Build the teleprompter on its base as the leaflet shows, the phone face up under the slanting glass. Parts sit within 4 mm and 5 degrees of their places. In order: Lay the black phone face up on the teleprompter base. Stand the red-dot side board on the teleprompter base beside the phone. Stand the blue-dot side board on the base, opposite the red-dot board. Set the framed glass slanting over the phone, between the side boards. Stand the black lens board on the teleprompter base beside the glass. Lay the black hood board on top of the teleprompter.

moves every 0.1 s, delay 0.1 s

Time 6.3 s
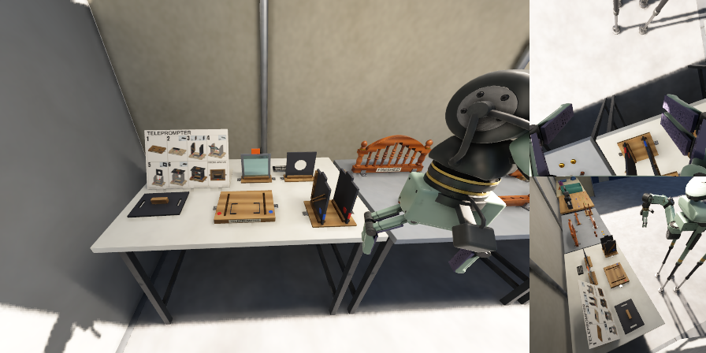C532 R561572300500600500406500534120e583543219

hold
Re504506504
Re510515510
Re514522514
Re511517512
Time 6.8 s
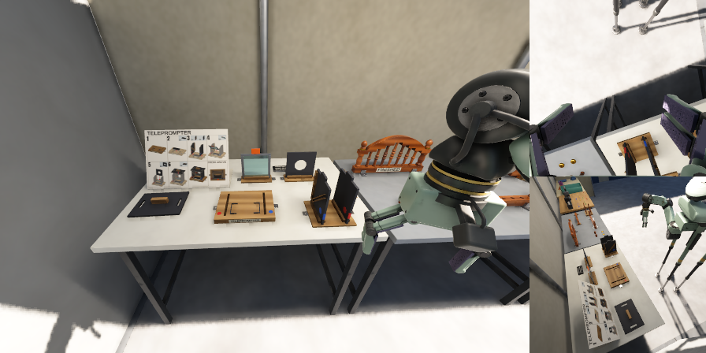C532 R561572300500600500406500534120e585546221

hold
hold
hold
hold
B504500503
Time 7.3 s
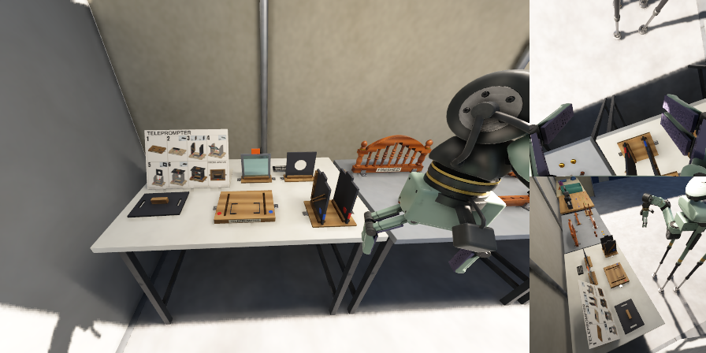C532 R561572300500600500406500534120e587550224

B512500509
B524500517
B537500525
B547501532
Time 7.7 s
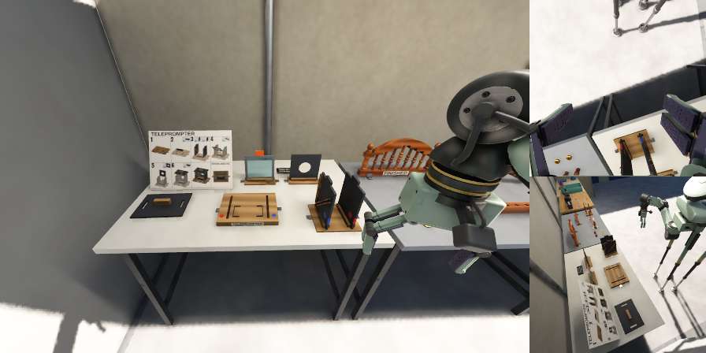C532 R561572300500600500406500534120e587550221

B556501539
B561501543
B567502547
B568502547
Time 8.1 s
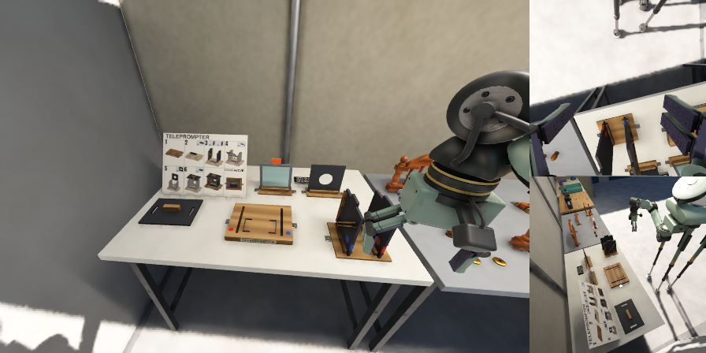C532 R561572300500600500406500534120e586550219

B570502548
B568502548
B564502545
B557502540
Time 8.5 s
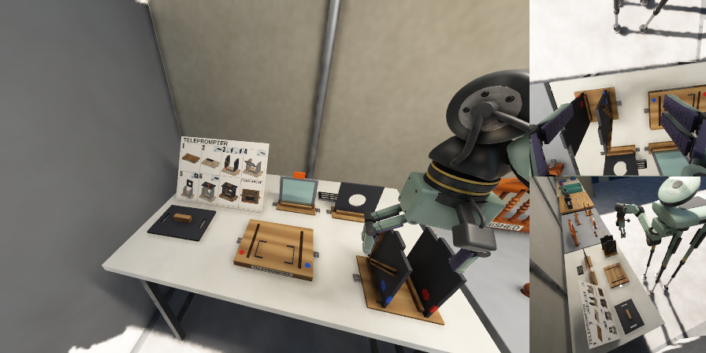C532 R561572300500600500406500534120e586550218

B549501534
B540501529
B529500521
B518500513
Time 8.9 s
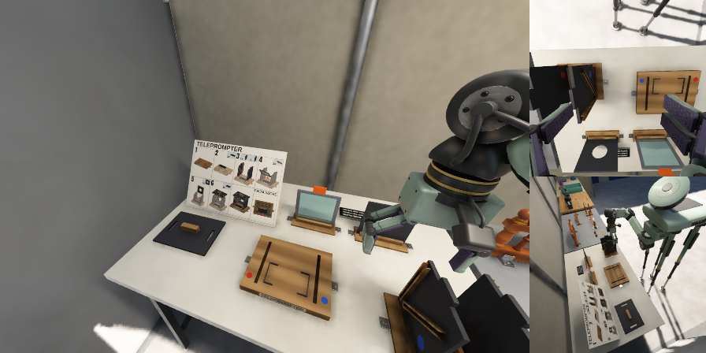C532 R561572300500600500406500534120e587550221

hold
hold
hold
hold
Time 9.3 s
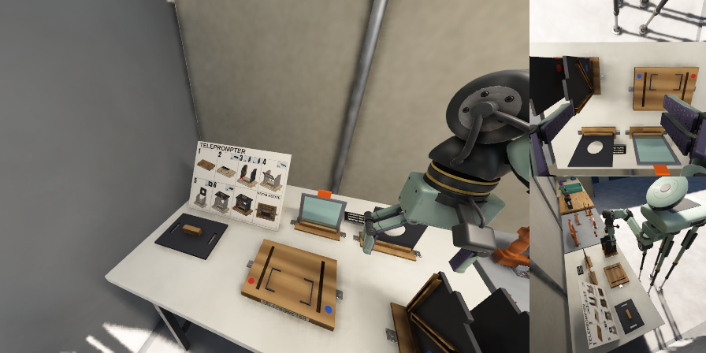C532 R561572300500600500406500534120e587550224

hold
hold
hold
R503502508500506500500e495489499
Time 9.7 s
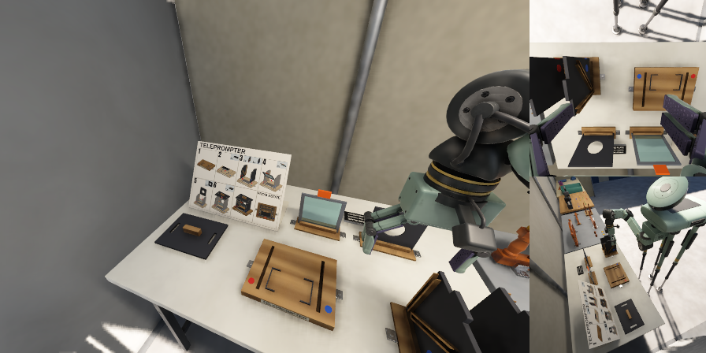C532 R561572300500600500406500534120e587550224

R507504517500514500500e493483502
R511506526500523500500e495483511
R513508532500530500460e499489520
R513508533500534500460e502494524
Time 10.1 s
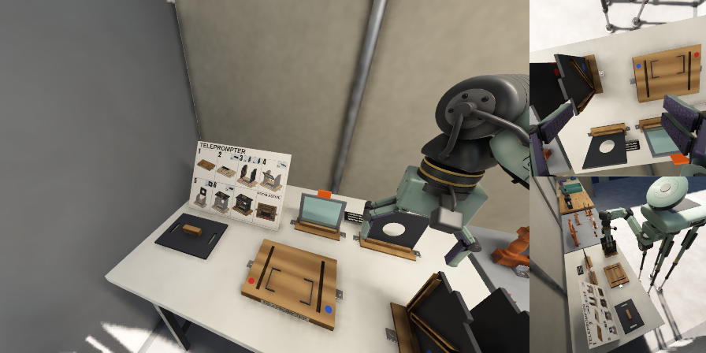C532 R564574308500600499417500555120e585545225

R513508532501536499460e504499526
R513507531501536499460e502497523
R512507529501535500500e499494520
R511507528500535500500e501500522
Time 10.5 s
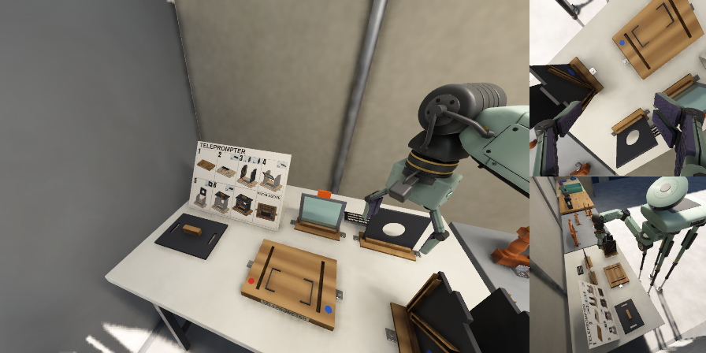C532 R570577321500600499454501589097e586543236

R510507527500535499500e501500523
R510507526500535499500
R510506525501536499500
R510506525501535500500e501503520
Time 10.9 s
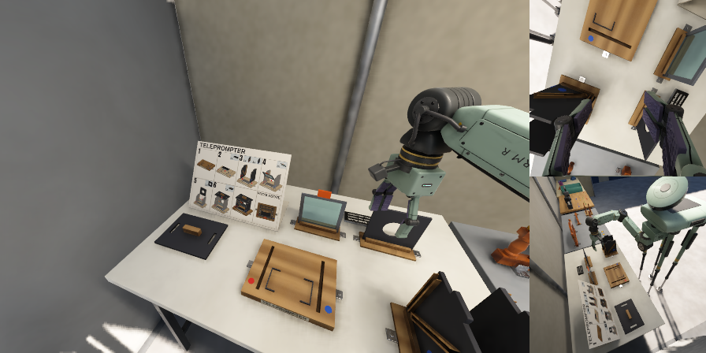C532 R574580332500600499503501600077e586542245

R510506524501535500500e502506522
R510506524501535500500
R510505523500535499500e498501520
R509505523500535499500e500507522
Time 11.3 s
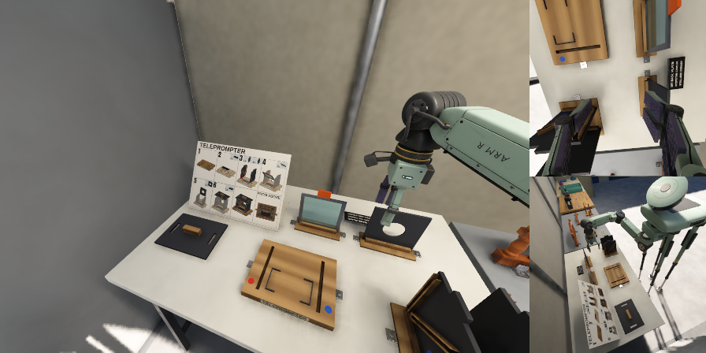C532 R578582342499600499551501586077e585542254

R509506524500535499500
R510506523501535499500
R509505522501534500500
R509505523501535500500
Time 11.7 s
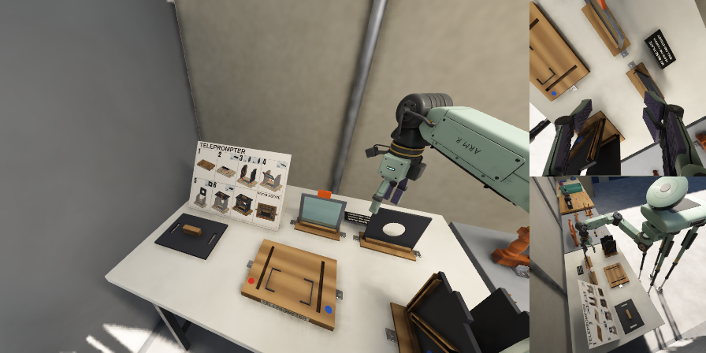C532 R582584352500600499586500551077e584543263

R509506523500535499500e496505522
R509506523500535499500e497510523
R509506523501535500500e496509523
R510506523501535500500
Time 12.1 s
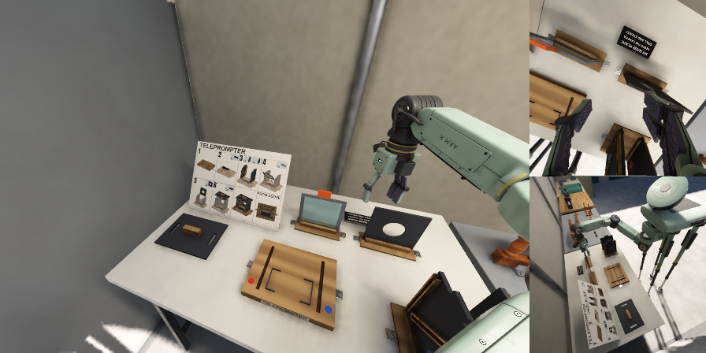C532 R586587361500600499600500503077e582544272

R510506524500536499500
R509506524500535499500
R509507523500534499500
R509509522501535500500
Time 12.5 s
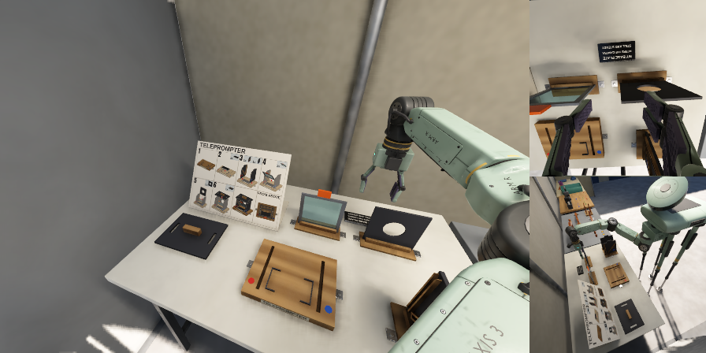C532 R590589371500600499589500454077e578546282

R509511522501535500500
R508513521500535499500
R508516519500535499500
R507520518500536499500
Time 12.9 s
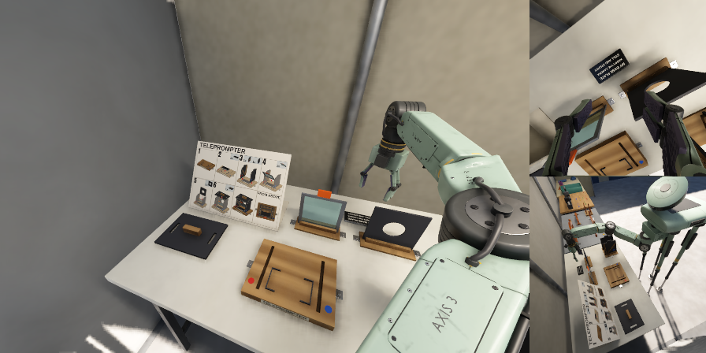C532 R593594380499600499556500417077e574549292

R507522516500535499500
R505527515500535499500
R505531513501535499500
R505536511501536500500
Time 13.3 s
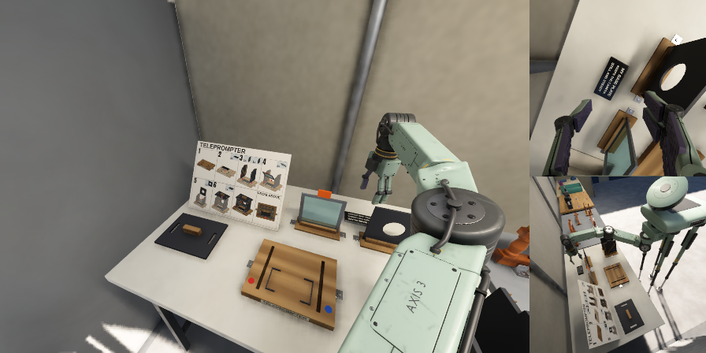C532 R596604386500600499509499400077e570554300

R505539511501534500500
R504542509500523500500
R502542506500512500500
R501534503
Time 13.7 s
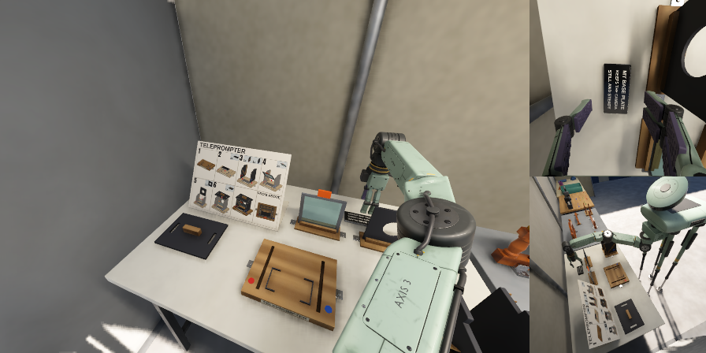C532 R598620390499600500469499405077e570562304

R501521501
R500509500
hold
hold
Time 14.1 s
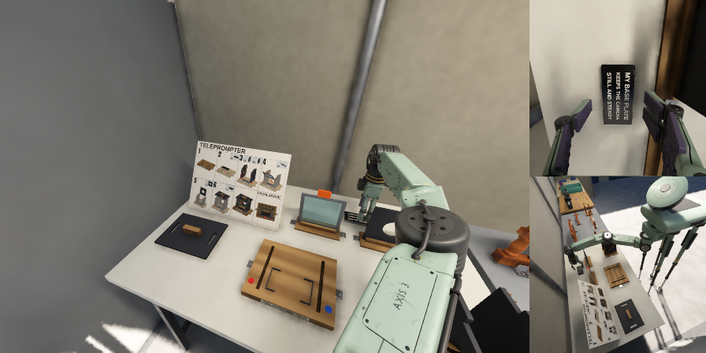C532 R598628391500600500467500405077e571567305

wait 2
R500510500
R499520500
R499525500500501499500
R500520500
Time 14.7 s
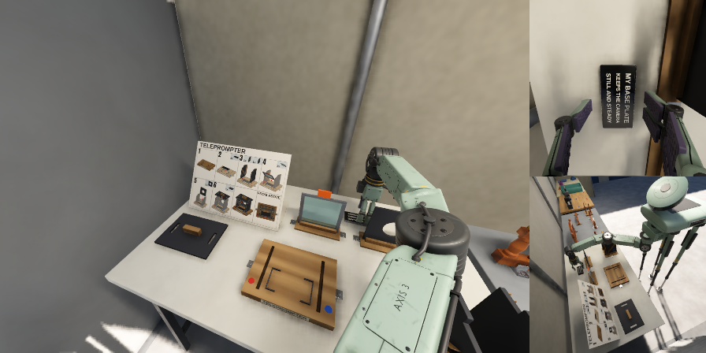C532 R598632391500600500468500405077e572569304

R500511499500500500500
hold
R500500500
R500500500500500500473
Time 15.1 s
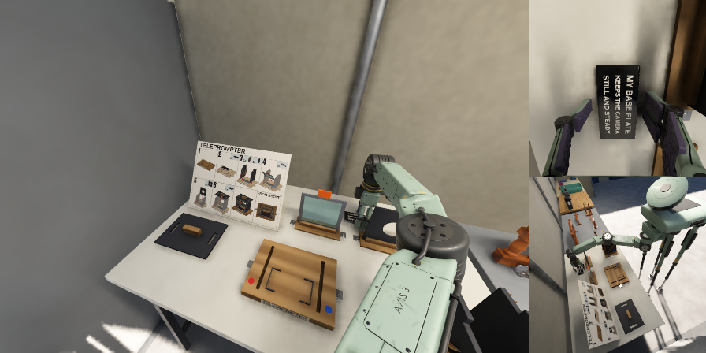C532 R597637391500600500467500406077e572571304

hold
hold
hold
hold
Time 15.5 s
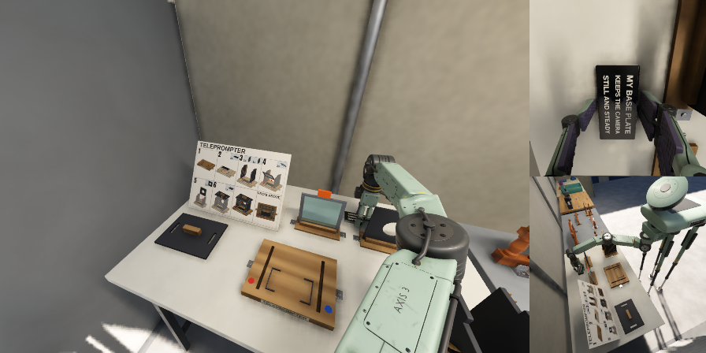C532 R597637391500600500467500406062e572571304

hold
hold
hold
hold
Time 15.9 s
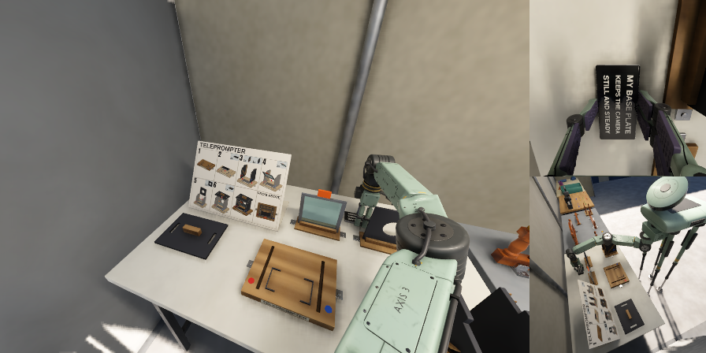C532 R597637391500600500467500406057e572571304

hold
R500489500
R499476499500499500500
R496459497500494500500
R492449492500487500500
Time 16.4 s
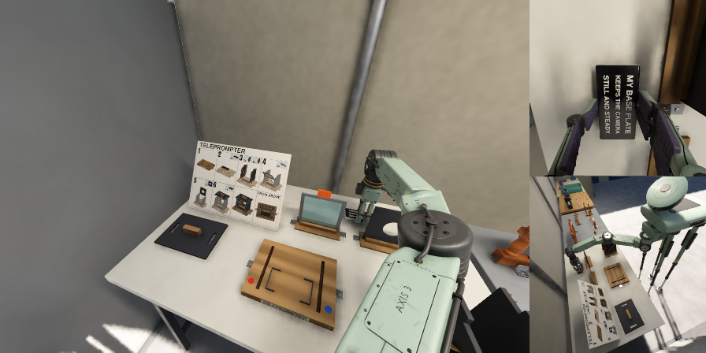C532 R597631390500600500468500405057e572569303

R487444489501479500500
R484444487501472501500
R483447486500468501500
R484450486500467501500
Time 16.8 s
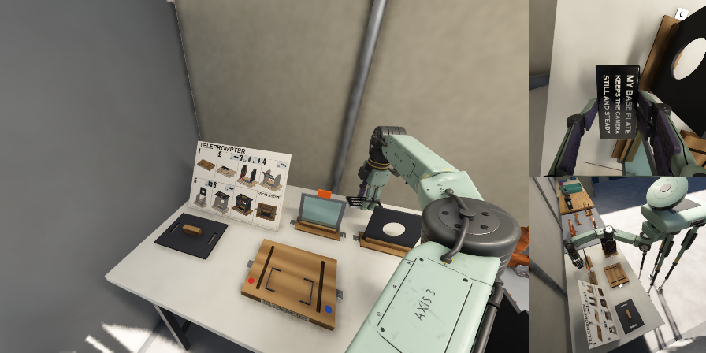C532 R592609386500600501501501400057e574557298

R485460487500471501500
R486471487500474501500
R479483483500474501500
R472489476500471501500
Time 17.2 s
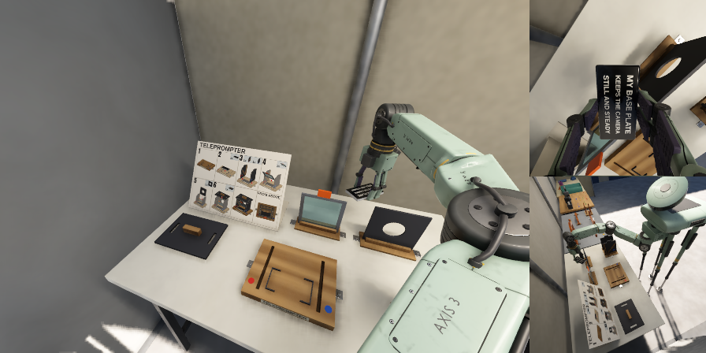C532 R585593380499600502541502409057e574548292

R467492471500467501500
R464494469500464501500e516502473
R465497470499465501500e515508478
R465499470499464502500
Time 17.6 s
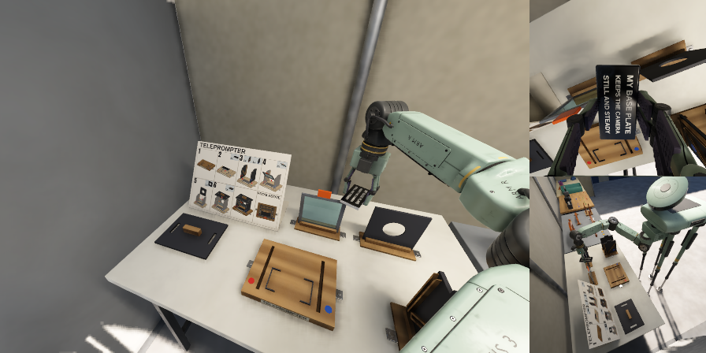C532 R572591368498600501578502438057e579546280

R466502471499464502500
R466505471499464502500
R467510472499464501500
R468514473499464501500
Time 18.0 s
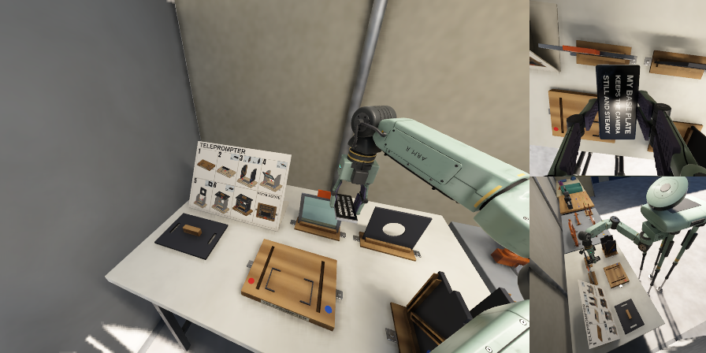C532 R558592356497600499599503484057e584548272

R469519473499464502500e508512491
R468522473499464502500e507512492
R467525472499464501500
R466526472499464501500
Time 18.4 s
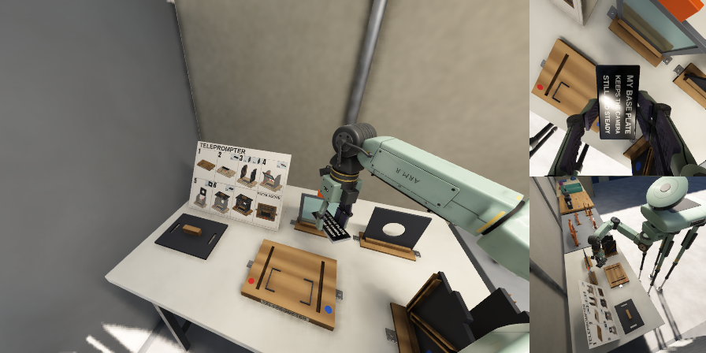C532 R545600345497600497594504535057e587553268

R465527470498464501500
R464528469498465501500
R463529468499466501500
R463530468499468501500
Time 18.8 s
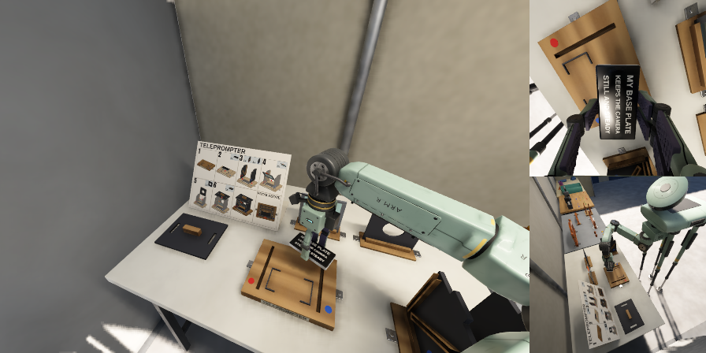C532 R530611332499600494564505576057e590560268

R467530471499474501500
R474528478499481500500
R484524487499489500500
R493518495
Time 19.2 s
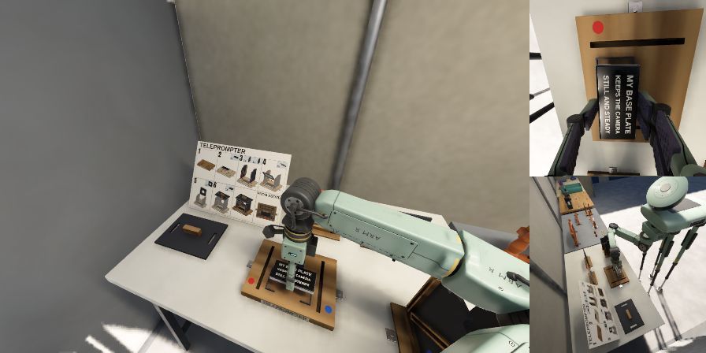C532 R518624322501600493534506594057e590567272

R499510499
hold
hold
R500499500
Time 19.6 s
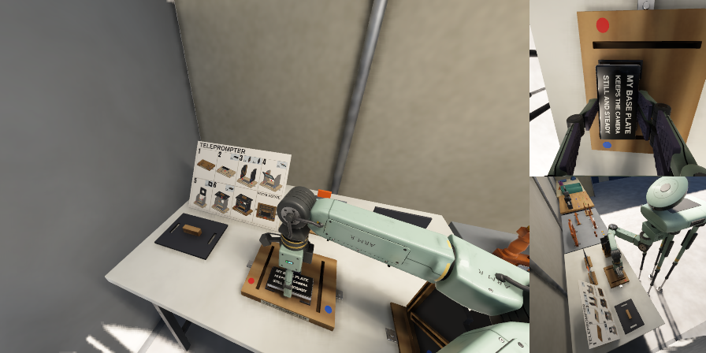C532 R517627321501600493533507594057e590569273

hold
R500502500
R500504501
R500506501
R500505501
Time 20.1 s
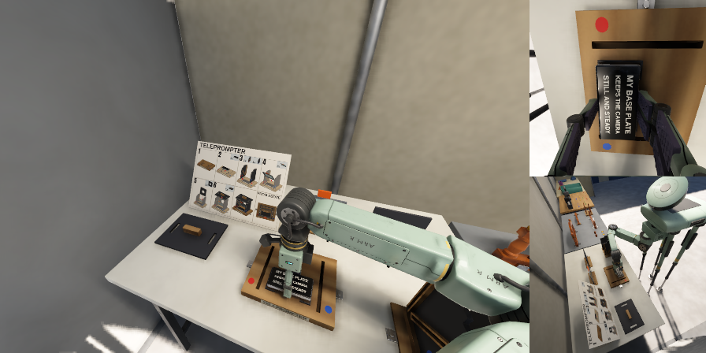C532 R517629321501600493534507594057e590570273

R499503500
R498501501501500501500
R499501501501500502500
R500502501501500503500
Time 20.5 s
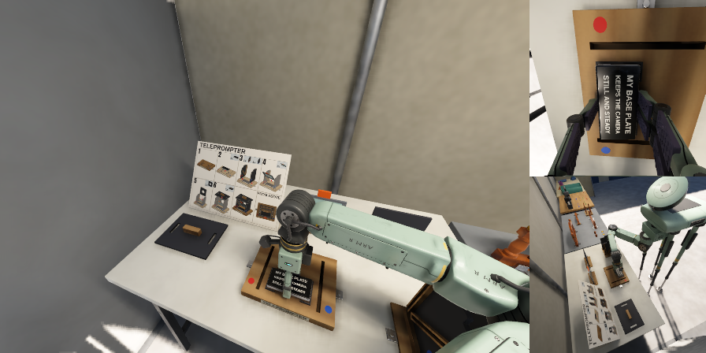C532 R517630321500600493533506594057e590571273

R501501501501501503500
R501501501
R501501501502500499500
R500502500504500498500
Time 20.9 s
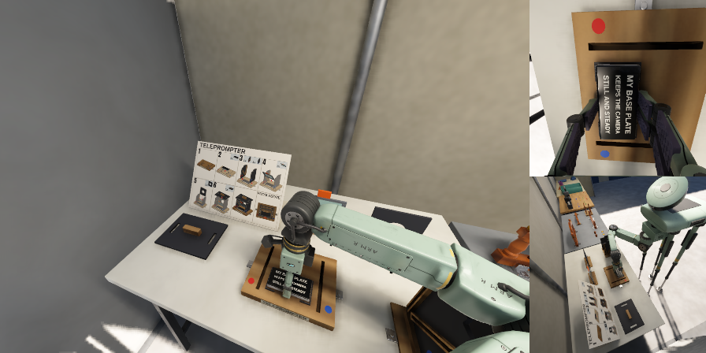C532 R517631322497600494534506594057e591573271

R500502499505500498500
R500503499504500499500
R500502499
hold
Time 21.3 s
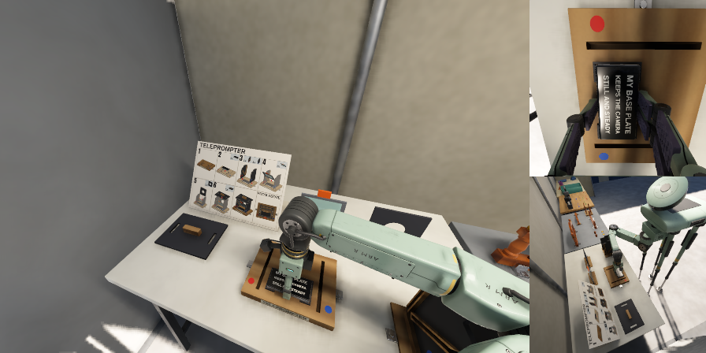C532 R517632321500600500534500594057e592572270

hold
R500500500500500500518
hold
hold
hold
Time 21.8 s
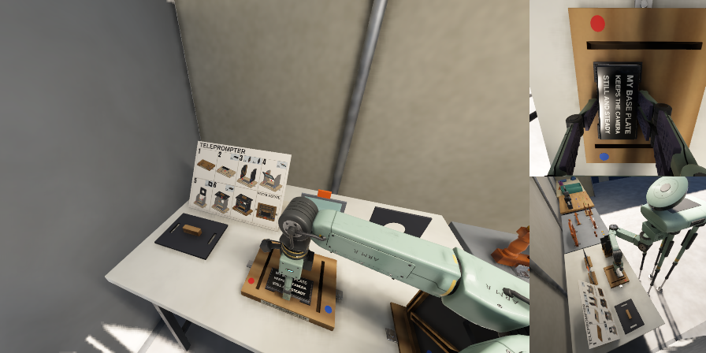C532 R517632321500600500534500594061e592572270

hold
hold
R500499500
R501491499
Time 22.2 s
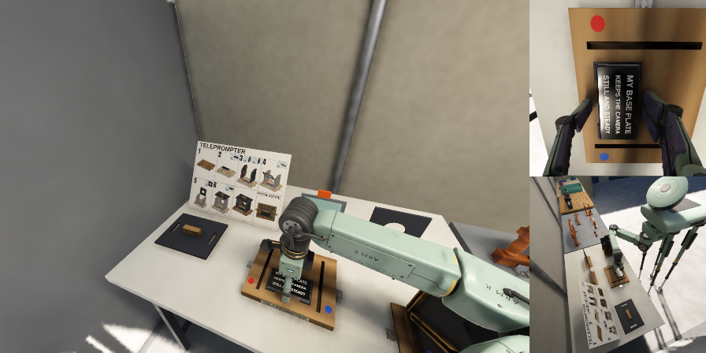C532 R517632321500600500534500594075e592572270

R504481498500501500500
R513473495500504500500
R524469490500509500460
R535468485500514500460
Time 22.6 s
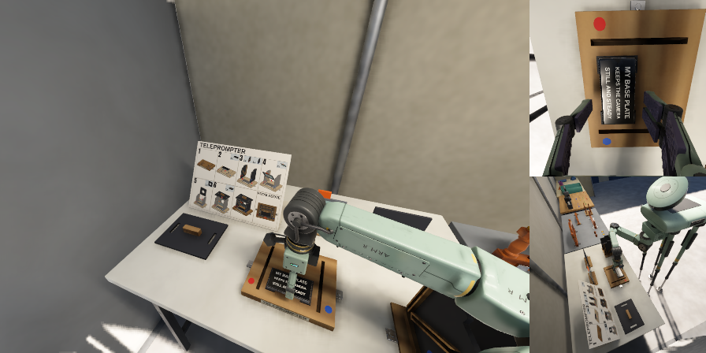C532 R521623320500600500537500593075e592569267

R542470482500518500460
R545471481499521500460
R545471482499522500465e497483445
R544471482499523500500e490473446
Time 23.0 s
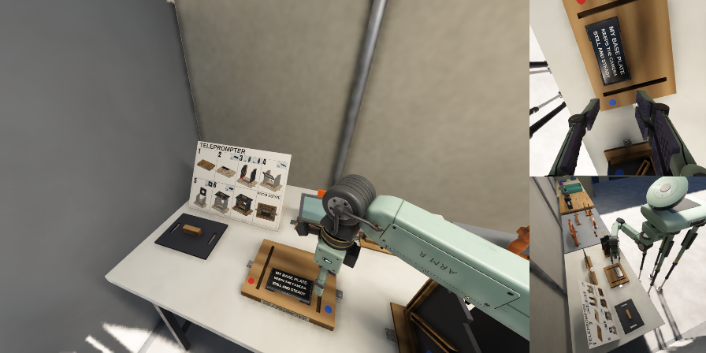C532 R538611313499600501560500580050e594565246

R544471481499524499500
R545471481499526499500
R544472482500526500500
R545471482500527500500
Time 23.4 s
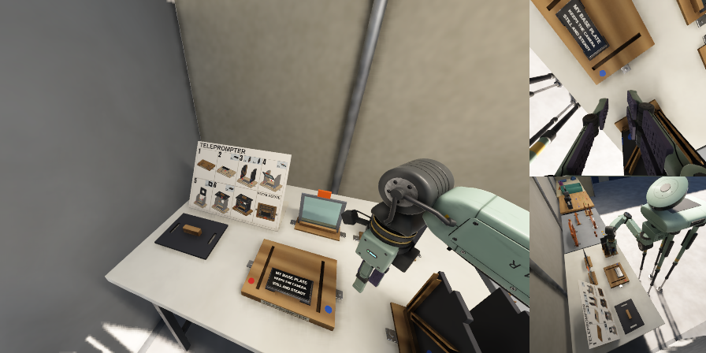C532 R556599305500600500584500554028e590557225

R545471481499527500500
R545471481499527499500
R545475481499525499500
R548482480500525499500
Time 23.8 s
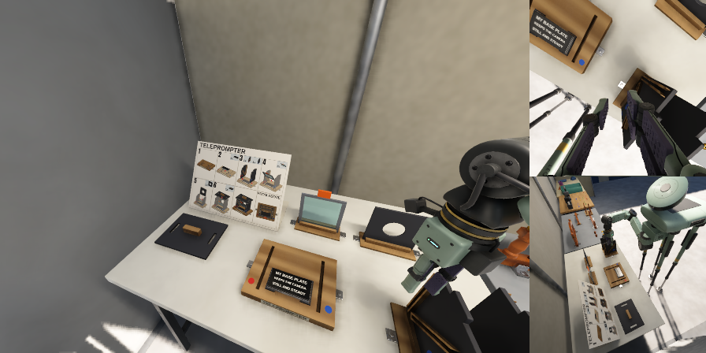C532 R575586297500600500598500518028e585553212

R550492480500524500500
R552498479500523500500
R552501479499521499500
R548502480499517499500
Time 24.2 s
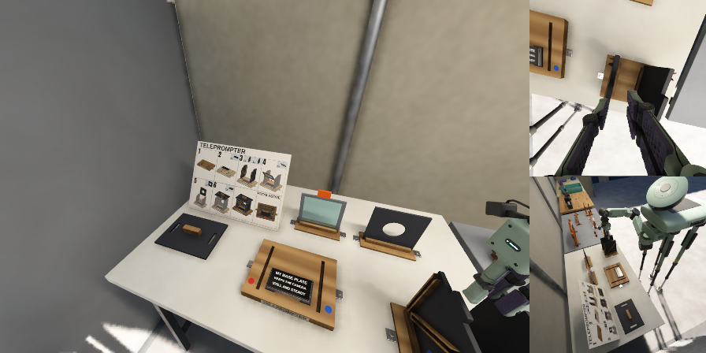C532 R595583289499600501599501484028e581551205

R542503483499514499500
R532505487500510499500
R519505492500505499500
R509503497500502499500
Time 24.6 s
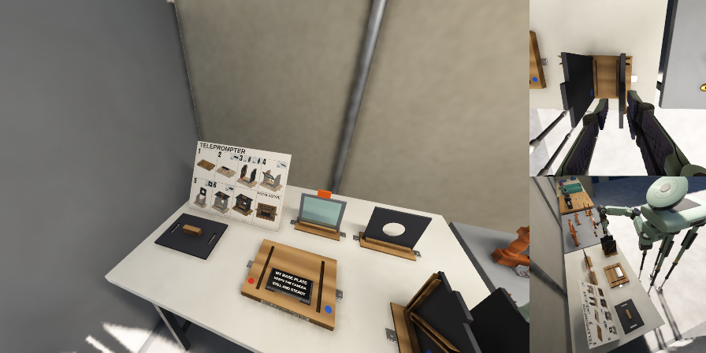C532 R611584282499600500594501467028e580552203

hold
hold
hold
R499509501
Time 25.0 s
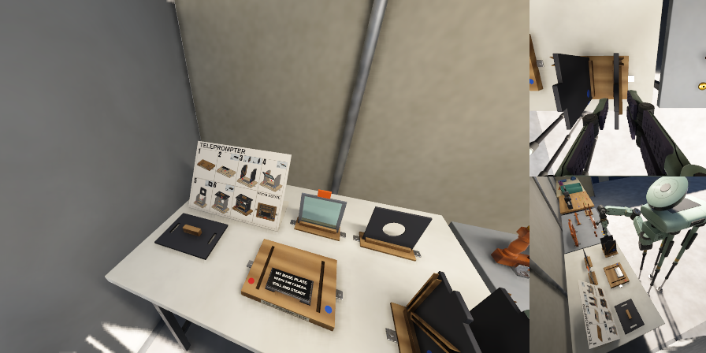C532 R612585282500600500594500466028e580553203

R499520502
R499528501
R499530500
R500527500
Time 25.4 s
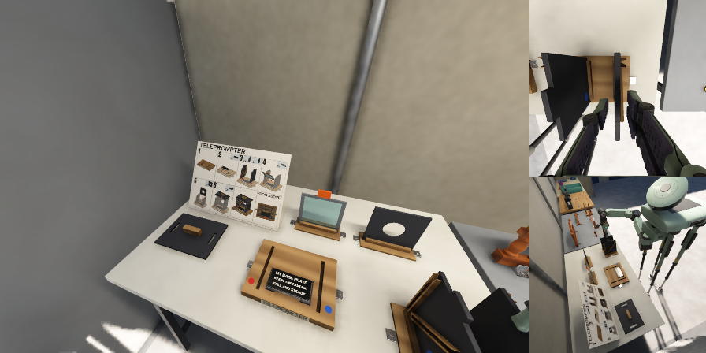C532 R612593282500600500594500466028e580556201

R500519500
R500511500
hold
hold
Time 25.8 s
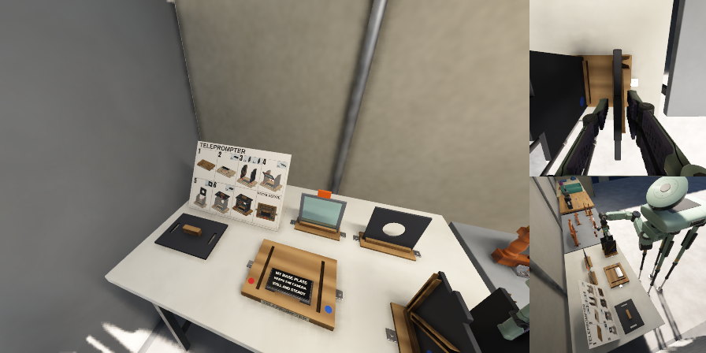C532 R612600282500600500594500466028e581560200

R500499500500500500472
hold
hold
hold
hold
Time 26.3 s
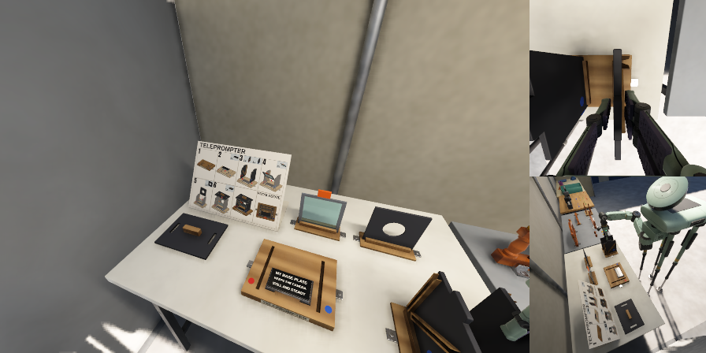C532 R612600282500600500594500466017e581560200

hold
hold
hold
hold
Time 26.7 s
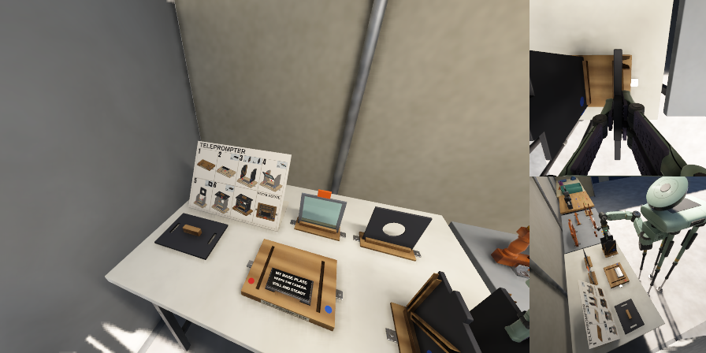C532 R612600282500600500594500466009e581560200

hold
R500490500
R500479501
R502472506
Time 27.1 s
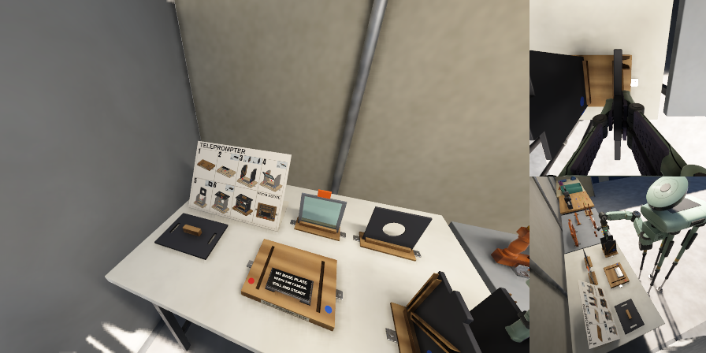C532 R612599282500600500594500466008e581559200

R505473515
R511482530
R516493542
R519499551
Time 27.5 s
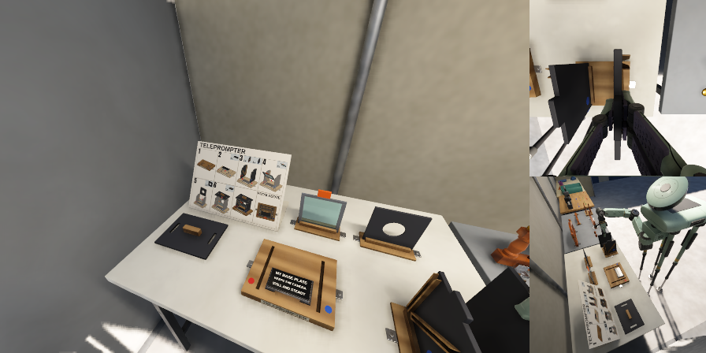C532 R614589288500600500594500466008e583554208

R519500555501500499500
R514499557
R508500557
R493500553
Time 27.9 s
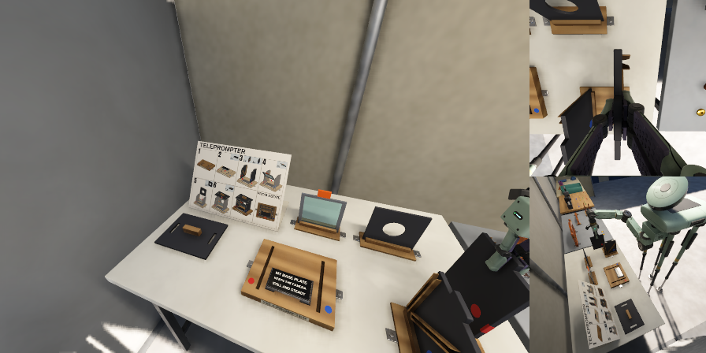C532 R621588310499600500594501466008e589552229

R477500546501500499500
R460499535502500499500
R450500526
R445500519
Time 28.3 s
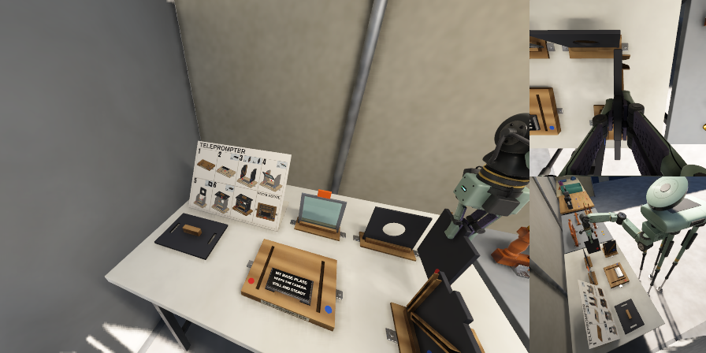C532 R613588329500600501594500466008e590551244

R442500514501500500500
R442499510
R442499507
R441499504
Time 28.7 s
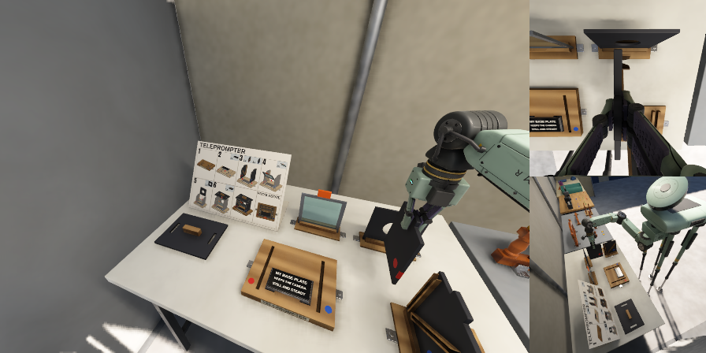C532 R590589336502600502594499466008e589548246

R440499502
R440499500501499500500
R440500499e501503514
R441500498e501505519
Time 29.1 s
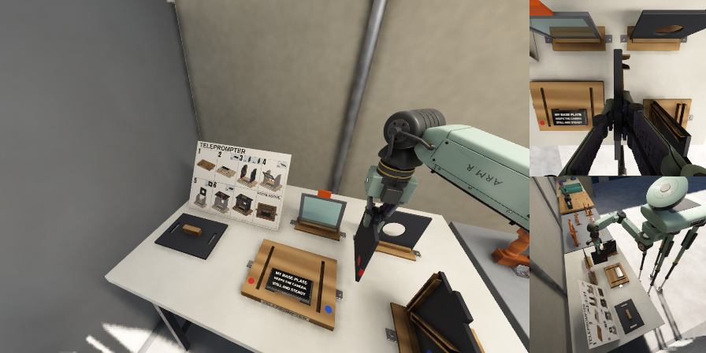C532 R566589337502600503594499466008e587544249

R441500499e498501523
R441499499e497503529
R441499499501500500500e495502532
R442500499e491496532
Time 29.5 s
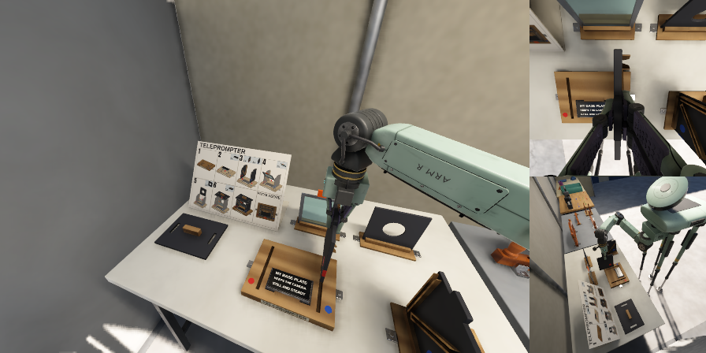C532 R541589336502600504594499466008e586545259

R441499499e489499538
R441499499e485498541
R442500500e483501543
R451501500e483503540
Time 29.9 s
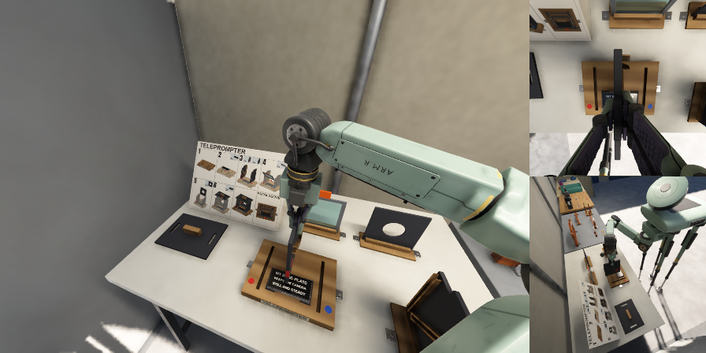C532 R517589335502600504594499466008e582544274

R461503499e486503531
R478508499
R490511500
R498508500
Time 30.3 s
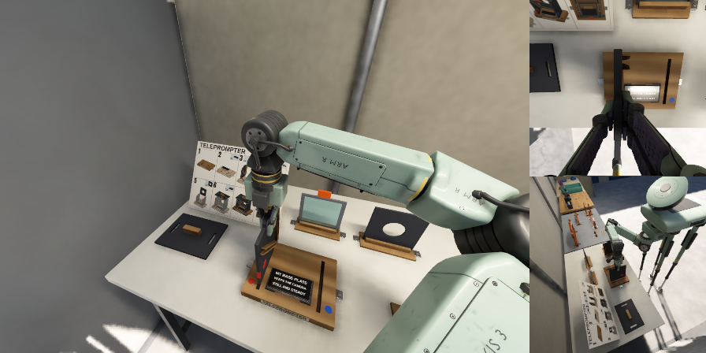C532 R500590335502600504594499466008e575545287

hold
hold
R500499500
hold
R500502500
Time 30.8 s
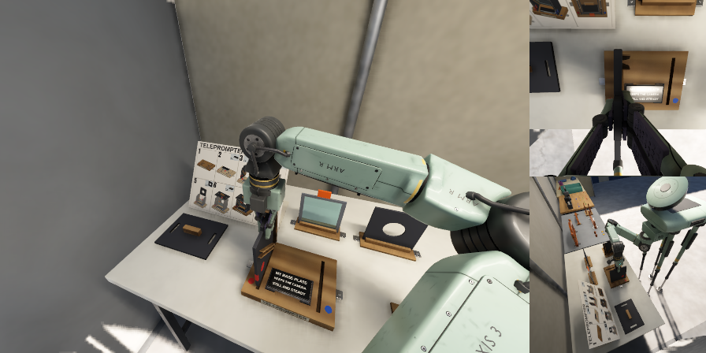C532 R500592335502600504594500466008e576545287

R501504500501500500500
R501505500
R501505500
R500505500
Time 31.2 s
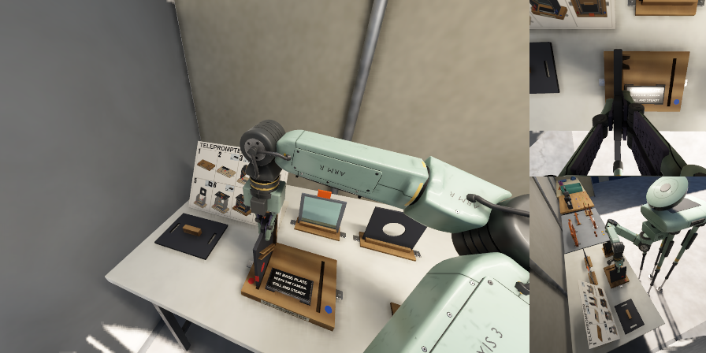C532 R500594335502600505594500466008e576546287

R500505499
R499504498
R499504497
R499504498
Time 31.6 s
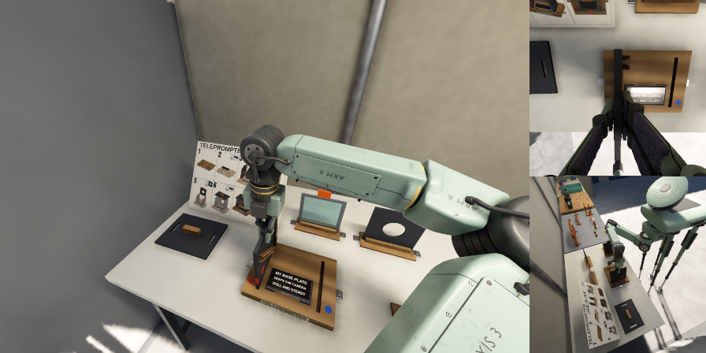C532 R500596335502600505594500466008e576547287

R500504500499500501500
R501504502498500501500
R501504503498500501500
R501504503498500501500
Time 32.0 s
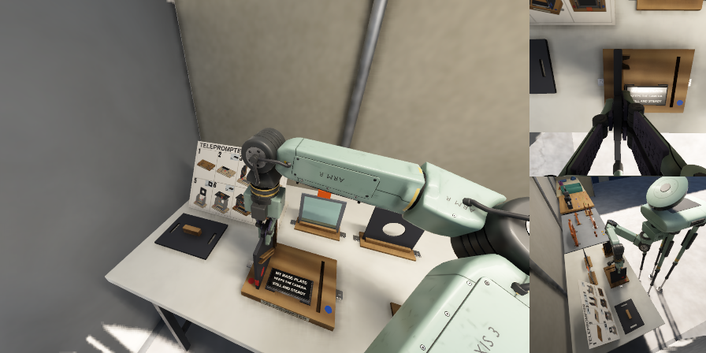C532 R500598335501600504594500466008e577548287

R501503504498500501500
R501503504498500501500
R501504503
R500504501
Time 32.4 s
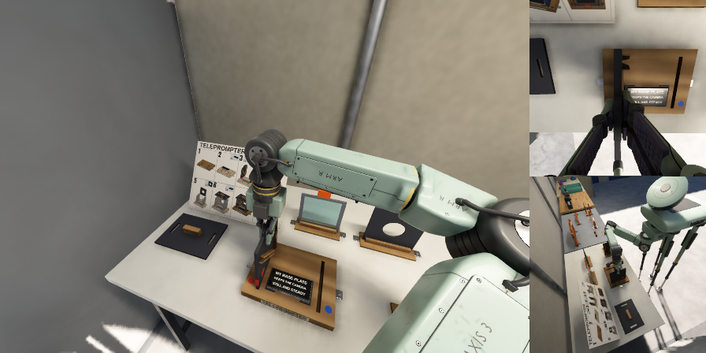C532 R500600336500600501594500466008e577549288

R500502500500500500500
hold
hold
R500501500500500500519
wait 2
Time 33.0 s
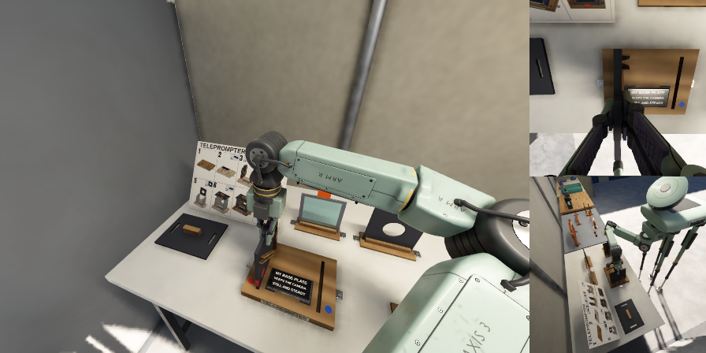C532 R500601337500600501594501466009e577550289

hold
hold
hold
R500496500
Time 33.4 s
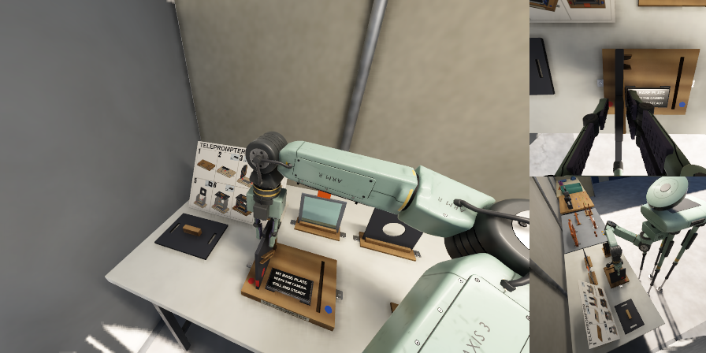C532 R500601337500600500594501466028e577550289

R500486500
R500474500
R500462500
R502460499
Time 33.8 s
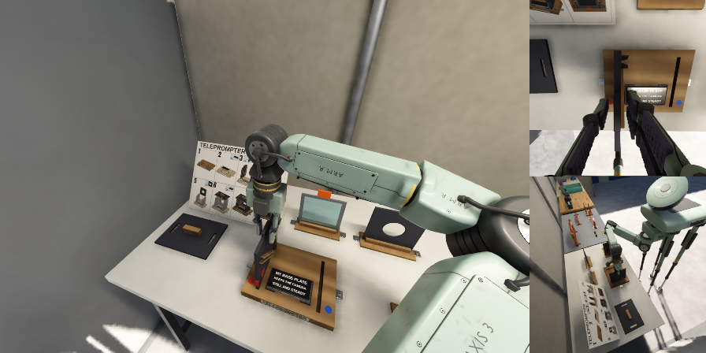C532 R500595337500600501594501466027e576547288

R506470496
R516483492e507501488
R531493484
R543499478
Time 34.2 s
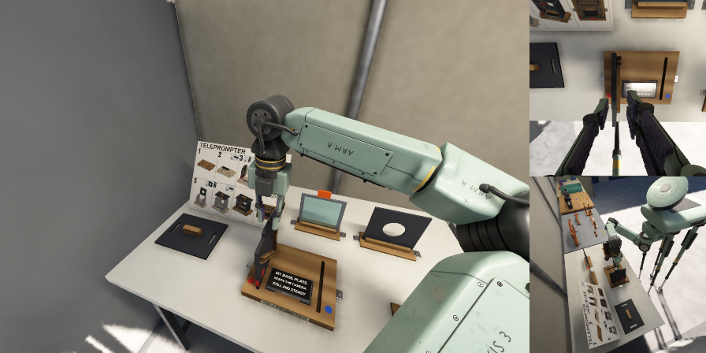C532 R503583335500600501594501466028e576543285

R550501474
R551501473e524515451
R552501472e518507443
R552501472499500499500e513503439
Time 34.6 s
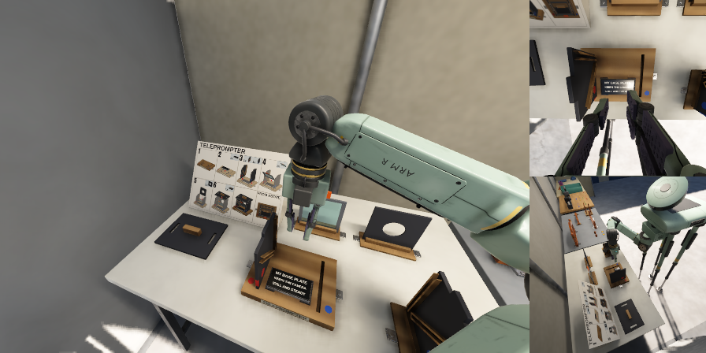C532 R522582325499600501594501466028e586550267

R552501473e506500439
R553501473e500497436
R552501473e497500441
R552501472e493500445
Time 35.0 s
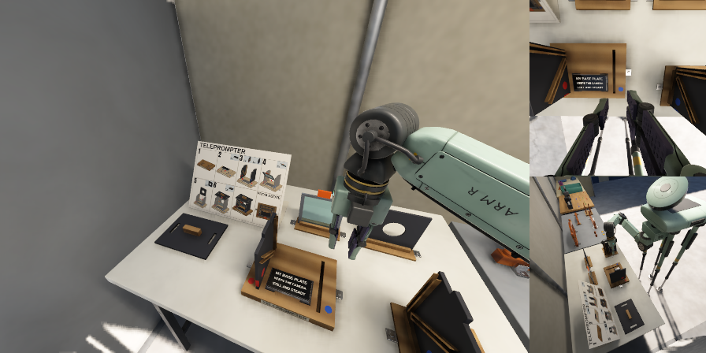C532 R544583314499600501594501466028e590551241

R552501472e490499447
R552501473e486495452
R551500473e488501461
R550501474e486499465
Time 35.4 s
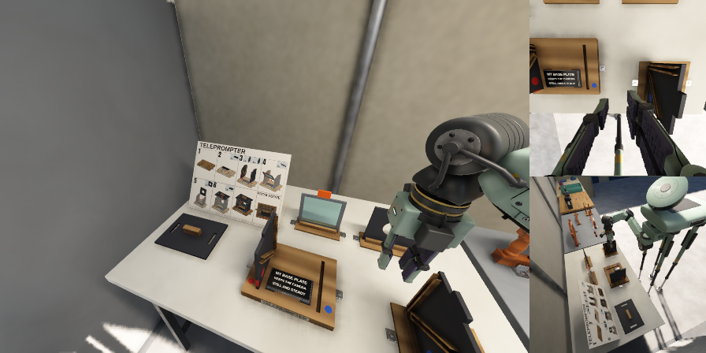C532 R565583303499600501594501466028e586551219

R547502476e488500471
R540503479e492503480
R527504486e495503488
R516504492e495497493
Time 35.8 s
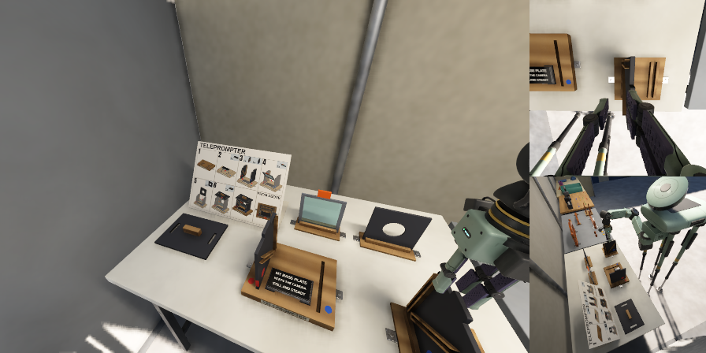C532 R585584293499600501594501466028e582552207

Re496495497
hold
hold
R500500501
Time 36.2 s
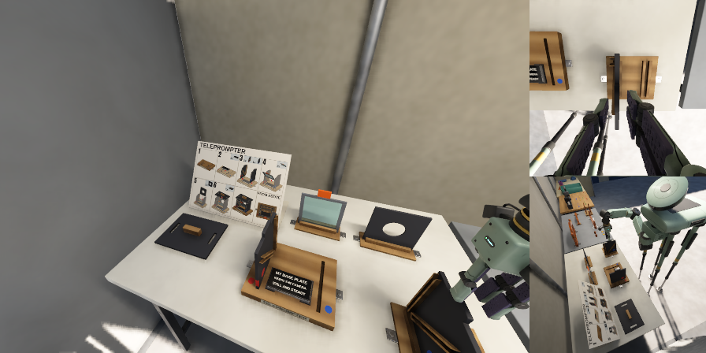C532 R589585290500600500594500466028e580551205

R500504500
R499513501
R499522501
R500529500
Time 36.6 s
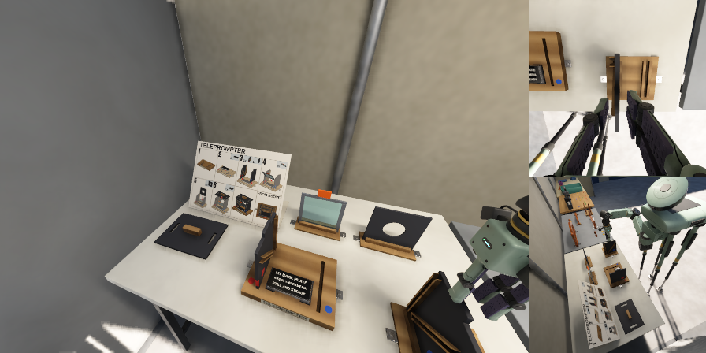C532 R589587291500600500594500466028e581552204

R500529500
R500524500
R500516500
R500508500
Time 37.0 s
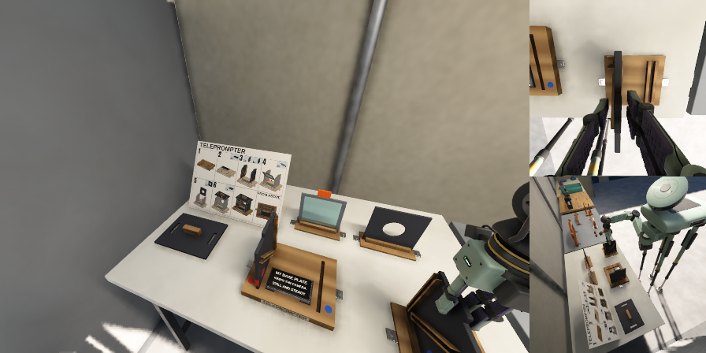C532 R588598291500600500594500466027e582557203

hold
hold
R500500500500500500472
hold
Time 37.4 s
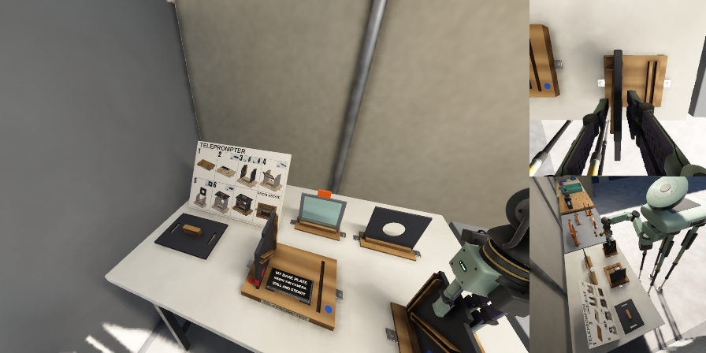C532 R588600291500600500594500466027e582558203

hold
hold
hold
hold
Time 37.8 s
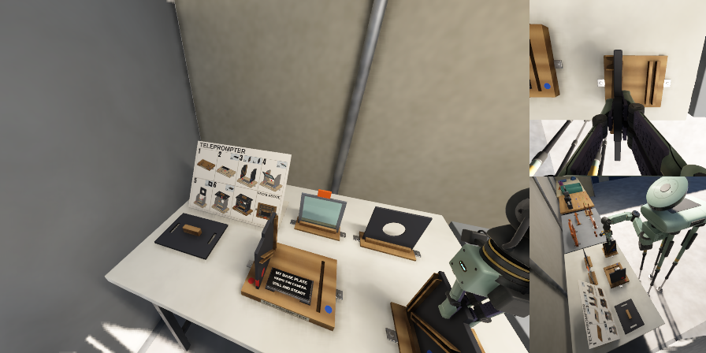C532 R588600291500600500594500466009e582558203

hold
hold
hold
hold
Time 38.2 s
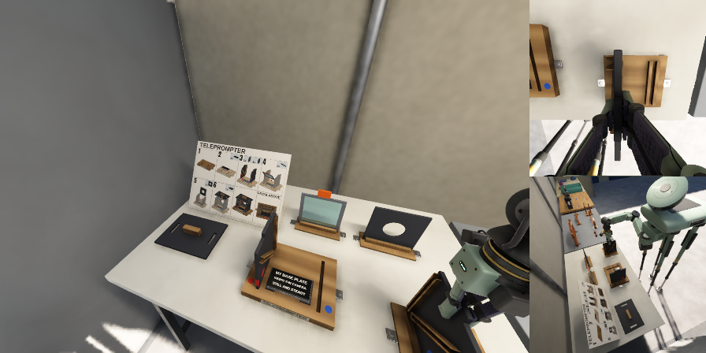C532 R588600291500600500594500466008e582558203

R500489500
R498479501
R492473505
R483474510
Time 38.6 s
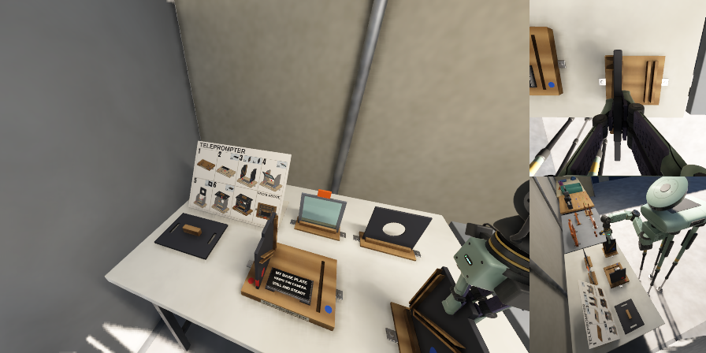C532 R588595291500600500594500466008e582556203

R470481519
R459490526501500500500
R454496530
R451498531502500500500
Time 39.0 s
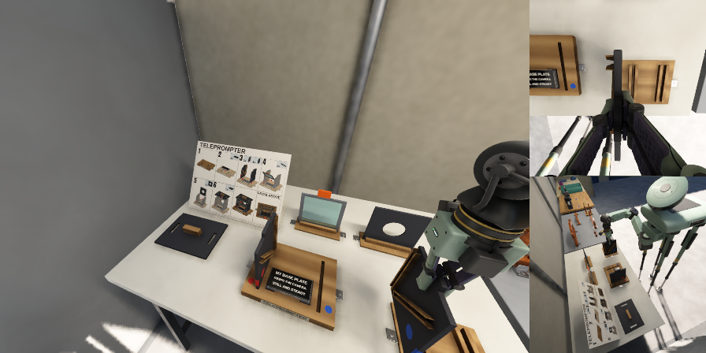C532 R575588299500600501594500466008e582549210

R451498531502500499500e511495538
R451498531502500499500e511496542
R452498531502500500500e510498547
R453499529e507497548
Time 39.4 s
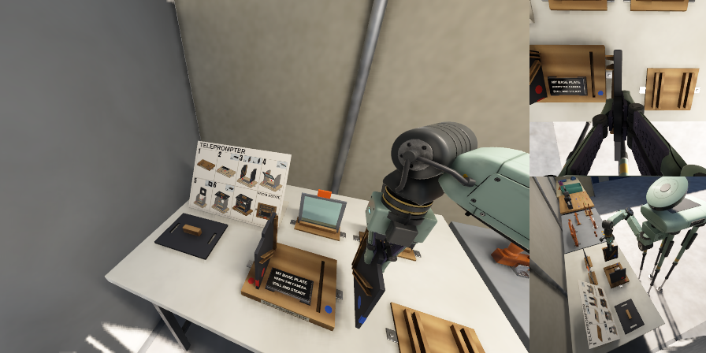C532 R554587312502600503594499466008e585545225

R462503523502500501500e504499539
R473507517e504505531
R485511510e507515523
R493513505e507516514
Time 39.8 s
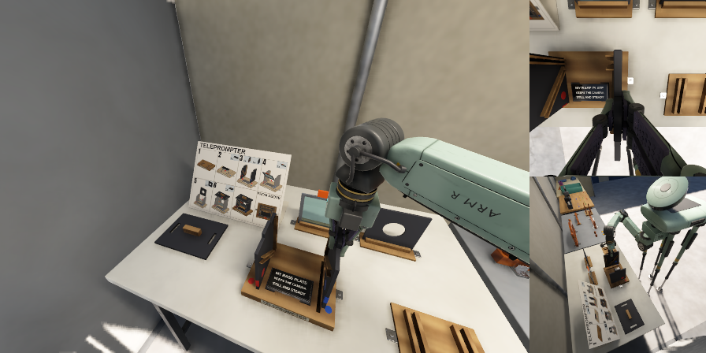C532 R540589321502600505594500466008e587544242

R498509501500500500500e504509505
R500503500
hold
hold
R500501500
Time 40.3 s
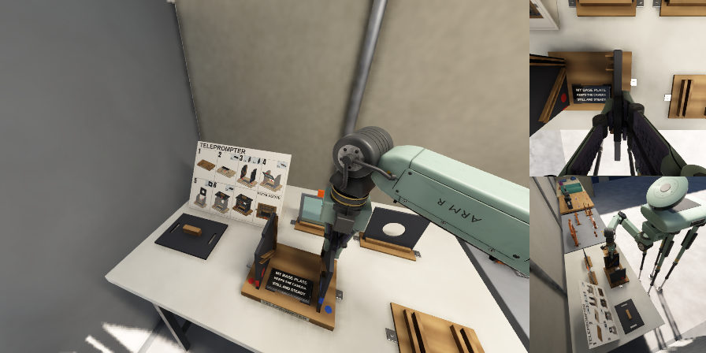C532 R539592322502600505594500466008e589548246

R500503499
R500505499
R500505500
R500505500
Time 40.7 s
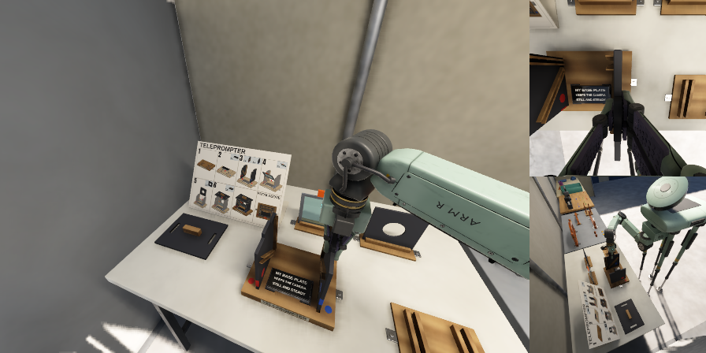C532 R539594321502600505594500466008e589549246

R500505500
R500505499
R499504498
R499504497
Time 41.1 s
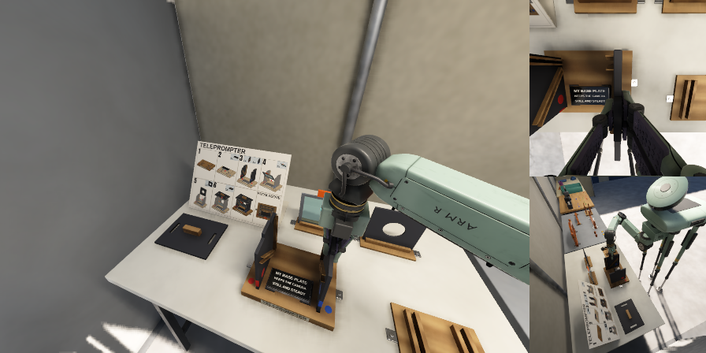C532 R539596321502600505594500466008e590550246

R500504498
R501504500
R501504502498500501500
R501504504497500501500
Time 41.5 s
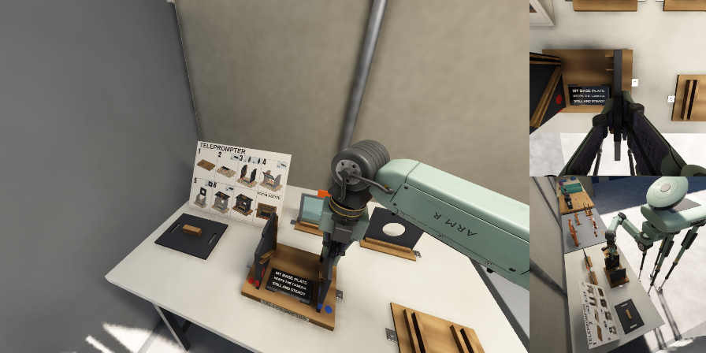C532 R539598321501600505594500466008e590551245

R501504504497500501500
R501503504498500500500
R501503503498500500500
R501504502
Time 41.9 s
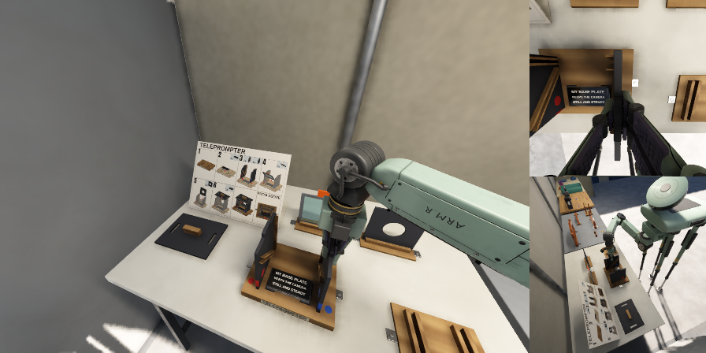C532 R540600322501600501594500466008e590551248

hold
R500501500
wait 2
R500501500500500500519
hold
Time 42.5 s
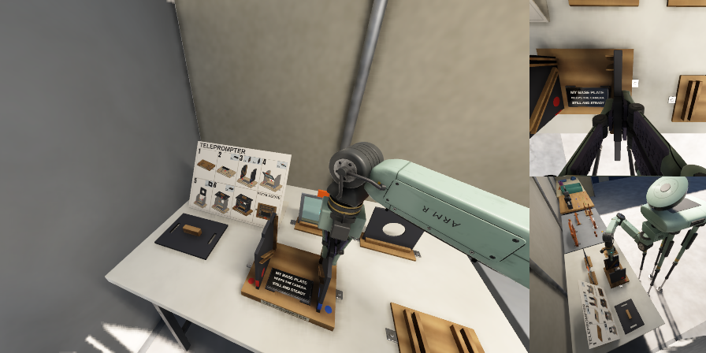C532 R540601323500600500594500466008e590551249

hold
hold
hold
hold
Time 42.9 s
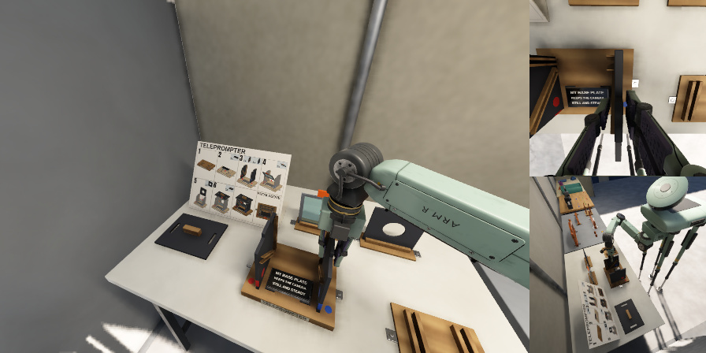C532 R540601323500600500594500466028e590551249

R500497500
R500488500
R500476500
R500462500
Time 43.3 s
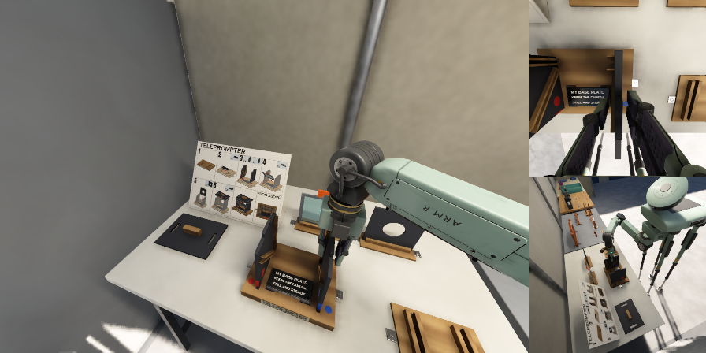C532 R540599323500600500594500466027e590551249

R501454502500499500500
R502460508500497500500
R503473516500492500500
R505489528500482500500
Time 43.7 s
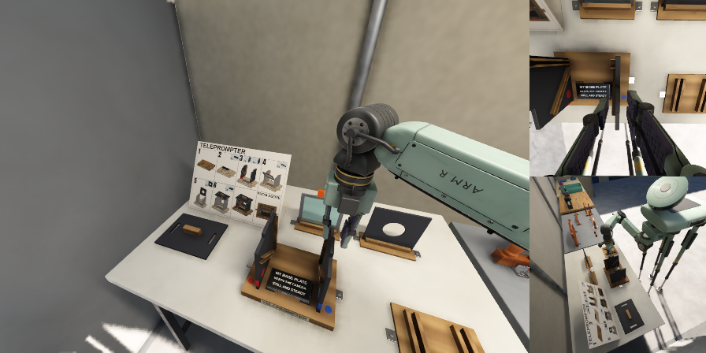C532 R540583324500600500595500468028e587544250

R507499537500473500500
R508506541500468500500
R509507542500465500500
R508508541501464500500
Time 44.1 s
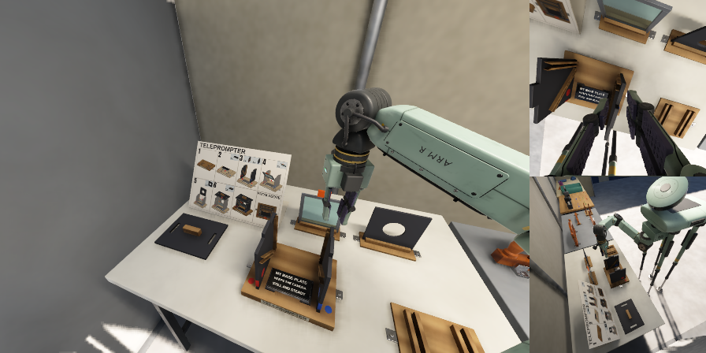C532 R543580337500600500600500501028e586547263

R508508540501463500500e492505529
R508508538501464500500e490500526
R508507538501464499500e490506529
R508508540501464500500e489509531
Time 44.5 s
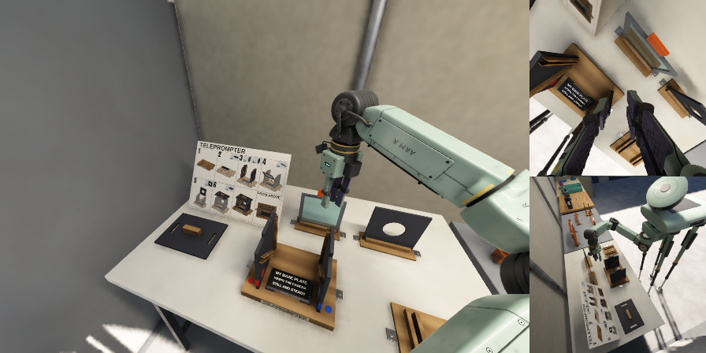C532 R546583354499600499587501550028e583550277

R509509542501464500500e485500530
R509507542501467499500e483499529
R508506540501471499500e483503529
R506506531501479499500
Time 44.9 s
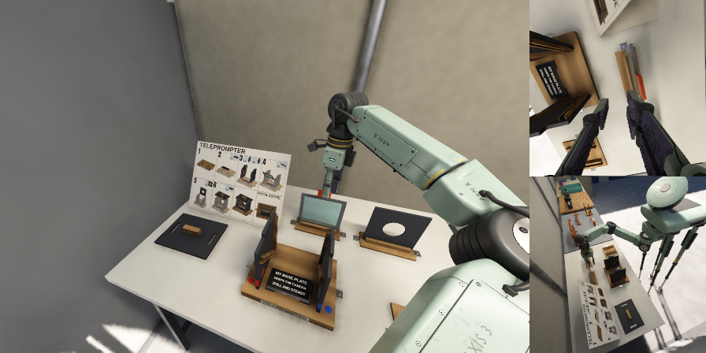C532 R549586370499600499553501585028e577552289

R505505521501488500500
R502502510501494500500
R501501503
hold
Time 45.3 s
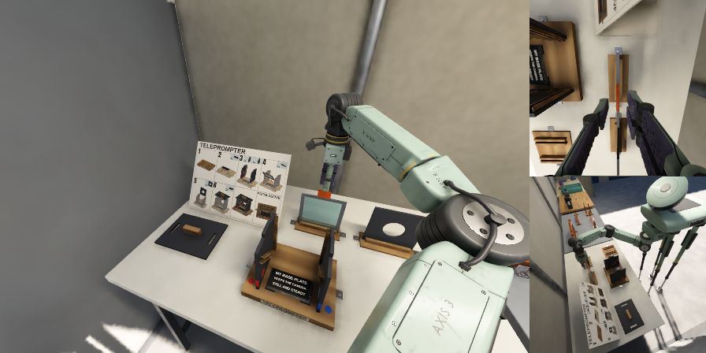C532 R551588380499600499534501594028e573554297

hold
R500508500
R500517499501501499500
R500525499
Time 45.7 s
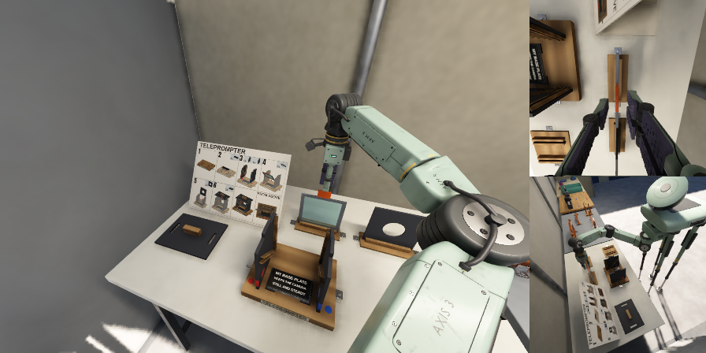C532 R551589380500600500533500594028e573555297

R500527500
R500523500
R500516500
R500508500
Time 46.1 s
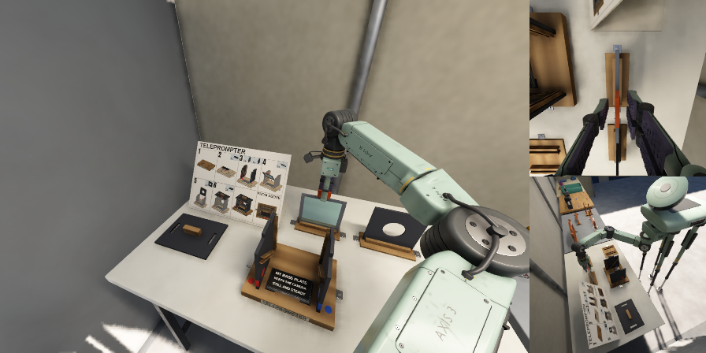C532 R551599380500600500534500594028e576559295

R500503500
hold
R500500500500500500472
hold
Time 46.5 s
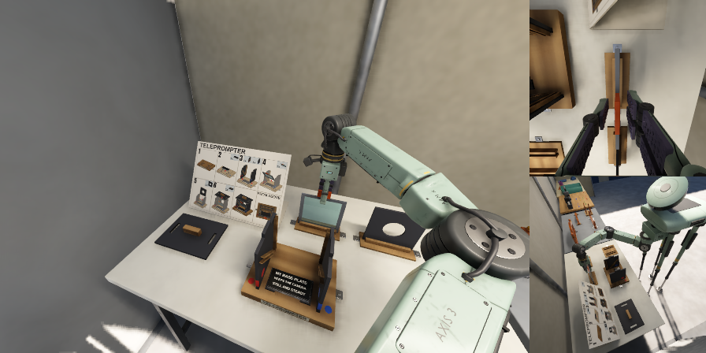C532 R551602380500600500534500594028e577560295

hold
hold
hold
hold
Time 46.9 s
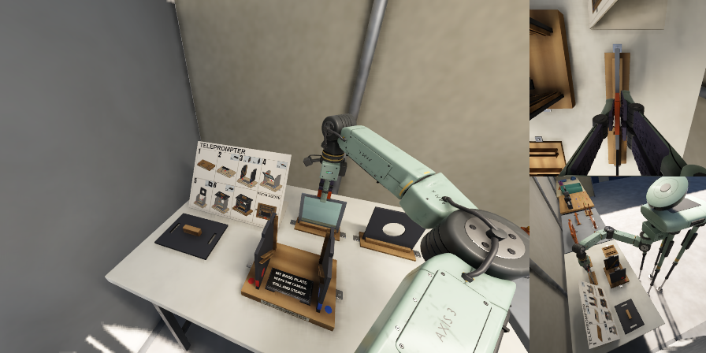C532 R551602380500600500534500594006e577560295

hold
hold
hold
hold
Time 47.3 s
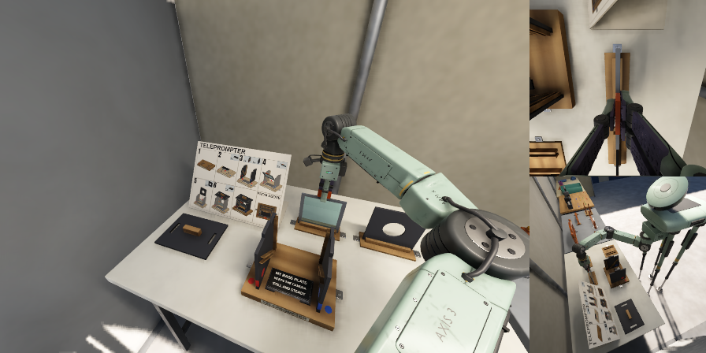C532 R551602380500600500534500594005e577560295

R500489500
R499477499
R492467494502500500500
R484466488505500498500
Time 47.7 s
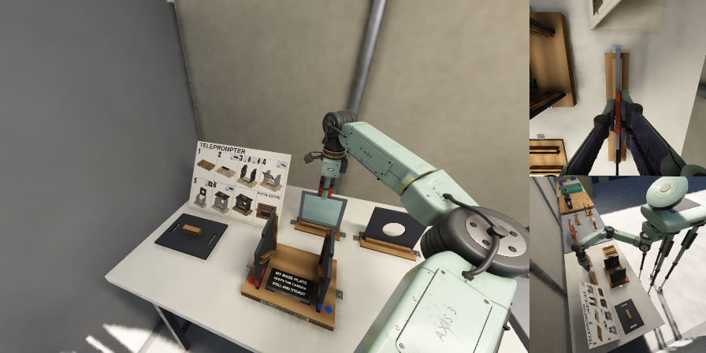C532 R551597379500600500534500594005e576558295

R473468480510500496500
R463472473514500495500
R459474469517500494500
R458473468519500493500
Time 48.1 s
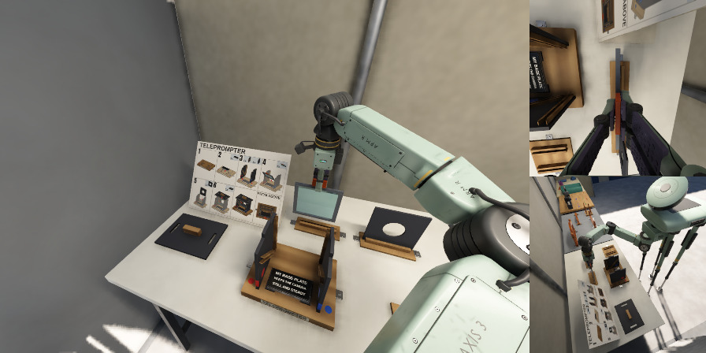C532 R541585372505599514534485593005e578551287

R457473469521500493500e504483475
R456474469521500493500e502494488
R457473469521500493500e498493495
R458473469520500493500
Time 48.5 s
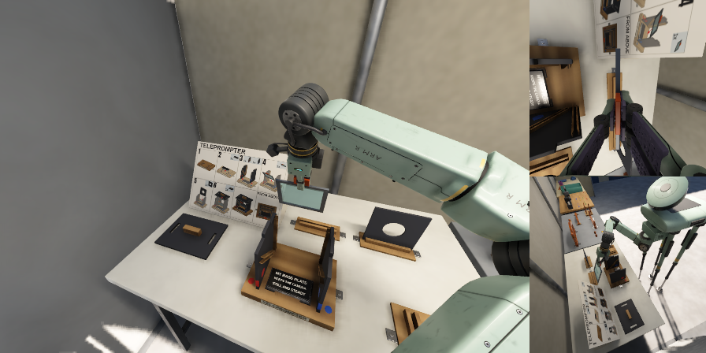C532 R523574359516589542530455584005e580544277

R460474471517500494500e487476498
R463477473514500495500e486486512
R473483481509500497500e488493516
R483490489505500499500
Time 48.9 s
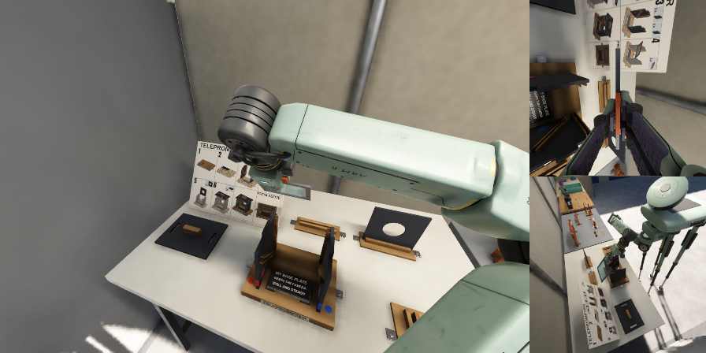C532 R507563347523574563525433570005e576537278

R493495495
R497498498501500500500
hold
hold
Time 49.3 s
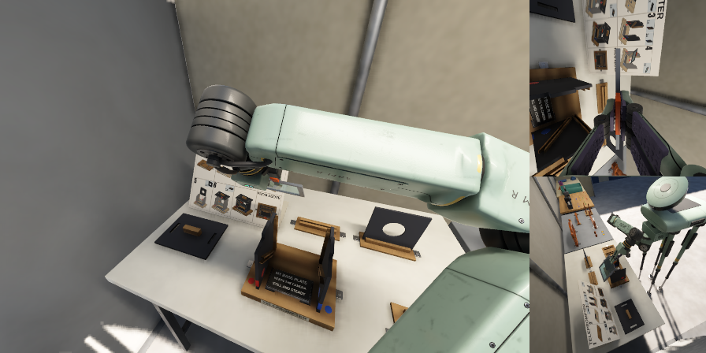C532 R502561344524571566525430567005e573535280

B499500500
B493497500
B482492500
B469486500
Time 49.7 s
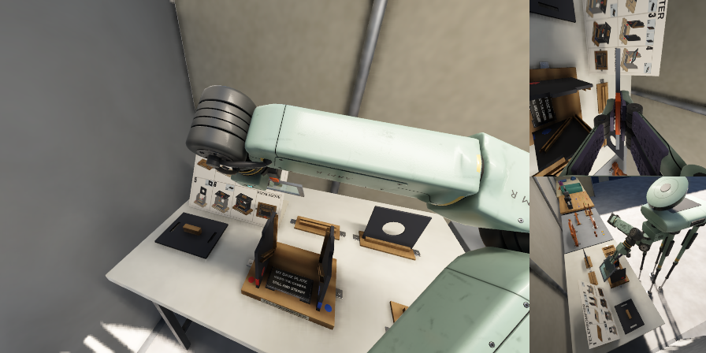C532 R502561343524571566525430567005e573535280

B457481500
B447477501
B442475501
B439474501
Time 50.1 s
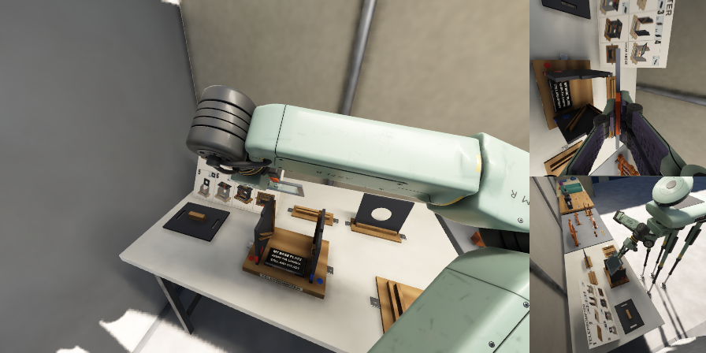C532 R502561344524571566525430567005e573535283

B442475501
B445476501
B452479500
B463484500
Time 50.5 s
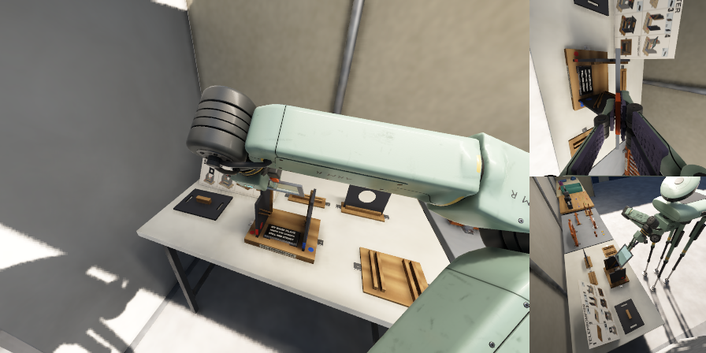C532 R502560344524571566525429566005e573535283

B475489500
B489495500
hold
hold
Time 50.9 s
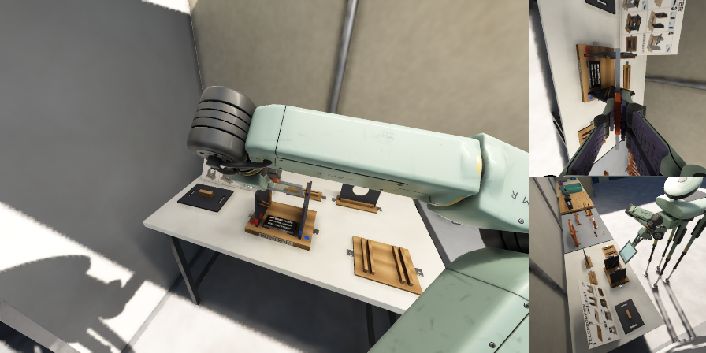C532 R502560344524571567525429566005e573535281

hold
hold
hold
hold
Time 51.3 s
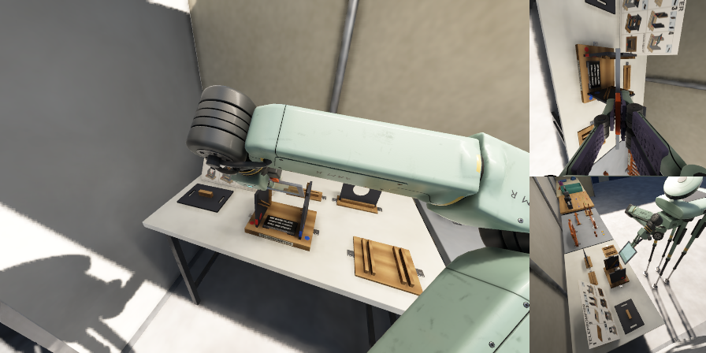C532 R502561344524571566525430566005e573535280

hold
R496506494500501499500
R492514489499502498500
R490522488499502497500
R492527492499502497500
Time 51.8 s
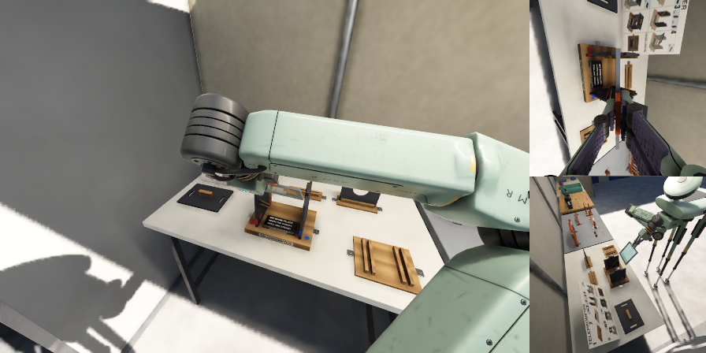C532 R501563341526571566525430567005e572534281

R496524498e496507515
R499517503e500517520
R501508504500500500500e502514514
hold
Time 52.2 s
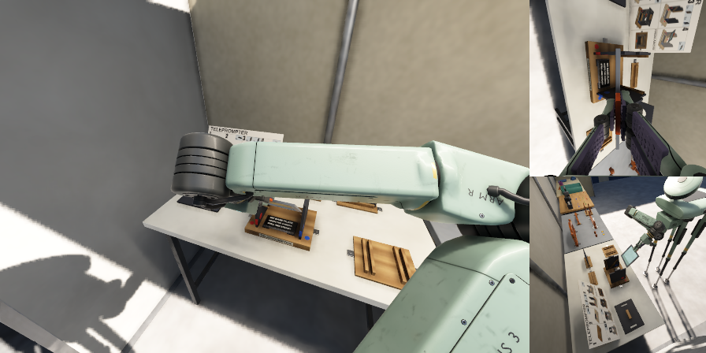C532 R499573340529571564524430567005e570536286

hold
hold
R500500500
R500502502
R501503503
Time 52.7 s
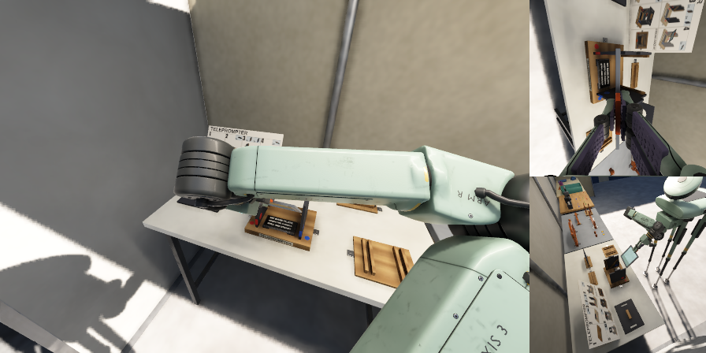C532 R499574341529571564524429567005e570537287

R501504504500501500500
R501503504
R501503503
R501503503
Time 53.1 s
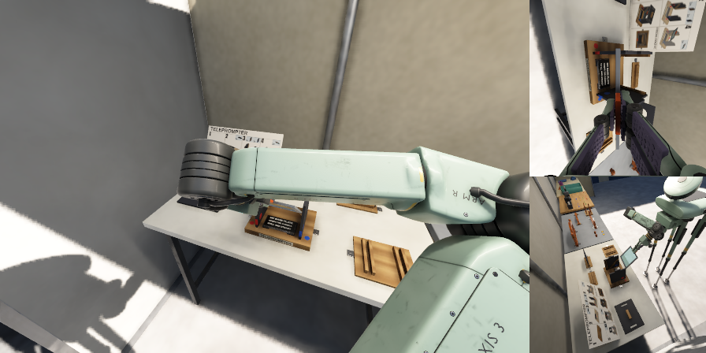C532 R499575342530571564525429567005e570537288

R501503503
R499502503
R499502503
R501503503
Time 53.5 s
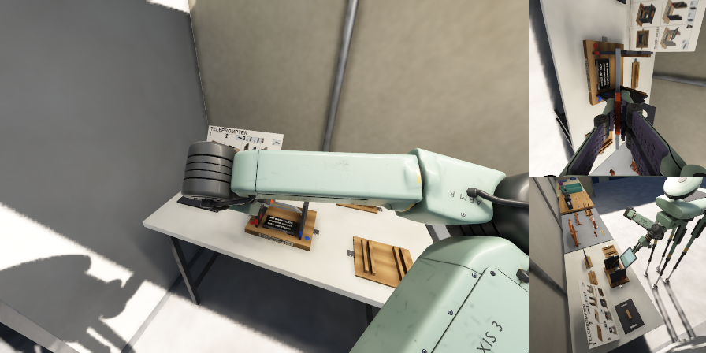C532 R499576343530571564525429567005e570538288

R503504503500499500500
R504504502501498501500
R504503502501498502500
R504502502
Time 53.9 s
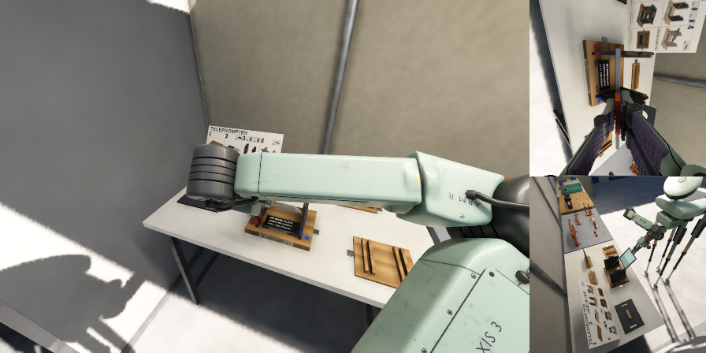C532 R500578345528571565524429567005e572539288

R505502502501499501500
R505503501501498501500
R504503502
R502504503500499501500
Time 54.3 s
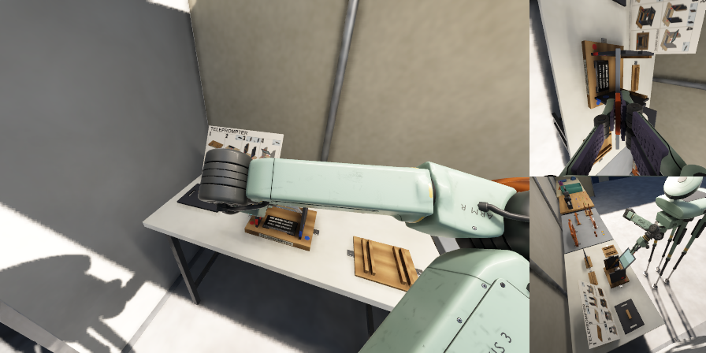C532 R502579345525571566524429566005e575543286

R501504504
R502504504
R501503502
hold
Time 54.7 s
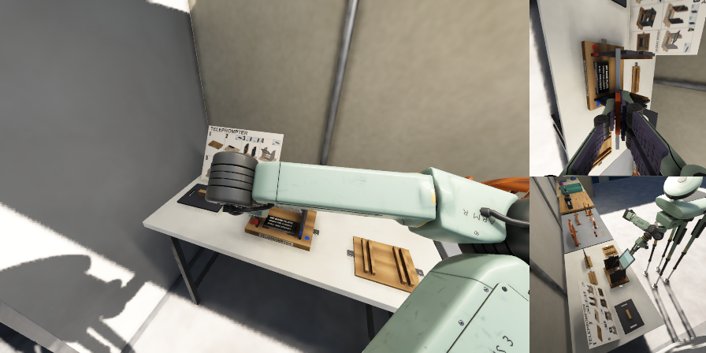C532 R503581347524571566524429567005e576544286

hold
R500500500
hold
R502504504
R504510509
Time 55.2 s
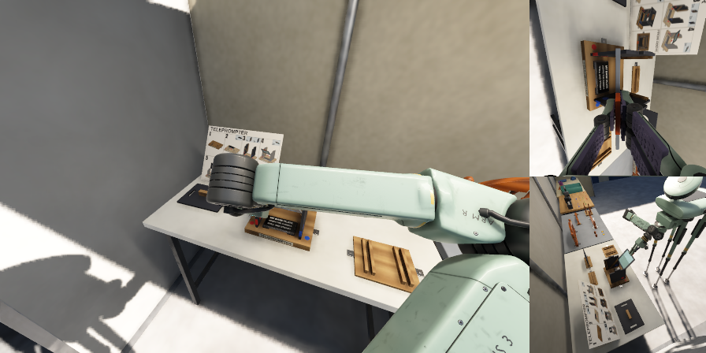C532 R503581347524571566524429566005e576544286

R506517515
R507521519
R508524522
R508525523
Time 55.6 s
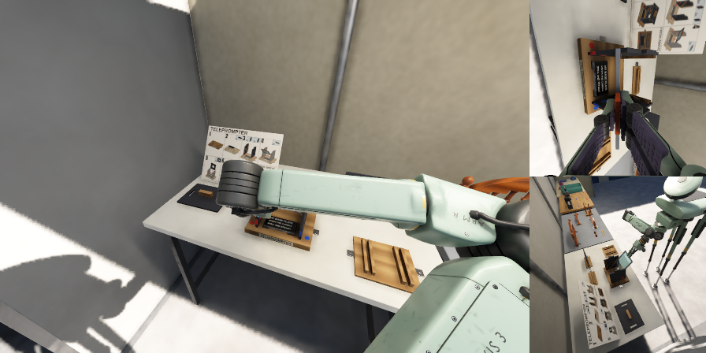C532 R505587353525571567524429566005e577547286

R508524523
R508524522
R508523521
R507522520e502516507
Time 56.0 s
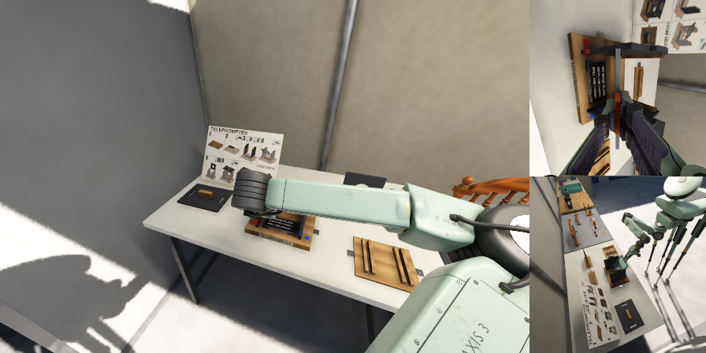C532 R509597362525571566524429566005e578553289

R505517515
R503512510
R502507506
R501505503
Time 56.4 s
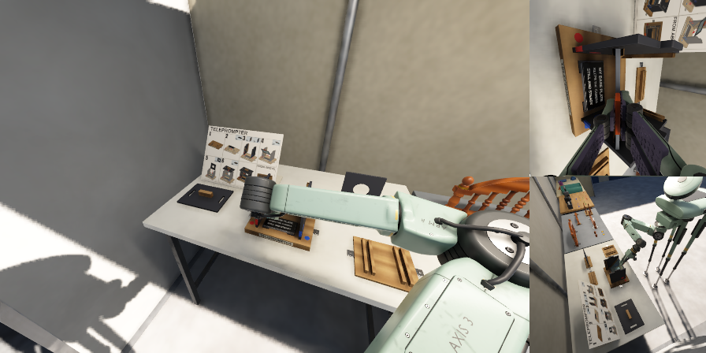C532 R511604369524571567524429566005e578557291

R500503502
R500502500
hold
hold
R500500500500500500500
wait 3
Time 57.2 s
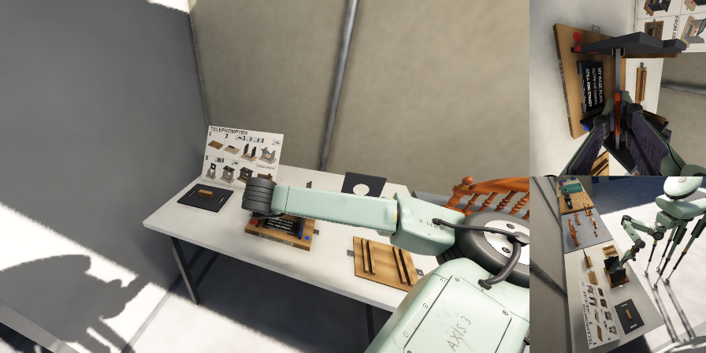C532 R511605370524571567524429566005e579558291

R500500500500500500520
hold
hold
hold
hold
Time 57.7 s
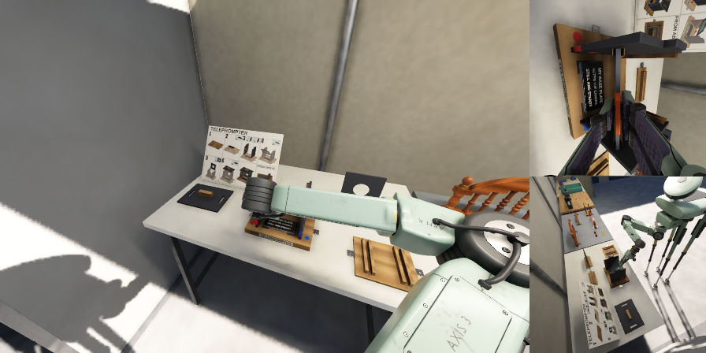C532 R511605370524571567524429566016e579558291

hold
R500499499
R498493494
R495487488499500500500
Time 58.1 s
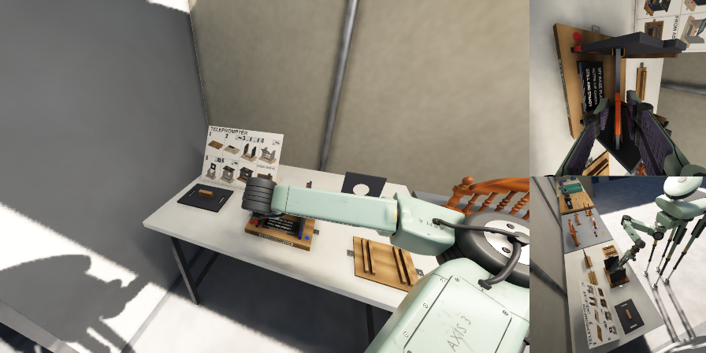C532 R511605370524571567524429566026e579558291

R492478479
R493472475
R501472480499500501500
R513478489497500501500
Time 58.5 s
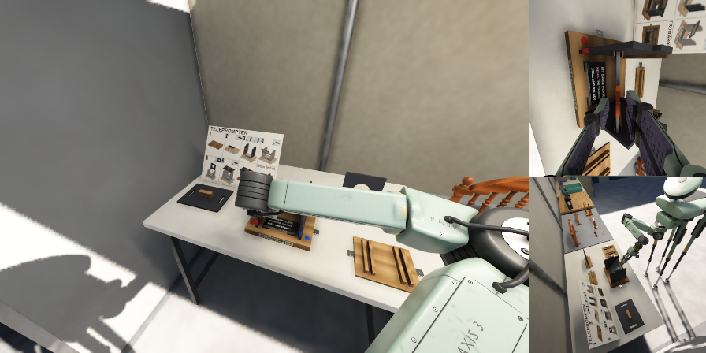C532 R509597362524571566524430567026e578553289

R530482501494501502500
R542483508491501503500
R549486511489500504500
R550489510488500504500e514514480
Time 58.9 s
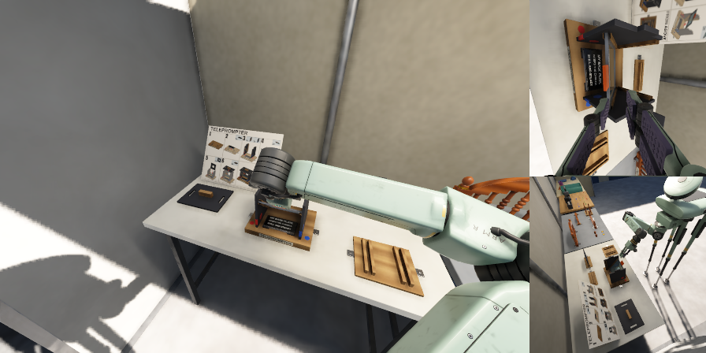C532 R519588361522577560526436572026e583553279

R552496510488500505500
R553502510487500505500
R555506510486500505500
R552506509486500504500
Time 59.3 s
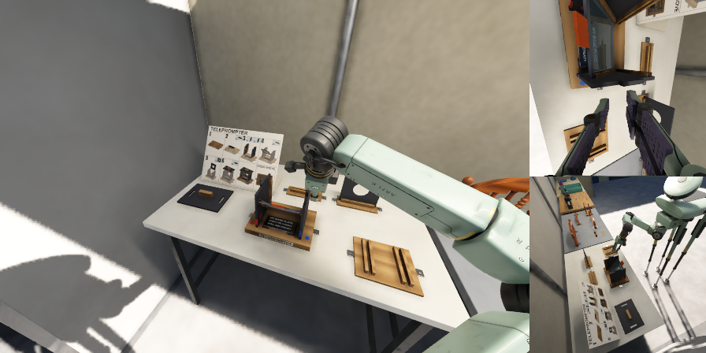C532 R541586365516588545530452582026e588559272

R554506509486501504500
R553506509486500504500
R553505509486500505500
R553505510487500505500
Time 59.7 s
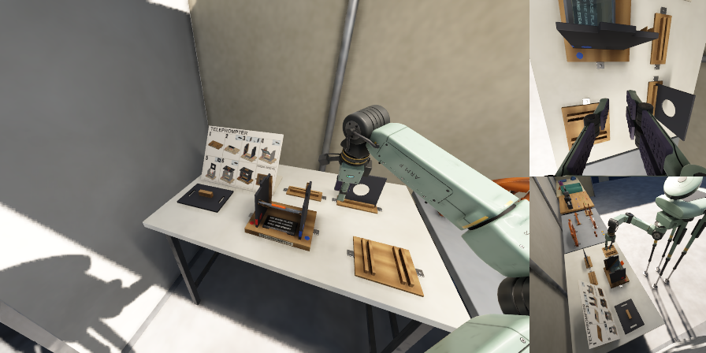C532 R563589369509596526533472590026e588561274

R553505510488500504500e489490520
R552505509489500503500e486488523
R549504509491501502500
R543504508492501501500
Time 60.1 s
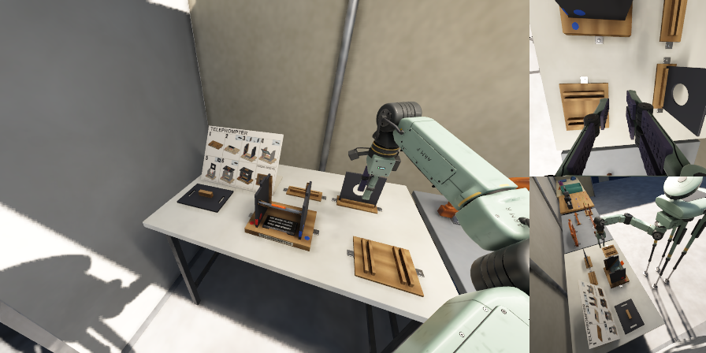C532 R585591373502600508534492594026e584558282

R531503506495500500500
R520501504497500500500
R510500502499500499500
hold
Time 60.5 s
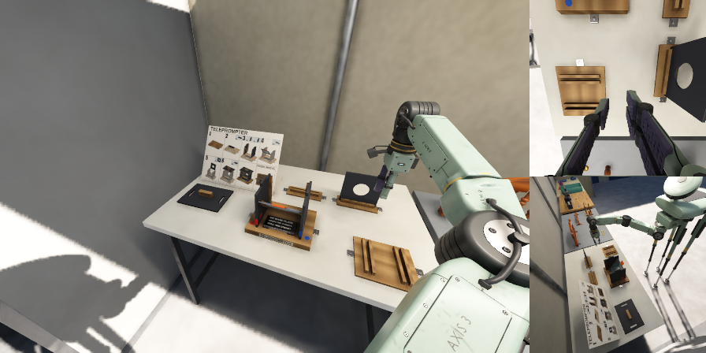C532 R599592375499600500534501594026e578558292

hold
hold
hold
hold
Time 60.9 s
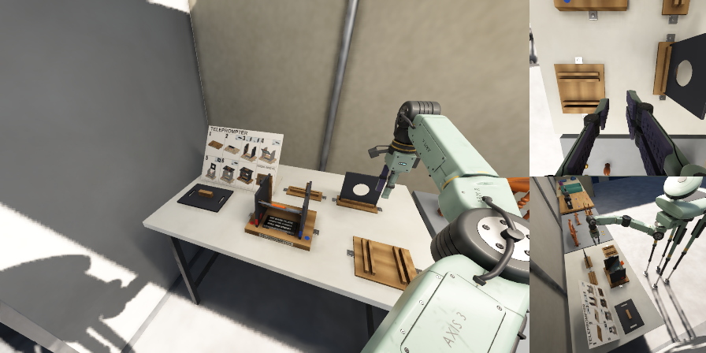C532 R599592376500600500534500594026e578558292

R500501501
hold
hold
R499500500
hold
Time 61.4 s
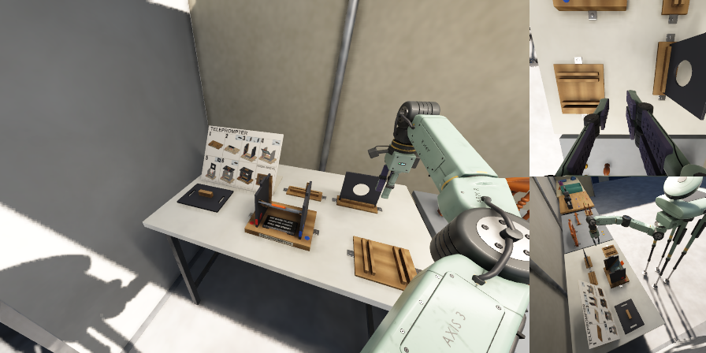C532 R600592376500600500534500594026e577558293

B501500500
B508501500
B522504500
B537507501
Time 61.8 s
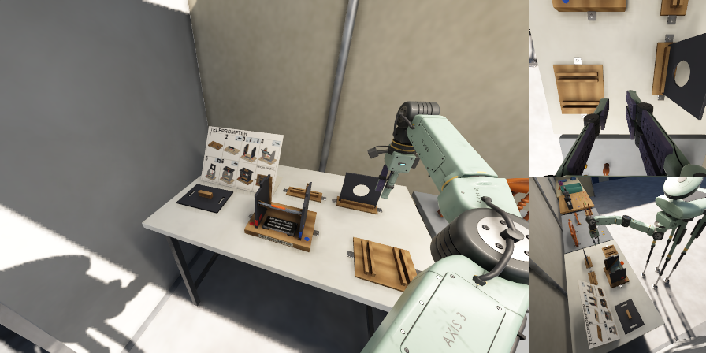C532 R599592376500600500534500594026e578558292

B550510501
B556511501
B558511501
B555510501
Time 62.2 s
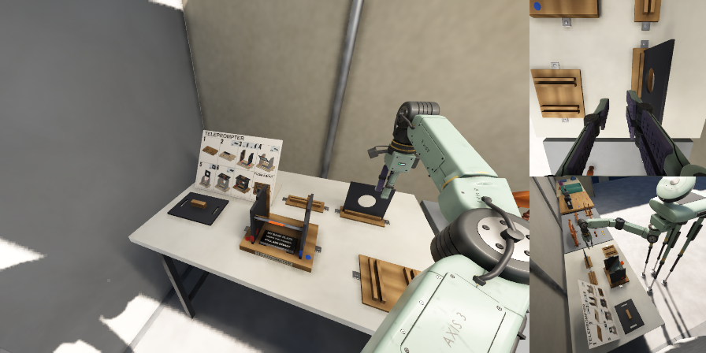C532 R599592376500600500534500594026e577558289

B546508501
B533506500
B516503500
hold
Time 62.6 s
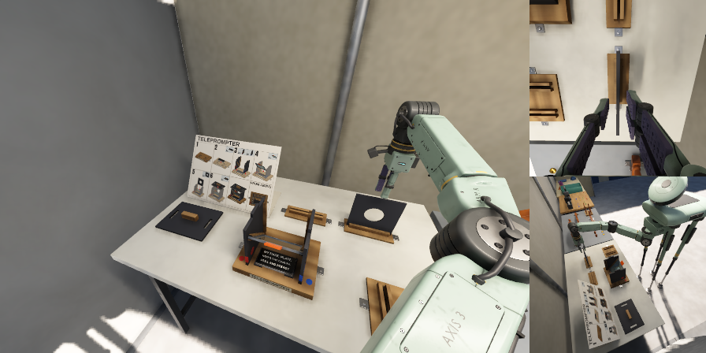C532 R599593376500600499534501594026e577558291

hold
hold
hold
hold
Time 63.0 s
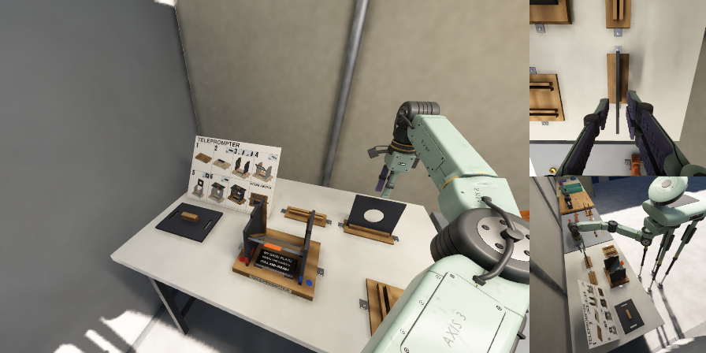C532 R599592376500600500534500594026e578558293

hold
R500507500
R500516500
R500524500
R500527499501500500500
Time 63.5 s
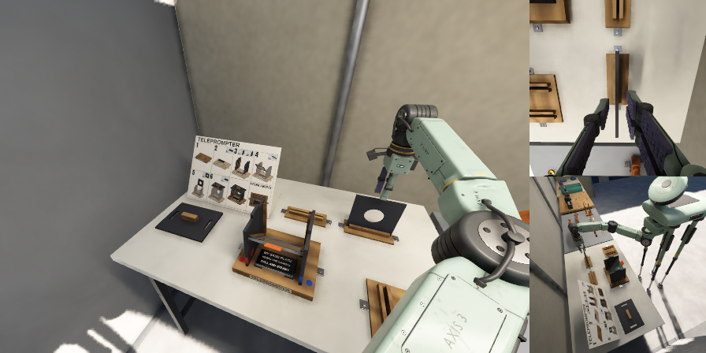C532 R599595376500600500534500594026e579559292

R500529499
R500528500
R500522500
R499516500
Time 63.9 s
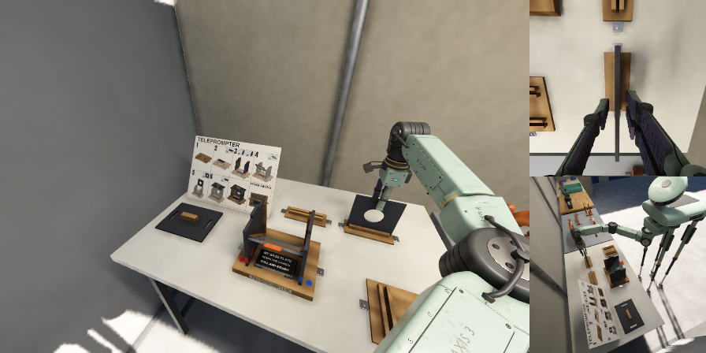C532 R599607376500600500534500594026e582565289

R500508500
hold
hold
R500500500500500500474
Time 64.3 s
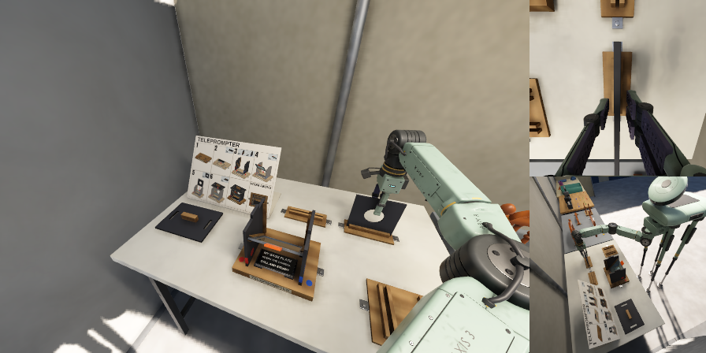C532 R599611376500600501534499594026e583567288

hold
hold
hold
hold
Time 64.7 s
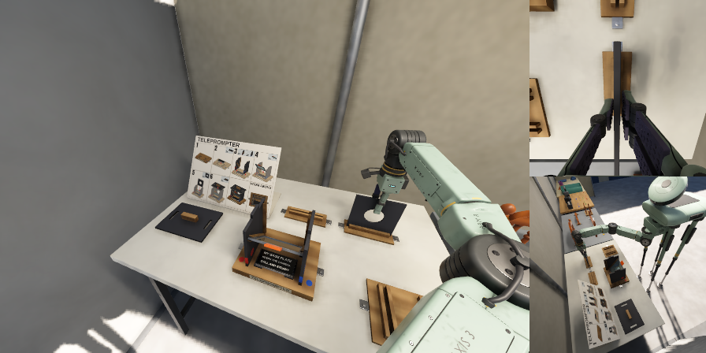C532 R599611376500600501534499594008e583567288

hold
hold
hold
hold
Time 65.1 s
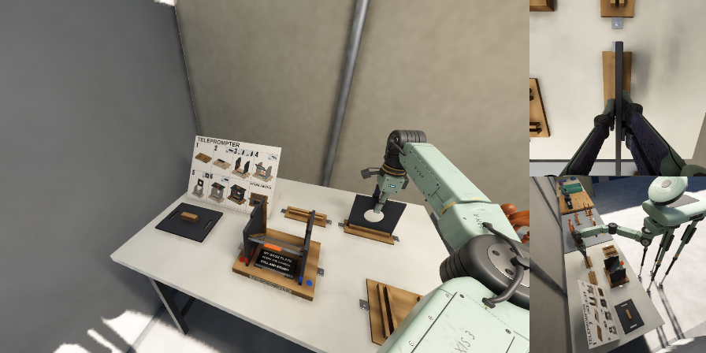C532 R599611376500600501534499594005e583567288

hold
hold
hold
R500499499
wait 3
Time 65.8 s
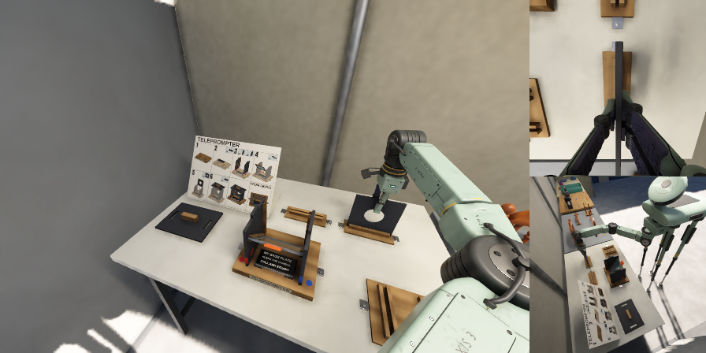C532 R599611376500600501534499594005e583567288

R500490500
R499479499
R492468498
R483463497
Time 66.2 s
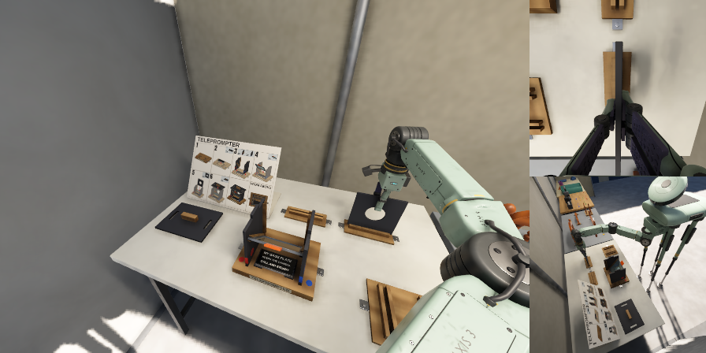C532 R599607376500600501534499594005e582565288

R470464496499500499500
R459471494
R452474492
R452476491499500500500
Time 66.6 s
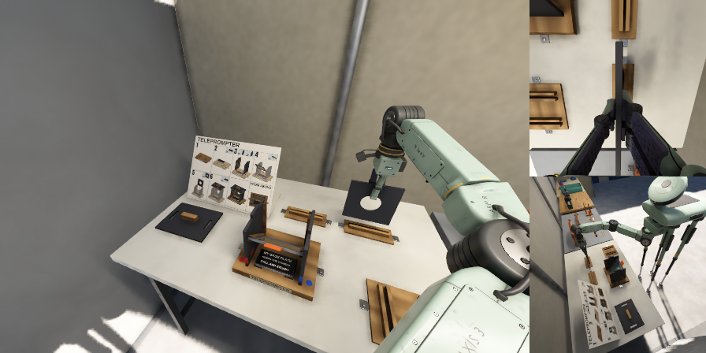C532 R588593374501600500534499594005e581558287

R452476491
R451476492499500500500
R451476492499500500500
R449475492
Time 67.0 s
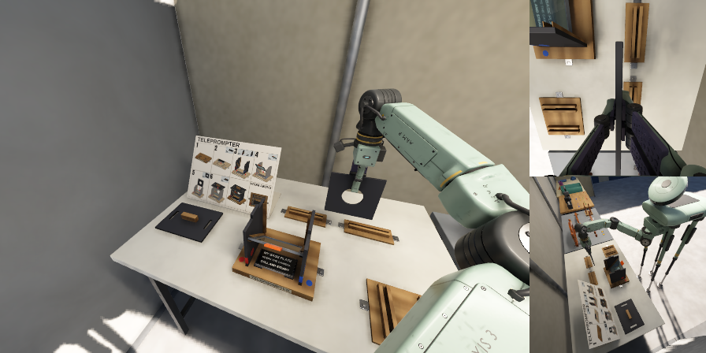C532 R568583370502600499534500594005e579552286

R450475492499500499500
R451475492
R450475492
R451477492
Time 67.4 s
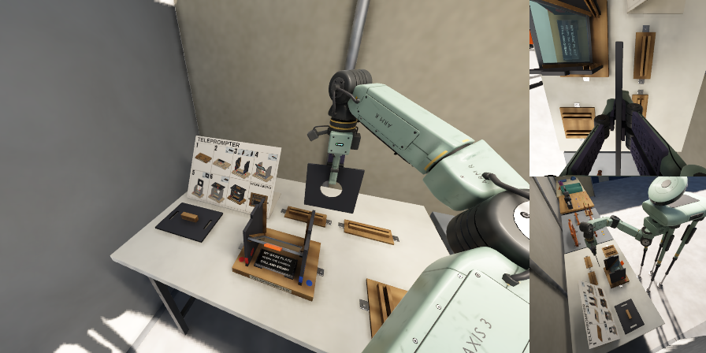C532 R547573367504600499534500594005e574545289

R450479492499500500500
R451482492499500499500
R454486492
R464492493
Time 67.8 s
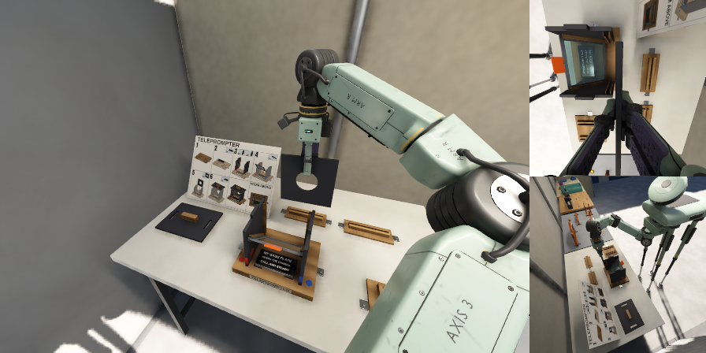C532 R527564363505600498534501594005e567538293

R477499496
R489504498
R495505499
hold
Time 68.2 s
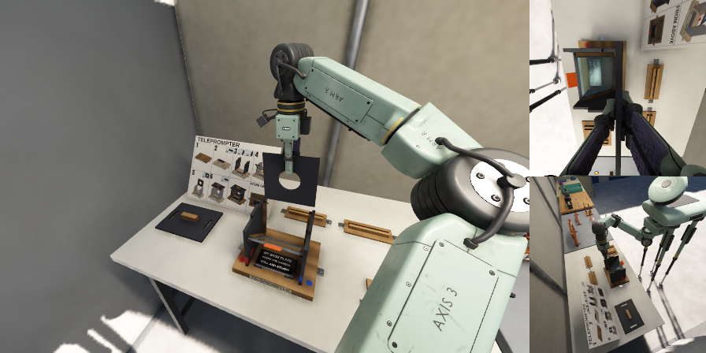C532 R516563361505600498534501594005e563536296

hold
hold
R500501501
R500503501
R500505501
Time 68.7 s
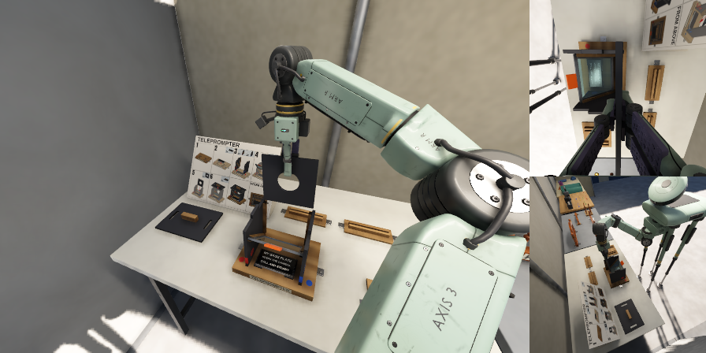C532 R516564361505600498534501594005e563536296

R501506500
R501506500
R500505500
R500504500
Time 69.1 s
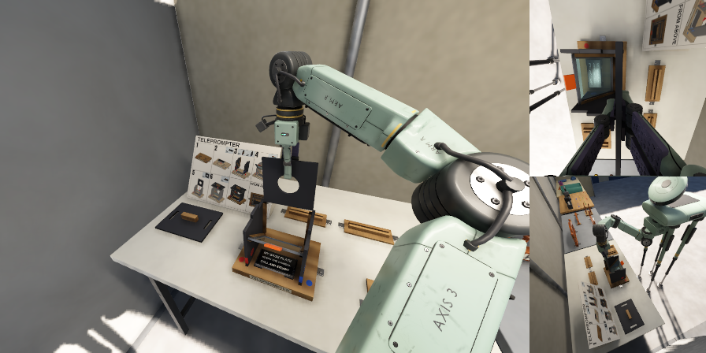C532 R516566362505600498534501594005e564537296

R498504500
R497504501
R497504501
R498504501
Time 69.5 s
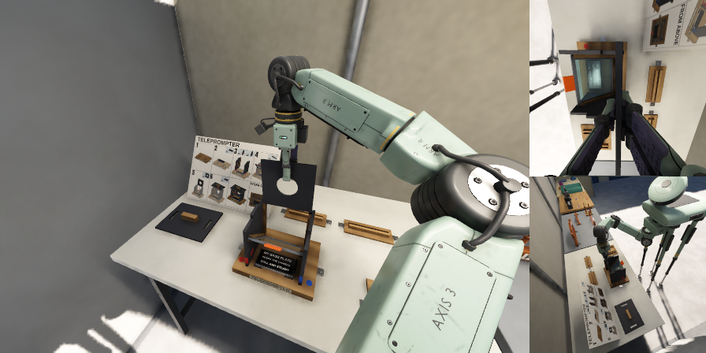C532 R515568362505600498534501594005e564538296

R500504500
R502505499501500501500
R503505498501500502500
R503504498500500503500
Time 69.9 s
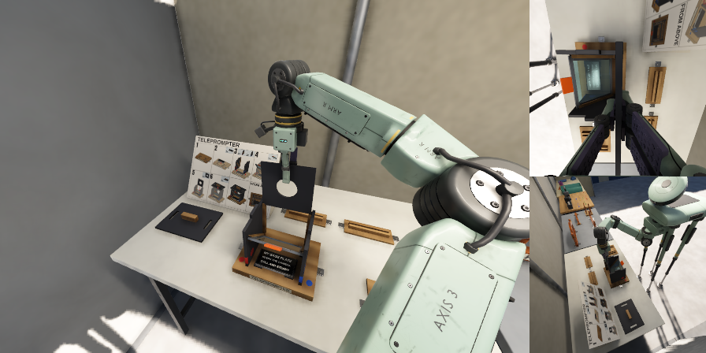C532 R515570362504600499534500594005e565539296

R503504499500500503500
R503505499500500503500
hold
R501501499
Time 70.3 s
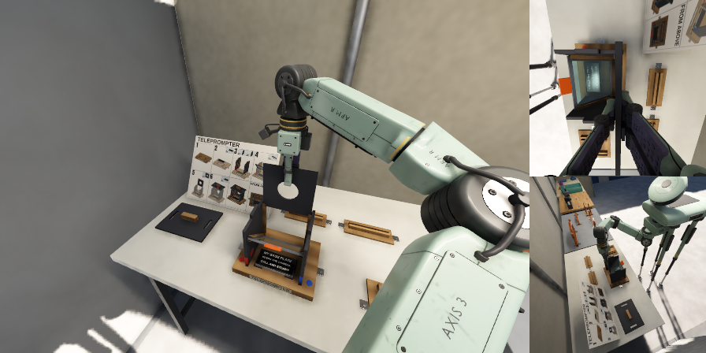C532 R516572361500600500534500594005e568541294

hold
hold
R500508499
R500517499
R500527499
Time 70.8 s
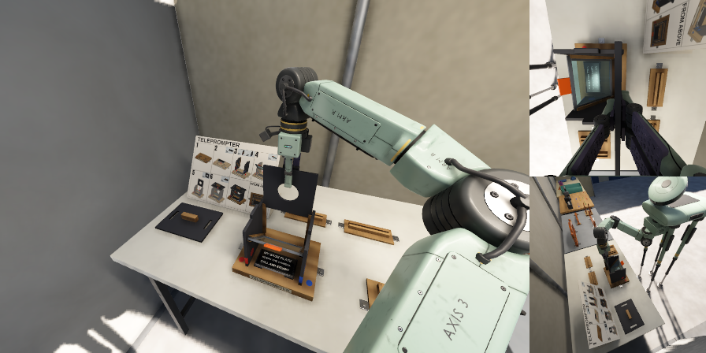C532 R517574361500600500534500594005e569542294

R500532500
R500534500500500500500
R500534500
R500534499
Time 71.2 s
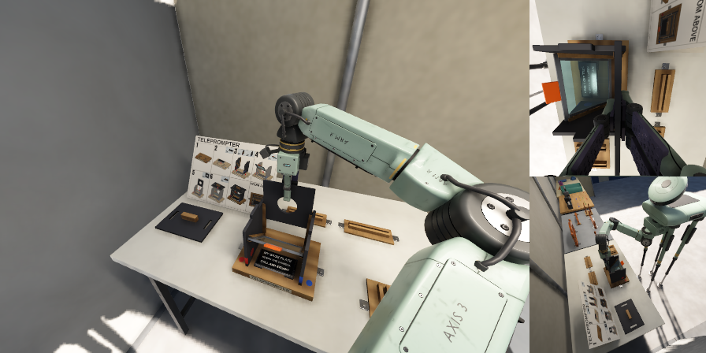C532 R516587361500600500534500594005e572548294

R500534499
R500532499
R500530500
R500522500
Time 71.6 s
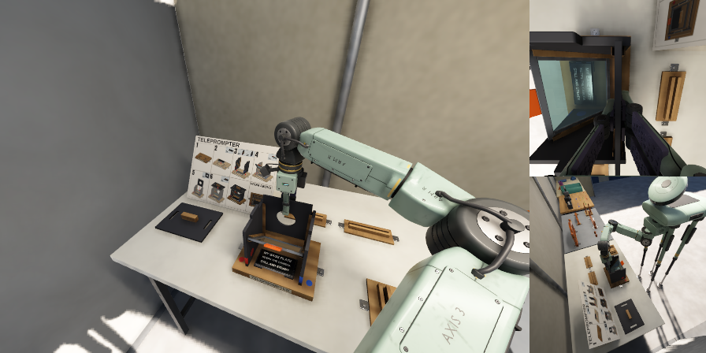C532 R516601361500600500534500594005e575554294

R500514500
R500507499
R500505499
hold
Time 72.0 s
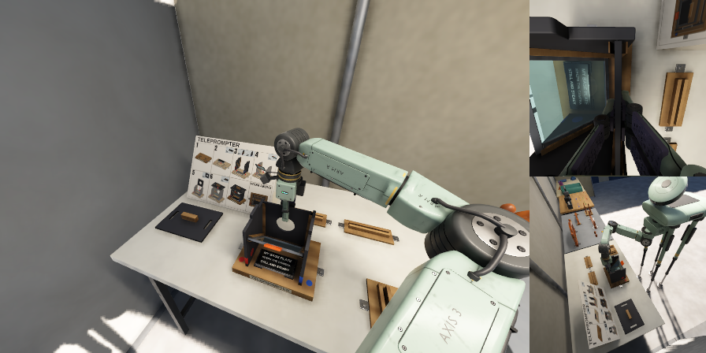C532 R516607361500600500534500594005e576557294

hold
hold
R500500500500500500500
hold
hold
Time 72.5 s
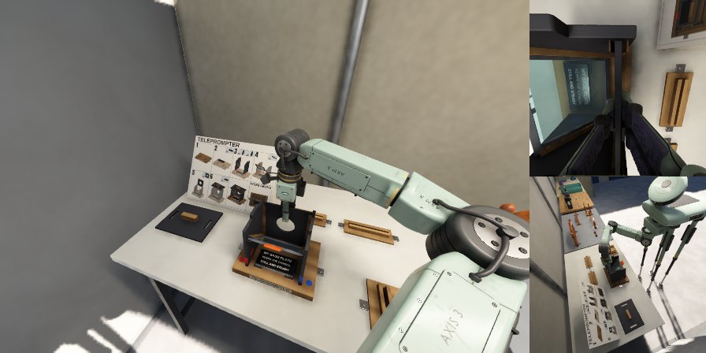C532 R517607361500600501534499594005e577557294

hold
R500500500500500500520
hold
hold
hold
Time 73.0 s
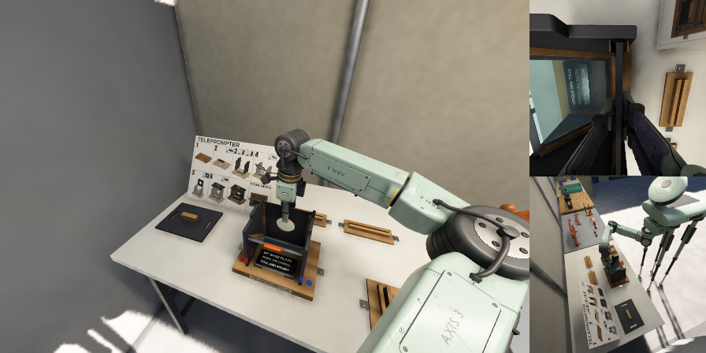C532 R517607361500600501534499594013e577557294

hold
hold
R500496500499500500500
R500488500
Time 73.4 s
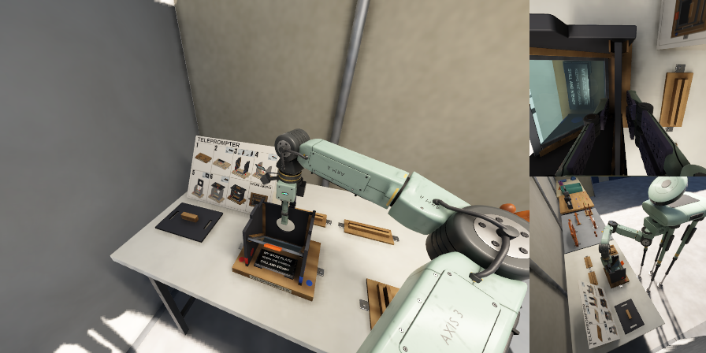C532 R517607361500600501534499594026e577557294

R498476500
R496464501
R490459503500500500516
R477464507
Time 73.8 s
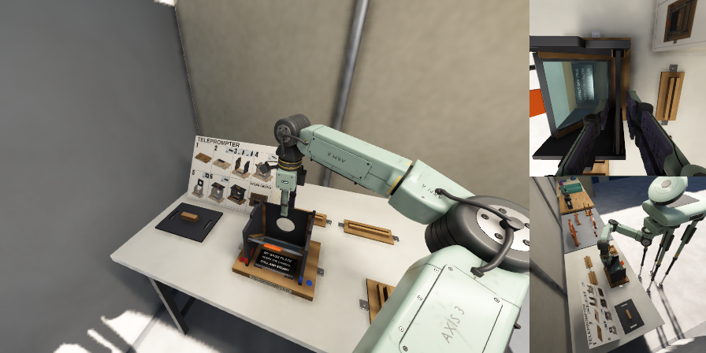C532 R516595361500600500534500594026e575553294

R465472511
R456481514
R452489515
R451501515500499500500
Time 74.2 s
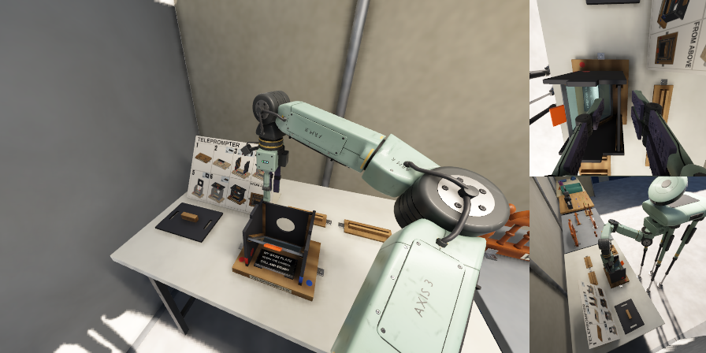C532 R501585366500600500534500594042e564546302

R450511515
R451518515
R450521515
R450521515
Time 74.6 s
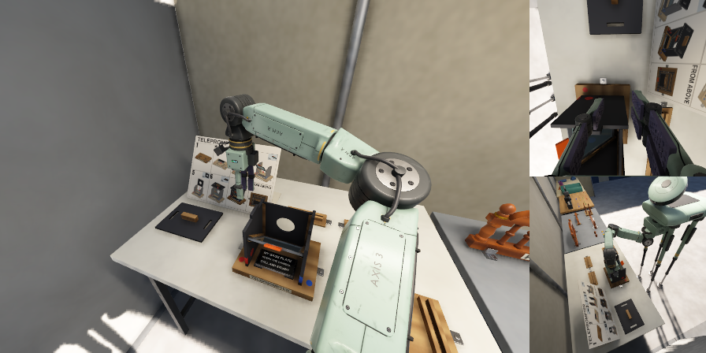C532 R480589372500600499534501594042e549546314

R450521516501499500500
R451521516
R449522516
R450522516
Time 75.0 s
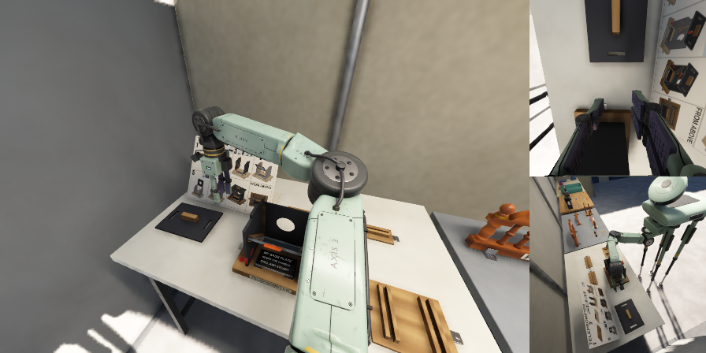C532 R459598378501600499533500595042e533550324

R450522516
R450522516500499501500
R451522515
R453524515
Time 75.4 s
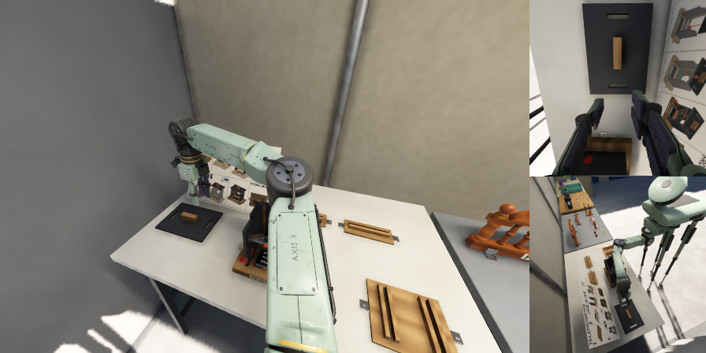C532 R438607385500600499532501595042e512556330

R459528513
R469534510501500500500
R483534507
R492527504
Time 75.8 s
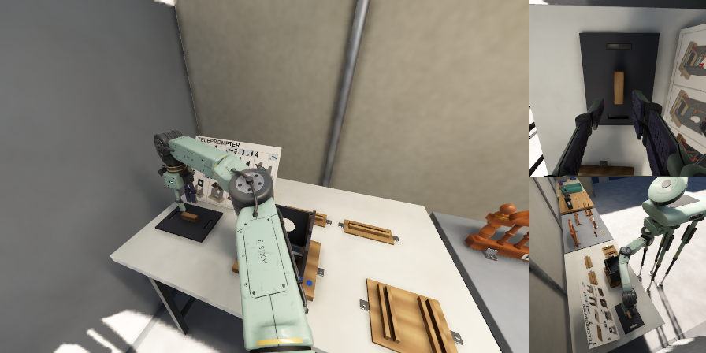C532 R423619389500600499532501595042e493564331

R498517501
R500508500
hold
hold
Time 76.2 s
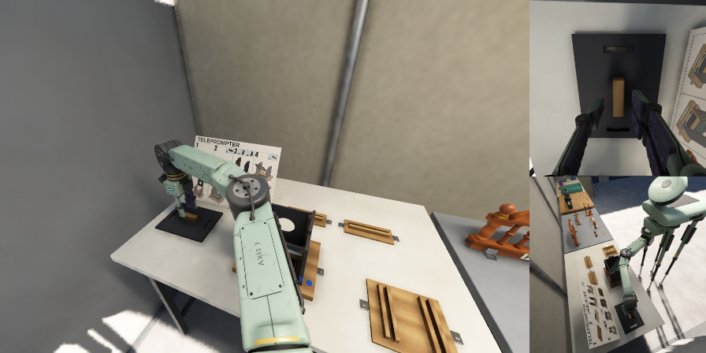C532 R422625390500600499532501595042e491568332

hold
R501506500
R501512500
R501520500
R500522500
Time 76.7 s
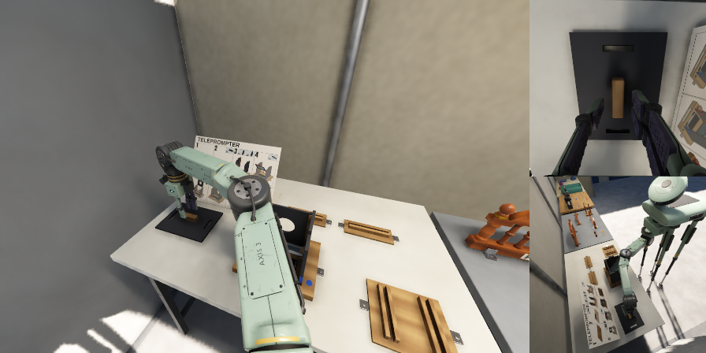C532 R422627390500600499532501595042e492569332

R500518500
R501512500
R500505500
R500502500
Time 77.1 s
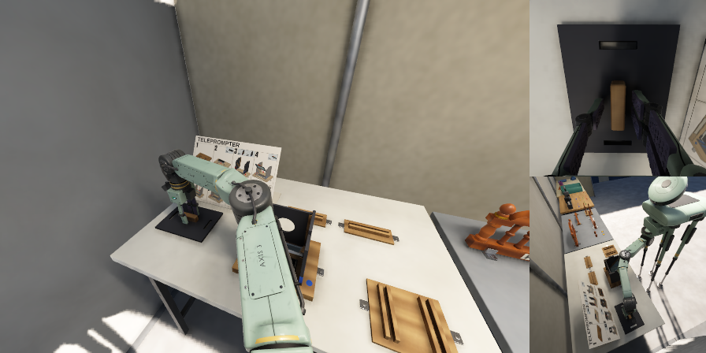C532 R422635390500600499532501595042e492572333

hold
R500500500501500500460
R500500500500500500460
R500500500500500500460
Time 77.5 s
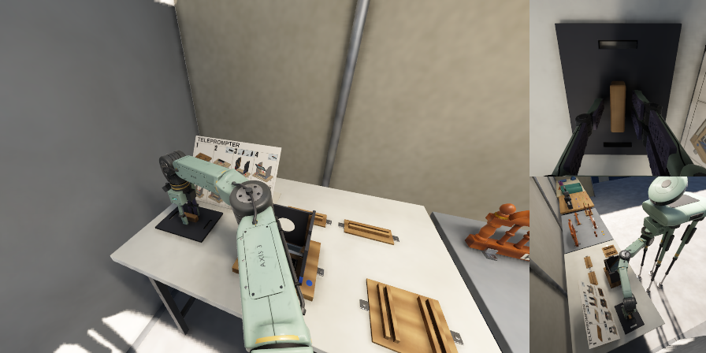C532 R422635390500600500532500595041e493573333

hold
hold
hold
hold
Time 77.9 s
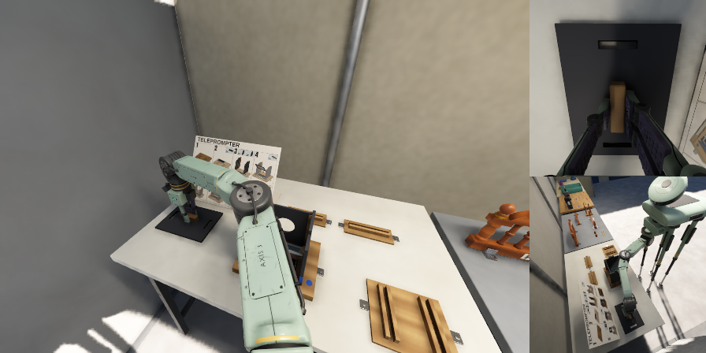C532 R422635390500600500532500595020e493573333

hold
hold
hold
hold
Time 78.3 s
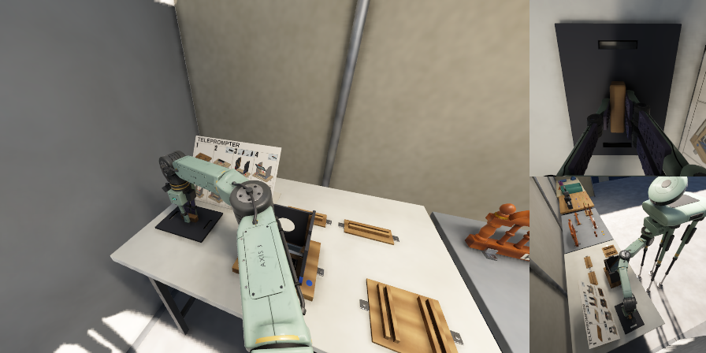C532 R422635390500600500532500595019e493573333

hold
R501490500
R502478499
R509463495
R518456491
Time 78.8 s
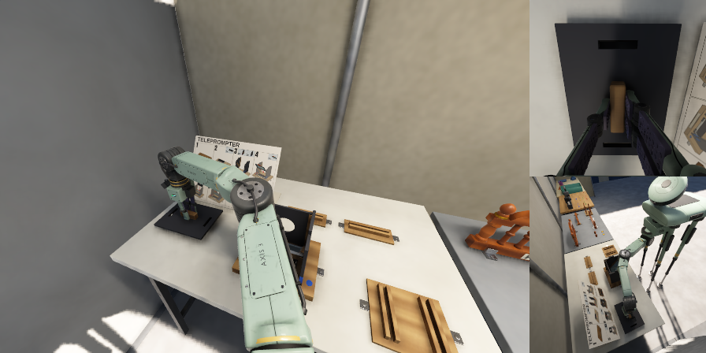C532 R423630389500600500532500595019e493571333

R529454487
R535458484
R538462482
R538462481
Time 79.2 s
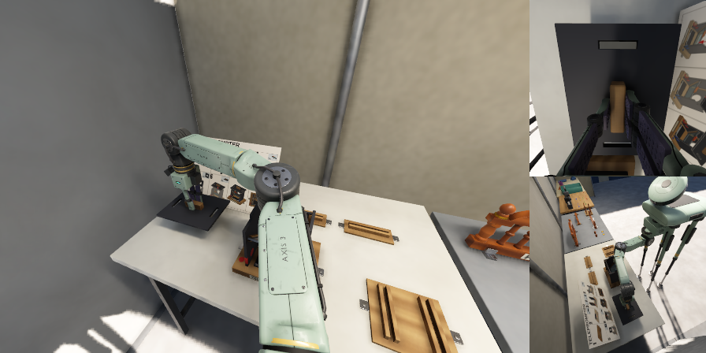C532 R435612384500600501532500595019e506560331

R538462481
R538461482499501500500
R539462481
R539461481
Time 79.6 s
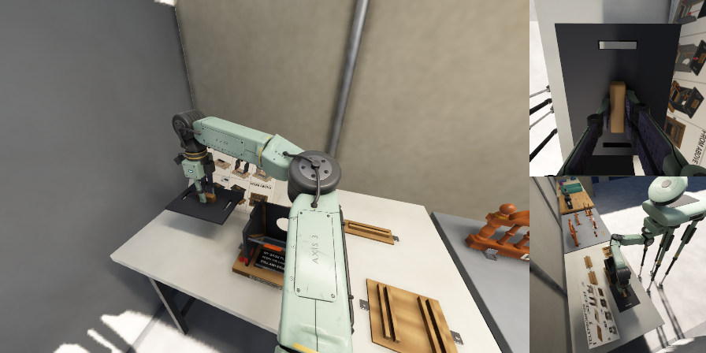C532 R450597376500600500533500595019e523551327

R538463481
R537468482
R541477481
R546486478
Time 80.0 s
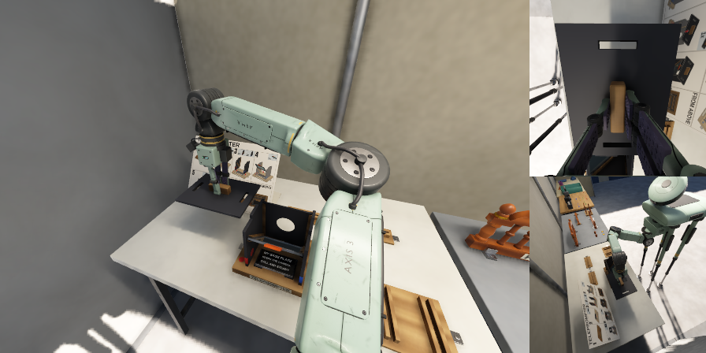C532 R466583369500600500533500594019e537544319

R549492476499501500500
R551494475
R550495476
R551496476
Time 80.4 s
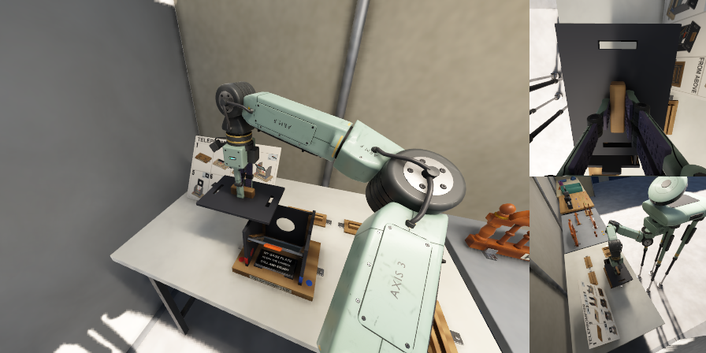C532 R486580359499600500534500594019e554542308

R550496476
R548496477
R539500481500501499500
R528506486
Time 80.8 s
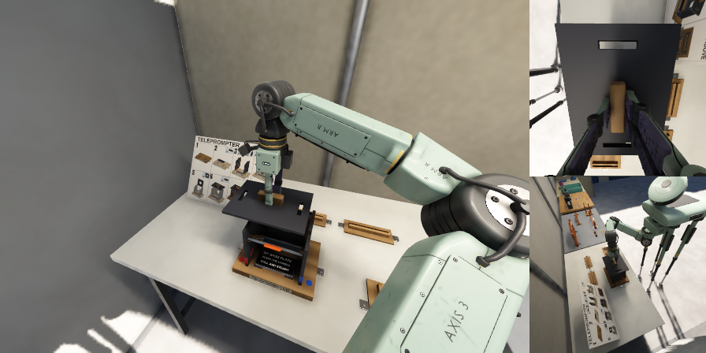C532 R506578349499600500534500594019e570544294

R515511493
R507513497
R502508499
hold
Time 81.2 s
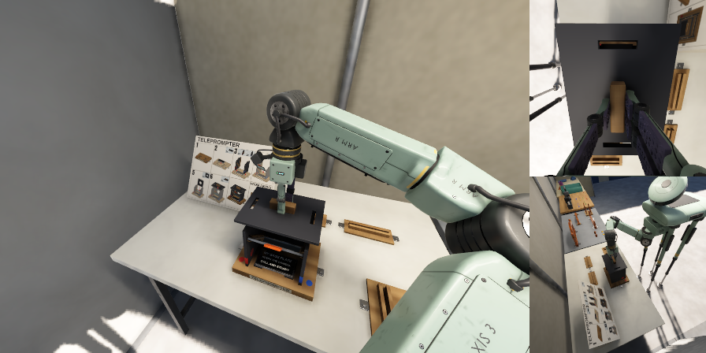C532 R512583346500600500534500594019e576547288

hold
R500500500
R500502500
R500504500500500501500
R499505500
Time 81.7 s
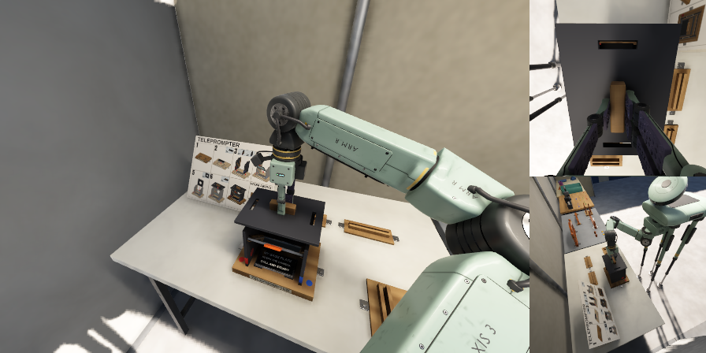C532 R512584346500600500534500594019e576547288

R500506500
R500506500
R500505500
R500505500
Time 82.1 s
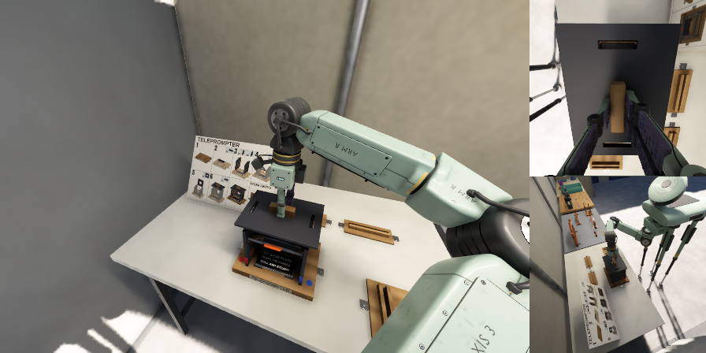C532 R512586346500600500534500594019e577549288

R500505500
R500505500
R500505500
R500504500
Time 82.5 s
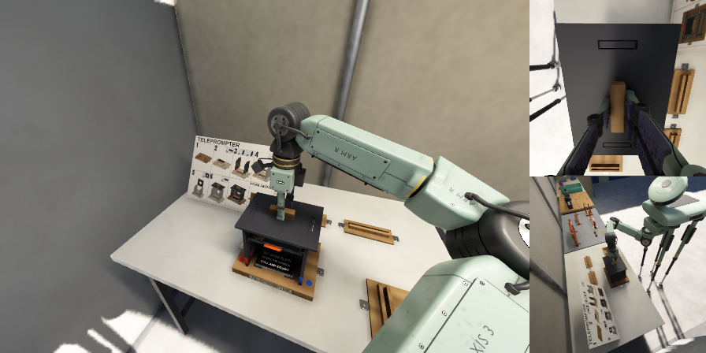C532 R512589346500600500534500594019e577550288

R500504500
hold
hold
R500501500500500500522
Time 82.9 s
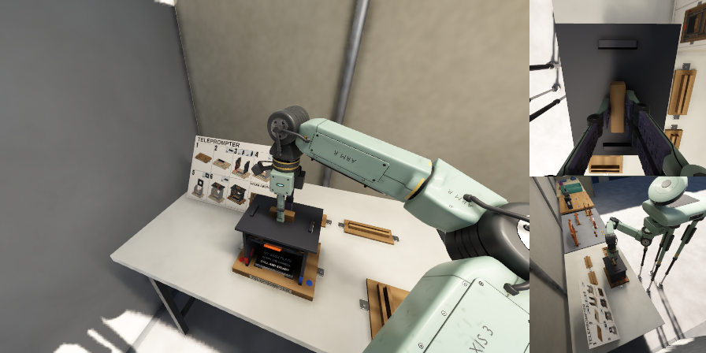C532 R511590346500600500534500594019e577551288

hold
hold
hold
hold
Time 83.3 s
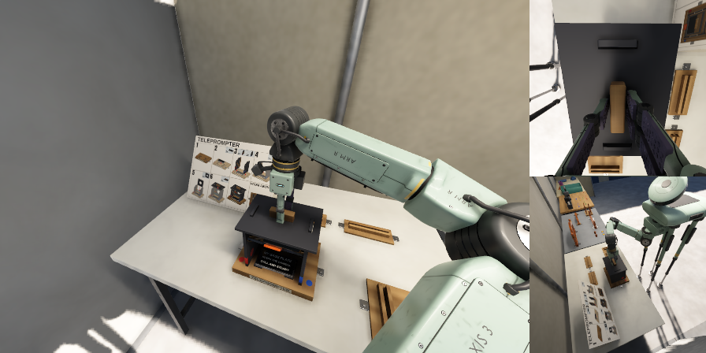C532 R511590346500600500534500594031e577551288

hold
hold
R500492500
R500481500
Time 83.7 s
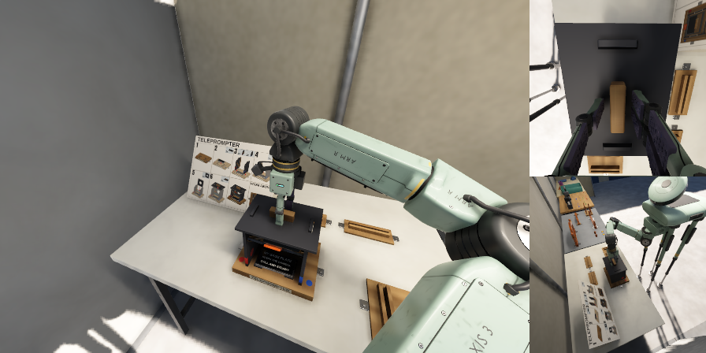C532 R512590346500600500534500594042e577551288

R504468497
R509461492500500500528
R519463485
R527471479
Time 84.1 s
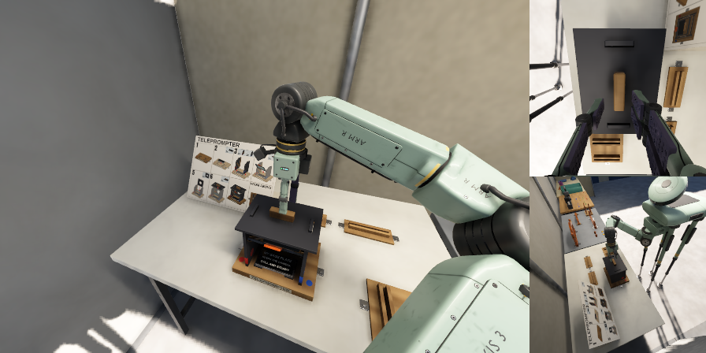C532 R514577344499600500534500594043e576546286

R526481479
R519489485
R510495492
R504498497
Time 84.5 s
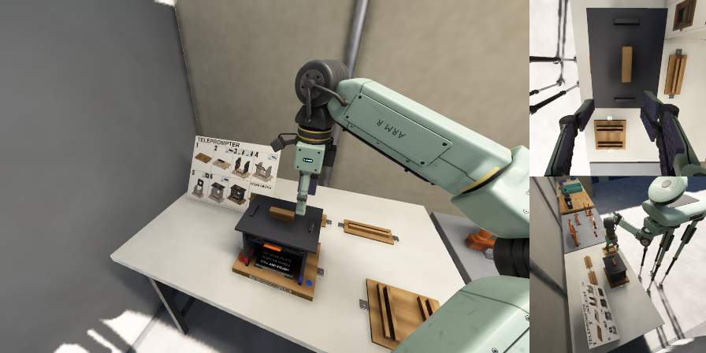C532 R523569337499600501534500594070e580545277

hold
hold
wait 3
R500500501
hold
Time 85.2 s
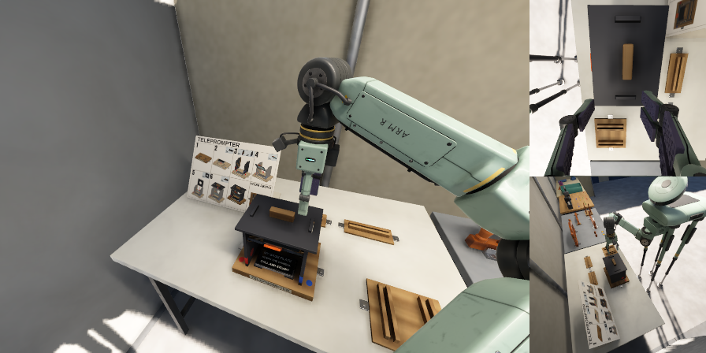C532 R524569337500600500534500594070e581545276

hold
hold
hold
hold
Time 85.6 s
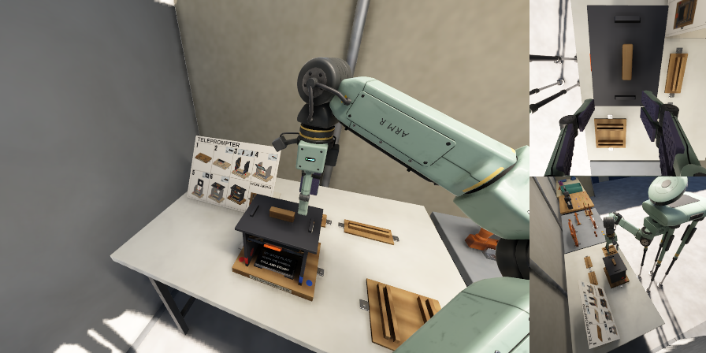C532 R524569337500600500534500594070e581545277

hold
hold
hold
hold
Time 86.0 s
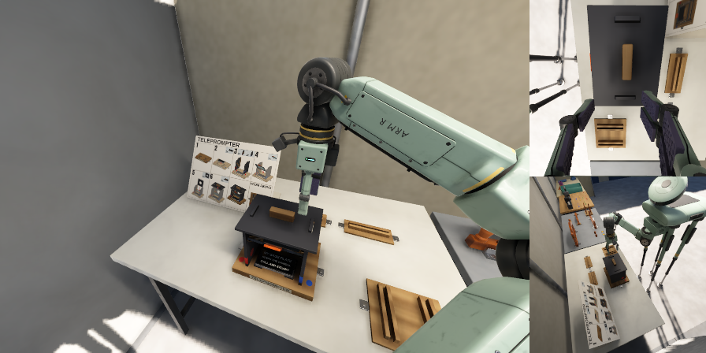C532 R524569337500600500534500594070e581545276

done
